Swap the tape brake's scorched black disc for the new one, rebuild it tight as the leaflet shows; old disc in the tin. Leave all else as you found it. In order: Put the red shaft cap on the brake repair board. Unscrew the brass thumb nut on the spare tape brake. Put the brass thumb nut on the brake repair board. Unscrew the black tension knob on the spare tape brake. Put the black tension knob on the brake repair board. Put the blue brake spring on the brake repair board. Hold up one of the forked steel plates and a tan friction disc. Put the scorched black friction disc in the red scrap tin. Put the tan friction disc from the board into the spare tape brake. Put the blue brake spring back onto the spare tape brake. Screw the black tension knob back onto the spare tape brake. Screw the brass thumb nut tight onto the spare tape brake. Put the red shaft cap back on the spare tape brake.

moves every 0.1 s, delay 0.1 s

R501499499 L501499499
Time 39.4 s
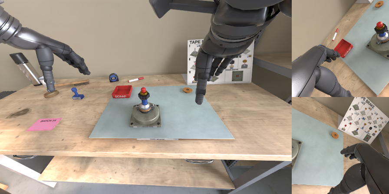C536 R533537308500600500538500592096t515488623i521606624m504606625r487607622l472604602e591521260 L438530321500600500462500408096t515512623i521394624m504394625r487393622l472396602e374527266 E523526

R500496498 L500496498
R500489497501500500500e499486494 L500489497501500500500e499488493
R500479496e498474489 L500480496e498475487
R500471496e497466486 L500471495e498465484
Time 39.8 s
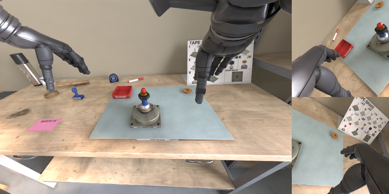C536 R533536309500600500538500592096t515488623i521606624m504606625r487607622l472604602e591521260 L438530322500600500462500408096t515512623i521394624m504394625r487393622l472396602e374528266 E523526

R500470496e496468488 L500469496e500463486
R501474499e496472490 L501473499e500467489
R501477500e497475492 L501477501e499470491
R501478501e497475492 L501478501e499471492
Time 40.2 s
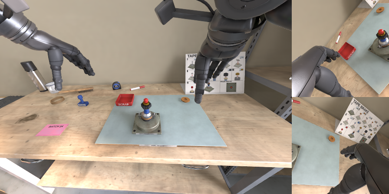C533 R536536314500600501539499592096t515488623i521606624m504606625r487607622l472604602e593520261 L441530327500600501461501408096t515512623i521394624m504394625r487393622l472396602e377525268 E523526

R501479500e497475492 L501478500e499472493
R502479500e498476493 L501478499e499472493
R502479500e498476494 L502478500e499472494
R502480501e498476494 L502480501500500500500e499472495
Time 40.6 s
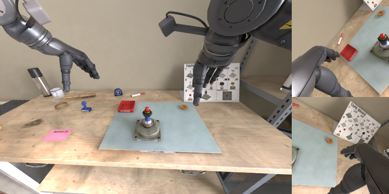C531 R538538319500600500539500592096t515488623i521606624m504606625r487607622l472604602e594521263 L443532332500600501461501408096t515512623i521394624m504394625r487393622l472396602e379524270 E523526

R502487501e499480495 L502486502e498477497
R502495501499500500500e500490498
Re499497500
hold
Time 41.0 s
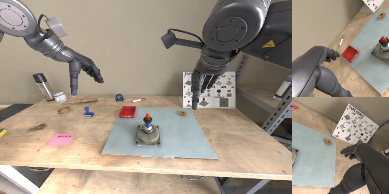C529 R540542323500600500539500592096t515488623i521606624m504606625r487607622l472604602e596521264 L445536337500600501461500408096t515512623i521394624m504394625r487393622l472396602e380522272 E523526

L501498500500500500500
hold
hold
Rm500498500
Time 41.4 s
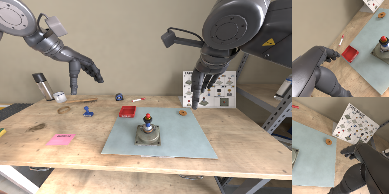C529 R540542323500600500539500592096t515488623i521606624m504606625r487607622l472604602e595521264 L445535336500600500461500408096t515512623i521394624m504394625r487393622l472396602e380522271 E523526

Ri498500500m500481499r500489501l500498501
Ri496500500m500456485r500458494l502476507
Ri495500500m502444462r502436467l506446496
Ri496500500m502457456r503447447l507438468
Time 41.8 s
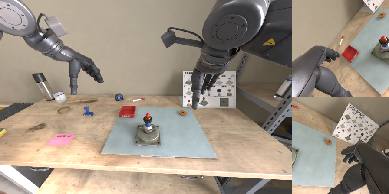C529 R540542323500600500539500592087t515488623i518605624m504574619r487580621l473591608e595521264 L445535336500600500461500408096t515512623i521394624m504394625r487393622l472396602e380522271 E523526

Rm502480467r502475452l504460454
Rm501495486
Rm500499493l501500485
Rm500500495r500500498l501500497
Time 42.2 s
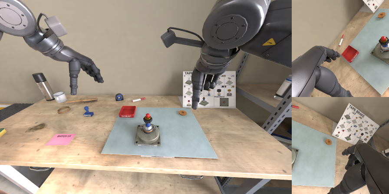C529 R540542323500600500539500592072t515488623i515605624m506543578r490540567l478539563e595521264 L445535336500600500461500408096t515512623i521394624m504394625r487393622l472396602e380522271 E523526

Rl501500498 Lm500502500
Li498500500m500519499r500511501l500502501
Rl500500498 Li496500500m500544485r500542494l502524507
Rl500500498 Li495500500m502556462r502564467l506554496
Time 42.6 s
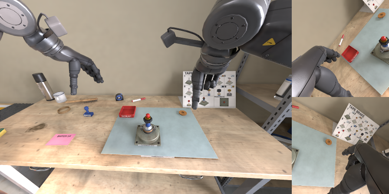C529 R540542323500600500539500592072t515488623i515605624m506543574r490540567l479539562e595521264 L445535336500600500461500408096t515512623i520394624m504405625r487399622l472397603e380522271 E523526

Li496500500m502543456r503553448l507562468
Lm502519467r502525452l504540454
Lm501505486l502513464
Lm500502493
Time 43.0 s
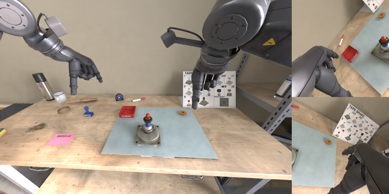C529 R540542323500600500539500592072t515488623i515605624m506543574r490540567l478539560e595521264 L445535336500600500461500408072t515512623i516395624m506456580r490460571l478462570e380522271 E523526

Lm500500495r500500498
Lr500500499l501500498
L499499500499500498500
L495500502498499495500l500500498
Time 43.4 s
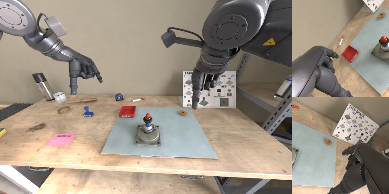C529 R540542323500600500539500592072t515488623i515605624m506543574r490540567l478539560e595521264 L445535336500600500461500408072t515512623i515395624m506456574r490460567l479461563e380522271 E523526

L490501505498498492500l500500498e492516500
L486503509497498488500e490521501
L485505511496498485500l500500498e489528503
L485508514495499482500e489535508
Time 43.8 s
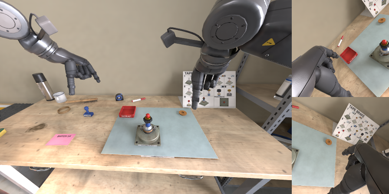C529 R540542323500600500539500592072t515488623i515605624m506543574r490540567l478539560e595521264 L441537339513599497463502407072t515512623i515395624m506456574r490460566l479461561e377528272 E523526

L488512516494499481500e491541512
L492515519493501479500e494544517
L499518522492503478500e498548522
L507518524492505477500e503547529
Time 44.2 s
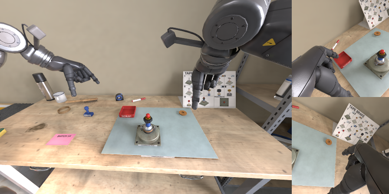C529 R540542323500600500539500592072t515488623i515605624m506543574r490540567l478539560e596521264 L437541345539591489464504407072t515512623i515395624m506456574r490460566l478461559e374543276 E523526

L518519526491508479500e511544534
L530517527491510480500e518540541
L542514526492512482500e525532543
L553508523493513484500e531525545
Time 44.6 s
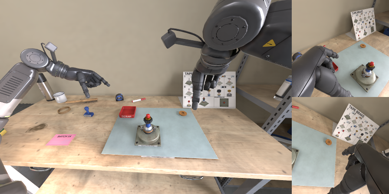C529 R540542323500600500539500592072t515488623i515605624m506543574r490540567l478539560e596521264 L446548355561574473455504411072t515512623i515395624m506456574r490460566l478461559e378560289 E523526

L561503519494514487500e536516545
L567500515494515490500e540507544
L572501510494516492500e542502540
L574504505494515494500e542497536
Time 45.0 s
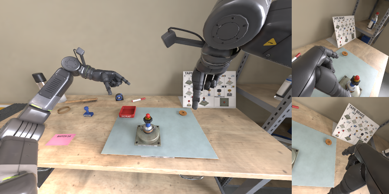C529 R540542323500600500539500592072t515488623i515605624m506543574r490540567l478539560e596521263 L470550362565560454439506421072t515512623i515395624m506456574r490460566l478461559e392568307 E523526

L571504501495513496500e541496530
L566503497496511498500e539491526
L559501494497509499500e535489521
L552501492498508500500e531487517
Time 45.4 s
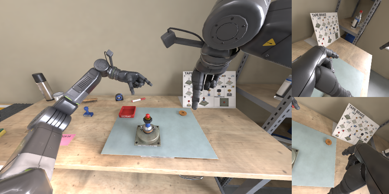C529 R540542323500600500539500592072t515488623i515605624m506543574r490540567l478539560e595521263 L496551362558553438426504433072t515512623i515395624m506456574r490460566l478461559e408566320 E523526

L544500492499506501500e527488513
L533503494498504501500e521493509
L523509497497502500500e513499505
L513512499496501499500e507503503
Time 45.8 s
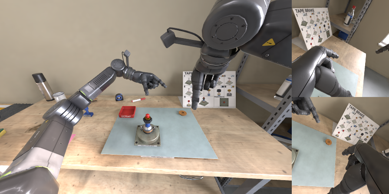C529 R539542323500600500539500592072t515488623i515605624m506543574r490540567l478539560e595521264 L512553360552552432420501440072t515512623i515395624m506456574r490460566l478461559e419561325 E523526

hold
hold
L501498498
hold
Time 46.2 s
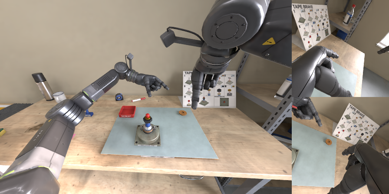C529 R539542323500600500539500592072t515488623i515605624m506543574r490540567l478539560e595520263 L514555360552550431420500440072t515512623i515395624m506456574r490460566l478461559e421562326 E523526

L501499498
hold
hold
L500498497
hold
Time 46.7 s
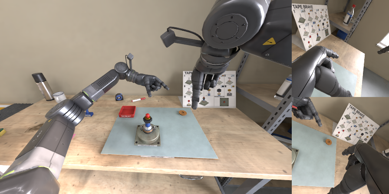C529 R539542323500600500539500592072t515488623i515605624m506543574r490540567l478539560e595520263 L514555360552550431420500440072t515512623i515395624m506456574r490460566l478461559e420562326 E523526

hold
hold
R501515500500496500500t500502501i500493502e508501495 L501512498t500498501i500507502
R502533501500491500500t500507501i500487501e516509494 L501524498t500493501i500513501
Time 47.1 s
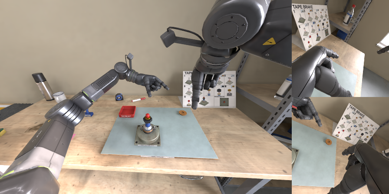C529 R539543323500600500537500593071t515488623i515604624m506543574r490540567l478539560e596521263 L514556359552550431420500440071t515512623i515396624m506456574r490460566l478461559e420562326 E523526

R503548501500487500500t500512501i500484498 L501529499t500488501i500516501
R503554502500485500500t500514501i500488495 L501524499t500486501i500512500
R503556502500485500500i500489487 L501514499i500511500
R502555502500485500500i501489485 Li500513500
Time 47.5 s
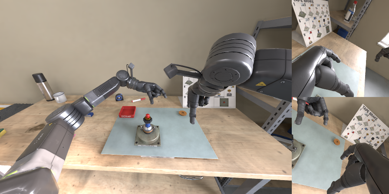C529 R540564324501600499519500598046t515503626i515585620m506543574r490540567l478539560e604531263 L514567360552550430420500440047t515497626i515413625m506456574r490460566l478461559e418567325 E523526

R502546500500487501500t500501497i501490488 Lt500497498i500511500
R501534500501490501500t500504493i500497494 Lt500493499i500505500
R501519499t500510486i500497498 Lt500489500i500503500
R501507499500498500500t500511484i500497500 Lt500489500
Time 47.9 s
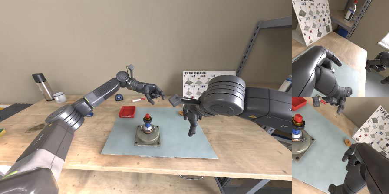C529 R540579325500600500505500600036t516509619i516576608m506543574r490540567l478539560e608541262 L514566360552550431420500440036t515490624i515423625m506456574r490460566l478461559e418567325 E523526

Rt500510487 Lt500494500i500508499r500500499
Rt500503500i501496499r500500499l501500499 Lt502476496i503527493m500500498r500500497l501499498
Rt501514498i503485494m500500498r500500497l501500498 Lt500498500i500499500m500500501r501500500l501500500
Rt501502499i500501500m500500501r500501500l501500500 Li499492501m500500501r500500501
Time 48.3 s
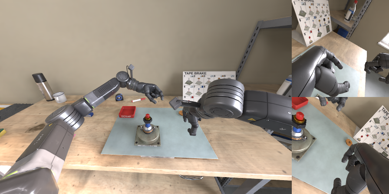C529 R541579325500600499505501600025t516517609i517572607m506543574r490540566l479539560e609541262 L514566360552550431420500440012t516475623i517440623m506456573r490460565l479461558e418567325 E523526

Rt500499496m500500501r500500501 Lt499509501
R501498498t500494498i498509503l500500501
Rt500499499
R501498498t500501500 L501498498
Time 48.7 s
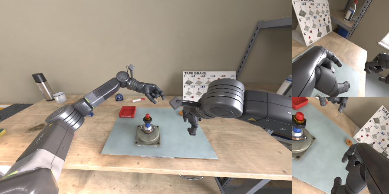C529 R541579325500600499505501600024t516520606i516573607m506543575r490540566l479539560e609541262 L514566360552550431420500440026t515481624i515425625m506456574r490460566l479461559e418567325 E523526

hold
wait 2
B501501504
B505503516
B510505534
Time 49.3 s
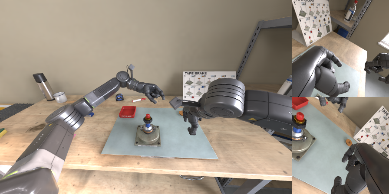C529 R541579325500600500505500600023t516520607i516573607m506543575r490540566l479539560e609541262 L514566360552550431420500440026t515481624i515425625m506456574r490460566l479461559e419567325 E523526

B515508550
B518510562
L499500501 B519511568
B519512569
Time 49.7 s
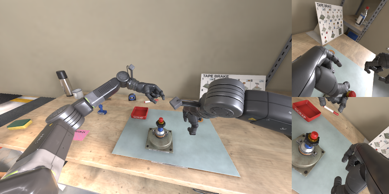C529 R541579325500600499505501600023t516520607i516573607m506543575r490540566l479539560e609541258 L514566360552550431420500440026t515481624i515425625m506456574r490460566l479461559e421567326 E523526

B518511563
B515509552
B511506537
B505503519
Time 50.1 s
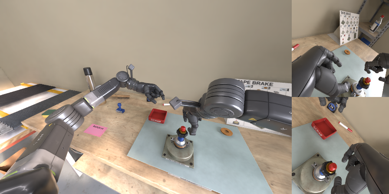C529 R541579324500600499505501600023t516520607i516573607m506543575r490540566l479539560e610541259 L514566359552549431420500440026t515481624i515425625m506456574r490460566l479461559e420567325 E523526

R502498497
hold
hold
hold
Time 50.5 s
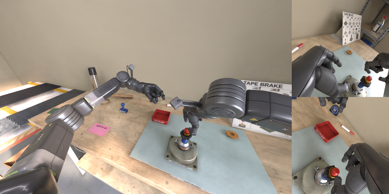C529 R541578324500600500505500600023t516520607i516573607m506543575r490540566l479539560e609541262 L514566359552550431420500440026t515481624i515425625m506456574r490460566l479461559e418567325 E523526

hold
hold
hold
hold
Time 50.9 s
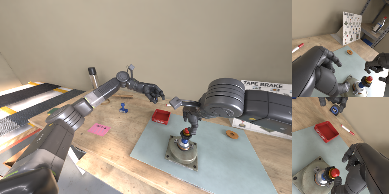C529 R541579325500600499505501600023t516520607i516573607m506543575r490540566l479539560e609541262 L514566360552550431420500440026t515481624i515425625m506456574r490460566l479461559e419567325 E523526

E496503
E476516
E448535
E422553
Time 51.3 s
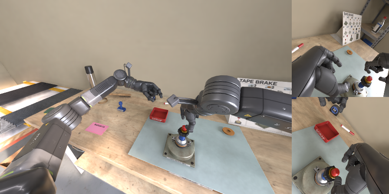C531 R536578327500600499501501600023t516520607i516573607m506543575r490540566l479539560e607540267 L508566360555550433423500436026t515481624i515425625m506456574r490460566l479461559e414567322 E521528

E415558
E431547
hold
hold
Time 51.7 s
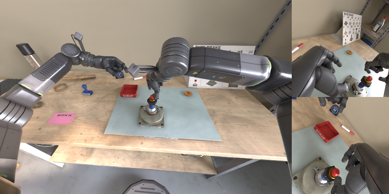C544 R503573335500600500470501595023t516520607i516573607m506543575r490540566l479539560e589535300 L466561358573550454446500416026t515481624i515425625m506456574r490460566l479461559e389562292 E502540

L501499499
hold
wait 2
R501499499
R502504499t501505500i501495500
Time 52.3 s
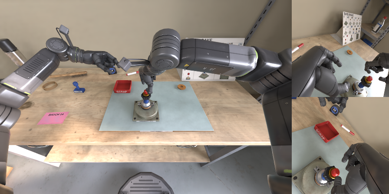C545 R499573335500600500466501594023t516520607i516573607m506543575r490540566l479539560e586535304 L461560357575550456450500413026t515481624i515425625m506456574r490460566l479461559e387561288 E500542

R503513500
R504519500
R503518499t500502500i500495500
R502512499t500501500i500495500
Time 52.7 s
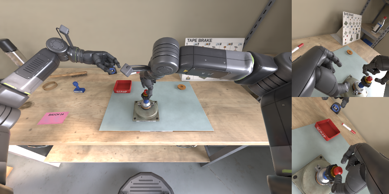C545 R500578336500600500466501594016t517525607i517569607m506543575r490540566l479539560e587537304 L461560357575550456450500413026t515481624i515425625m506456574r490460566l479461559e387561288 E500542

R501507499t500501500
R501503499t501503500i501495500
Rt501504500i501495500
Rt500504500
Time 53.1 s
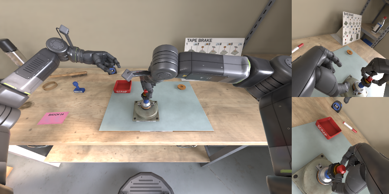C545 R500581335500600500466501594011t517527607i518563608m506543574r490540566l479539560e587539304 L461560357575550456450500414026t515481624i515425625m506456574r490460566l479461559e387561288 E500542

Rt500504500i499500500
Rt500502500i500501500
Rt500504497i501494497m500500499r500501498l500500499
Rt501510494i503487493m500500497r500500497l501500497
Rt501515492i503483490
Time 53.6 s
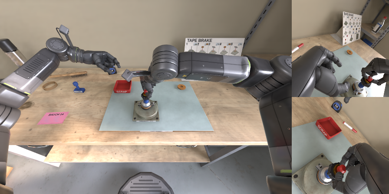C545 R500581336500600500466501594007t518531606i519561608m506543573r490540565l479539559e587539304 L461560357575550457450500413026t515481624i515425625m506456574r490460566l479461559e386561288 E500542

Rm500500497r500500497
Rt501516492i502482490m500500497r500500497l501500497
Rm500500497
Rm500500497r500500497
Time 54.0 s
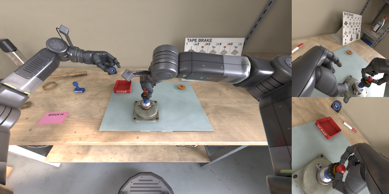C545 R500581336500600500466500594006t518531606i520561608m506544570r490540562l479539556e587539304 L461560357575550456450500414026t515481624i515425625m506456574r490460566l479461559e386561288 E500542

Rt501512494i501486492m500500497r500500497l500500498
R501499499t501507496i500490495m500500497l500500498 Lt500503500i500497500
R502497499i501491495m500500497r500501497l500500498
R502494499t502508496i502489495m500500497l500501498
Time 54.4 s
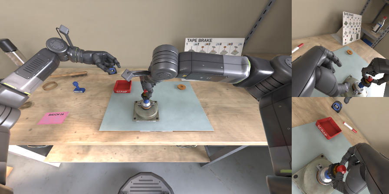C545 R500581335500600500466501594006t517531607i518561608m506544566r490540559l479539553e587539304 L461560357575550456450500414028t515483624i515424625m506456574r490460566l479461559e387561288 E500542

R502491499t502510495i503487493
R502487499t502512494i503486492m500501498r500501499 L503499498500501500500
R502483498t501514492i503485490l500501499 L510503496498505498500
R504482499t501509495i501488493m500501499r499501499 L518509495495510496500
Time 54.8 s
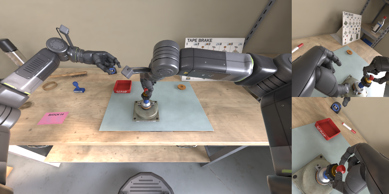C545 R500578335500600500466500594006t518531607i519561609m506544563r490541557l479540552e587538304 L461560357575549456449500414030t515484624i515422625m506456574r490460566l479461559e387561288 E500542

R516487505t500506497i500491495r499501499l500501499 L526514494492515495500
R533493511i501491495r499501499l500501499 L530516494491517495500
R547499515r500502499l500501500 L532516493491518494500
R554499516 L533516492491518494500
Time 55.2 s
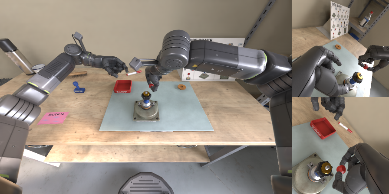C545 R508574338501600500466501594007t518531607i518561609m506545563r490542556l478541551e592537302 L471566354567539437433496426030t515484624i515422625m506456574r490460566l479461559e395565295 E500542

R556499516 L531516491491517494500
R556499516 L530517491491517494500
R556500517 L530517491491517494500
R554503517 L531516492492518494500
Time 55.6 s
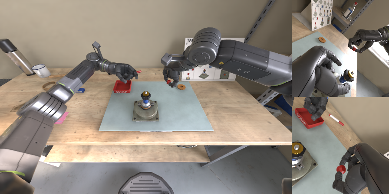C545 R532574346500600500466500594007t518531607i518561609m506545563r490543556l478542551e610542290 L483573350551523417416494447030t515484624i515422625m506456574r490460566l479461559e415571305 E500542

R551512517 L532517490492518494500
R546523515t501507496i502490494 L532517488492517494500
R534537511t500509495i502488493 L527514483493514495500
R520547505t501511494i503487492e511518488 L520509479495510497500
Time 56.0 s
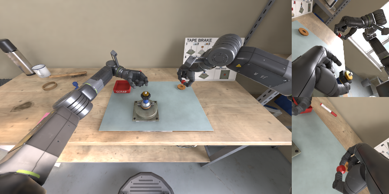C545 R548580352500600499466501594007t518531607i518561609m506545563r490543556l478542551e617547283 L493579347534511407406496465030t515484624i515422625m506456574r490460566l479461559e432572309 E500542

R508555501t501513493i503485491e507519493 L512506476e489515495
R501555500t500508496i501489494e503519496 L506503477499502499500e478514493
R498554499t501506497i498491495 L502501484
R499550499
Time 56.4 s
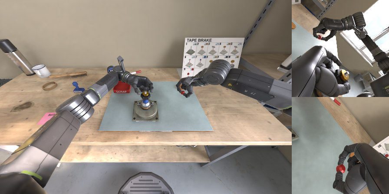C545 R552601353500600499466501594006t517531607i521561609m506545563r490543556l478542551e621554280 L498581338527507404404498472030t515484624i515422625m506456574r490460566l479461559e432577308 E500542

R500539499
R500525499
R499511499
hold
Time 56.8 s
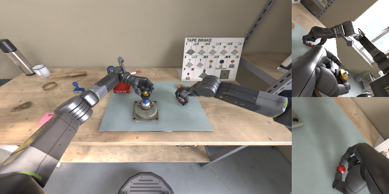C545 R552615353500600499466501594007t518531607i519561609m506545563r490543556l478542551e620560279 L499581338528507404404497472030t515484624i515422625m506456574r490460566l479461559e430578307 E500542

Rt500507496i501490494
Rt500509495i501488493
Rt500511495i502487492
Rt500509496i502488493
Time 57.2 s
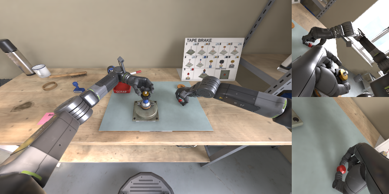C545 R552616353500600500466500594006t518531606i518561608m506545563r490543556l478542551e620561279 L499581338528507404404497472030t515484624i515422625m506456574r490460566l479461559e430578307 E500542

Rt501510495i503487492
Rt501513494i503485491 L497499498
Rt501515493i504483490
Rt500515492i502483489
Rt501514494 L498499499
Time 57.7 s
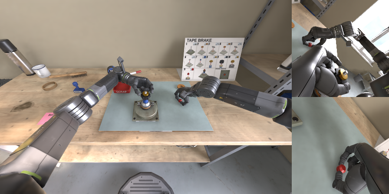C545 R552616353500600500466500594005t518532605i519560608m506545563r490543556l478542551e620561279 L498581338528507404404497472030t515484624i515422625m506456574r490460566l479461559e430579307 E500542

hold
hold
Rt501508497i502489494 L501501496t500495500i500504500
R499499499t500501499i500498499 L502502493
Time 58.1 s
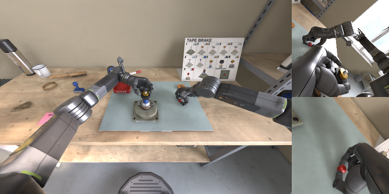C545 R552616353500600500466500594005t518533605i519560608m506545563r490543556l478542551e620561279 L498581338528507404404497472030t515484624i515422625m506456574r490460566l479461559e430579307 E500542

Rt500499500i500501500 L501502493t500495500i500504500e498509497
Rt500498500 L499499497t500496500i500504500e500506497
Rt500497500i500502500 Li500499500e502504499
Rt499497500i499503500 Lt500491499i501510499m500500499r500500499
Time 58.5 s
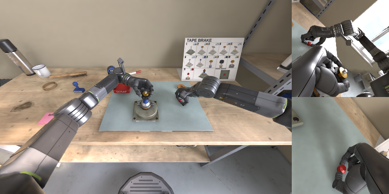C545 R552616353500600500466500594007t519531606i519562608m506545563r490543556l478542551e620561279 L499582336528507404404498472024t515479624i515425625m506456574r490460566l479461559e429581306 E500542

Rt499492501i499509500m500499503r500498502l500499502 Lt503467489i504534488m500500497r500500497l500499498
R498498499t498490501i498512500m500499507r500499504l500499503 Lt506449473i508552472l500500497
Rt499494500i498512499m500498508r500498507l501498506 Lt507448467i510549467m500500497r500500497l501500497
R499496500t499499500i498505500m500499507l501499504 Lt508446465i511549466m500500497r500500497l501499498
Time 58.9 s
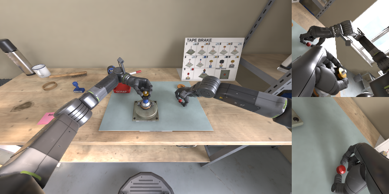C545 R552615353500600500466500594018t517523607i518569608m506544566r490542557l478541552e620561279 L499581336528507404404498472012t516472623i515435624m506456572r490460564l479461558e429581306 E500542

R499481500i500499500m500500505r500499503l500500503 Lm500500497r500500497l501499498
R500463500r500500502l500500502 Lt507449467i510551466m500500497r500500497l500500498
R500448500i500497500r500500502 Lt507451467i510552465m500500497r500500497l500500498
R500442499
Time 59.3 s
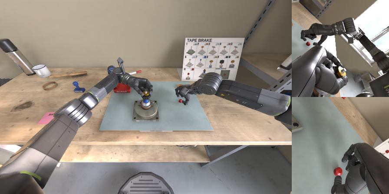C545 R552609353500600500466500594021t516522607i517573608m506543573r490541563l478540557e621558280 L498581336528507404404498472009t516468623i516432623m506456568r490460561l479460555e429581306 E500542

R498440498i500499500r500500502l501500501 Lm500500497r500499497l500499498
R494440497e495473505
R483447491e491474509 Lm500500497l500499498
R470455485r500499501l500499501
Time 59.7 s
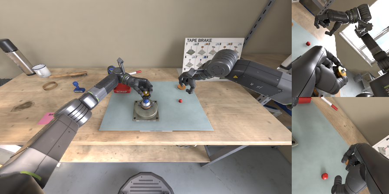C545 R551587353500600500466500594020t516522607i517571608m506543574r490541565l479540558e620550281 L498581336528507404404498472009t516468623i516432623m506456565r490459558l478459553e429581306 E500542

R458471478 Lm500499498r500499499l500499499
R451484476
R448496474
R448500474 Li510553465r499499499
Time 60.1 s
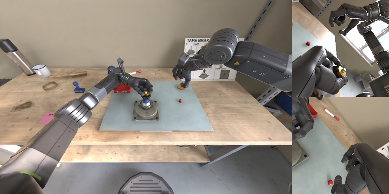C545 R537574346500600500466500594020t516522607i517571608m506543574r490540566l478539559e614543287 L498581336528507404404498472010t516468623i516432623m506455563r490459557l478458551e429581306 E500542

R456502477
R466502482
R481501490
hold
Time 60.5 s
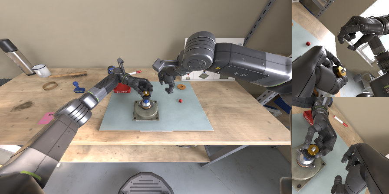C545 R519574337501600500466500594020t516522607i517571608m506543574r490540566l478539559e604540295 L498581336528507404404498472010t516468623i516431623m506455563r489458556l478458551e429581306 E500542

hold
hold
L501500501500493501500
L500500501500486501500e473516487
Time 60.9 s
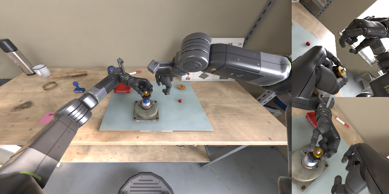C545 R517574336500600500466500594020t516522607i517571608m506543574r490540566l478539559e602539296 L498581336528507404404498472010t516468623i516431623m506455563r489458556l478458551e429581306 E500542

L499501500500482500500
L499500501500481500500
L499500502500480500500
L499500502500480500500t508454469i511554464r500499500
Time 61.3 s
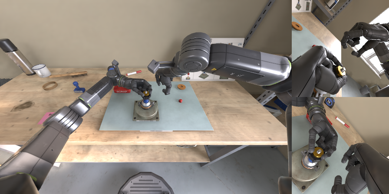C545 R517574336500600500466500594020t516522607i517571608m506543574r490540566l478539559e603539297 L498581335545507411411498455008t516466622i516431623m506455563r489458556l478458551e418588301 E500542

L499500502499479500500
L499500502499478500500
L498500502499476500500
L498500502500476500500
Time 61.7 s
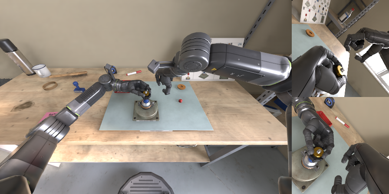C545 R517574336500600500466500594020t516522607i517571608m506543574r490540566l478539559e602539297 L499581335566507425425498434008t516466622i516430623m506455563r490457556l478458551e406592292 E500542

L498501502500476501500
L498501502499477501500
L497501502499477500500
L497501502499477500500
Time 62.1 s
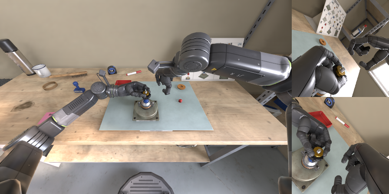C545 R517574336500600500466500594020t516522607i517571608m506543574r490540566l478539559e602539297 L499581335585508448448498415008t516466622i516430623m506455563r490457556l478458551e395594283 E500542

L497501502499477500500
L497501502499478500500
L497501503500485500500
L496500504500493500500
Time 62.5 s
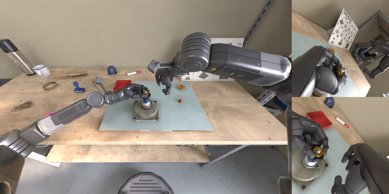C545 R517574336500600500466500594020t516522607i517571608m506543574r490540566l478539559e602539297 L499581335596507474474498404008t516466622i516431623m506455563r490457556l478458551e385587278 E500542

hold
hold
hold
Lt503474489i505532488
L495501505t500501500i500501500
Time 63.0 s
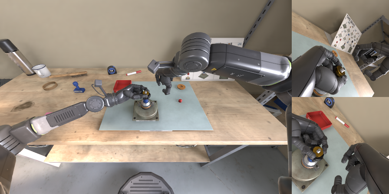C545 R517574336500600500466500594020t516522607i517571608m506543574r490540566l478539559e602539297 L499581335597507479479498402008t516466622i516430623m506455563r490457556l478458551e383582278 E500542

Li500499500
Lt501499499i501497500
Lt500498499i500496500
Lt500499499i500496500
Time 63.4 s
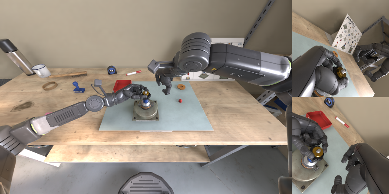C545 R517574336500600500466500594020t516522607i517571608m506543574r490540566l478539559e602539296 L498581335598507479479498402014t517471623i516430623m506455563r490457556l478458551e383583277 E500542

Lt499510500i499488501m500501504r500502503l501502502
L496500502t498515501i498485502m500501506r501503504l500501503
L483496506500500501500t498516501i499485501r500502506l501502506
R497499499 L467490511501502503500t498511501i500496501m500500506
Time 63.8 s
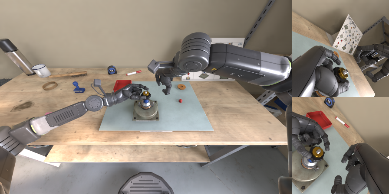C545 R517574336500600500466501594020t516522607i517571608m506543574r490540566l478539559e602539296 L496581337598507479480498402034t515484624i515415625m506456568r490460560l478460554e383584275 E500542

R479498498 L457484518504506508500t499502501i500503500m500500506r500500503l500500503
R460499498 L457481523506510513500t500497500i500507500r500500502l500500502
R454505499 L459478527507512515500i500506500m500500503r500500502l500500502
R462510500 L461478528507513516500i500505500r500500502
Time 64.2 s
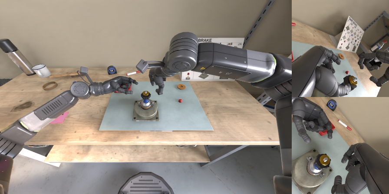C545 R508574336500600499466501594020t516522607i517571608m506543574r490540566l478539559e596538300 L481576344594520472471500404034t515486624i515418625m506456573r490460563l478460558e381585273 E500542

R479509499 L463478527508513517500t500499500r500500502
L466478526508513517500
L471481522507511515500
L477485517505508511500
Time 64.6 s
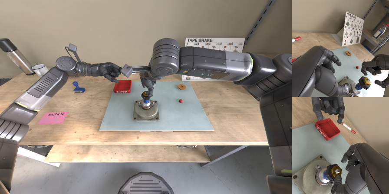C545 R500577335501600500466501594020t516522607i517571608m506543574r490540566l478539559e587538304 L466569354581542460455501411031t515485624i515422625m506456574r490460566l478460559e386576282 E500542

L487492508503505506500
L494496503501502503500
L500499499
hold
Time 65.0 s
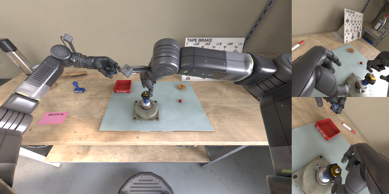C545 R500577335500600500466501594020t516522607i517571608m506543574r490540566l478539559e587538304 L461567357575550457450500413031t515485624i515422625m506456574r490460566l478460559e389571288 E500542

hold
hold
L502499499
L503499499
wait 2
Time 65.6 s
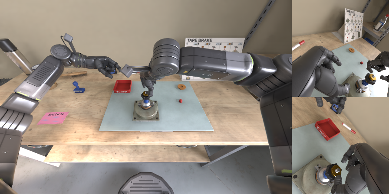C545 R500577335500600500466501594020t516522607i517571608m506543574r490540566l478539559e587538304 L461567357575550457450500413031t515485624i515422625m506456574r490460566l478460559e389571288 E500542

hold
R501505500
R501511501
R501514500
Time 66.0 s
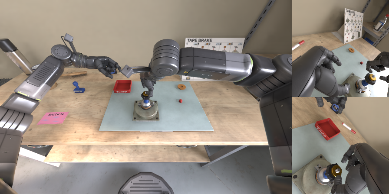C545 R500579336500600499466501594020t516522607i517571608m506543574r490540566l478539559e587539304 L461567357575550457450500413031t515485624i515422625m506456574r490460566l478460559e389571288 E500542

R501511500501500501500
R501507499e503501499
R499503499
R488500502
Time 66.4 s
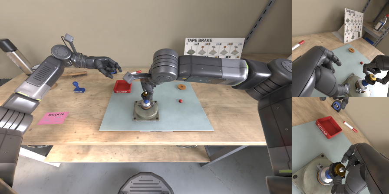C545 R500583336500600500466500594020t516522607i517571608m506543574r490540566l478539559e588541305 L461567357575550457450500413031t515485624i515422625m506456574r490460566l478460559e389571288 E500542

R480500506
R501499512
R530499514
R541499500
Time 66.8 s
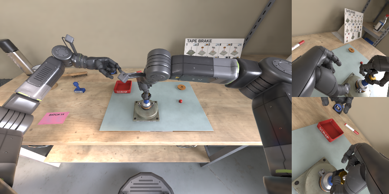C545 R497584339500600500465500594022t522520607i517571608m506543574r490540566l478539559e585541307 L461567358575550457450500413031t515485624i515422625m506456574r490460566l478460559e390571289 E500542

R532500484t493504498 L505499500
R496500475t493504498
R464499478t498501499
R455498496t499500500
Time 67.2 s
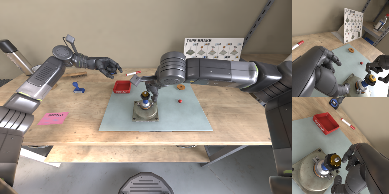C545 R503584334499600501467499595022t516523606i516577609m506543574r490540566l478539559e591542302 L461568358575550457450500413031t515485624i515422625m506456574r490460566l478460559e388571288 E500542

R470500513i502491498
R508499524i501494498m500500501
R538499521i500499499
R545499500i500501500
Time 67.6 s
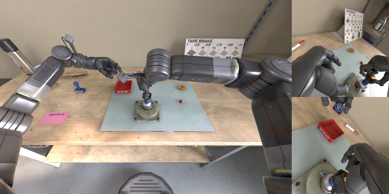C545 R497583339500600500465500594021t521521606i517570607m506543574r490540566l478539559e585541307 L462568357575550457450500413031t515485624i515422625m506456574r490460566l478460559e390571288 E500542

R533501484t492503500
R495501475t494504499
R463499478t499501500
R455498496
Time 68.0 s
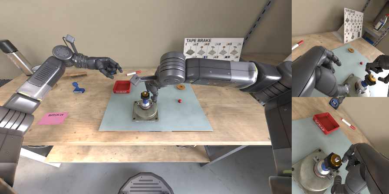C545 R503584334499600501467499594023t517523607i516577609m506543574r490540566l478539559e591542302 L461567358575550457450500413031t515485624i515422625m506456574r490460566l478460559e388571288 E500542

R471499513i501490498
R509499525
R539499522i500499500
R544499501
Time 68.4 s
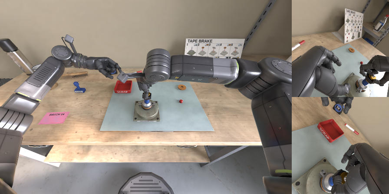C545 R500583339500600500465500594024t524518607i517570608m506543574r490540566l478539559e588542305 L462567358575550457450500413031t515485624i515422625m506456574r490460566l478460559e391571289 E500542

R531500484
R492501473t496504498
R463499477t499501499
R456498496
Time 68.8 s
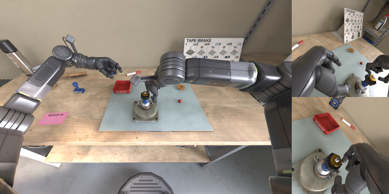C545 R500583333499600501467499594024t516523606i515580610m506543574r490540566l478539559e587541304 L461568358575550457450499413031t515485624i515422625m506456574r490460566l478460559e388571288 E500542

R471499513i502490497
R509499525
R538499521i500499500
R544499501
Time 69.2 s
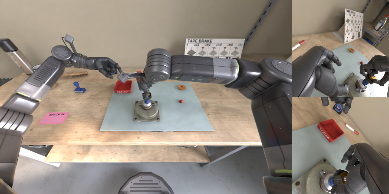C545 R497583339500600500465500594021t522521606i517570607m506543574r490540566l478539559e585541307 L462568358575550457450500413031t515485624i515422625m506456574r490460566l478460559e390571288 E500542

R532500484t492503500
R494501474t495503499i500501500
R463499477t499501500
R458498498
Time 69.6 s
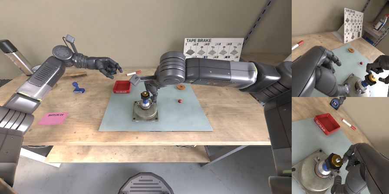C545 R503583334499600501467499594021t517522606i516574608m506543574r490540566l478539559e591542302 L461567358575550457450500413031t515485624i515422625m506456574r490460566l478460559e388571288 E500542

R471499515i501494499
R509499526
R538499521i500499500
R544499500
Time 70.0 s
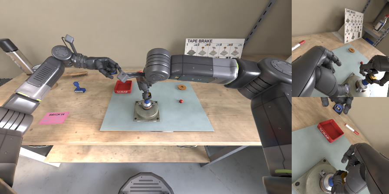C545 R497583339500600500465500594021t522521607i517571608m506543574r490540566l478539559e585541307 L462568358575550457450500413031t515485624i515422625m506456574r490460566l478460559e390571288 E500542

R532500483t493504499
R494500474t495504498
R463499477t499501500e468489513
R458498498e462491515
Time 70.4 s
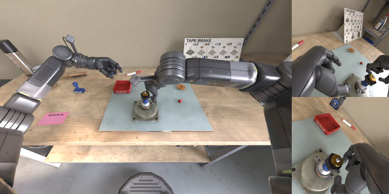C545 R502583334499600501467499594021t517523606i516574608m506543574r490540566l478539559e591542302 L461568358575550457450500413031t515485624i515422625m506456574r490460566l478460559e388571288 E500542

R473499514
R510499526t500499500
R538498522
R544499500
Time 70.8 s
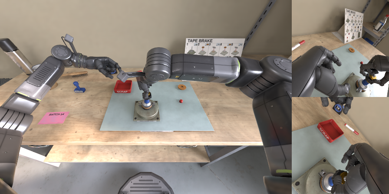C545 R497583339500600500465500594022t522521607i517571608m506543574r490540566l478539559e585540306 L462567357575550457450500413031t515485624i515422625m506456574r490460566l478460559e390571288 E500542

R531499484t493503499
R493500474t495504498
R463499477t499501499
R458498498
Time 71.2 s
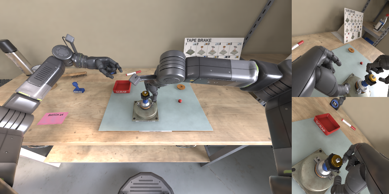C545 R502583333499600501467499594022t517522606i516574608m506543574r490540566l478539559e591541302 L461567358575550457450500413031t515485624i515422625m506456574r490460566l478460559e388571288 E500542

R473499515
R511498526
R539499521t500500501
R544499500
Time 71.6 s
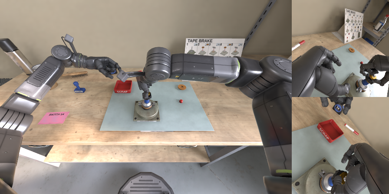C545 R499582339499600500465500594023t527520607i517571608m506543574r490540566l478539559e588541305 L462567357575550457450500413031t515485624i515422625m506456574r490460566l478460559e390571289 E500542

R532501484t490503500
R495502475t492504498
R464500477t498501499
R458498498t500500499
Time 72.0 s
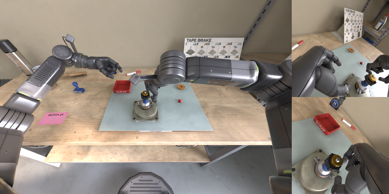C545 R500583333499600501467499594022t515523606i516577609m506543574r490540566l478539559e587540304 L461567358575550457450500413031t515485624i515422625m506456574r490460566l478460559e388571288 E500542

R472499514t501500500
R510498526
R539499521
R544499500
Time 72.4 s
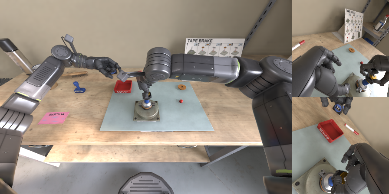C545 R497583339500600500465500594022t522521607i517571608m506543574r490540566l478539559e585540306 L462567357575550457450500413031t515485624i515422625m506456574r490460566l478460559e390571288 E500542

R531499484t493505499
R492500473t496504499
R463499477t499501500
R458498498
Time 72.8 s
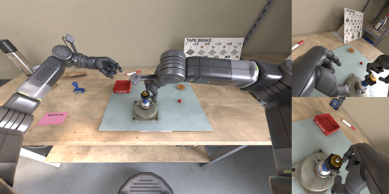C545 R502583333499600501467499594021t516523606i516574608m506543574r490540566l478539559e591541302 L461567358575550457450500413031t515485624i515422625m506456574r490460566l478460559e388571288 E500542

R473499515
R511498526
R539499521
R544499500
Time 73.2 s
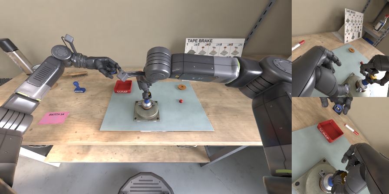C545 R497582338500600500465500594021t522521607i517571608m506543574r490540566l478539559e585541306 L462567357575550457450500413031t515485624i515422625m506456574r490460566l478460559e390571288 E500542

R531500484t493503499
R493501474t495503498
R466500477t499501499
R472498495
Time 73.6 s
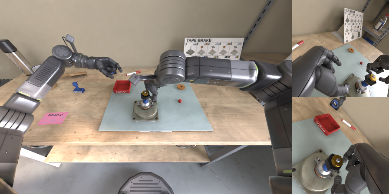C545 R500583333499600501467499594022t516523606i516577609m506543574r490540566l478539559e587541304 L461567358575550457450500413031t515485624i515422625m506456574r490460566l478460559e388571288 E500542

R494498508
R511497513
Rt500499501
hold
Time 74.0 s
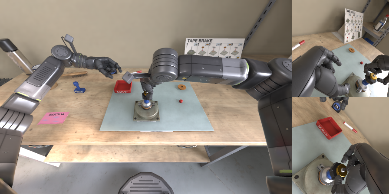C545 R500582336500600500466500594019t516523606i517571608m506543574r490540566l478539559e588541305 L462567357575550457450500413031t515485624i515422625m506456574r490460566l478460559e389571288 E500542

R500499500
hold
R500499499t501505500i500495500
R502500498
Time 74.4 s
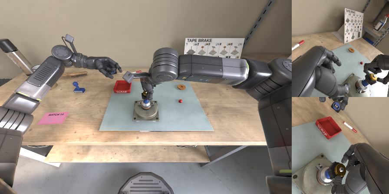C545 R500582336500600500466500594020t516522607i517571608m506543574r490540566l478539559e588541304 L461567357575550457450500413031t515485624i515422625m506456574r490460566l478460559e389571288 E500542

Ri501495500
Rt500498499i501495500
Rt500500499i501497499m500500499r500500499
Rt500505498i501494497m500500497r500500497l501501498
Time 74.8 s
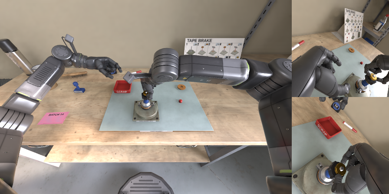C545 R500582336500600500466500594015t517524607i518566608m506543574r490540566l478539559e588541304 L461567357575550457450500413031t515485624i515422625m506456574r490460566l478460559e389571288 E500542

Rt501510497i501492496
R501497498i501493497m500500497r500500497l501501497
R501496499t501510497i501491497m500500497r500500497
R501495499i502490496m500500497r500500497l500500498
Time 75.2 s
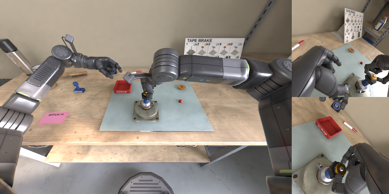C545 R500582336500600500466500594013t517526606i518566608m506543571r490540563l479540557e588541304 L461567357575550457450500413031t515485624i515422625m506456574r490460566l478460559e389571288 E500542

Rm500500497r500500497l500500498
Rm500500497r500500497l500500498
hold
Rm500500497r500501497l500501498
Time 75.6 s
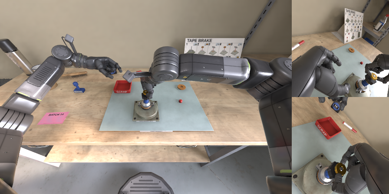C545 R500582336500600500466500594013t517527606i518566608m506543566r490540559l479540554e588540304 L461567357575550457450500413031t515485624i515422625m506456574r490460566l478460559e389571288 E500542

hold
R501498499
R501494499m500501498r500501499l500501498
R501488499
R501481499
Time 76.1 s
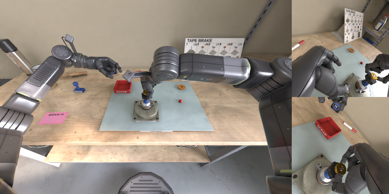C545 R500581336500600500466500594013t517527606i518566608m506544564r490541557l478541552e588540304 L461567357575550457450500413031t515485624i515422625m506456574r490460566l478460559e389571288 E500542

R504477498m500501499r499501499
R519482498
R537492497
R553498496e545503474
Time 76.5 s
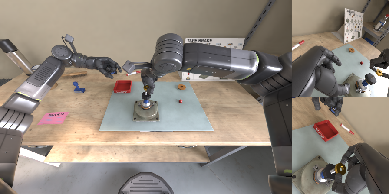C545 R505574336500600500466500594013t517527606i518566608m506545563r490542556l478542551e594537301 L461567357575550457450500413031t515485624i515422625m506456574r490460566l478460559e390571288 E500542

R560499495
R562498495
R561501495
R559508495
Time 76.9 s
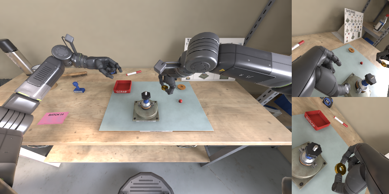C545 R524574334499600500466499594013t517527606i518566608m506545563r490542556l478542551e608539291 L461567357575550457450500413031t515485624i515422625m506456574r490460566l478460559e389571288 E500542

R555517495
R543532496
R530546498
R515555498
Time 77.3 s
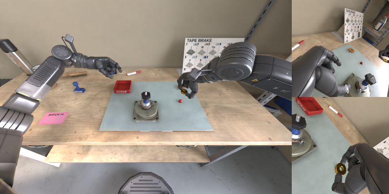C545 R545580333499600501466499594013t517527606i518566608m506545562r490542556l478542551e624547275 L461567358575550457450500413031t515485624i515422625m506456574r490460566l478460559e389571289 E500542

R506558499
R500557499e501518498
R499554499
R500542499
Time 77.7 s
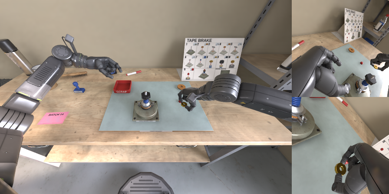C545 R549603333500600500466500594013t517527606i518566608m506545562r490542556l478542551e627555271 L461567358575550457450500413031t515485624i515422625m506456574r490460566l478460559e389571289 E500542

R500528498500500500500
R500512499
hold
hold
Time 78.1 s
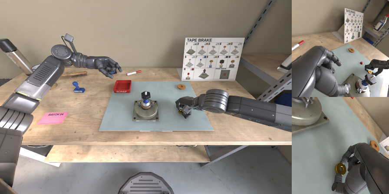C545 R549615333500600500466500594013t517527606i518566608m506545562r490542556l478542551e626560271 L461567357575550457450500413031t515485624i515422625m506456574r490460566l478460559e389571288 E500542

hold
R500499499
hold
R499500499
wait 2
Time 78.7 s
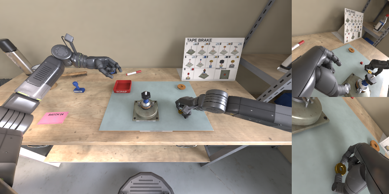C545 R549616333500600500466500594013t517527606i518566608m506545562r490542556l478542551e626560271 L461567357575550457450500413031t515485624i515422625m506456574r490460566l478460559e389571289 E500542

hold
R499499499t500504499i500495498
R499498499t500500499i500499500
Rt500499500i500501500
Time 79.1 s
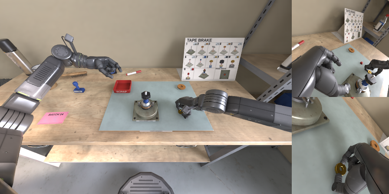C545 R549615333500600500466500594014t517527607i518566608m506545562r490542556l478542551e626560271 L461567358575550457450500413031t515485624i515422625m506456574r490460566l478460559e389571289 E500542

Rt500498500i501501500
R500499499t499498500i500502500
R500496499t500497500i500502500
R500481499t499491500i499509499m500499504r500500503l500499503
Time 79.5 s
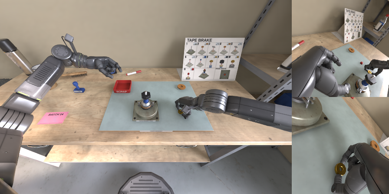C545 R548615333500600500466500594018t517524607i518569608m506545562r490542556l478542551e626560271 L461567357575550457450500413031t515485624i515422625m506456574r490460566l478460559e389571288 E500542

R500463499t498492500i498510499m500498507r500499504
R500448499t499494500i498507500m500499508r500498508l501498506
R500441499m500499507l500499503
R499439499m500500505l500500503
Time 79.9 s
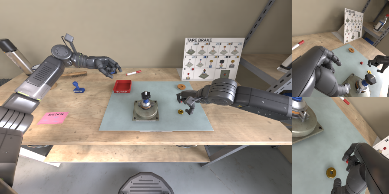C545 R548601333500600500466500594029t516516607i516578608m506543570r490540562l478540555e626556271 L461567357575550457450500413031t515485624i515422625m506456574r490460566l478460559e389571288 E500542

R496439499r500500502l500500502e495476507
R485444500r500500502e487473517
R472450501
R457465502m500500501l501500501
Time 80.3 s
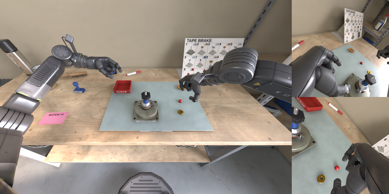C545 R545579333500600500466500594029t516516607i516577608m506543574r490540565l478540558e624547274 L461567358575550457450500413031t515485624i515422625m506456574r490460566l478460559e389571289 E500542

R446479503
R441492502
R440498502l500499501
R440502502
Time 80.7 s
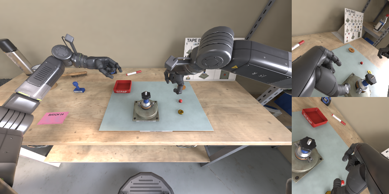C545 R522571334500600499466501594029t516516607i516577608m506543574r490540566l479540559e606538293 L461567357575550457450500413031t515485624i515422625m506456574r490460566l478460559e389571288 E500542

R441502502e448488531
R451501502
R463500501
R479500500
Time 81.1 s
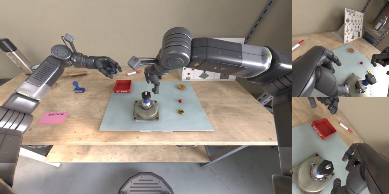C545 R503572335500600500466501594029t516516607i516577608m506543574r490540566l478539560e592535301 L461567357575550457450500413031t515485624i515422625m506456574r490460566l478460559e389571288 E500542

hold
hold
hold
hold
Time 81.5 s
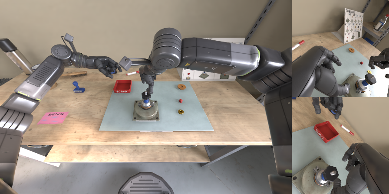C545 R500572335500600500466500594029t516516607i516577608m506543574r490540566l478539560e587534303 L461567357575550457450500413031t515485624i515422625m506456574r490460566l478460559e389571288 E500542

hold
hold
Rt501499504i500503505m500500504
Rt502492512i501512514m499505522
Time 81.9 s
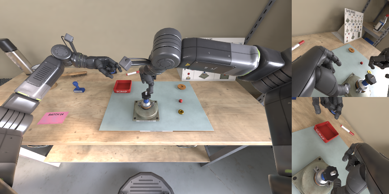C545 R499572335500600500466500594029t516516607i516578608m506543575r490540566l478539560e587534303 L461567357575550457450500413031t515485624i515422625m506456574r490460566l478460559e389571288 E500542

Rt502482516i502522516m499525542
Rt497475512i504523510m500549544
Rt498480505i506512504m501551529
Rt499490500i505506500m501541510
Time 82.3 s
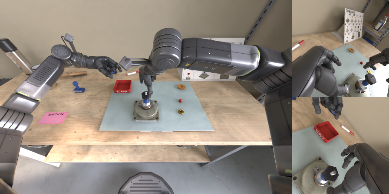C545 R499572335500600500466500594079t516495624i519603624m505575621r490540566l478539560e587534303 L461567357575550457450500413031t515485624i515422625m506456574r490460566l478460559e389571288 E500542

Rt500496499i504502500m501522501
hold
hold
hold
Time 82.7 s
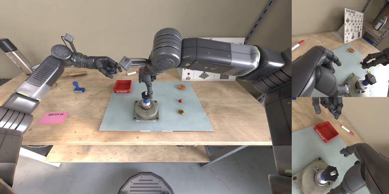C545 R500572335500600500466500594096t515488623i524606624m506607625r490540566l478539560e587534303 L461567357575550457450500413031t515485624i515422625m506456574r490460566l478460559e389571288 E500542

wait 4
R502501499t500508502i500497501m500497500
R502504499t500514501i500492501m500491500
R502508499t500516501i500488501m500488500
R501510499t499512500i500490500m500488500
R501511499t499505500m500488500
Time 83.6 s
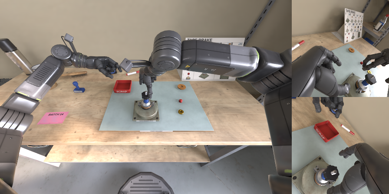C545 R500574336500600500466500594083t516500624i523597627m506599625r490540566l478539560e587535303 L461567357575550457450500413031t515485624i515422625m506456574r490460566l478460559e389571288 E500542

R501511498t500505500i500494499m500489500
R501510498t500504500i500497500m500495500
R501509499i500496500m500496500
R501507499i500496500
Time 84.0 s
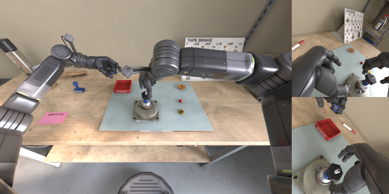C545 R500579335500600500466500594064t515508624i523589626m506586625r490540566l478539560e588538304 L461567357575550457450500413031t515485624i515422625m506456574r490460566l478460559e389571288 E500542

R501505499
R501503499t500502500i500501500
Rt500501500i500499500
Rt500499500
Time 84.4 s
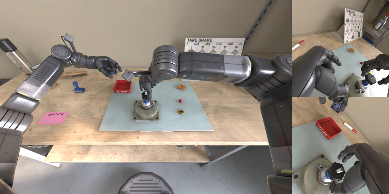C545 R500581336500600500466500594060t515510624i523586626m506584625r490540566l478539560e588539304 L461567357575550457450500413031t515485624i515422625m506456574r490460566l478460559e389571288 E500542

R502499501t500499500
R508499513
R512500527
R506500533
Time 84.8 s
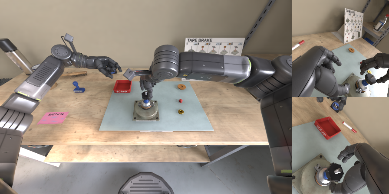C545 R501581339500600500466500594060t515509624i523585626m506584625r490540566l478539560e588539304 L461567357575550457450500413031t515485624i515422625m506456574r490460566l478460559e389571288 E500542

R494499530
R480498521t501505500
R472498509t504507501
R471499493t506506501
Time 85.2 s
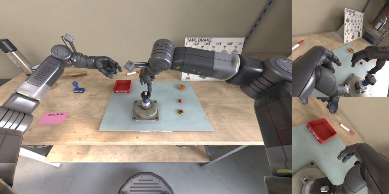C545 R498581350500600499466501594062t508507624i523585626m506584625r490540566l478539560e584540305 L461567357575550457450500413031t515485624i515422625m506456574r490460566l478460559e389571288 E500542

R476499480t510503501
R489499470t510497501
R504499468t507492500
R519499476t503490500
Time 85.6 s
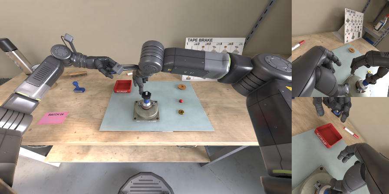C545 R492581341500600500465500594053t519516625i523585626m506584625r490540566l478539560e580539307 L462567357575550457450500413031t515485624i515422625m506456574r490460566l478460559e390571288 E500542

R528499488t500491500
R528499504t497492500
R523499517t495495500
R510499525t494500500
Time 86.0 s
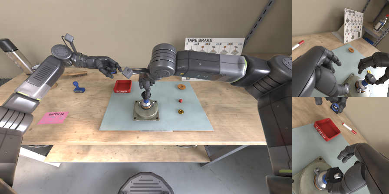C545 R501581342500600500466500594069t522501624i523585626m506584625r490540566l478539560e588540305 L462567357575550457450500413031t515485624i515422625m506456574r490460566l478460559e389571289 E500542

R497499527t494506500
R482499521t495510500
R473499511t501512500
R470498494t504510501
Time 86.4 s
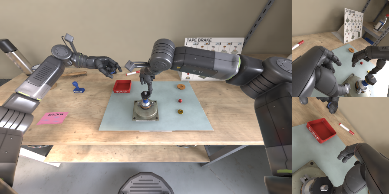C545 R498581349500600499465501594065t508504623i523585626m506584625r490540566l478539560e584540305 L461567358575550457450500413031t515485624i515422625m506456574r490460566l478460559e389571288 E500542

R475498480t509508501
R487499470
R503499468t509493501
R519500476t506489501
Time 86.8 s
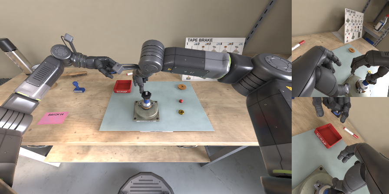C545 R491581343500600500465500594048t516522623i523585626m506584625r490540566l478539560e579539307 L461567357575550457450500413031t515485624i515422625m506456574r490460566l478460559e390571288 E500542

R529500488t501486501
R529499504t497489500
R524499517t495492500
R510499525t494499500
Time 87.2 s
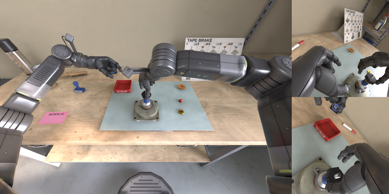C545 R500581341500600500466500594066t523503624i523585626m506584625r490540566l478539560e586539305 L462567357575550457450500413031t515485624i515422625m506456574r490460566l478460559e389571289 E500542

R497499527t494505500
R482498521t494509500
R473498510t500511501
R470498494t504510501
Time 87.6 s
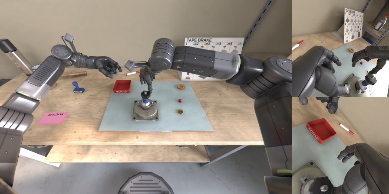C545 R498581350500600499465501594066t508504623i523585626m506584625r490540566l478539560e584540305 L461567357575550457450500413031t515485624i515422625m506456574r490460566l478460559e389571288 E500542

R475498480t509508501
R487499470t510501501
R502499468t509493501
R518500476t506488501
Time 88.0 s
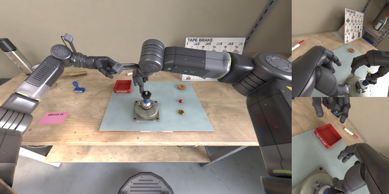C545 R491580343500600500465500594048t516522624i523585626m506584625r490540566l478539560e579539307 L461567357575550457450500413031t515485624i515422625m506456574r490460566l478460559e390571288 E500542

R529500487t502486501
R530499504t497488500
R524499517t495492500
R510499526t494498500
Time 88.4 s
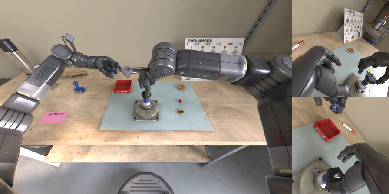C545 R500580341500600500466500594066t523503624i523585626m506584625r490540566l478539560e586539305 L462567357575550457450500413031t515485624i515422625m506456574r490460566l478460559e389571289 E500542

R497499527t494504500
R482499520t495509500
R473499509t500512500
R470498494t505511500
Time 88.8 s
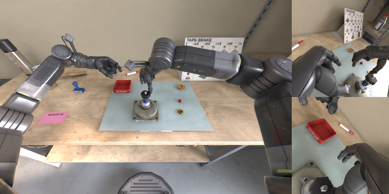C545 R498580349500600499465501594067t508503623i523585626m506584625r490540566l478539560e584540305 L461567357575550457450500413031t515485624i515422625m506456574r490460566l478460559e389571288 E500542

R475498480t509509501
R487499470t510502501
R503500467t509494502
R521500470t505490501
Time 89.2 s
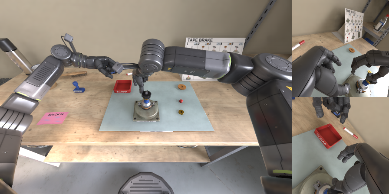C545 R491580343500600500465500594049t516520623i523585626m506584625r490540566l478539560e579539307 L461567357575550457450500413031t515485624i515422625m506456574r490460566l478460559e390571288 E500542

R531500477t502489501
R525499486t499492500
Rt497497500
Rt496500500
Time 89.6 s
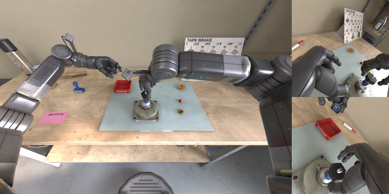C545 R499580336499600500466500594061t519508624i523585626m506584625r490540566l478539560e587539304 L462567357575550457450500413031t515485624i515422625m506456574r490460566l478460559e389571288 E500542

hold
hold
R501500499t499505500i500496500m500495500
R501501499
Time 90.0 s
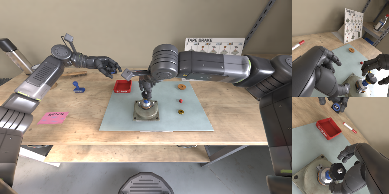C545 R500580335500600500466500594061t516509624i523585626m506584625r490540566l478539560e588539304 L461567357575550457450500413031t515485624i515422625m506456574r490460566l478460559e389571288 E500542

Rt500505500i500496500m500495500
Rt500504500i500495500m500495500
Rt500504500i500495500m500495500
Rt500504500i500495500m500495500
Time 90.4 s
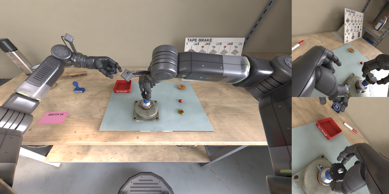C545 R499581335500600500466500594047t515515624i523578626m506576625r490540566l478539560e587539304 L461567357575550457450500413031t515485624i515422625m506456574r490460566l478460559e389571288 E500542

Rt500504500i500495500m500495500
Rt500499500i500494500m500495500
Ri501494500m500495500
Ri501494500m500501500
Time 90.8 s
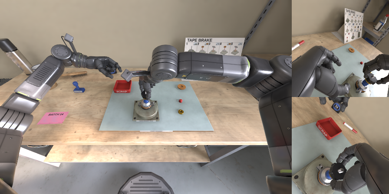C545 R499581335500600500466500594042t515515625i523571626m506571626r490540566l478539560e587539304 L461567357575550457450500413031t515485624i515422625m506456574r490460566l478460559e389571288 E500542

Ri500494500m500501500
Ri500494500
Rt500506499i499497499m500496499
Rt500510499i499496498m500494498r500500497l501500497
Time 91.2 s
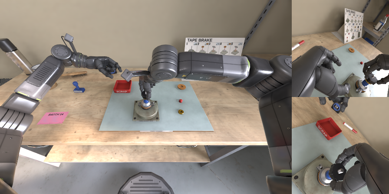C545 R499581336500600500466500594041t515514625i524568626m506572626r490540566l478539560e587539304 L461567357575550457450500413031t515485624i515422625m506456574r490460566l478460559e389571288 E500542

R501498499t500511499i499495498m500494498
R501497499t500510499i499494499m500495499
R501496499t500511499i499493499m500494499r500500497l501501497
R502496499t500510498i499493498m500493498
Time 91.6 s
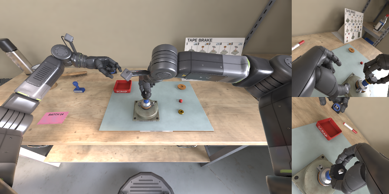C545 R499580335500600500466500594035t516519624i524568625m506570625r490540563l479539557e587539304 L461567357575550457450500413031t515485624i515422625m506456574r490460566l478460559e389571288 E500542

Rt500509498i499494498m500494498r500500497
Rt500510498m500493498r500501497l500500498
Rt500512498i499493498l500500498
Rt500514498i499492498m499492498r500501497l500500498
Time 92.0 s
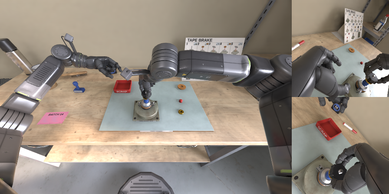C545 R499580335500600500466500594035t516519624i524567625m506570625r490540560l479540554e587539304 L462567357575550457450500413031t515485624i515422625m506456574r490460566l478460559e389571288 E500542

Rt500515497m499492497l500501498
R502493499r500501498
R502484499
R502474499
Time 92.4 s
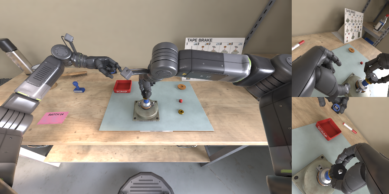C545 R499578335500600500466500594034t516519624i524567625m506570625r490541557l478541551e587538304 L462567357575550457450500413031t515485624i515422625m506456574r490460566l478460559e389571288 E500542

R502467499r500501499l500501499
R509471502
R522484509t499509499i499495499m500494499r500501499
R537495516r499501499
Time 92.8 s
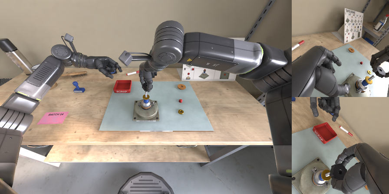C545 R501568336500600500466500594034t515519624i524567625m506570625r490542556l478542551e587533303 L462567357575550457450500413031t515485624i515422625m506456574r490460566l478460559e389571288 E500542

R546499521
R551500523i499496499
R551502523
R548510522e529512482
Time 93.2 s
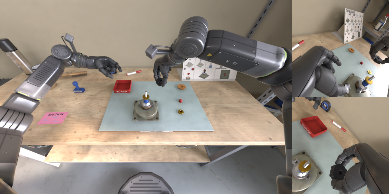C545 R518568345500600500466500594035t514518624i524566625m506569625r490543556l478542551e599537298 L461567357575550457450500413031t515485624i515422625m506456574r490460566l478460559e389571288 E500542

R543521519t501511498m500494498e526516483
R534534515t501513498i499495499e521518486
R522545509t501515497i499494498m500493497e516523490
R510551504t501513498i499495499
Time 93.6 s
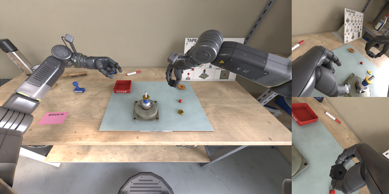C545 R534578352500600500466500594035t514518624i524566625m506569625r489543556l478542551e609543291 L461567357575550457450500413031t515485624i515422625m506456574r490460566l478460559e389571288 E500542

R503553501t501510498i499496499m500495498
R501554499
R500551498
R500542498i500496499
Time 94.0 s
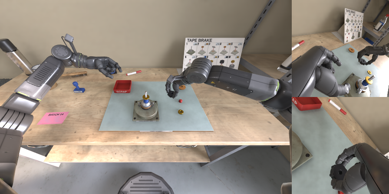C545 R535599353500600500466500594035t515518624i523567625m506569625r489543556l478542551e612552290 L461567357575550457450500413031t515485624i515422625m506456574r490460566l478460559e389571288 E500542

R500529499
R500517500
hold
R500501499
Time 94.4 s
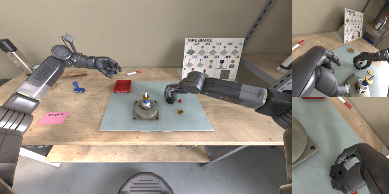C545 R535610353500600500466500594035t515518624i524566625m506570625r489543556l478542551e612559289 L461567357575550457450500413031t515485624i515422625m506456574r490460566l478460559e389571288 E500542

hold
hold
R500498499t500505499i500498499m500497499
Rt500501500i500499500m500499500
R500497499t500499500i500501500m500501500
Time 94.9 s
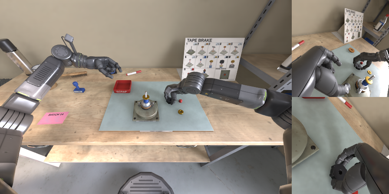C545 R535610353500600500466500594035t515518624i524567625m506570625r489543556l478542551e612559289 L461567357575550457450500413031t515485624i515422625m506456574r490460566l478460559e389571288 E500542

Rt500499500i500502500m500502500
Rt500498500i500503500m500503500
R501496499t500497500i500503500m500503500
R501481499t500495500i500510500m500507500r500499504l500499503
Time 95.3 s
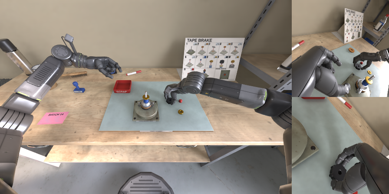C545 R535610353500600500466500594040t514516624i524569625m506572625r489543556l478542551e612559290 L461567357575550457450500413031t515485624i515422625m506456574r490460566l478460559e389571288 E500542

R500462499t500497500i500510500r500499503
R500446499t501500500r500498507l501498506
R498439498r500499504l501499503
R492438495i499501500m501501500l501498504
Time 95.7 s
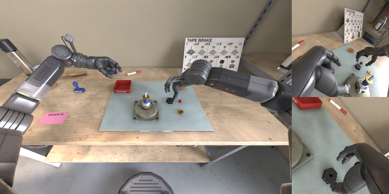C545 R535595353500600500466500594051t515513624i524579625m506579625r490541561l478540555e612554290 L461567357575550457450500413031t515485624i515422625m506456574r490460566l478460559e389571288 E500542

R483441491r500500502l501499503e488470508
R469454484e480471513
R457467478r500500502
R448483473r500500502l500500501
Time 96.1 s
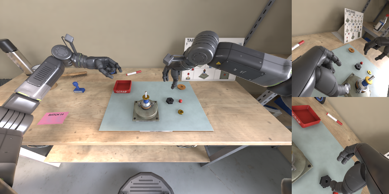C545 R527575349500600500466500594050t515514624i523579625m507579625r490541564l479539558e607543293 L461567357575550457450500413031t515485624i515422625m506456574r490460566l478460559e389571288 E500542

R445493472
R446503472
R451510474r500500501
R468521482
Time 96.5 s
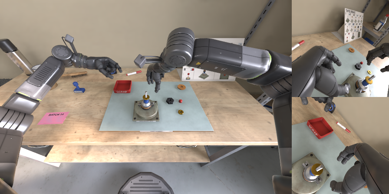C545 R506573339500600500466500594050t515514624i523579625m507579625r490540565l479539559e594537301 L461567357575550457450500413031t515485624i515422625m506456574r490460566l478460559e389571288 E500542

R486528492
R499521498
R502509499
hold
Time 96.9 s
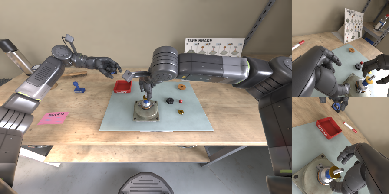C545 R500582336500600500466500594050t515514624i523579625m507579625r490540566l479539559e588540304 L462567357575550457450500413031t515485624i515422625m506456574r490460566l478460559e389571288 E500542

hold
hold
R501508499t500505500i500495500m500495500
R501517499
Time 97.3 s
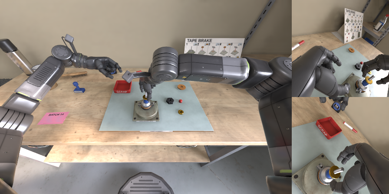C545 R500582336500600500466500594050t515514624i523579625m507579625r490540566l479539559e588540305 L461567357575550457450500413031t515485624i515422625m506456574r490460566l478460559e389571288 E500542

R501520499m500495500
R501514499t500504500i500495500m500495500
R501509499m500495500
R501505499t500503500i500496500m500495500
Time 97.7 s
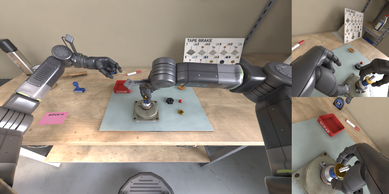C545 R500589336500600500466500594038t515519624i523573625m507572625r490540566l479539559e588544305 L461567357575550457450500413031t515485624i515422625m506456574r490460566l478460559e389571288 E500542

Rt500503500i500496500m500495500
Rt500504500i500496500m500495500
Ri500496500m500495500
Rt499504500i500496500m500495500
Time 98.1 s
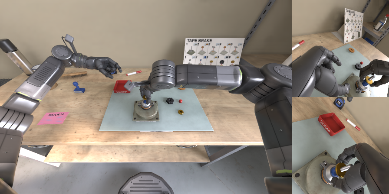C545 R500590336500600500466500594029t516523624i523568625m507566625r490540566l479539559e588545305 L461567357575550457450500413031t515485624i515422625m506456574r490460566l478460559e389571288 E500542

Rt499503500i500496500m500495500
Rt500504500i500496500m500495500
Rt500504500i500496500m500495500
Rt500499500i500496500m499500500
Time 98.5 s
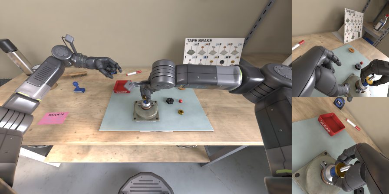C545 R500590336500600500466500594021t515526624i523563625m507561626r490540566l479539559e588545305 L461567357575550457450500413031t515485624i515422625m506456574r490460566l478460559e389571288 E500542

Ri500495500m500501499
Ri500495500
Rt500505499i500499499m500496499
Rt501511498i500498499m500494499r500500498l500501498
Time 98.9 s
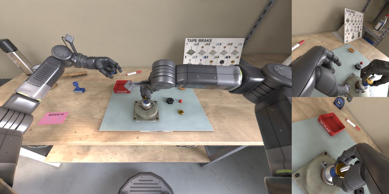C545 R500590336500600500466500594021t515524624i524559626m507562625r490540566l479539559e588545305 L461567357575550457450500413031t515485624i515422625m506456574r490460566l478460559e389571288 E500542

Rt501509499i500500499m500495499r500500497l501500497
Ri499498499
Rt501508499i499497499r500500497l501501498
R502499499t501509498i499496499m499495498r500500497l501501498
Rl501501498
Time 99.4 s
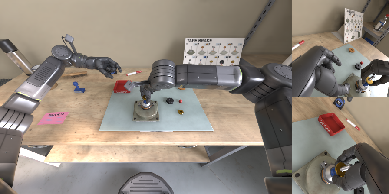C545 R500590336500600500466500594018t515527625i523561625m507560625r490540563l479539556e588545305 L461567357575550457450500413031t515485624i515422625m506456574r490460566l478460559e389571288 E500542

Rr500500497l500500498
Rt500509498l500500498
hold
Rr500501497l500501498
R501497499 Lt500506500i500494500
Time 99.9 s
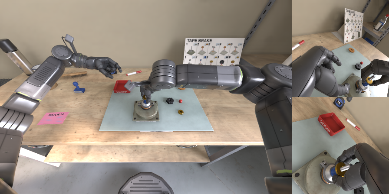C545 R500590336500600500466500594018t515527624i524561625m506560625r490540559l479540553e588545305 L461567357575550457450500413031t515485624i515422625m506456574r490460566l478460559e389571288 E500542

R501493499 Lt500511500i500488500
R501483499 Lt500513500i500487500
R501468499r500501499l500501499
R501459499
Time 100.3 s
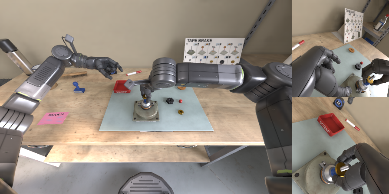C545 R500587336500600500466500594018t515527624i524561625m506560625r490541557l478541552e588543305 L461567357575550457450500413045t515494624i515412625m506456574r490460566l478460559e389571288 E500542

R501457498t500510497m500494497
R501463498t500511497i499495498r500501499 L505501496502500503500
R501469499t500512497i499494498m500493497 L512506492504499508500
R510479498 L519511487507498513500
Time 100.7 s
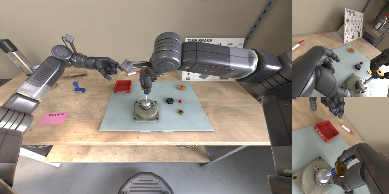C545 R500572335500600500466500594018t515528624i524561625m506560625r490542556l478542551e587535304 L462568357575551457450500413051t515499624i515408625m506456574r490460566l478460559e389571288 E500542

R526488497 L524514484509497516500e492491495
R543497495 L526515482509497517500e494489497
R554500494 L528516482509498518500e497489500
R556508494 L528517482509498518500
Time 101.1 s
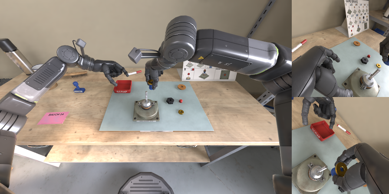C545 R508567335500600500466500594017t515528624i523560625m506560625r490543556l478542551e595534300 L470574352564569465453499412051t515499624i515408625m506456574r490460566l478460559e387568286 E500542

R553518495 L527517482510498518500
R541531495e537521473 L528518481510497518500
R528543496e527522479 L531520480510498518500
R514552497 L535522479508498515500
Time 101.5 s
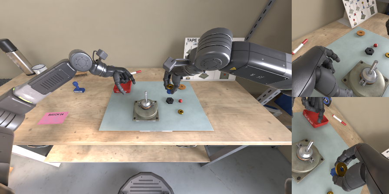C545 R528573333499600500466500594017t515528624i523560625m506560625r490543556l478542551e611541289 L479581346546586477456499410051t515499624i515408625m506456574r490460566l478460559e387564288 E500542

R506556499 L539523478506499511500
R501555500 L538522480503499506500
R500553499 L533518482
R499544498 L523512488
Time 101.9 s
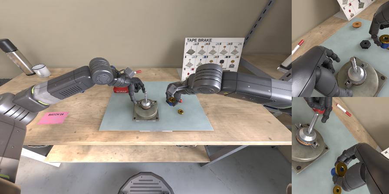C545 R532595333500600500466500594017t515528624i523560625m506560625r490543556l478542551e616551286 L493591339532594485458500409051t515499624i515408625m506456574r490460566l478460559e395564295 E500542

R499531498 L511505493
R499517499
hold
hold
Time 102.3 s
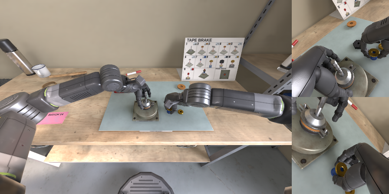C545 R531609333500600500466500594017t515528624i523560625m506560625r490543556l478542551e616558285 L499594336531594486458500409051t515499624i515408625m506456574r490460566l478460559e399565298 E500542

R500499499
hold
hold
hold
R499499499 L499499499
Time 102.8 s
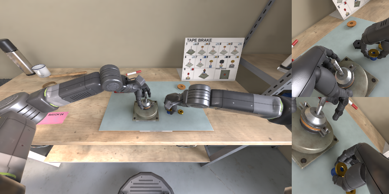C545 R532609333500600500466500594017t515528624i523560625m506560625r490543556l478542551e616558285 L499594336531594485458500409051t515499624i515408625m506456574r490460566l478460559e399565298 E500542

R498499499 L498499499
hold
hold
hold
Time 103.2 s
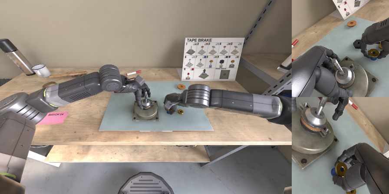C545 R531609333500600500466500594017t515528624i523560625m506560625r490543556l478542551e616558286 L498594336531594485458500409051t515499624i515408625m506456574r490460566l478460559e399566298 E500542

Rt500506499i500498500m500496499 L498505499t500493500i500505500
R500498499t500501500i500500501m500499500 L497511500
Rt500499500i500501500m500501500 L498514500i500505500
Rt500498500i500502500m500502500 L499511500t500495500i500505500
Ri500502499m500502499 L499507499t500495500i500505500
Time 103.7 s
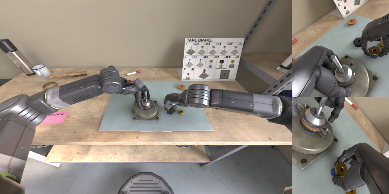C545 R531609333500600500466500594020t514526625i524561626m506561626r490543556l478542551e616558286 L498598336531594485458500409043t515493624i515413625m506456574r490460566l478460559e398567297 E500542

R499497499t500498500i500503500m500503500 Lt500495500i500505500
R499488499t500493500i500510500m500511500r500500503l500499503 Lt500496500i500505500
R499479499t501488500i500515500m500516500r500499503 L500499499t500496500i500505500
R500476499t501484500i500519500m500519500r500498507l501498506 Li501500500
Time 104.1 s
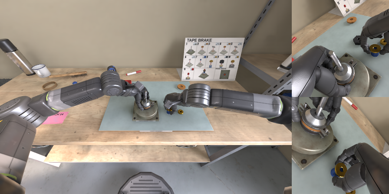C545 R531607333500600500466500594031t514522625i524568625m506568625r490543557l478541552e616557286 L498600336531594485458500409035t515487624i515419625m506456574r490460566l478460559e398569296 E500542

R500480499t500489500r500499503l500499504 Lt501500500i500502500
R500487499t500495500l500500503 Lt501495500i501507500m500500499r500500499
Rr500500502l500500502 Lt501490499i501513499m500500497r500500497l501500497
Rm500501500 Lt501488499i501514499
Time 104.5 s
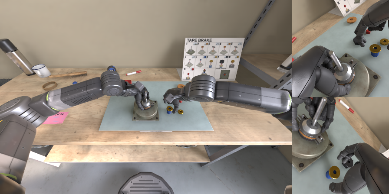C545 R531600333500600500466500594059t515509625i524583625m506583625r490541561l478540557e616554286 L498600336531594485458500409034t515487624i515419625m506456574r490460566l478460559e398569297 E500542

Lt501486498i501514498m500500497r500500497
Rr500500502l501500501 Lm500500497r500500497l501500498
Rr500500502 Lm500500497l500500498
Lm500500497r500500497l500500498
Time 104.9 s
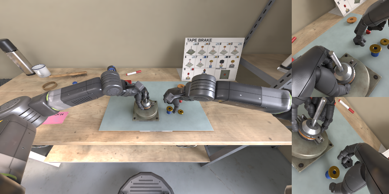C545 R531600333500600500466500594060t515509625i524584625m506584625r490541564l478540558e616554286 L498600336531594485458500409032t515486624i515421625m506456570r490460562l479460556e398569296 E500542

R500498499500500501500r500499502l500499501 L500498499
R500497500500500502500 L500495499m500500497r500499497l500499498
R500496500499501503500 L500492499
R500496500499501504500 L500489499
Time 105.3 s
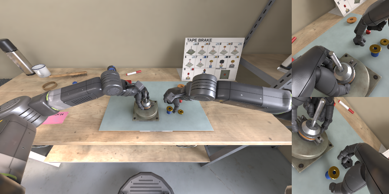C545 R531600333498600500466500594060t515509625i524584625m506584625r490540566l479539559e616554285 L498599336531594485458500409032t515485624i515421625m506456566r490460558l479460553e398568296 E500542

R500496500499501504500 L500478498m500500497r500499498l500499498e501486503
R500496500499501504500 L499461499e502476505
R500496500499501504500 L500447499
R501496500499500504500 L499447499m500499499r499498499
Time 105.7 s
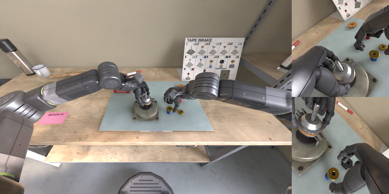C545 R531598333493600498467500594060t515509625i524584625m506584625r490540566l479539560e617554284 L498589336531594485458500409032t515485624i515421625m506456563r490459556l478459551e398564297 E500542

R501496500499500504500 L500453498
R500496500499501504500 L500461499
R499496500499501504500 L492472498
R500496501499501504500 L477485495
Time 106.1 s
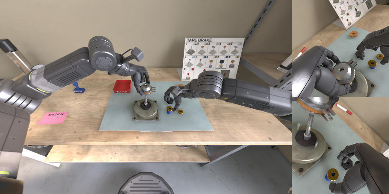C545 R531597334486599496468499595060t515509625i524584625m506584625r490540566l479539560e619555282 L497571336531594485458500409032t515485624i515421625m506455563r490457556l478459551e400553300 E500542

R500496500499501503500 L462495493
R499495500499501503500 L455498490
R499495500499501504500 L452498490e464501469
R500496500499501504500 L451498490
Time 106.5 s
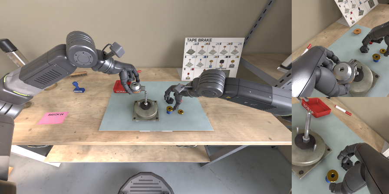C545 R531596334483598495469499595060t515509625i524584625m506584625r490540566l479539560e620555281 L484570333532594486458500409032t515485624i515421625m506455563r490457556l478459551e391554293 E500542

R501497500498501504500 L452498490
R501496500499500504500 L453498490
R501496500499500504500 L457497491
R501496500499501504500 L466497493
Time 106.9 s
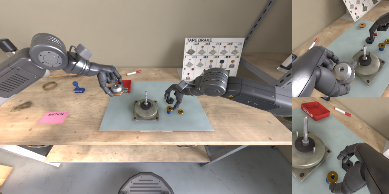C545 R531595334477597493470499595060t515509625i524584625m506584625r490540566l479539560e621555280 L465570330532594486458500409032t515485624i515421625m506455563r490457556l478459551e378555279 E500542

R500497501499501504500 L478498495
R501497501499501504500 L490498497500500501500
R501497500499501504500e503497496
R501496500499501504500
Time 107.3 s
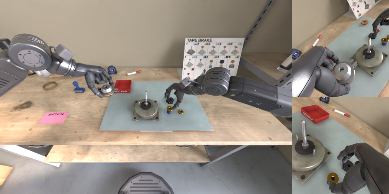C545 R531594335472596492471499596060t515509625i524584625m506584625r490540566l479539560e622556279 L457569328531594486458500409032t515485624i515421625m506455563r490457556l478459551e373556271 E500542

R501496500499501504500
R501496500498501504500 L500499499
R501496500
R501496500499500503500
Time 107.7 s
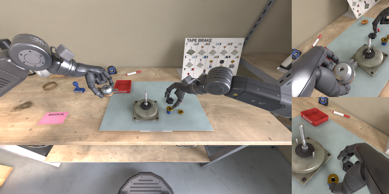C545 R531593335467594491472500596060t515509625i524584625m506584625r490540566l479539560e623555277 L458570328531594486458500409032t515485624i515421625m506455563r490457556l478459551e373556271 E500542

R501496500499501504500
R501496500499501505500
R500496500499501504500
R500497500499500503500
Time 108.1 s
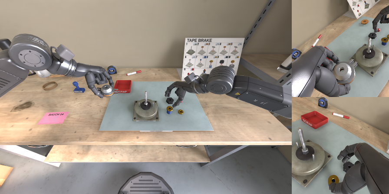C545 R531591336462592490473500596060t515509625i524584625m506584625r490540566l479539560e624556276 L457570328531594486458500409032t515485624i515421625m506455563r490457556l478459551e373556271 E500542

R500497500499500503500
hold
hold
R501499499
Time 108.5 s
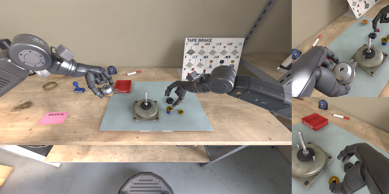C545 R531591336459590489473500596060t515509625i524584625m506584625r490540566l479539560e624556275 L457570328531594486458500409032t515485624i515421625m506455563r490457556l478459551e373556271 E500542

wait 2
Rt500498500i499504501m500495499
Rt500491501i497511501m499482490
Rt500484500i493517500m499463470
Rt500482498i493517497m500466455
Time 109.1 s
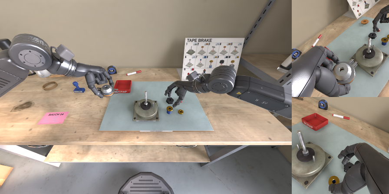C545 R531591336459590489473500596063t515504625i522592626m506572620r490540566l479539560e624556275 L457570328531594486458500409032t515485624i515421625m506455563r490457556l478459551e373556271 E500542

Rt500487497i494511497m501479460
Rt500493498
hold
hold
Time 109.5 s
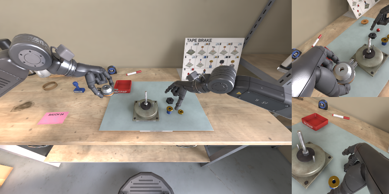C545 R531591336459590489473500596071t515488623i515606623m506544575r490540566l479539560e624556275 L457570328531594486458500409032t515485624i515421625m506455563r490457556l478459551e373556271 E500542

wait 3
R486499501t500508502i500492502
R472500503t500510502i500489502
R458501505 Lt500487498
R453502505t500505500i500494500
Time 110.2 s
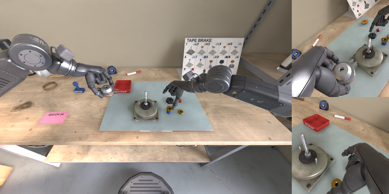C545 R526591337459590489473500596063t515493624i515599625m506543574r490540566l479539560e621556280 L457569328531594486458500409032t515485624i515421625m506455563r490457556l478459551e373556272 E500542

R451503500t500503500i500495500
R453503495t500503500
R462503493t501500500i500499500
R472503493t500505500i500495500m500500499r500500499l500500499e478499517
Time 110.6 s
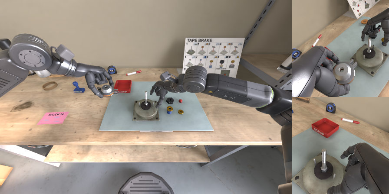C545 R508592337459591488473500596053t515499625i515592625m506543574r490540566l479539560e609558292 L458570328531594486458500409033t514486624i515421625m506455563r490457556l478459551e373555271 E500542

R486502495t500501500i500499500m500501500r500501500l501500500
Rt500502500i500497500
Ri500503500l500500501
R501499499i500502500
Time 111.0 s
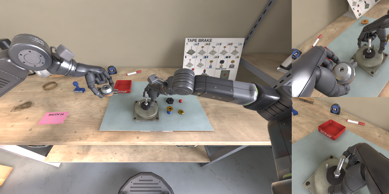C545 R500593336459591489474500596050t515502625i515589625m506544574r490540566l479539559e604558297 L458570328531594486458500409033t514486624i515421625m506455563r490457556l478459551e373555271 E500542

Rm500499500
R500504499t500503500i500495500 Lt502487499
R501512499i500495500
R501517499t500503500i500495500
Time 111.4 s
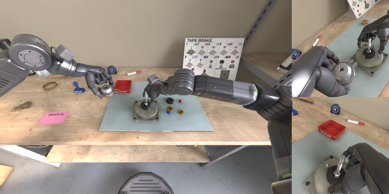C545 R500594336459590489473500596049t515502625i515590625m506543575r490541566l478539560e603558297 L458570328531594486458500409033t514486624i515421625m506455563r490457556l478459551e373556271 E500542

R501516500t499503500i500495500
R501511500t499503500i500495500
R501507499t500503500i500495500
Rt500503500i500495500
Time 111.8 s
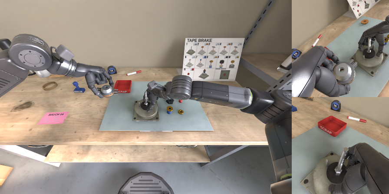C545 R500600336459590489473500596042t515506625i515583625m506543574r490541566l478539560e603561297 L457570328531594486458500409033t514486624i515421625m506455563r490457556l478459551e373556271 E500542

Rt500503500i500495500
Rt500503500i500495500
Rt500503500i500501500
Rt500503500i500501500
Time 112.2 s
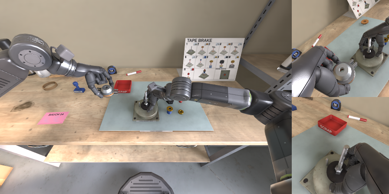C545 R500601336459590489473500596036t515510625i515579626m506543574r490541566l478539560e604562296 L458570328531594486458500409033t514486624i515421625m506455563r490457556l478459551e373556271 E500542

Rt500504500
Rt500504500
Rt500501500i500497500
Rt501505499i501491499m500500498r500500498l501500498
Rt501510499i501486499m500500497r500500497l501500497
R500499499t501513498i501487498m500500497
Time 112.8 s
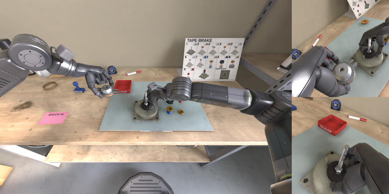C545 R500601336459590489473500596034t515512624i515579625m506543573r490541565l479539559e604562296 L457570328531594486458500409033t514486624i515421625m506455563r490457556l478459551e373556271 E500542

Rt500514498i501486498m500500497r500500497l501500497
Rt501515498m500500497r499500497
Rt501514499m500500497l501500497
Rm500500497r500500497
hold
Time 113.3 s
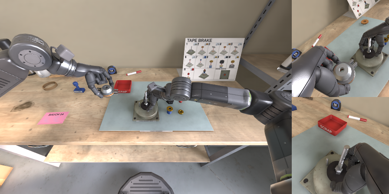C545 R500601336459590489473500596033t515513624i515578625m506543569r490540561l479539555e603562296 L458570328531594486458500409033t514486624i515421625m506455563r490457556l478459551e373556271 E500542

Rm500500497r500501497l500500498
Lt503486498
Rm500500497r500501497l500501498
hold
R501499499
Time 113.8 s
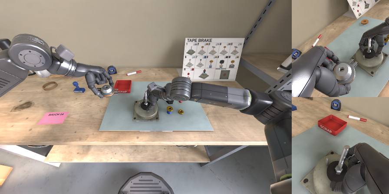C545 R500601336459590489473500596033t515513624i515578625m506543565r490541557l479539552e603562296 L458570328531594486458500409033t516486624i515421625m506455563r490457556l478459551e373556271 E500542

R502499499m500501499r499501499l500501499
hold
hold
Rm500501499r500501499l500501500 Lt500487498
hold
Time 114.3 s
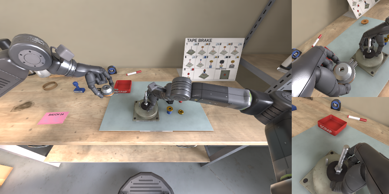C545 R501601336459590489473500596033t515513624i515578625m506544563r490542556l479541551e604562296 L458570328531594486458500409033t516486624i515421625m506455563r490457556l478459551e373556271 E500542

hold
R501496498
R501492498
R501486499
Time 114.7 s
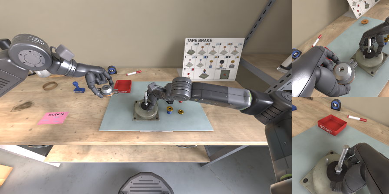C545 R501601336459590489473500596034t515513624i515578625m506545563r490543556l478541551e604562296 L458570328531594486458500409033t515486624i515421625m506455563r490457556l478459551e373556271 E500542

R501479499
R501466499
R501453499
R500448499
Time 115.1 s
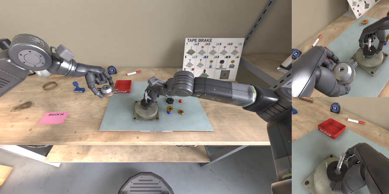C545 R501591336459590489474500596034t515513624i515578625m506545563r490543556l478541551e603555297 L458570328531594486458500409033t515486624i515421625m506455563r490457556l478459551e373556271 E500542

R500450499
R500458499
R499467501500501500500
R490481512500506500500
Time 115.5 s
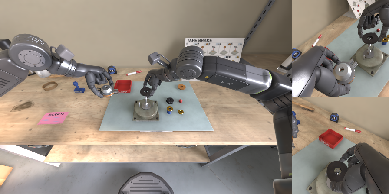C545 R500573336459591489474500596034t515513624i515578625m506545563r490543556l478541551e602547298 L458570328531594486458500409033t515486624i515421625m506455563r490457556l478459551e373556271 E500542

R479492526500511500500
R469499538500515500500t500514498i502486498
R464499543500518500500e450488522
R462499545501519500500
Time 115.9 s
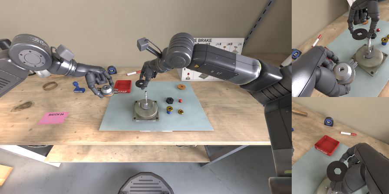C545 R493570345458591493485500599034t515513624i515578625m506545563r490543556l478541551e592545303 L457570328531594486458500409033t515486624i515421625m506455563r490457556l478459551e373556271 E500542

R463498545501519500500
R463499544501519500500
R463500545501520500500
R464505543501520500500
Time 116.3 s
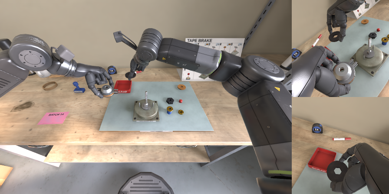C545 R479570363458591503510501599033t514513624i515578625m506545563r490543556l478541551e570541310 L458570328531594486458500409033t515486624i515421625m506455563r490457556l478459551e373556271 E500542

R467512540501520500500
R472523535501517500500
R477535529501513500500
R485547520
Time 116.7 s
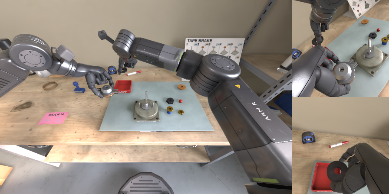C545 R465575379461591513535501594033t514513624i515578625m506545563r490543556l478541551e545541310 L458570328531594486458500409033t515486624i515421625m506455563r490457556l478459551e374555271 E500542

R492553511
R498549505
R501538501
R501521499
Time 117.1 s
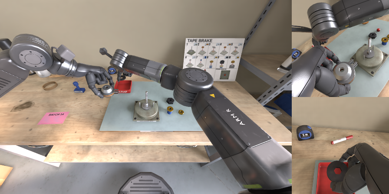C545 R461594386461591516540501592033t514513624i515578625m506545563r490543556l478541551e535551309 L458570328531594486458500409033t515486624i515421625m506455563r490457556l478459551e374555271 E500542

hold
R501500498501501500500
hold
R502499499t502513499
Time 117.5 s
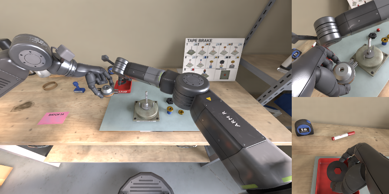C545 R460600386461591517540500591033t514513624i515578625m506545563r490543556l478541551e535554309 L458570328531594486458500409033t515486624i515421625m506455563r490457556l478459551e374555271 E500542

hold
hold
R501513498
R502525497
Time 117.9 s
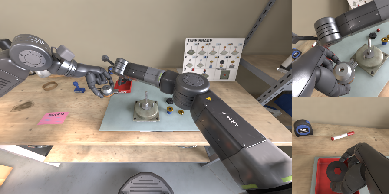C545 R461600386462591517541500591034t515513624i515578625m506545563r490543556l478541551e535554309 L458570328531594486458500409033t515486624i515421625m506455563r490457556l478459551e374555271 E500542

R502529497
R502519499
R502509499
hold
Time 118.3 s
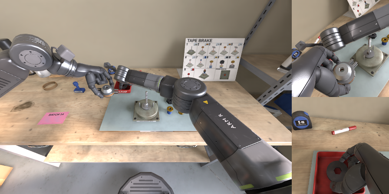C545 R461609385462591517541500591034t515513624i515578625m506545563r490543556l478541551e535559309 L458570328531594486458500409033t515486624i515421625m506455563r490457556l478459551e374555271 E500542

R501500498
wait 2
R501499499t500507499i500493499
Rt499500500i500499500
R501498499t500499500i500501500
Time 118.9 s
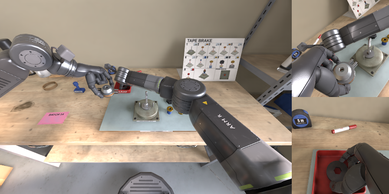C545 R461610385462591517541500591034t516513624i515578625m506545563r490543556l478541551e535559309 L458570328531594486458500409033t515486624i515421625m506455563r490457556l478459551e374556271 E500542

Rt500498500i500501500
Rt500498500i500502500
R501495499t500497500i500503500
R501480499t500492500i500509500m500499504r500499504l500500502
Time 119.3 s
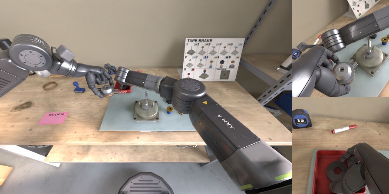C545 R461610385462591517541500591037t515511624i515580625m506545563r490543556l478541551e535559309 L458570328531594486458500409033t515486624i515421625m506455563r490457556l478459551e374555271 E500542

R503462499t500492500i500510500m500498507l500499503
R513451499500499500500m500499508r500498507l501498506
R526454498500498500500m500500507
R544470499500497500500m500500505r500500504l500500503
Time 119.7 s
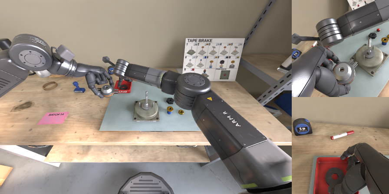C545 R462599385462591517541500591049t515503624i515590625m506543569r490541560l478540554e538553310 L458570328531594486458500409033t515486624i515421625m506455563r490457556l478459551e374555271 E500542

R556486499500496500500r500500502l500500502e560497505
R563498500499495500500r500500502l500500502
R564499500499495500500m500500501
R563499499500496500500r500500502
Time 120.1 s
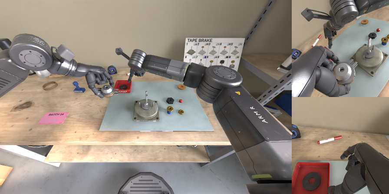C545 R481591385461591516536500593050t515502624i515591625m506543574r490541564l478540558e559550312 L458570328531594486458500409033t515486624i515421625m506455563r490457556l478459551e374555271 E500542

R563499498500496500500r500499501l500500501
R563499499500495501500
R565499500499495501500
R564500500499496500500
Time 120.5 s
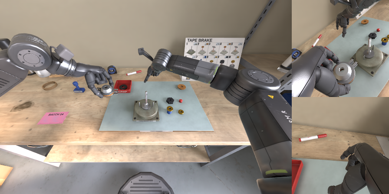C545 R506591385460591513531499595050t515502624i515591625m506543574r490540566l478539559e582550308 L458569328531594486458500409033t515486624i515421625m506455563r490457556l478459551e373555271 E500542

R563499499500496500500
R564498499500496500500
R565499499500495500500
R563499500500495500500
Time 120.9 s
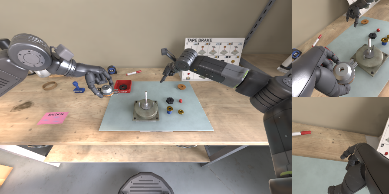C545 R530591385459591511525500597050t515502624i515591625m506543574r490540566l478540560e600552299 L457569328531594486458500409033t515486624i515421625m506455563r490457556l478459551e373555271 E500542

R562501500500496500500
R557511500500496500500
R551523499500497500500
R533532499500498500500
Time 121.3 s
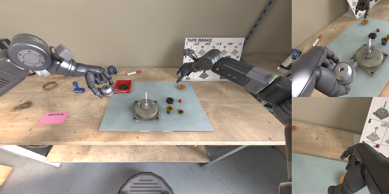C545 R554592386459591508519500598050t515502624i515591625m506543574r490540566l478540560e611554290 L457569328531594486458500409033t515486624i515421625m506455563r490457556l478459551e373555271 E500542

R517531499
R504521499
hold
hold
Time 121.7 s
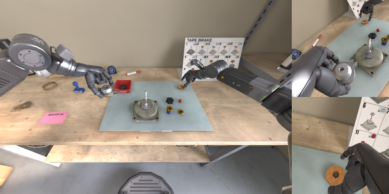C545 R563604386458591507517500598050t515502624i515591625m506543574r490540566l478540560e614559287 L457569328531594486458500409033t515486624i515421625m506455563r490457556l478459551e373555271 E500542

hold
R500499499
hold
hold
R499499499
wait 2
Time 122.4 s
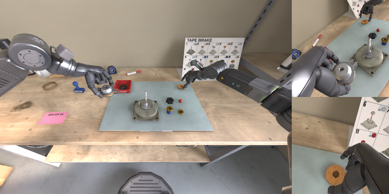C545 R563604386458591507518500598050t515502624i515591625m506543574r490540566l478540560e614559287 L457569328531594486458500409033t515486624i515421625m506455563r490457556l478459551e373555271 E500542

hold
R499505499t500503500i500497500
R499512498t500505500i500495500
R499514498i500495500
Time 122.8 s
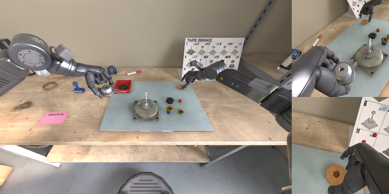C545 R563606386458591507517500598048t515503624i515590625m506543574r490540566l478540560e614560287 L457569328531594486458500409033t515486624i515421625m506455563r490457556l478459551e373555271 E500542

R500511498t500505500i500495500
R500506499t500504500i500495500
R500504499t500504500i500495500
Rt500504500i500495500
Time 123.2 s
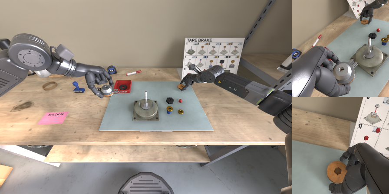C545 R563610386458591507518500598040t515509624i515583625m506543574r490540566l478540560e614562287 L457569328531594486458500409033t515486624i515421625m506455563r490457556l478459551e373555271 E500542

Rt500504500i500495500
Rt500504500i500495500
Rt500499500i500499500
Rt500504500i500495500m500500499
Rt500509499i501491499m500500497r500500497l501500498
Rt500514499i501488499
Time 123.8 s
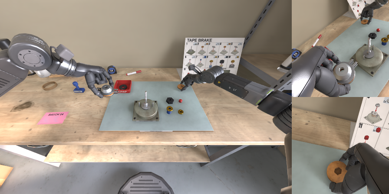C545 R562610386458591507517500598035t515511624i515578625m506543574r490540566l478540559e614562287 L457569328531594486458500409033t515486624i515421625m506455563r490457556l478459551e373555271 E500542

Ri501488498m500500497r500500497l501500497
Rt501515499i501486498m500500497r500500497
Rm500500497r500500497l501500498
Rm500500497r500500497l500500498
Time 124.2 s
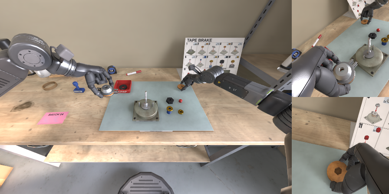C545 R562610386458591507517500598033t515513625i515578625m506543570r490540562l479540556e614562287 L457569328531594486458500409033t515486624i515421625m506455563r490457556l478459551e373555271 E500542

R500496499t501514498m500500497r500500497l500500498
R500493499
R500482499m500500497r500501497l500501498
R500468499
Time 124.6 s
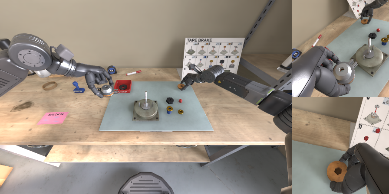C545 R562609386458591507517500598033t515513624i515578625m506543567r490540559l479540554e614562287 L457569328531594486458500409033t515486624i515421625m506455563r490457556l478459551e373555271 E500542

R500453499e501479500
R500444498m500501498r499501499l500501498
R497440496
R491441491
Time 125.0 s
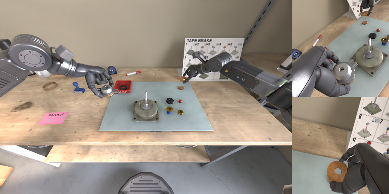C545 R562592386458591508518500598033t515513624i515578625m506544564r490541557l478541552e614555287 L457570328531594486458500409033t515486624i515421625m506455563r490457556l478459551e373556271 E500542

R480448484m500501499r500502499
R469460475
R460476467
R456489463
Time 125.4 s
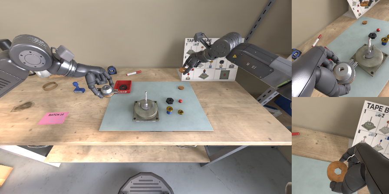C545 R554573379458591508518500598034t515513624i515578625m506545563r490543556l478541551e614547287 L457570328531594486458500409033t515486624i515421625m506455563r490457556l478459551e373556271 E500542

R454498462
R452501461e495492504
R453502462
R453501461
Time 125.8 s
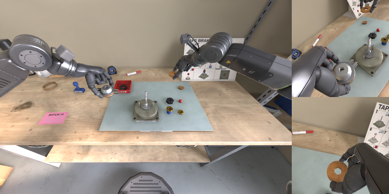C545 R536573364459591508518500598034t515513624i515578625m506545563r490543556l478541551e614545288 L457570328531594486458500409033t515486624i515421625m506455563r490457556l478459551e373556271 E500542

R453501461
R453501462
R453501462
R453501462 Lt500486498
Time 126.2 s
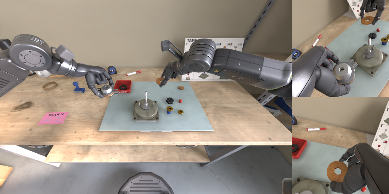C545 R517573350458591508518500598034t515513624i515578625m506545563r490543556l478541551e608542292 L457570328531594486458500409033t515486624i515421625m506455563r490457556l478459551e373556271 E500542

R458500465
R465501470
R478500480
R490500490
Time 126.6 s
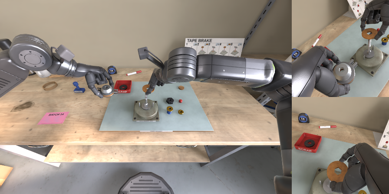C545 R502574337458591508518500598034t515513624i515578625m506545563r490543556l478541551e597539300 L458570328531594486458500409032t514486624i515421625m506455563r490457556l478459551e373556271 E500542

hold
hold
hold
R501499499500499500500
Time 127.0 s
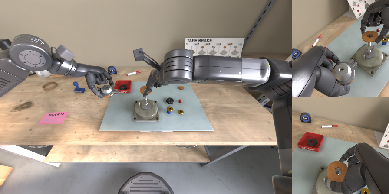C545 R500574336458591507518500598034t515513624i515578625m506545563r490543556l478541551e595538301 L458570328531594486458500409032t514486624i515421625m506455563r490457556l478459551e373556271 E500542

hold
hold
R501500498
R501504498
R501510499 Lt503487498
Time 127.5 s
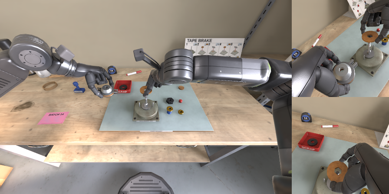C545 R500574336458591507517500599034t515513624i515578625m506545563r490543556l478541551e595539301 L458570328531594486458500409032t514486624i515421625m506455563r490457556l478459551e373556271 E500542

R501519499e501508501
R501528499e503511501
R501534499e502516502
R501536499
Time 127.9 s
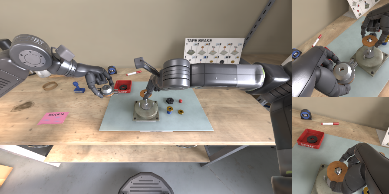C545 R500582336459591507517500599034t515513624i515578625m506545563r490543556l478541551e595542301 L458570328531594486458500409033t515486624i515421625m506455563r490457556l478459551e373556271 E500542

R501532498
R501523498
R501514498
R501509499
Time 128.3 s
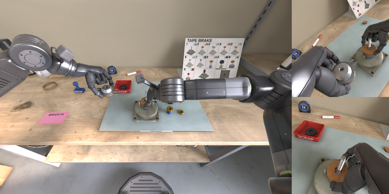C545 R500594335458591507517500599034t515513624i515578625m506545563r490543556l478541551e595549302 L458570328531594486458500409033t515486624i515421625m506455563r490457556l478459551e373556271 E500542

R501507499
R501508500 Lt500486499
R501511499
R501511499
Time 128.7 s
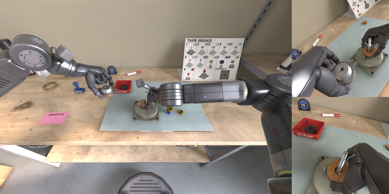C545 R500598336458591507517500599033t515513624i515578625m506545563r490543556l478541551e595551302 L458570328531594486458500409033t515486624i515421625m506455563r490457556l478459551e373556271 E500542

R501508499
hold
hold
hold
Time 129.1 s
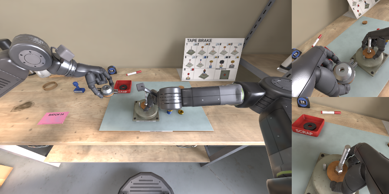C545 R500601336458591507517500599034t515513624i515578625m506545563r490543556l478541551e595553302 L458570328531594486458500409033t514486625i515421625m506455563r490457556l478459551e373556271 E500542

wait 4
R501498498t500507499i501493499
Rt500501500i500499500
Rt500499500i500501500
R501498499t500498500i500501500
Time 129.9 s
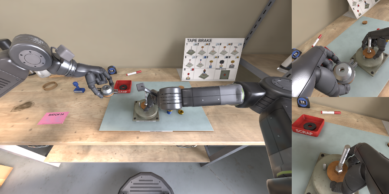C545 R500601335458591507517500599035t515512624i515579625m506545563r490543556l478541551e595553302 L458570328531594486458500409033t514486625i515421625m506455563r490457556l478459551e373556271 E500542

Rt500498500i500502500 Lt502486498
R502496499t500497500i500502500
R506483498t500492500i500509500m500499504r500500503l500500502
R512470497t500494500m500498507r500499504l500499503 L503498500
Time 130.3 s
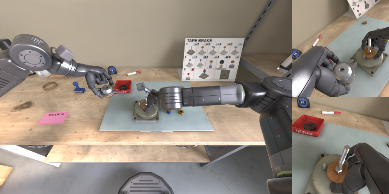C545 R501601335458591507517500599039t515510624i515582625m506545563r490543556l478541551e595553302 L458570328531594486458500409032t514486624i515421625m506455563r490457556l478459551e373556271 E500542

R527472495500498499500m500498508r500498507l501498506 L516499502
R540484493500496497500m500499507 L531500504
R543495494500492493500m500500505r500500504l500500503 L544501506
R534499496501488490500r500500502l500500502 L549500508e528497536
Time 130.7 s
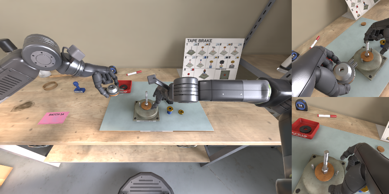C545 R514592334462592505512499599047t515504624i515589625m506543573r490541563l479540557e608548294 L467570330531594485458500409032t514486624i515421625m506455563r490457556l478459551e379556280 E500542

R527503497501485487500r500500502l500500502 L550501509e531496536
R523505498501484486500l501499502 L548501509e533496534
R520505499501484486500 L548501508e535496532
R517505499501484487500r500499501 L546502507
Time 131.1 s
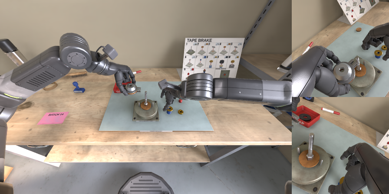C545 R523594333476597501493497600047t515504624i515589625m506543574r490541565l479539559e612546289 L484571334531594485458499409032t514486624i515421625m506455563r490457556l478459551e388554290 E500542

R516505498502484487500 L538504505
R516504498502485487500 L527507503
R513504498501487488500 L513505501
R508502499501490491500
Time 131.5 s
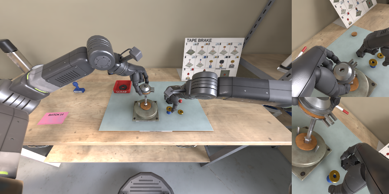C545 R529596333494600500472499596047t515504624i515589625m506543574r490540566l479539559e615544285 L497574336530594485458499409032t514486624i515421625m506455563r490457556l478459551e399554299 E500542

R504501499
hold
R500499499500500499500
R500499499 L500498499
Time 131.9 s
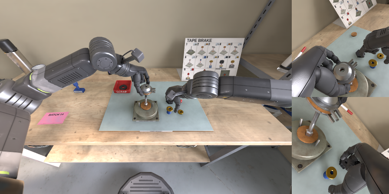C545 R532597333500600500466500594047t515504624i515589625m506543574r490540566l479539559e616544285 L498574336531594486458500409032t514486624i515421625m506455563r490457556l478459551e401555300 E500542

R500499499500500500500
hold
Rt500498500i502503500m500500507
Rt500492500i505509500m499508527
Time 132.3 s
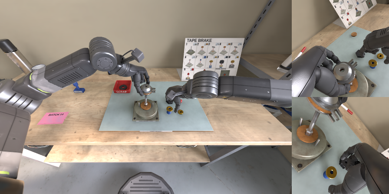C545 R532597333500600500466500594047t515504624i515589625m506543574r490540566l479539559e616544285 L498574336531594486458500409032t514486624i515421625m506455563r490457556l478459551e400555300 E500542

Rt500487500i506513500m499533546
Rt500486499i507513499m500556543
hold
Rm501532505
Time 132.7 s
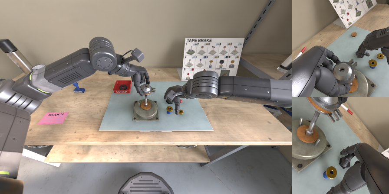C545 R532597333500600500466500594088t515490624i522604625m505582624r490540566l479539559e616544285 L498574336531594486458500409032t514486624i515421625m506455563r490457556l478459551e400554300 E500542

Rm501515500
hold
R499500499t500503501i500496501m500494500
R499504499t500509501i500490501m500489500 L500501500
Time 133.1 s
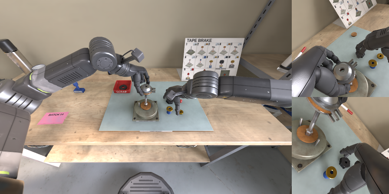C545 R532597333500600500466500594096t515488623i523604625m506604626r490540566l479539559e616544285 L498574336531594486458500409032t514486624i515421625m506455563r490457556l478459551e400554300 E500542

R499509499t500514501i500488500m500489499 L500503501
R500512499t500513500m500489500 L499506500
R500510499t500511500i500492499m500488500e499502501 L499508499
R499506498t500512500i500489500m500488500 L499511499
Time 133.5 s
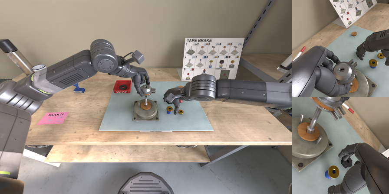C545 R532601333500600500466500594074t515503624i523592625m506590625r490540566l479539559e616545285 L498576337531594486458500409032t514486624i515421625m506455563r490457556l478459551e400555300 E500542

R499501499t500514500i500487500m500488500 L500510499
R499499499t500511500i500488500m500495500 L499507499
Rt500503500i500495500m500495500 L500505499
Rt500502500i500496500m500497500 L500506499
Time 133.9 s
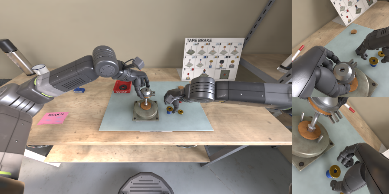C545 R532602333500600500466500594046t515516624i523578625m506578625r490540566l479539559e616545285 L498580337531594486458500409032t514486624i515421625m506455563r490457556l478459551e400558299 E500542

Ri500499500m500498500 L500510498
Rt500499500i501500500 L500519497
Rt500501500i501500500m500499500 L500526497
Rt500506499i500497499m500497499r500500499l500500499 L500528498
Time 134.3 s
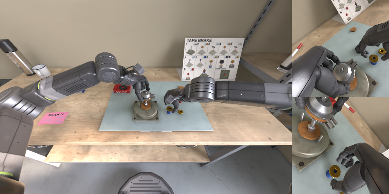C545 R532602333500600500466500594045t515516624i524576625m506576625r490540566l479539559e616545285 L498586336531594486458500409032t514486624i515421625m506455563r490457556l478459551e399560299 E500542

Rt500501500i499500500m501500500r500501500l500500501 L500523499
Rt500501500i499500500m500501500l500500501 L499516499
Ri500501501r500500501l500500501 L499509499
L499505499e498500499
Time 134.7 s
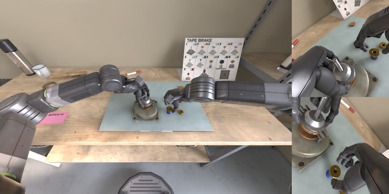C545 R532602333500600500466500594042t515519624i523575625m507575625r490541566l479539560e616545285 L498595336531594486458500409032t515486624i515421625m506455563r490457556l478459551e399566298 E500542

L500505499
L500505499
L500505498
L499505498
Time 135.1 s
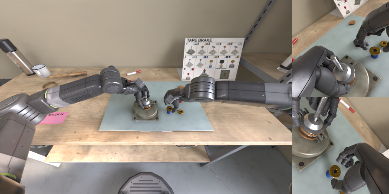C545 R532601333500600500466500594042t515519624i524575626m506576625r490540566l479539560e616545285 L498597336531594486458500409033t514486624i515421625m506455563r490457556l478459551e398567297 E500542

L500506499
L500504499
L500503499
hold
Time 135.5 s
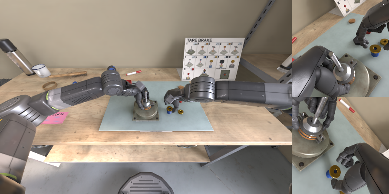C545 R532601333500600500466500594042t515519624i524575626m506576625r490540566l479539560e616545285 L498599336531594486458500409032t514485624i515421625m506455563r490457556l478459551e398568297 E500542

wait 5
R499499499
hold
hold
hold
R500507500t500504500i500495500m500497500 Lt501491499i501509499
R500515500t500505500i500494500m500496500 L501499498t500498500i500502500
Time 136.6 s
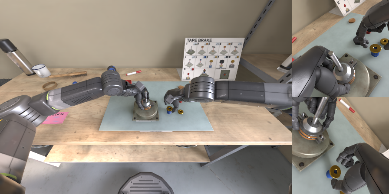C545 R531602333500600500466500594042t515519624i524575626m506576625r490540566l479539560e615545285 L498600336531594485458500409032t515485624i515421625m506455563r490457556l478459551e398568297 E500542

R500518500t500505500i500494500m500496500 Lt500501500i500499500
R499514499t500504500i500494500m500496500 Lt500502500i500499500
R499509499t500504500i500494500m500496500 L500499499t500502500i500499500
R499505499t500504500i500494500m500496500 L499496500t500502500i500498500
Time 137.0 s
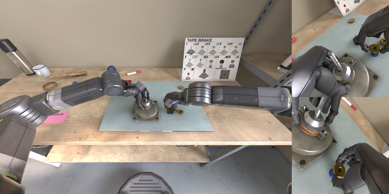C545 R531608333500600500466500594031t515524624i524569626m506571625r490540566l479539560e615548286 L498600336531594485458500409035t514487624i514419625m506455563r490457556l478459551e398568297 E500542

R500502499t500504500i500494500m500496500 L494480502t500506500i500493500m500501503r500501502l500501501
Rt500499500i500494500m500496500 L486465505t501508500i501491500m500501507r501503503l501503503
Ri500494500m500496501 L476466510i501494500m500502507r500501505l501502505
Ri500498499m500496500 L470479513m500501507r500501503
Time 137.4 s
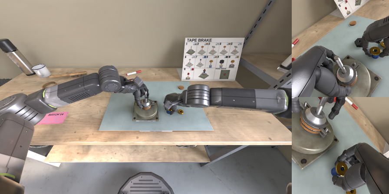C545 R531609333500600500466500594023t515526625i524562626m506566625r490540566l479539560e615549286 L496593337531594486458500409043t514492624i514413625m506456565r490458557l478460552e397565297 E500542

Ri500500499m500495500 L477491509t500501500m500500505r500499505
Rm500494500 L489496504m500499504r500501505l500500502
Rm500495500 Lr500501505
Rm500495500 Ll500500502
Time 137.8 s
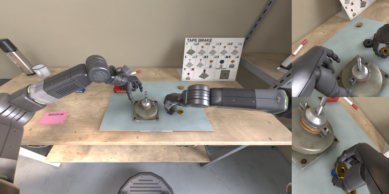C545 R531609333500600500466500594022t515524625i524560625m506561625r490540566l479539560e615549286 L488588341531594486458500409047t515496624i515410625m506457573r490459563l479461556e393562294 E500542

Rt500506499i500499500m500499499r500500499l500500499
Rt501510498i499497499m500498498r500500497l501500498 Ll501500502
Rt500509498l501500497
Ri499497499m500496498r500500497
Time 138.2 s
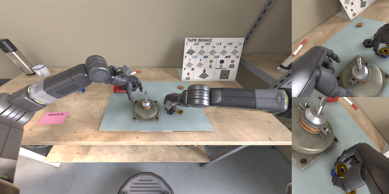C545 R531609333500600500466500594019t515526624i524560625m506560625r490540565l479539559e615549286 L488588341531594486458500409047t515496624i515410625m506456574r490460566l479461559e393563294 E500542

Rt500508499i500496499m500495498r500500497l501500497
Rt500509499i500495499m500494498r500500497
Rt500509498r500500497l500500498
Rr500500497l500500498
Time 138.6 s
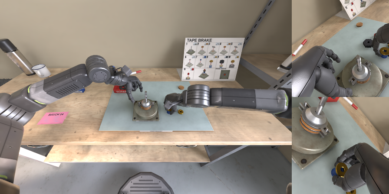C545 R531609333500600500466500594018t515527625i524559625m506560625r490540562l480539556e615549286 L488588341531594486458500409047t515496624i515410625m506456574r490460566l479461559e393563294 E500542

Rl500500498
Rr500501497l500501498
R500498499 L499498500500500499500
R500495499 L492493504497501495500
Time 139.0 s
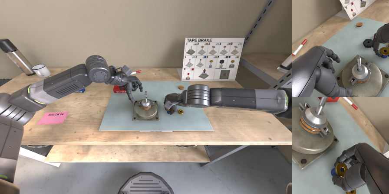C545 R531609333500600500466500594018t515527624i524559625m507559625r491540558l479540553e615549286 L488588341531594486458500409047t515496624i515410625m506456574r490460566l479461559e393563294 E500542

R500488499t501509498r499501499l500501499 L483487509495501490500
R499474499 L475482514493502485500
R499460499 L472481516492502483500
R499447499t501510498r500501499l500501499e500473496 L471480517491502483500e489505488
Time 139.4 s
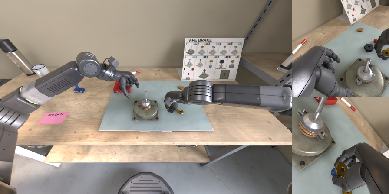C545 R531603333500600500466500594018t515526624i524559625m507559625r490541557l478541552e615547286 L482583345544587478456500410047t515496624i515410625m506456574r490460566l479461559e389564290 E500542

R499441499t501511497i499495498m499494497e498470496 L472480516491502483500e493505492
R494438500t501513497r500501499e493469499 L473479516491502483500e496506495
R487442500i498494498m499493497r500501499e486471505 L472480517491502482500e500509498
R471453502e474472516 L473480517491503483500e503508501
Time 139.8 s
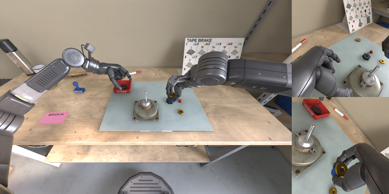C545 R530581333500600500466500594017t515527624i524559625m506559625r490542556l478542551e615537284 L472575351561572467454499411047t515496624i515410625m506456574r490460566l479461559e386566287 E500542

R456465503e462474525 L473481516491503483500
R445482504i499494498e452480531 L478484513493502486500
R442494504e449485530 L483487510495501489500
R449501503 L491493504497501494500
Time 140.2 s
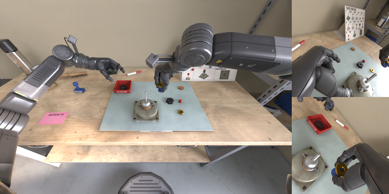C545 R513570335500600500466500594017t515527624i523559625m506559625r490543556l478542551e602527292 L462568357573554458451500413047t515496624i515410625m506456574r490460566l479461559e388569287 E500542

R462502502
R480501500
hold
R501499499
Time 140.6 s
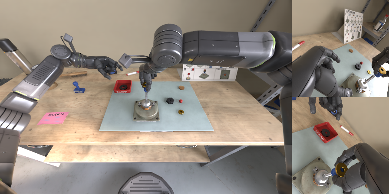C545 R500571335500600500466500594017t515527624i523559625m506559625r490543556l478542551e588524300 L461567357575550457450500413047t515496624i515410625m506456574r490460566l479461559e389569288 E500542

hold
hold
Rt500513497m500494498
hold
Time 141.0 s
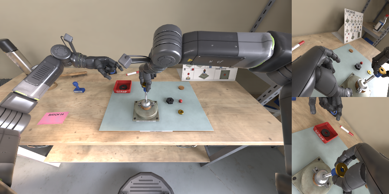C545 R499571336500600500466500594017t515527624i523559625m506559625r490543556l478542551e587524300 L461567357575550457450500413047t515496624i515410625m506456574r490460566l479461559e388569288 E500542

R502499499 L502498499
hold
hold
hold
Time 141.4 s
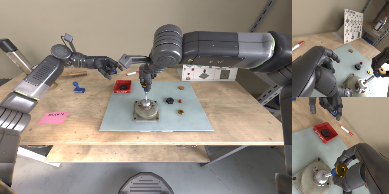C545 R500571336500600500466500594017t515527624i523559625m506559626r490543556l478542551e587524300 L461567357575550457450500413047t515496624i515410625m506456574r490460566l479461559e388569288 E500542

L501499499
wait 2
R502501498
R502505498
R501511498
R501515499
R500517499
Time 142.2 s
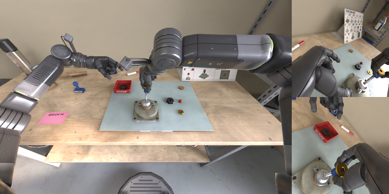C545 R500573335500600500466500594017t515527624i523559625m506559626r490543556l478542551e588526300 L461567357575550457450500413047t515496624i515410625m506456574r490460566l479461559e388569288 E500542

R500516498
R500513498
R501513499
R502516500
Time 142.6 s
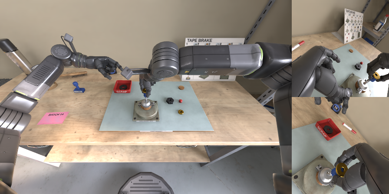C545 R499579335500600500466500594017t515527624i523559625m506559626r490543556l478542551e587529301 L461567357575550457450500413047t515496624i515410625m506456574r490460566l479461559e389569288 E500542

R502520499
R502519499
R501515499
R501510499
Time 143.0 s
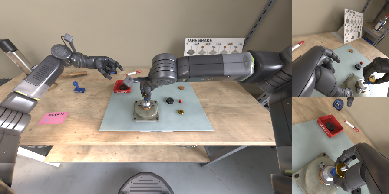C545 R500587335500600500466500594017t515527624i523559625m506559626r490543556l478542551e588533303 L461567357575550457450500413047t515496624i515410625m506456574r490460566l479461559e388569288 E500542

R501505499
hold
hold
hold
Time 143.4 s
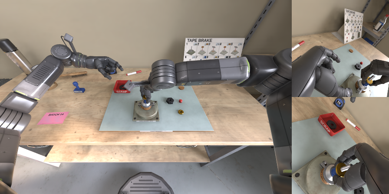C545 R500590336500600500466500594017t515527624i523559625m506559626r490543556l478542551e588534303 L461567357575550457450500413047t515496624i515410625m506456574r490460566l479461559e388569288 E500542

Rt500506499i500497499m500497499 Lt500495500i500506500
R501498499t499500500i500499500m500499500 Lt500489500i500511500
Rt500499500i500501500m500501500 Lt500497500i500504500
Rt500499500i500502500m500502500 Lt500492500i500507500m500500498r500500498l500500499
Rt500498500i500503500m500503500 Lt500499500i500503500m500500501r500499500l500500501
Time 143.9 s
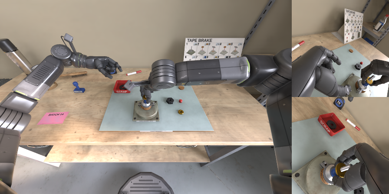C545 R500590336500600500466500594020t514525625i524560625m506560626r490543556l478542551e588534303 L461567357575550457450500413037t515489625i515418625m506456574r490460566l479461559e388569288 E500542

R501496499t500498500i500503500m500503500 Lt500497500m500500501r500499500
R501482499t501493499i500510500m500511499r500500503l501498502 Lt500501500m500500501r500500501l500500501
R502465499t501489500i500515500m500515499r500499504l501497503 Lt500495499i500506499m500500499r500500499l500500499
R508454502t501485500i501519500m500519499r500498507l500498505 Lt500499500i500501500m500501500r500501500l501500500
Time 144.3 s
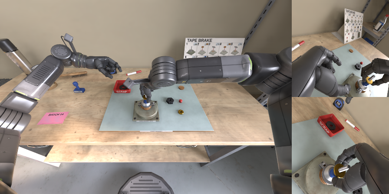C545 R500586336500600500466500594031t515521624i524567625m506567626r490542557l478541552e588533303 L461567357575550457450500413033t515487625i515421625m506456574r490459566l479461560e388569288 E500542

R517455506t500486500i500517500m500516500r500499504 Lt500496500i500503500m500501500
R533470514t500492500r500500504l500500502e524491484 Lt500501500i500497500m500500501l500500501
R545486521t500498500i499505500r500500502l501500502 Li500498500
R553498525r500500502 Lt500501500
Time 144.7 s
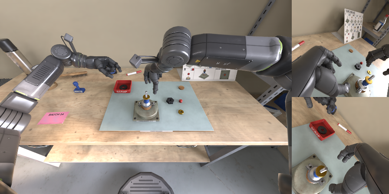C545 R508571340500600500466500594064t515506624i524586625m506586625r490541563l478539556e593527298 L461567357575550457450500413029t515484624i515423625m506457574r490460566l479461560e389569288 E500542

R554503525t500501500r500500502
R551511522500501500500r500500502l500500502
R546521520
R534535515r500499501
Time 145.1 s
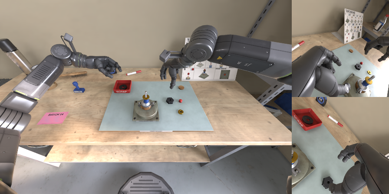C545 R528574349500600500466500594064t515508624i523586625m506586625r490541565l479539558e606532291 L461566357575550457450500413030t515485624i515422625m506457575r490460566l478461560e388569288 E500542

R522546510
R510554504e507523499
R504555501e502521502
R500547499
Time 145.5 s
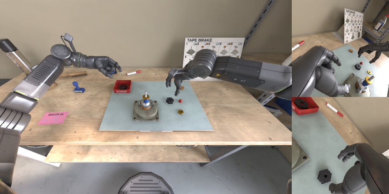C545 R536592353500600499466500594064t515508624i523586625m506586625r490540566l479539559e612541288 L461566357575550457450500413030t515485624i515422625m506457575r490460566l478461560e388569288 E500542

R500536498
R500520498
hold
hold
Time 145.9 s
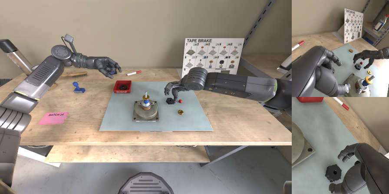C545 R536606353500600500466500594064t515508624i523586625m506586625r490540566l479539559e612548289 L461567358575550457450500413030t515485624i515422625m506457575r490460566l478461560e388570288 E500542

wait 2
R502505500t500503500i500497500m500497500
R502510500t500505500i500495500m500495500
R502513499
R501509499t500504500i500495500m501495500
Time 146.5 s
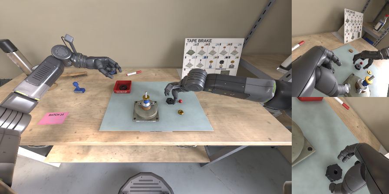C545 R536608353500600500466500594059t515510624i523584625m506584625r490540566l479539559e612549289 L461567358575550457450500413030t515485624i515422625m506457575r490460566l478461560e388570288 E500542

R501506499t500504500i500495500m501495500
R500503499t500504500i500495500m500495500
Rt500504500i500495500m500495500
Rt500504500i500495500m500495500
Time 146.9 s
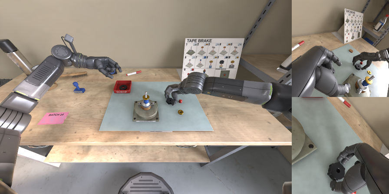C545 R536611353500600500466500594047t515515624i523577625m506577625r490540566l479539559e612551290 L461567358575550457450500413030t515485624i515422625m506457575r490460566l478461560e388570288 E500542

Rt500504500i500495500m500495500
Rt500499500i500499500m500495500
Rm500495500
Ri500501500m500495500
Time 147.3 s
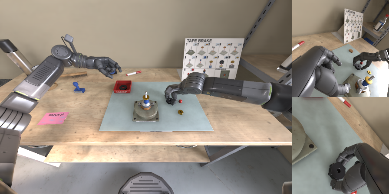C545 R536611353500600500466500594041t515517625i524574626m506572625r490540566l479539559e612551290 L461567358575550457450500413030t515485624i515422625m506457575r490460566l478461560e388570288 E500542

Rm500495500
Rt500504500i500498500m500499500
Rt501511499i500495499m500497498r500500498l500500499
Rt501516498i499492499m500495498r500500497l501500497
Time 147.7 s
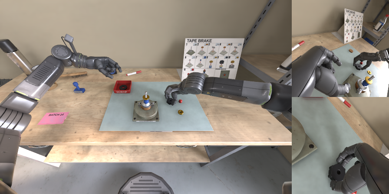C545 R536611353500600500466500594042t515515625i524575626m506568626r490540566l479539559e612551290 L461567358575550457450500413030t515485624i515422625m506457575r490460566l478461560e388570288 E500542

Rt501515497m500493497
Rt500515497i499492498m499491497r500500497
Rr500500497l501501498
Rl501501498
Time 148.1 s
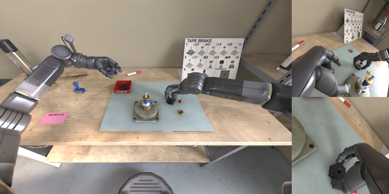C545 R536611353500600500466500594037t515519624i523572625m506569625r490540563l479539556e612551290 L461567358575550457450500413030t515485624i515422625m506457575r490460566l478461560e388570288 E500542

Ri500493499r500500497l500500498
Rt501511499i500496500m500494499l500500498
Rr500501497l500500498
Rm500493498l500501498
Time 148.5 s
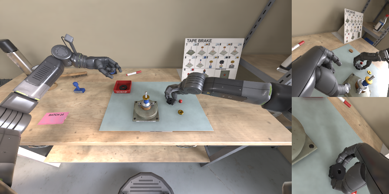C545 R536611353500600500466500594037t515518624i524571625m506569625r490540560l479539554e612551290 L461567358575550457450500413030t515485624i515422625m506457575r490460566l478461560e388570288 E500542

R501498499i499495499r500501498
R501495499
R500489499t500511498r499501499l500501499
R500476499
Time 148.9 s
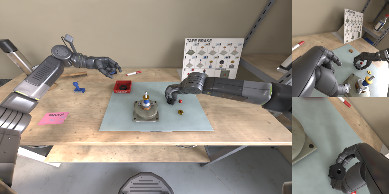C545 R537610353500600500466500594037t515518625i524571625m506568626r491541557l479540552e612550289 L461567358575550457450500413030t515485624i515422625m506457575r490460566l478461560e388570288 E500542

R500462499
R500449499r500501499l500501499
R499443499
R496441497e495471498
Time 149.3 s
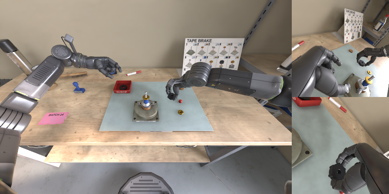C545 R536595353500600500466500594037t515518624i524571625m506568625r490542556l478542551e612543288 L461567358575550457450500413030t515485624i515422625m506457575r490460566l478461560e388570288 E500542

R490443494
R478452488
R465461483
R454479477
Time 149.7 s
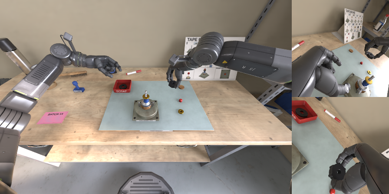C545 R532575351500600500467500594037t515518624i524571625m506568625r490542556l478542551e609533288 L461566357575550457450500413030t515485624i515422625m506457575r490460566l478461560e388569288 E500542

R449491475500499500500
R447499474
R449502475t500513498i499495499r500501500
R457503478
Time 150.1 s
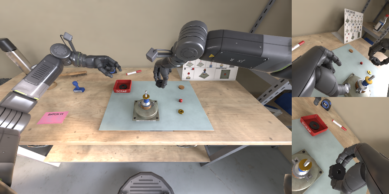C545 R514570342500600500466500594037t515518624i524571625m506568625r490542556l478542551e598527295 L461566357575550457450500413030t515485624i515422625m506457575r490460566l478461560e388569288 E500542

R467502483t500514498i499494499m500492498
R483500490t501515497m500492497
hold
R501499498
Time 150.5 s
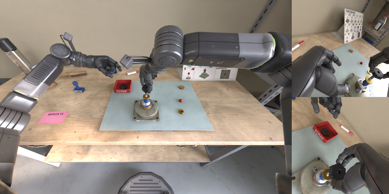C545 R500571336500600500466500594037t515518624i523571625m506568626r490543556l478542551e588525300 L461566357575550457450500413030t515485624i515422625m506457575r490460566l478461560e389569288 E500542

hold
R501499499
R500500500
R500502500
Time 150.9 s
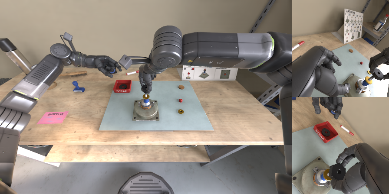C545 R500571335500600500466500594037t515518624i523571625m506568625r490543556l478542551e587525300 L461566357575550457450500413030t515485624i515422625m506457575r490460566l478461560e388569288 E500542

R500504500
R500506500
R501509499e499501501
R501512499
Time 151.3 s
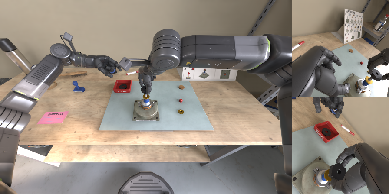C545 R499573336500600500466500594037t515518624i523571625m506568625r490543556l478542551e587526300 L461566357575550457450500413030t515485624i515422625m506457575r490460566l478461560e388569288 E500542

R501513499
R501513499
R501510499
R501507499
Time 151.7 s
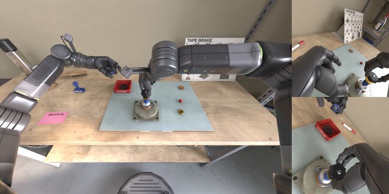C545 R499579336500600500466500594037t515518624i523571625m506568625r490543556l478542551e587528301 L461567357575550457450500413030t515485624i515422625m506457575r490460566l478461560e388569288 E500542

hold
R501500499
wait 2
Rt500507499i500497499m500496499
R501498499t500501500i500500501m500499500
Rt500499500i500501500m500501500
Rt500499500i500502500m500502500
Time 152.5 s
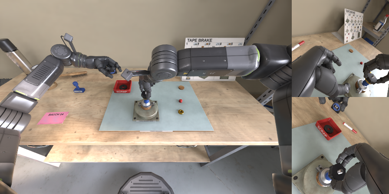C545 R499581336500600500466500594040t515516624i524572626m506569626r490543556l478542551e587529302 L461567357575550457450500413030t515485624i515422625m506457575r490460566l478461560e389569288 E500542

Rt500498500i500502500m500502500
R499499500t500498500i500503500m500503500
R487498504t500492500i500509500m500512500r500498503l500498503
R476498511t500492500i500511500m500513500r500499503l500499503
R476498520t501494500r500498507l501498506
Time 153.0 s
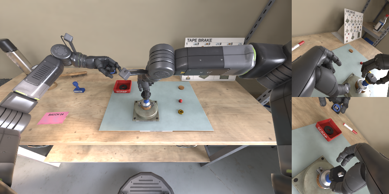C545 R494580338500600500466500594058t514507624i524580626m506580626r490542558l478541553e582528304 L461566357575550457450500413030t515485624i515422625m506457575r490460566l478461560e388569288 E500542

R486499527l501499503
R502499528r500500504l501498503
R516499524t498505500r500500502l500499503
R528499514t494506500r500500502l500500503
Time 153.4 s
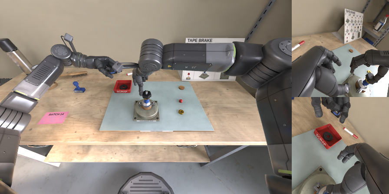C545 R492580347500600499466500594065t523504624i524584626m506584626r490541563l479539556e578530306 L461567358575550457450500413030t515485624i515422625m506457575r490460566l478461560e389569288 E500542

R533500502t488504500l500500502
R530501485t486497500l500500501
R519501473t489490500r500499501
R502500468t495488500
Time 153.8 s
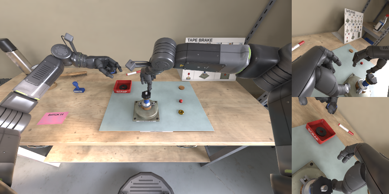C545 R501580347500600500466500594053t512516624i524585626m506584626r490541565l478539559e586531302 L462567357575550457450500413030t515485624i515422625m506457575r490460566l478461560e388569287 E500542

R487499473t500490500
R476500485t503492500
R473500498t505495500
R477500512t507499500
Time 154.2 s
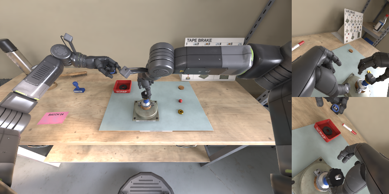C545 R496580339500600500466500594067t507502624i524585626m506584626r490540566l478539559e585530303 L461566357575550457450500413030t515485624i515422625m506457575r490460566l478461560e388569288 E500542

R486499522500500500500t507504501
R501499527t505507500
R515500525t500509500
R528500515t496510500
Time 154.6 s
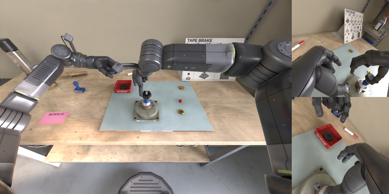C545 R492580348500600499466500594067t526503624i524585626m506584626r490540566l478539559e579531306 L461567358575550457450500413030t515485624i515422625m506457575r490460566l478461560e389569288 E500542

R534500503t490508500e526501491
R531501487e527497489
R520501474t486491501
R503500468t491486501
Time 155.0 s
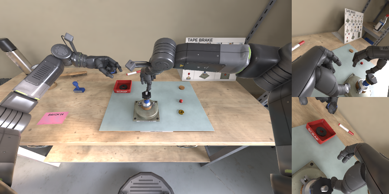C545 R501581347500600500466500594048t515521623i524585626m506584626r490540566l478539559e586531302 L462567357575550457450500413030t515485624i515422625m506457575r490460566l478461560e389570287 E500542

R488501471t496484501
R476500484t501489500
R472500498t505492500
R477500513t507497500
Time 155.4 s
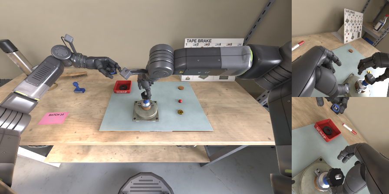C545 R496581339500600500465500594067t506503624i524585626m506584626r490540566l478539559e585530303 L461567358575550457450500413030t515485624i515422625m506457575r490460566l478461560e388570288 E500542

R486500523t508503501
R502499527t505506501
R516499525t500509500
R528499515t496510500
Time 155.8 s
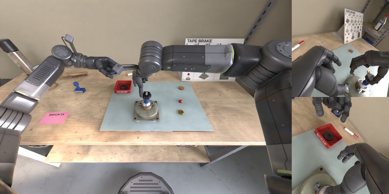C545 R492581348500600499466501594068t526501624i524585626m506584626r490540566l478539559e579531306 L461567358575550457450500413030t515485624i515422625m506457575r490460566l478461560e389570288 E500542

R534500503t490509500
R531501487t485501500
R521501474t485491500
R503501468t490485500
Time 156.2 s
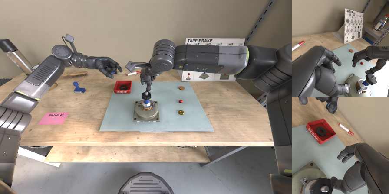C545 R501581347500600500466500594048t515521623i524585626m506584626r490540566l478539559e586532302 L462567357575550457450500413030t515485624i515422625m506457575r490460566l478461560e389569287 E500542

R488500471t496484500
R476499484t501489500
R472499498t505493501
R477500513t507498501
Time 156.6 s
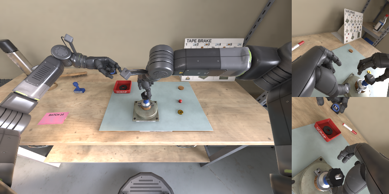C545 R496582339500600500465500594067t506502623i524585626m506584626r490540566l478539559e585530303 L461567358575550457450500413030t515485624i515422625m506457575r490460566l478461560e388570288 E500542

R487500522t508503501
R502500527t505507501
R516500525t500510501
R528500515t496510501
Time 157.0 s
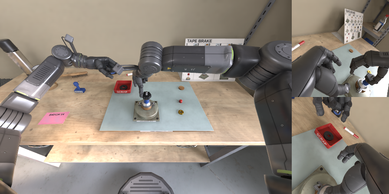C545 R492582347500600499466501594069t523500624i524585626m506584626r490540566l478539559e578531306 L461567358575550457450500413030t515485624i515422625m506457575r490460566l478461560e389570289 E500542

R534500503t490509500
R531501487t487501500e526497489
R522501475t484491500
R504501468t489485500
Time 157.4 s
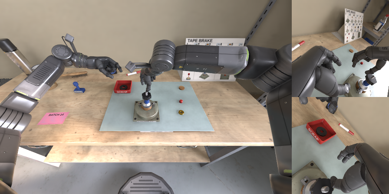C545 R501581347500600500467500594047t516522624i524585626m506584626r490540566l478539559e586531302 L462567357575550457450500413030t515485624i515422625m506457575r490460566l478461560e389569287 E500542

R488500471t495483500
R475500483t500489499
R472500497t504492500
R477500512t507497500
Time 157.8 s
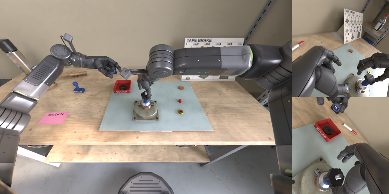C545 R496582339500600500465500594067t505502623i524585626m506584626r490540566l478539559e585529303 L461566357575550457450500413030t515485624i515422625m506457575r490460566l478461560e388569288 E500542

R487500523t509502501
R501499528t507507501
R515499528t502511501
R531499522t497514500
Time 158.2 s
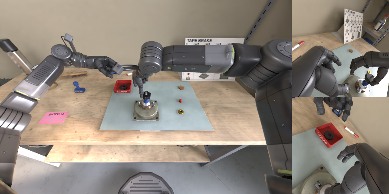C545 R491582346500600499465501594075t522495624i524585626m506584626r490540566l478539559e578530306 L461567358575550457450500413030t515485624i515422625m506457575r490460566l478461560e389569289 E500542

R541499514t491517501
R541500495t485518501
R535500478t475518502
R515503467t469515502
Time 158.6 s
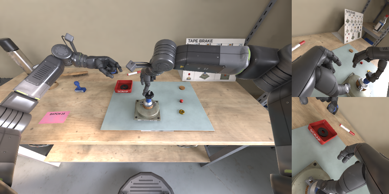C545 R502581347498600500467500594062t544507621i524585626m506584626r490540566l478539559e588532304 L462567358575550457450500413030t515485624i515422625m506457575r490460566l478461560e390569289 E500542

R498505467500495498500t466504502
R494505476500480498500t465491503
R501502489501465498500t468489501 L501498498
R505504497501456499500t472491498
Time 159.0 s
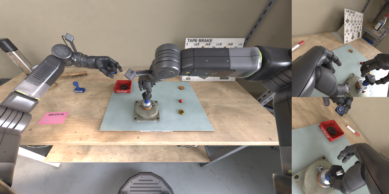C545 R500581336500600499454501589052t517518623i524585626m506584626r490540566l478539559e590530302 L462567358575550457450500413030t515485624i515422625m506457575r490460566l478461560e390569289 E500542

R502501501501457501500t484494498
R500499500501471501500t506496501e509509497
R500498499500487501500t516498503
R500498497500497500500t516499503
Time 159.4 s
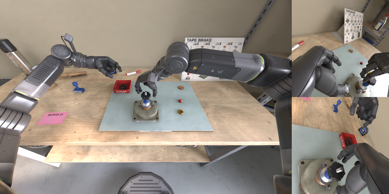C545 R499582336500600500418500558060t502509623i524585626m506584626r490540566l478539559e595537300 L461567357575550457450500413030t515485624i515422625m506457575r490460566l478461560e388569288 E500542

R501499498t508500501
hold
hold
Rt501500500
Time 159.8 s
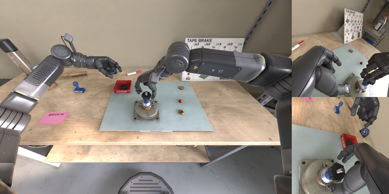C545 R500582336500600500418500557060t514509625i524585626m506584626r490540566l478539559e595537300 L461567357575550457450500413030t515485624i515422625m506457575r490460566l478461560e388569288 E500542

R502499499
hold
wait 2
R501502499t500504500i500496500m501495500
R501504498
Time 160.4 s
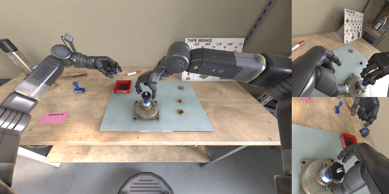C545 R500582336500600500418500557060t515509625i524585626m506584626r490540566l478539559e596537300 L461567357575550457450500413030t515485624i515422625m506457575r490460566l478461560e388569288 E500542

R502505498t500504500m500495500
Rt500504500i500495500m500494500
R501501499t500504500i500495500m500494500
Rt500504500i500495500m500494500
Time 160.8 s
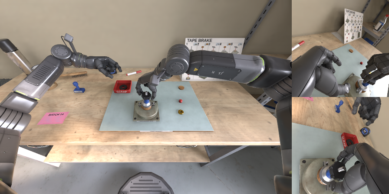C545 R500584335500600500418500557051t515513625i524580626m506578626r490540566l478539559e596538300 L461567357575550457450500413030t515485624i515422625m506457575r490460566l478461560e388569288 E500542

Rt500504500i500494500m500497500
Rt500504500i500494500m500500499
Rt500505500i500494500
Rt500505500i500493500
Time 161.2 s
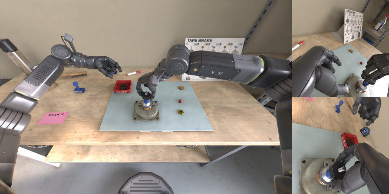C545 R500584336500600500418500557041t515518625i524573626m506574626r490540566l478539559e596538300 L461567357575550457450500413030t515485624i515422625m506457575r490460566l478461560e389569288 E500542

Rt500507499i500495499m500496499
R501499499500503500500t501521495i499488497m499488497r500501498l501501498
R501499499500518500500t503535488i498481494m499482494r500500497
R501499498500535500500t504538485i497479493m499481493l501501497e489491504
R501499499500548500500t505539485i497478493m500479493r500500497
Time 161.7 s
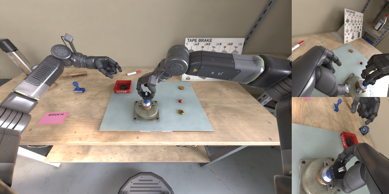C545 R500584335500600499427500568035t514521624i525570626m506573625r490540564l479540557e594535300 L461567357575550457450500413030t515485624i515422625m506457575r490460566l478461560e388569288 E500542

R501499499500554500500t506535488i497480494m500480494r500500497l500500498
R501498499500557499500t507538486i496478493m500479493l500500498
R501498499500559499500t508538485r500500497l500500498
R501498499500559499500l500501498
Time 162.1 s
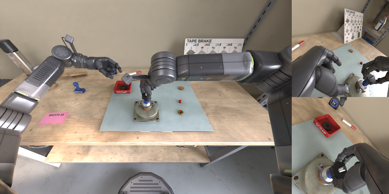C545 R500584336500600499490501599035t512522624i525569626m507574625r490540561l479540555e580530305 L461567358575550457450500413030t515485624i515422625m506457575r490460566l478461560e389570288 E500542

R501498499500560499500t509539485r500501497l500501498e445487508
R501499498500559499500e443477500
R501499498500559499500t511539485r500501498l500501498e443469492
R501498498500559500500e445471489
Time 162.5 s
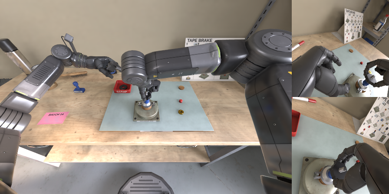C545 R500584335500600499555501583035t510522624i524569626m507574625r490541558l479541553e564524306 L461567357575550457450500413030t515485624i515422625m506457575r490460566l478461560e389569288 E500542

R501498498501559500500e457500499
R501498498500550500500t514539485m498478492r499501499e472520507
R501498499500537500500
R501498500500526501500t518538484i496478492m499483493r499501499e487508502
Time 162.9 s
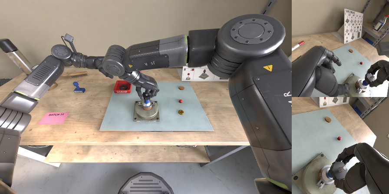C545 R501584335501600500597499523032t508523624i525569626m507570625r490542557l478542551e548522305 L461567357575550457450500413030t515485624i515422625m506457575r490460566l478461560e389569288 E500542

R500498499500522501500e488500498
R501498499500522501500t519539484m500483494r500501499e488497497
R501498500500522500500
R501498500500522500500e489498497
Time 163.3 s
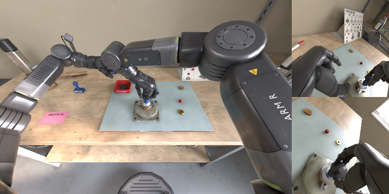C545 R500584335500600500600500491032t508523624i525569625m506570625r490542556l478542551e543523305 L461567357575550457450500413030t515485624i515422625m506457575r490460566l478461560e389569288 E500542

R501498500500522501500t520539484i495477492
R501498500500517501500e491497497
R501498500500510501500t523539484i495476492m498482493
hold
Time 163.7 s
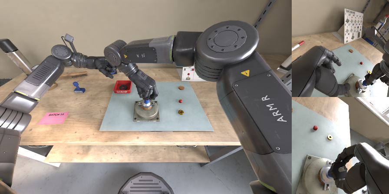C545 R500584335501600499594499465031t505524623i525569625m507571625r490543556l478542551e539522304 L461567357575550457450500413030t515485624i515422625m506457575r490460566l478461560e389569288 E500542

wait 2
R501497500t519528492i496483495m500487496
Rt506508499i499495499m500496499
Rt500499500i500501500m500501500
Rt500499500i500502500m500501500
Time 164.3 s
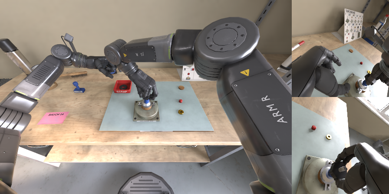C545 R500584335501600500594499465032t505523623i526569626m506571625r490543556l478542551e539522304 L461567357575550457450500413030t515485624i515422625m506457575r490460566l478461560e389569288 E500542

R501497499t501498500i499502500m500502500
Rt502498500i499502500m500501500
Rt504493500i499505499m500505499r500499502l500499501
R501498499500499500500t509488500i499511499m500511499r500498504l501498503
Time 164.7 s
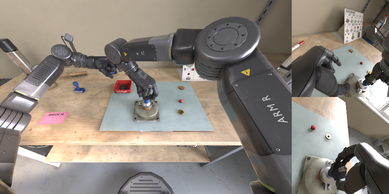C545 R500583335500600500593500463038t503521623i525573626m506574626r490543556l478542551e540521304 L461567357575550457450500413030t515485624i515422625m506457575r490460566l478461560e389569288 E500542

R501494499500494500500t512484501i498517499m500514500l501498505
R501489499500489500500t508491501i499510500m500509500r500499506
R501485498500484500500t503497501i499503500m500502500
R502483498500482500500t500502500r500500504l500500502
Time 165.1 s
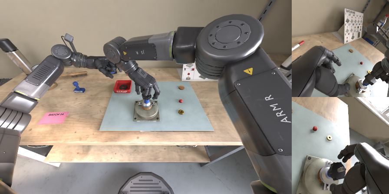C545 R500581336500600500595500470066t515506624i524588625m506587625r490541560l479539555e540520303 L461567357575550457450500413030t515485624i515422625m506457575r490460566l478461560e389569288 E500542

R502482499500480500500t500502500r500499503
R501482499500481500500r500500502l500500502e507492497
R501485499500484500500r500500502l500500502
R501489499500485500500
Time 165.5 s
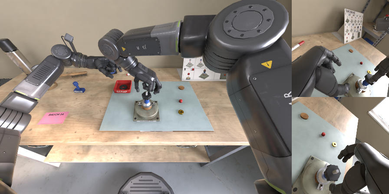C545 R500575336500600500600500495063t515508624i524586625m506586625r490540565l479539557e543515301 L461567357575550457450500413030t515485624i515422625m506457575r490460566l478461560e389569288 E500542

R501493499500474500500e516500502
R500496498500459501500e523490497
R502498499500449501500e528477489
R502498498501447500500
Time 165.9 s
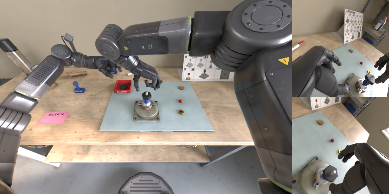C545 R500572335500600499596500529063t515508624i524586625m506586625r490540566l478539559e549513301 L462567357575550457450500413030t515485624i515422625m506457575r490460566l478461560e389569288 E500542

R502499498501448500500
R501500498500448500500
R501499500500447500500
R501499499500451500500
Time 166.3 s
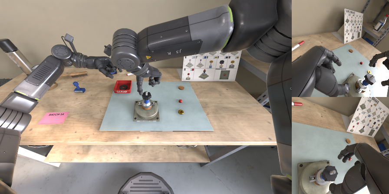C545 R500572336500600500553500585063t515508624i524586625m506586625r490540566l478539559e563508298 L461567358575550457450500413030t515485624i515422625m506457575r490460566l478461560e389569288 E500542

R501499499500467501500
hold
hold
hold
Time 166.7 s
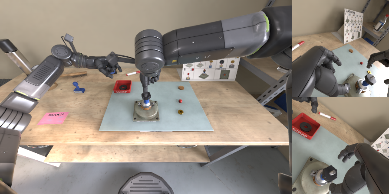C545 R500572336500600500508500600063t515508624i524586625m506586625r490540566l478539559e576511297 L461567358575550457450500413030t515485624i515422625m506457575r490460566l478461560e388569288 E500542

hold
R502499499
R503499499500500500500
hold
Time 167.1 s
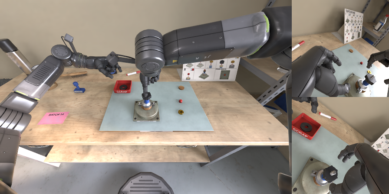C545 R500572336500600500508500600063t515508624i524586625m506586625r490540566l478539559e576511297 L461567358575550457450500413030t515485624i515422625m506457575r490460566l478461560e389569288 E500542

hold
R501499498
hold
hold
hold
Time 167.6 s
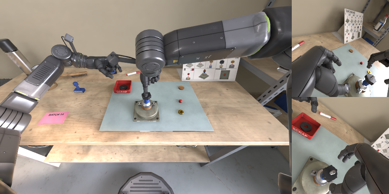C545 R500572335500600500508500600063t515508624i524586625m506585625r490540566l478539559e576511297 L461567358575550457450500413030t515485624i515422625m506457575r490460566l478461560e389569288 E500542

Ri500500501m500499500
Rt500495501i498506501m500489498
Rt500488501i495513501m499467480
Rt500483499i493517498m500461461
Rt501485498i494513497m501472455
Ri496507498m501489469
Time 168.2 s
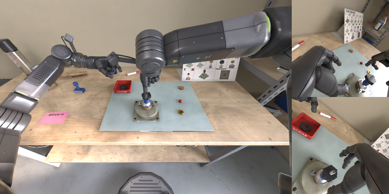C545 R500572335500600500508500600064t515497625i519599626m505554606r490540566l478539559e576511297 L461567358575550457450500413030t515485624i515422625m506457575r490460566l478461560e389569288 E500542

Rt500495499
Rm500499495
Rm500500498
hold
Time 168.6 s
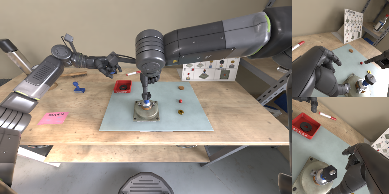C545 R500572335500600500508500600072t515487623i515606624m506543575r490540566l478539559e576511297 L461567358575550457450500413030t515485624i515422625m506457575r490460566l478461560e389569288 E500542

R509498498500498500500t500506502i500495502
R525497498500494500500t500511502i500489502
R541497497500490500500t500511501i500489501
R553498496500487500500t500511500i500488498
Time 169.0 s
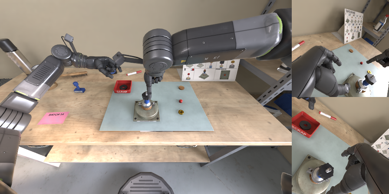C545 R506572335500600500503500600061t515495625i515598626m506544574r490540566l478539559e581512296 L461567358575550457450500413030t515485624i515422625m506457575r490460566l478461560e389569288 E500542

R557499495500486500500t500509496i500490492
R558499496500485500500t500510491i500487485
R556501496500485500500t501513483i501489485
R556505496500484500500i500497492
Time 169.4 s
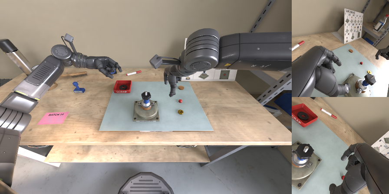C545 R527572334500600500484500599039t515508619i515581615m506544574r490540566l478539559e604519286 L461567358575550457450500413030t515485624i515422625m506457575r490460566l478461560e388569288 E500542

R551515496500485500500t500504492i501497496
R543528497500489500500t499499500i500501500e535529467
R531541497500493500500t500505500i501493497m500500499r500500499
R517548498t500502498i500499499m501500500r500499500
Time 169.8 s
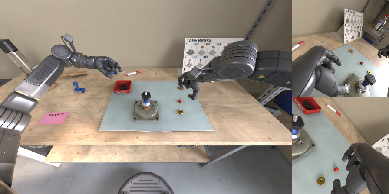C545 R546579333500600500467500594031t516514609i516578609m506544574r490540566l478539559e622531272 L461567358575550457450500413030t515485624i515422625m506457575r490460566l478461560e388569288 E500542

R507554499t500507498i500495499m500500499r500500499
R501556500t500500498i499502500m500500501r500500501
R500550499t500499499i500501500
R500540498e498514507
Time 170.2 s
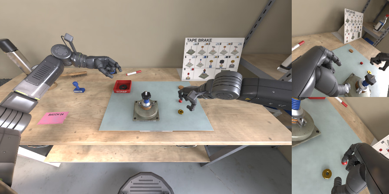C545 R549600333500600500465500594025t516519607i516575608m506544574r490540566l478539559e626540270 L461567358575550457450500413030t515485624i515422625m506457575r490460566l478461560e388569288 E500542

R500526498i500501500e498507504
R500512499
hold
hold
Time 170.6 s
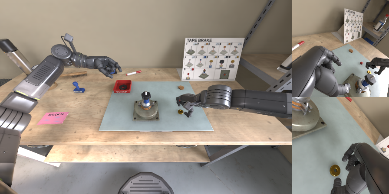C545 R549610333500600500466500594028t516517606i516576607m506544575r490540566l478539559e625544272 L461567358575550457450500413030t515485624i515422625m506457575r490460566l478461560e388569288 E500542

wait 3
R498498499
hold
hold
R499499500
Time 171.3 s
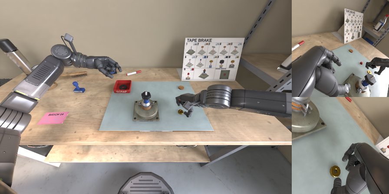C545 R548610333500600500466500594028t516517606i516576607m506544575r490540566l478539559e625544273 L461567358575550457450500413030t515485624i515422625m506457575r490460566l478461560e388569288 E500542

hold
hold
R500506498t500504500i500496500
R500512498t501505500i501495500
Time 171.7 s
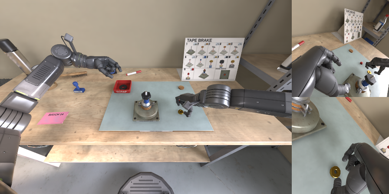C545 R548610333500600500466500594028t516517606i516576607m506544575r490540566l478539559e625544273 L461567358575550457450500413030t515485624i515422625m506457575r490460566l478461560e388569288 E500542

R500514498
R500511499t501503500i501495500
R500507499i500495500
R500503499i500495500
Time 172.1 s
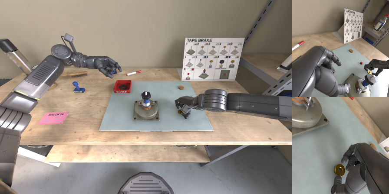C545 R548615333500600500466500594019t517523606i517570607m506544575r490540566l478539559e625546274 L461567358575550457450500413030t515485624i515422625m506457575r490460566l478461560e388569288 E500542

R500500499t500502500i500495500
Rt500503500i500495500
Rt500504500i500500501
Rt500501499i500498499r500500499
Rt500503499i501496498m500500497r500500497l501500499
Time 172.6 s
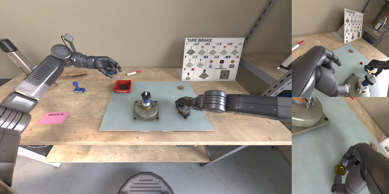C545 R548615333500600500466500594015t517525607i517566608m506544575r490540566l478539559e625547274 L461567358575550457450500413030t515485624i515422625m506457575r490460566l478461560e388569288 E500542

Rt501506497i502492496l501500497
Rt501507498m500500497r500500497
Rt500508498i501491497m500500497r500500497
Rm500500497r500500497l500500498
R500497499m500500497r500500497l501501498
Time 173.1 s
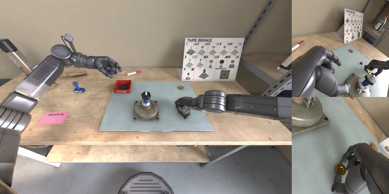C545 R548616333500600500466500594014t517526606i518566608m506544571r490540563l479539556e625547274 L461567358575550457450500413030t515485624i515422625m506457575r490460566l478461560e388569288 E500542

R500494499m500500497r500500497l500501498
R500484499
R500470499t501507497m500500497r500501497l500500498
R500456499
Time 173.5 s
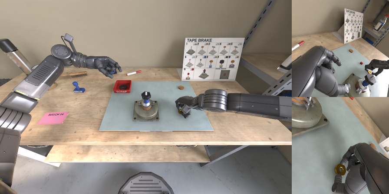C545 R548613333500600500466500594014t517526607i517566608m506544567r490540559l479540554e625546273 L461567358575550457450500413030t515485624i515422625m506457575r490460566l478461560e388569288 E500542

R500447499m500500497l500501498
R498444500e498476495
R495444500m500501498r499501499l500501499
R486447500
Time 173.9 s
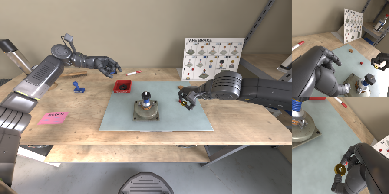C545 R548595333500600500466500594014t518526607i517566608m506544564r490541557l478541552e625539271 L461567358575550457450500413030t515485624i515422625m506457575r490460566l478461560e388569288 E500542

R473454500
R460466501i502491496r500501499
R450480502e464473533
R446493502
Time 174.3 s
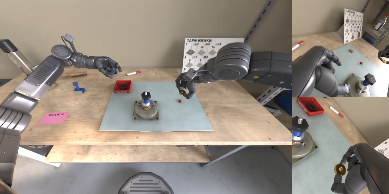C545 R539577334500600500466500594014t518526607i517566608m506545563r490542556l478542551e619529276 L461567358575550457450500413030t515485624i515422625m506457575r490460566l478461560e388570289 E500542

R444499502
R444501502
R444503502
R451503501e455490524
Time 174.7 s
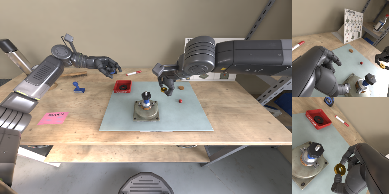C545 R517576335500600500466500594014t518526607i518566608m506545563r490542556l478542551e602522290 L461567358575550457450500413030t515485624i515422625m506457575r490460566l478461560e388569288 E500542

R460501500
R474500500
R489499499
R499499499
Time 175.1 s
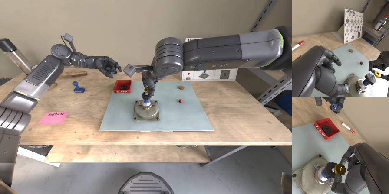C545 R501577335500600500466500594014t518526607i518566608m506545563r490542556l478542551e588519297 L461567357575550457450500413030t515485624i515422625m506457575r490460566l478461560e389569288 E500542

hold
hold
hold
hold
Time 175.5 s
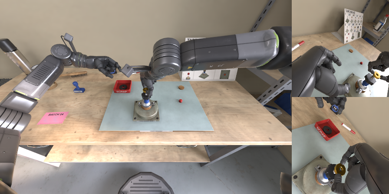C545 R500577335500600500466500594014t518526607i518566608m506545563r490542556l478542551e587519297 L461566357575550457450500413030t515485624i515422625m506457575r490460566l478461560e388569288 E500542

hold
R502499499
hold
hold
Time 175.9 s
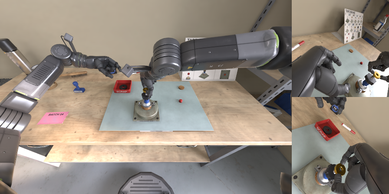C545 R500577335500600500466500594014t518526607i518566608m506545563r490542556l478542551e587519297 L461567357575550457450500413030t515485624i515422625m506457575r490460566l478461560e389569288 E500542

hold
R501500500
R502502500
R502504500
R502506500
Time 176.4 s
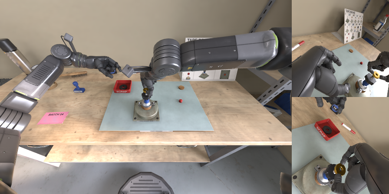C545 R500578335500600500466500594014t518526607i518566608m506545563r490542556l478542551e587519297 L461567357575550457450500413030t515485624i515422625m506457575r490460566l478461560e389569288 E500542

R501507499
R501507499
R501506499
R501505499
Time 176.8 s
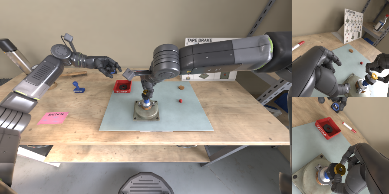C545 R500580336500600500466500594014t518526607i518566608m506545563r490542556l478542551e587520298 L461567357575550457450500413030t515485624i515422625m506457575r490460566l478461560e389569288 E500542

hold
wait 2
R501500499t500504499i501495498
R502501500t500500501i500499500
R509502510t500499500i500501500
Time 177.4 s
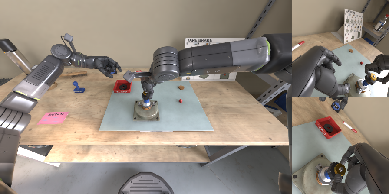C545 R500582336500600500466500594014t518526607i518566608m506545563r490542556l478542551e587521299 L461567357575550457450500413030t515485624i515422625m506457575r490460566l478461560e388569288 E500542

R511503518t500498500i500502500
R492502511t499498499i500503500
R469500495t499499498i500504500
R470498477t501499498i499504500
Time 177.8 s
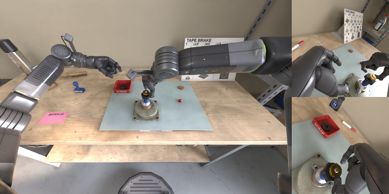C545 R500583339500600500466500594021t512521608i518568608m506545563r490542556l478542551e586523300 L461566358575550457450500413030t515485624i515422625m506457575r490460566l478461560e388569289 E500542

R489498472t507501498e495490497
R523499485t502501499i499502500m500499503r500499502l500499502
R543499504t500501500m500500506r500497503l500499504
R534499523i500500499m500500506r500498506l500499503
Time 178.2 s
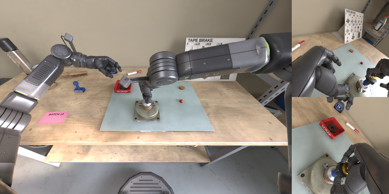C545 R501582332500600501465499594023t518521607i517574609m506544564r490542557l478541552e586520299 L461567357575550457450500413030t515485624i515422625m506457575r490460566l478461560e390569288 E500542

R509500528t499501500m500500506
R474499515i500498499m500499504l500500502
R455499493m500499504r500500502
R468499473r500500502
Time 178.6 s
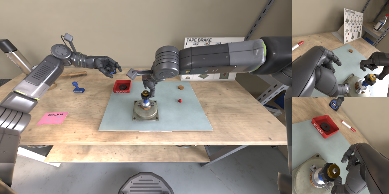C545 R500583340500600500466501594023t511520607i517572608m506544572r490540562l478540555e587523299 L461566357575550457450500413030t515485624i515422625m506457575r490460566l478461560e387569288 E500542

R489498467t510503499r500500502l500500502e494489497
R523500485t505503499r500500502
R543499505t501501500m500500501r500500502
R534499524l501500501
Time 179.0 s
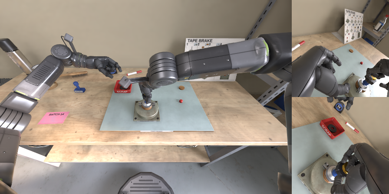C545 R503583333500600501465499594023t518523606i517577609m506543574r490540565l478540558e590521298 L461567358575550457450500413030t515485624i515422625m506457575r490460566l478461560e390569288 E500542

R511501528
R475499514
R456499493l500499501
R467499473
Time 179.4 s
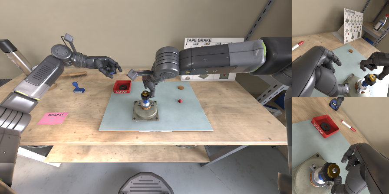C545 R500583340501600500466501594021t512521607i517572608m506543574r490540566l479540558e587523299 L461567357575550457450500413030t515485624i515422625m506457575r490460566l478461560e387569288 E500542

R488499467
R522500485t506502499e523497489
R542499505t501500499e538503484
R534499524e525506491
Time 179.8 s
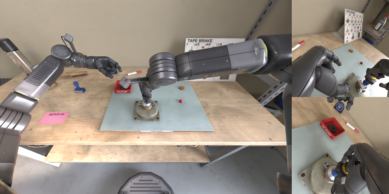C545 R500583332500600501465499594021t518522607i517574608m506543574r490540566l478539559e586521299 L461567358575550457450500413030t515485624i515422625m506457575r490460566l478461560e390570288 E500542

R511501528t499500500
R476499514
R456500493
R467499473
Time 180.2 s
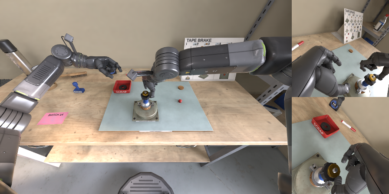C545 R500584340500600500466501594022t512520606i517572608m506543574r490540566l478539559e586523299 L461567358575550457450500413030t515485624i515422625m506457575r490460566l478461560e387569288 E500542

R490498468t509504500
R524500485
R543499506t501501500
R534500524
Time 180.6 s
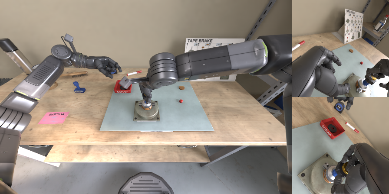C545 R500583332499600501465499594021t517523606i517574608m506543574r490540566l478539559e586521299 L461567358575550457450500413030t515485624i515422625m506457575r490460566l478461560e390569288 E500542

R511501528e499504502
R476499513
R456498493
R467498473
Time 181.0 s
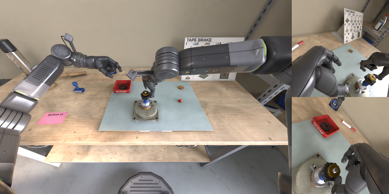C545 R500583340500600500466500594021t511521607i517572608m506543574r490540566l478539559e586522299 L461566357575550457450500413030t515485624i515422625m506457575r490460566l478461560e387569288 E500542

R489499468t510501500
R522501485t506502499
R543500505t501500500
R535500524t499500500
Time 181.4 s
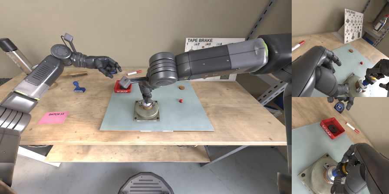C545 R502583333500600501465499594022t518522606i517576609m506543574r490540566l478539559e590521298 L461567358575550457450500413030t515485624i515422625m506457575r490460566l478461560e390569288 E500542

R512501529e500504502
R476499514i500498500
R456499493
R467499473
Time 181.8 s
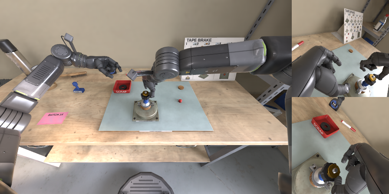C545 R500584340500600500466500594021t511521606i517571608m506543574r490540566l478539559e586522299 L461566357575550457450500413030t515485624i515422625m506457575r490460566l478461560e387569288 E500542

R489500467t510501500
R521501485t508502500
R542499505t502501500
R535500524t499500500
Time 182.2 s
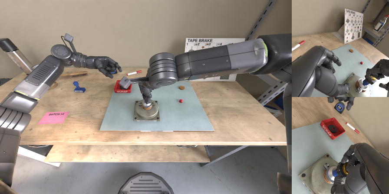C545 R500583332500600501465499594021t518522606i517573608m506543574r490540566l478539559e586521299 L461567358575550457450500413030t515485624i515422625m506457575r490460566l478461560e390569288 E500542

R512501528
R476500514t499500500e471498513
R456499493e459491514
R467499473
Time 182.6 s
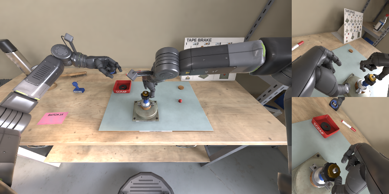C545 R500584340500600500466500594021t510521606i517571608m506543574r490540566l478539559e586523299 L461566357575550457450500413030t515485624i515422625m506457575r490460566l478461560e387569288 E500542

R489500466t511501501
R520501484t510501500
R542499505t502500500
R535500524i500501500
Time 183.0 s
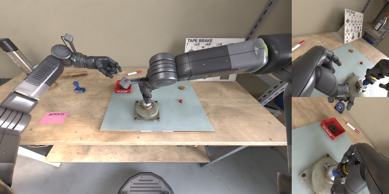C545 R502583333500600501465499594022t519522607i517576609m506543574r490540566l478539559e590521298 L461567358575550457450500413030t515485624i515422625m506457575r490460566l478461560e390569288 E500542

R513501529t498500500i499495499
R477500515
R457499493e459492514
R467499473
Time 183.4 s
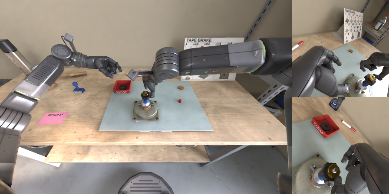C545 R500584340500600500466500594022t511521606i517571608m506543574r490540566l478539559e587523299 L461567357575550457450500413030t515485624i515422625m506457575r490460566l478461560e387569288 E500542

R488499466
R521500484t508503500i500501500
R542499506t502501500
R535500525
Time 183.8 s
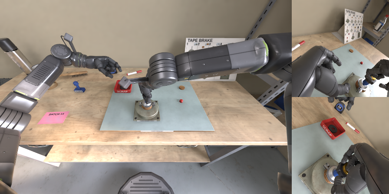C545 R500583332500600501465499594021t518522607i517573608m506543574r490540566l478539559e586520299 L461567358575550457450500413030t515485624i515422625m506457575r490460566l478461560e390569288 E500542

R513501530t499500500i500495499
R477500514
R457499492e459492514
R467499472
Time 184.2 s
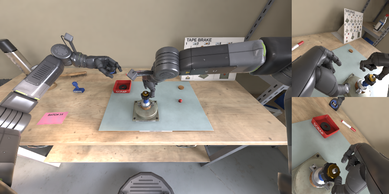C545 R500584340500600500466500594022t511520606i517571608m506543574r490540566l478539559e586523299 L461566357575550457450500413030t515485624i515422625m506457575r490460566l478461560e387569288 E500542

R488499466t510503500
R521500484t508503499
R542499506t502501500
R535500525t500499500
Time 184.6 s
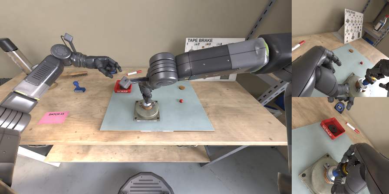C545 R500583332499600501465499594021t518523606i518574609m506543574r490540566l478539559e586520299 L461567358575550457450500413030t515485624i515422625m506457575r490460566l478461560e390569288 E500542

R512501529t499500500i499495498
R477500514t499500500i499498499
R458499495e460492514
R475496484
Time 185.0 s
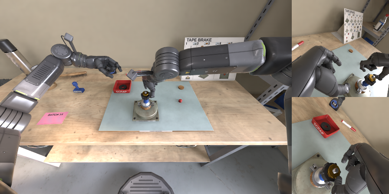C545 R500584340500600500466500594021t511521606i517571607m506543574r490540566l478539559e586523299 L461566357575550457450500413030t515485624i515422625m506457575r490460566l478461560e387569288 E500542

R499495485i500500501
R510497492t512502500
hold
Rt501500500
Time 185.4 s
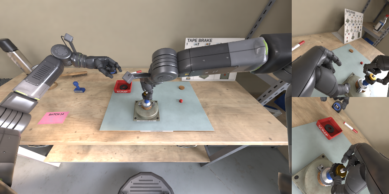C545 R500582336500600500465500594020t518522607i517571608m506543574r490540566l478539559e587521299 L461567358575550457450500413030t515485624i515422625m506457575r490460566l478461560e389569288 E500542

Rt498500500
hold
hold
R508487502t499498500i500502500
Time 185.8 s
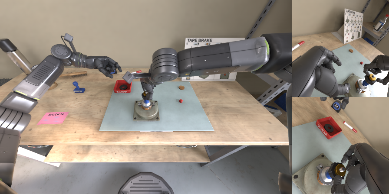C545 R500582336500600500466500594020t517523607i517571608m506543574r490540566l478539559e586521299 L461567357575550457450500413030t515485624i515422625m506457575r490460566l478461560e388569288 E500542

R518476505 L502500498500499499500
R536477511 L511504491498497496500
R551490514 L522510483496494491500
R560498518 L530515477494491487500
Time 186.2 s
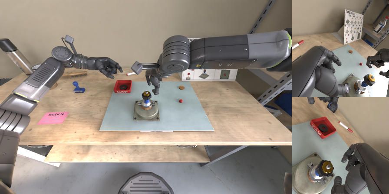C545 R509576339500600500466500594022t516521607i517573608m506543574r490540566l478539559e592519295 L464568356578547458452500412030t515485624i515422625m506457575r490460566l478461560e388570287 E500542

R560500518e541514476 L534517475493490485500
R559499519e536512475 L534518473492490485500
R557500518 L534519473492490485500
R557508517 L535519473493489485500
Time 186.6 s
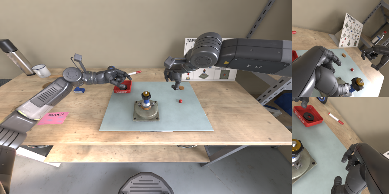C545 R532576346500600500466500594022t516521607i517573608m506543574r490540566l478539559e608525286 L477574347590527466464500407030t515485624i515422625m506457575r490460566l478461560e383580278 E500542

R553517516 L536517474493490485500
R542534513 L533512479495493489500e501511494
R529546509 L529508485497496493500
R515557504 L525504490
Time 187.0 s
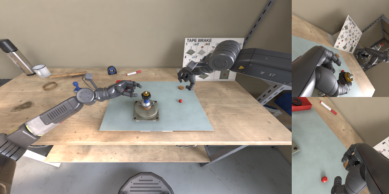C545 R551588353500600500466500594022t516521607i517573608m506543574r490540566l478539559e619536278 L491580338597508476476497403030t515485624i515422625m506457575r490460566l478461560e382587273 E500542

R505557501e501519504 L522503492
R500550499 L514501495
R499538499
R499521499
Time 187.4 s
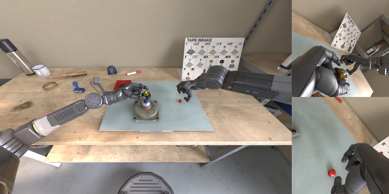C545 R553606353500600500465500594022t516521607i517573608m506543574r490540566l478539559e620541279 L498581336597507476476497403030t515485624i515422625m506457575r490460566l478461560e384586276 E500542

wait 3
R500499499
hold
hold
L499499499
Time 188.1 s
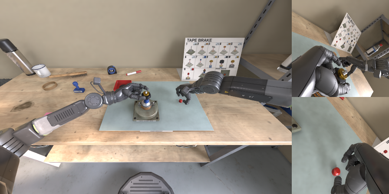C545 R553610353500600500466500594022t516521607i517573608m506543574r490540566l478539559e620544280 L497581336597507476476497403030t515485624i515422625m506457575r490460566l478461560e384586276 E500542

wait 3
L503501499t500497500i500503500
L506503498t500495500i500505500
Lt500495500
L502499498t500495500i500505500
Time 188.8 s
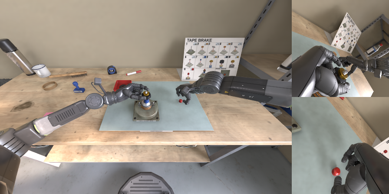C545 R553610353500600500466500594022t516521607i517573608m506543574r490540566l478539559e620544280 L498582336597507476476497403027t515483624i515424625m506457575r490460566l478461560e385586277 E500542

Lt500496500i500504500
Lt500496500i500504500
Lt501490498i501510498m500500499l500500499
Lt503466488i505533488m500500497r500499498l501500497
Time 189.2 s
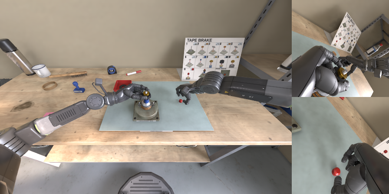C545 R553610353500600500466500594022t516521607i517573608m506543574r490540566l478539559e620544280 L499582336597507476476497403021t515478625i515428625m506457574r490460566l478461560e385586277 E500542

Lt505456480i507543479r500500497
Lt505457478i504540477m500500497r500500497
Lt506456474i498533478m500500497r500500497l501500497
Lt510453470i504539472m500500497r500500497
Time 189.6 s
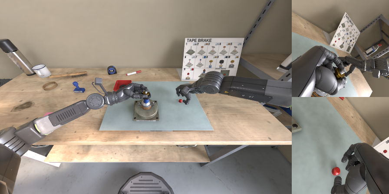C545 R553610354500600500466500594022t516521607i517573608m506543574r490540566l478539559e620544281 L499580336597506476476498403005t512469622i519443622m506456570r490460563l479461557e385586278 E500542

Lt512451467i506540469m500500497r500500497
Lt513449465i507544466m500500497r500500497l500500498
Li507544465m500500497l500500498
Lm500500497r500499497l500499498
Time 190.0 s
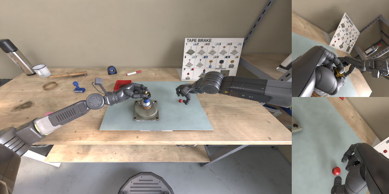C545 R553610354500600500466500594022t516521607i517573608m506543574r490540566l478539559e620544281 L499580336597506476476498403003t512467622i519442622m506456566r490460560l479461554e385586278 E500542

hold
Li508546464m500499498l500499498
hold
Lt506471487i502527486l500500499
L498505504t501500500i500501500m500501501l500500501
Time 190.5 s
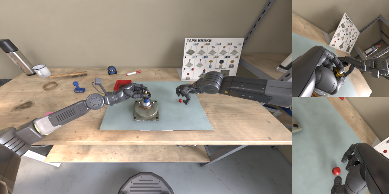C545 R553610354500600500466500594022t516521607i517573608m506543574r490540566l478539559e620544281 L499580335597506476476498403003t512466622i519441622m506455563r490459557l479460552e385586278 E500542

Lt500501500i500499500
Lt500500499i500497500
Lt500500499i499496500
L498504502t500500499i499495501
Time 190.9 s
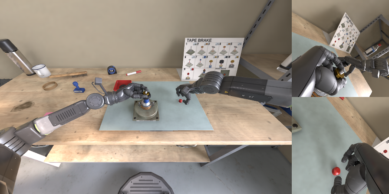C545 R553610354500600500466500594022t516521607i517573608m506543574r490540566l478539559e620544281 L499580336597506476476498403006t511471623i520442622m506456564r490459558l478460552e385586278 E500542

Lt501511501i498484503m500500504r500500503l500500502
Lt503517502i496473504m500500506r500501504l500500503
L498503502t503517502i495468503m500500506l500501503
L499500501t502507501i495478500m500500506r499499504l500500502
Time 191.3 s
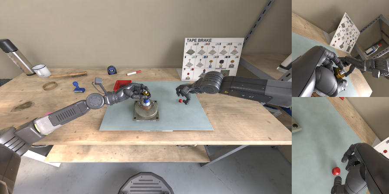C545 R553610354500600500466500594022t516521607i517573608m506543574r490540566l478539559e620544280 L499581336597507476476498403028t513482624i517423625m506457569r491460561l478460555e385586277 E500542

L498496500t501500500i498498499r499499504l500500502
L495497500i500508500m500500503
L493499500i501511500r500500502l500500502
Lm500500501r500500501
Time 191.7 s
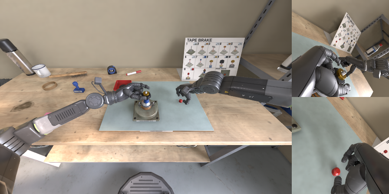C545 R553610353500600500466500594022t516521607i517573608m506543574r490540566l478539559e620544280 L498581336597507476476497403035t515486624i514414625m506457573r490459564l478460557e384586277 E500542

Li500504500r500501501
Ll501500501
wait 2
Ll500501501
L500499498
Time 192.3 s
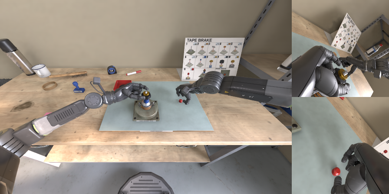C545 R553610353500600500466500594022t516521607i517573608m506543574r490540566l478539559e620544280 L497581336597507476476497403031t515485624i515422625m506457574r490460566l479460559e384586276 E500542

hold
hold
hold
L503501498t500495500i500505500
L506503498
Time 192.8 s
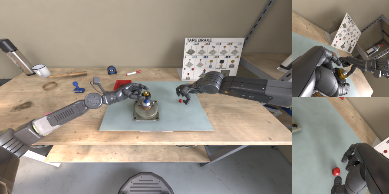C545 R553610353500600500466500594022t516521607i517573608m506543574r490540566l478539559e620544280 L497581336597507476476497403031t515485624i515422625m506457574r490460566l478461559e384586276 E500542

hold
L502499499t500496500i500504500
Li500504500
Lt500497500i500504500
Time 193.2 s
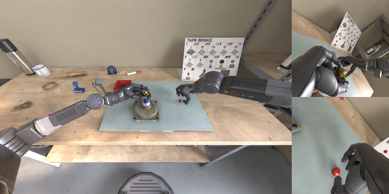C545 R553610353500600500466500594022t516521607i517573608m506543574r490540566l478539559e620544280 L499581336597507476476497403023t515479624i515427625m506457574r490460566l478461559e385586277 E500542

Lt500497500i500499500
Lt500496500
hold
Lt501483496i502518496m500500499r500499499l501500499
Lt502471490i504532490m500500497r500500497l501499497
Lt504464484i506538483
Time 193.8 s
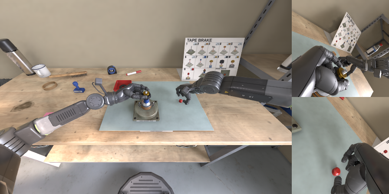C545 R553610353500600500466500594022t516521607i517573608m506543574r490540566l478539559e620544280 L499581336597507476476497403016t516474624i515429625m506457574r490460566l478461559e385586277 E500542

Lt505461480i507538480m500500497r500500497
Lt506456476i508541476m500500497r500500497l501500498
Lm500500497l501500498
Li507542476m500500497r500500497l500500498
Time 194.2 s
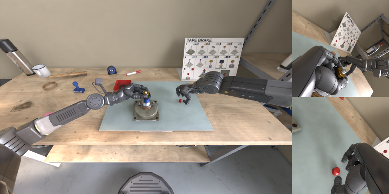C545 R553610354500600500466500594022t516521607i517573608m506543574r490540566l478539559e620544280 L499581336597507476476498403010t516470623i516434624m506456570r490460562l479460556e385586277 E500542

Lt506454471i508546470m500500497r500499497l500500498
Lt508450466i510549465m500500497l500500498
Lm500500497r500499497l500499498
L499500502500504500500t507452468m500500497l500499498
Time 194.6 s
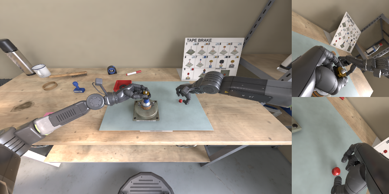C545 R553610354500600500466500594022t516521607i517573608m506543574r490540566l478539559e620544280 L499581335597507476476497403009t516469623i516433624m506456566r490460559l479460554e385586277 E500542

L499500505500511500500
L499500506500518500500t507455470m500499498r500499499l500499499
L499500506500521500500
L500500506500522500500
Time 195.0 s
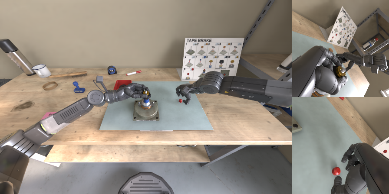C545 R553610354500600500466500594022t516521607i517573608m506543574r490540566l478539559e620544281 L499581336592508461461498408009t516468622i516432622m506456563r490459557l478459552e392594280 E500542

L500500506500522500500t507454469i510551468m500499500r500499499
L500500505500522500500e527497524
L500499506500522500500
L500499507500521500500
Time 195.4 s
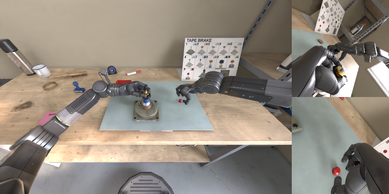C545 R553610354500600500466500594022t516521607i517573608m506543574r490540566l478539559e620544281 L499581335579508439439498421008t516467622i516433622m506455562r490458556l478458551e399595286 E500542

L501500506499522499500
L501500506499522500500
L501499506499523500500
L502499506500523500500
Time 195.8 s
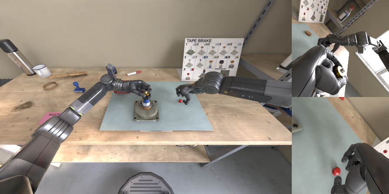C545 R553610354500600500466500594022t516521607i517573608m506543574r490540566l478539559e620544281 L499582335559507419419498441009t517468622i516433622m507455560r490458556l478458551e411592295 E500542

L502500506500523500500
L501499506500518500500t507453468i509548470r499499500
hold
hold
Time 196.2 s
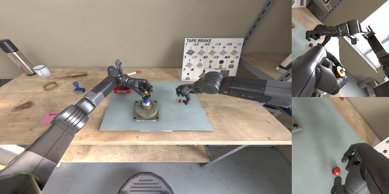C545 R553610354500600500466500594022t516521607i517573608m506543574r490540566l478539559e619544281 L499582335534508406406497466008t517468622i516436622m507454560r490458556l478458551e426586304 E500542

hold
R499506501t500503500i500497500 L498499507t504460478i506537481m500500502
R500511501t501505500i501495500 Lt501485495i502514496m500500501
R500514501i501495500 Lt500501500i500499500
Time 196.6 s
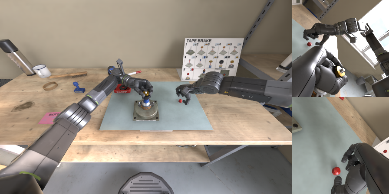C545 R553611354500600500466500594021t516522607i517572608m506543574r490540566l478539559e619545281 L499582335532508405405498468008t517468623i517436622m507454560r489457556l478458551e427586305 E500542

R499510501i501495500
R498507501t500502500i500495500 Lt500500499i500497500
Ri500495500 L498499504t500499499i500498500
R499501499t500502500i500495500 Lt499505499i499493501m500501503r500501502l500500501
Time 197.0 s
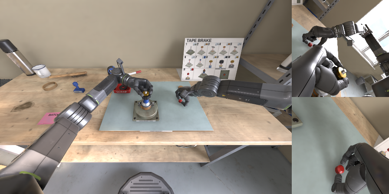C545 R553615354500600500466500594014t517526607i518566608m506543574r490540566l478539559e619546281 L499582336531507405405497468015t517473623i517433623m507454561r489457556l478458551e428585305 E500542

Rt501503500i501495500 L499499502t498513500i498485502m500501505r500500504l500500503
Rt501504500i501494500 L497498508t498514501i498481502m500502509r500501504l500501504
Rt500504500i500494500 L494496516t498512501i499487501m500501509r501503504l501502506
Rt500501499i500498498l501500500 L493494519t499502501i500498501m500501507r501502504l501502504
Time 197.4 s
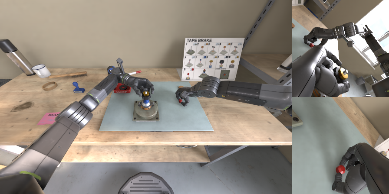C545 R553616353500600500466500594009t518529607i518561609m506543574r490540566l478539559e619546281 L499582338532507405405497468031t516484623i515419625m507456566r490458559l478459554e430584305 E500542

R500499499t500505497i501494496m500500498r500501498l501500498 L493495516t500498500i500504500m500500505r500501504
Rt501510495i502491494m500500497r500500497 L496497508i500506500r500499503l500500502
Rt501510495i502490494m500500497l501500497 L498498502t500498500i500506500r500500502
Rt501511495i502488494m500500497r500500497 Lr500500502
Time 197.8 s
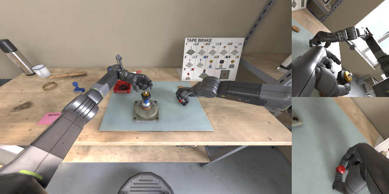C545 R553616353500600500466500594007t518530606i518560608m506543573r490540564l479539558e619546280 L496580344532507405405497468033t515486624i515418625m507457574r490460564l478461558e437577308 E500542

Rm500500497r500500497l501500498 Ll501501501
Rm500500497l500500498
Rm500500497r500500497l500500498
hold
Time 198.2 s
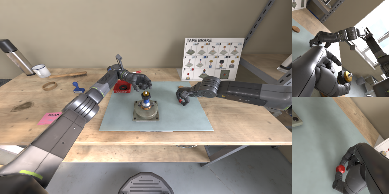C545 R553615353500600500466500594006t518531607i518561608m506543569r490540561l479539555e619546281 L497580344532507405405497468031t515485624i515422625m507457574r490460566l479461560e437577308 E500542

R498499499t500510495m500500497r500501497l500501498 L498499499
R497499499
Rm500500497l500501498
Rm500501498r500501498
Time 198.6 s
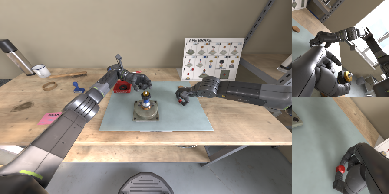C545 R552615353500600500466500594006t518531607i518561608m506543565r490541558l479540553e619546281 L496580344531507405405497468031t515485624i515422625m507457574r490460566l479461560e437576308 E500542

L499498498
hold
R499497499m500501499r499502499l500501499 L494497500501498501500
R499493499 L485494503504493502500
R499482499 L476490506506488504500e457501493
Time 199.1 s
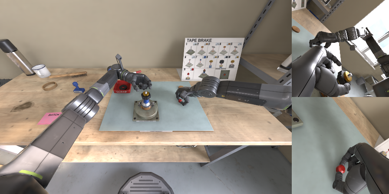C545 R552615353500600500466500594007t518531607i518561608m506544563r490542556l478541551e619546281 L496580344532508406405497468031t515485624i515422625m507457574r490460566l479461560e436577308 E500542

R499467499 L470488507508485505500
R498452499 L469487507508484506500
R499442499 L468486507509483506500
R497439498 L469486508509483506500
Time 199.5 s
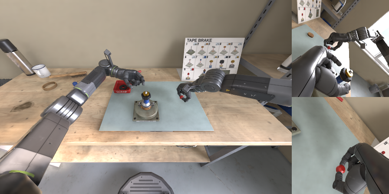C545 R552605353500600500466500594007t518531607i518561608m506545563r490543556l478542551e620542279 L487577348547519414413495451031t515485624i515422625m507457574r490460566l479461560e419577305 E500542

R492440496e494473498 L469487508509483506500
R479446492e490473503 L470487508509483506500
R465458488e483476511 L470487508509483506500
R452473484e477479518 L469486508509483506500
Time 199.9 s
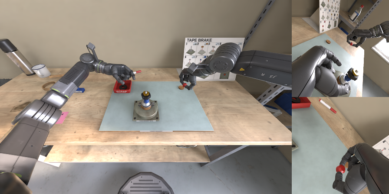C545 R549582352500600501466499594007t518531607i518561608m506545563r490543556l478542551e618532278 L476572352563533430427495432031t515485624i515422625m507457574r490460566l479461560e403575298 E500542

R446488482e472481522 L470487507508484506500
R443497480e468483524 L473488506508485506500
R441501479e464484525 L479490505506488505500
R442502480 L486493503504492503500
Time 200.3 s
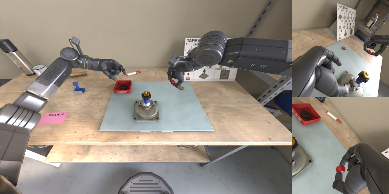C545 R530576346500600500466500594007t518531607i518561608m506545563r490543556l478542551e609525286 L465568356573546450444498417031t515485624i515422625m507457574r490460566l479461560e392571291 E500542

R443502480
R448503482 L499499500501499501500
R457502484
R472501489
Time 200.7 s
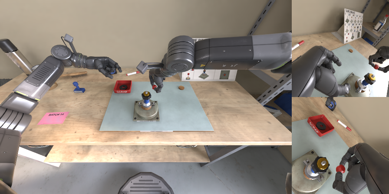C545 R507577338500600500466500594007t518531607i518561608m506545563r490543556l478542551e593520295 L461567357575550457450500413031t515485624i515422625m507457574r490460566l479461560e389570288 E500542

R487499494
L502498498
hold
R502499499
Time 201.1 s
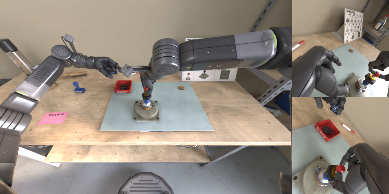C545 R500577336500600500466500594007t518531607i518561608m506545563r490543556l478542551e586519298 L461567357575550457450500413031t515485624i515422625m507457574r490460566l479461560e389570288 E500542

hold
hold
R502499499 L501499499
R503499499 L502499499
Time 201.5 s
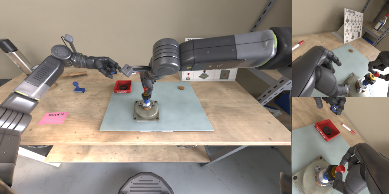C545 R500577336500600500466500594007t518531607i518561608m506545563r490543556l478542551e586519298 L461567357575550457450500413031t515485624i515422625m507457574r490460566l479461560e389570288 E500542

hold
hold
L502499499
hold
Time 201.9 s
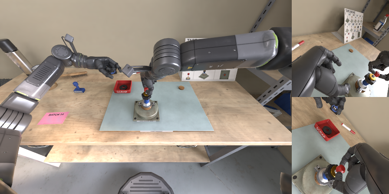C545 R500577336500600500466500594007t518531607i518561608m506545563r490543556l478542551e587519297 L462567357575550457450500413031t515485624i515422625m507457574r490460566l479461560e389570288 E500542

R501500499
R502501499
R502503500
R502505500
R501506499
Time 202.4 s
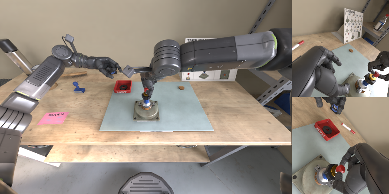C545 R501578336500600500466500594007t518531607i518561608m506545563r490543556l478542551e587519298 L462567357575550457450500413031t515485624i515422625m507457574r490460566l479461560e389570288 E500542

R501506499
R501505499
R501504499
R501505498e499499500
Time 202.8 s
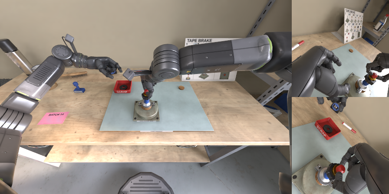C545 R500580336500600500466500594007t518531607i518561608m506545563r490543556l478542551e587520298 L462567357575550457450500413031t515485624i515422625m507457574r490460566l479461560e389570288 E500542

R501507499
R501508499
hold
R501507499
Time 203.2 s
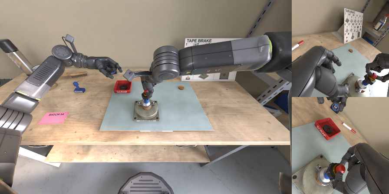C545 R500581337499600501466499594007t518531606i518561608m506545563r490543556l478542551e587520299 L462567358575550457450500413031t515485624i515422625m507457574r490460566l479461560e389570289 E500542

R501505499
R501502499
R501499499
R501498499
R501497499
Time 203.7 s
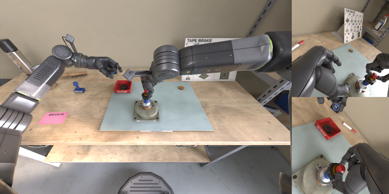C545 R501581336500600500466500594007t518531607i518561608m506545563r490543556l478542551e587520298 L462567358575550457450500413031t515485624i515422625m507457574r490460566l479461560e389570289 E500542

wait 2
Rt500507496i502490495
R501497499t500503499i501496499
Rt500499500i500501500
Rt500498500
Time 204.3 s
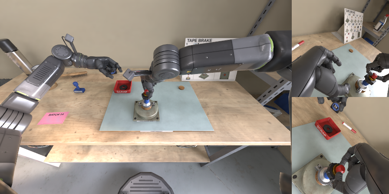C545 R501580336500600500466500594008t518530608i518561609m506545563r490543556l478542551e587520298 L462567357575550457450500413031t515485624i515422625m507457574r490460566l479461560e389570288 E500542

Rt500498499i500502499
R502496499t500498499i500502499
R506484498t499495500i499507499m500499502r500499501l500499501
R513471496t499489501i499511499m500499505r500499502
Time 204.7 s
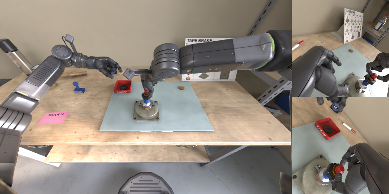C545 R501579336500600500466500594011t518528607i518563608m506545563r490543556l478542551e587519298 L462567357575550457450500413031t515485624i515422625m507457574r490460566l479461560e389570288 E500542

R529469493t497488501i498513500m500498507r500498506l501498505
R544475490t499493500i499509500m500499507r500499504l501499504
R554481489m500500506l501498504
R554484489r500498503l500499505e544505467
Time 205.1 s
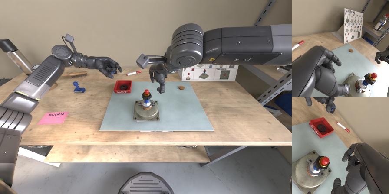C545 R516568333500600500466499594028t516517607i516577608m506543571r490541561l478539555e601518288 L462567357575550457450500413031t515485624i515422625m507457574r490460566l479461560e389570288 E500542

R545486491m500500503r500498503
R534489493r500499503l500501503
R519494496m500500501r500500502l501501501
hold
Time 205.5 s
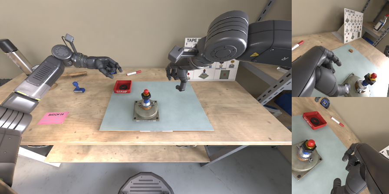C545 R529564331499600500466499594028t516517607i516577608m506543574r490539564l478539559e611520280 L462567357575550457450500413031t515485624i515422625m507457574r490460566l479461560e388570288 E500542

Rr500501502
R500499499
hold
hold
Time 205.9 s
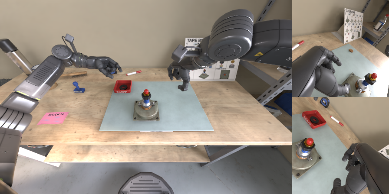C545 R530564331500600500466500594029t516517607i516577608m506543574r490540566l479539560e613520279 L462567357575550457450500413031t515485624i515422625m507457574r490460566l479461560e389570288 E500542

hold
hold
R500499499
hold
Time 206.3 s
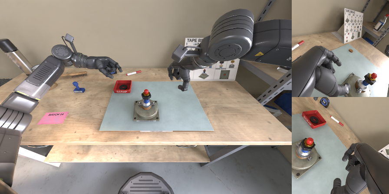C545 R530564331500600500466500594029t516517607i516577608m506543574r490540566l479539560e613520279 L462567357575550457450500413031t515485624i515422625m507457574r490460566l479461560e389570288 E500542

hold
hold
hold
hold
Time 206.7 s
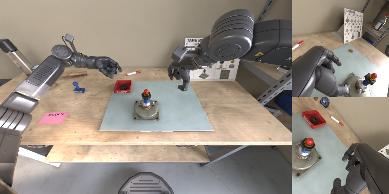C545 R530564331500600500466500594029t516517607i516577608m506543574r490540566l479539560e613520279 L462567357575550457450500413031t515485624i515422625m507457574r490460566l479461560e389570288 E500542

done
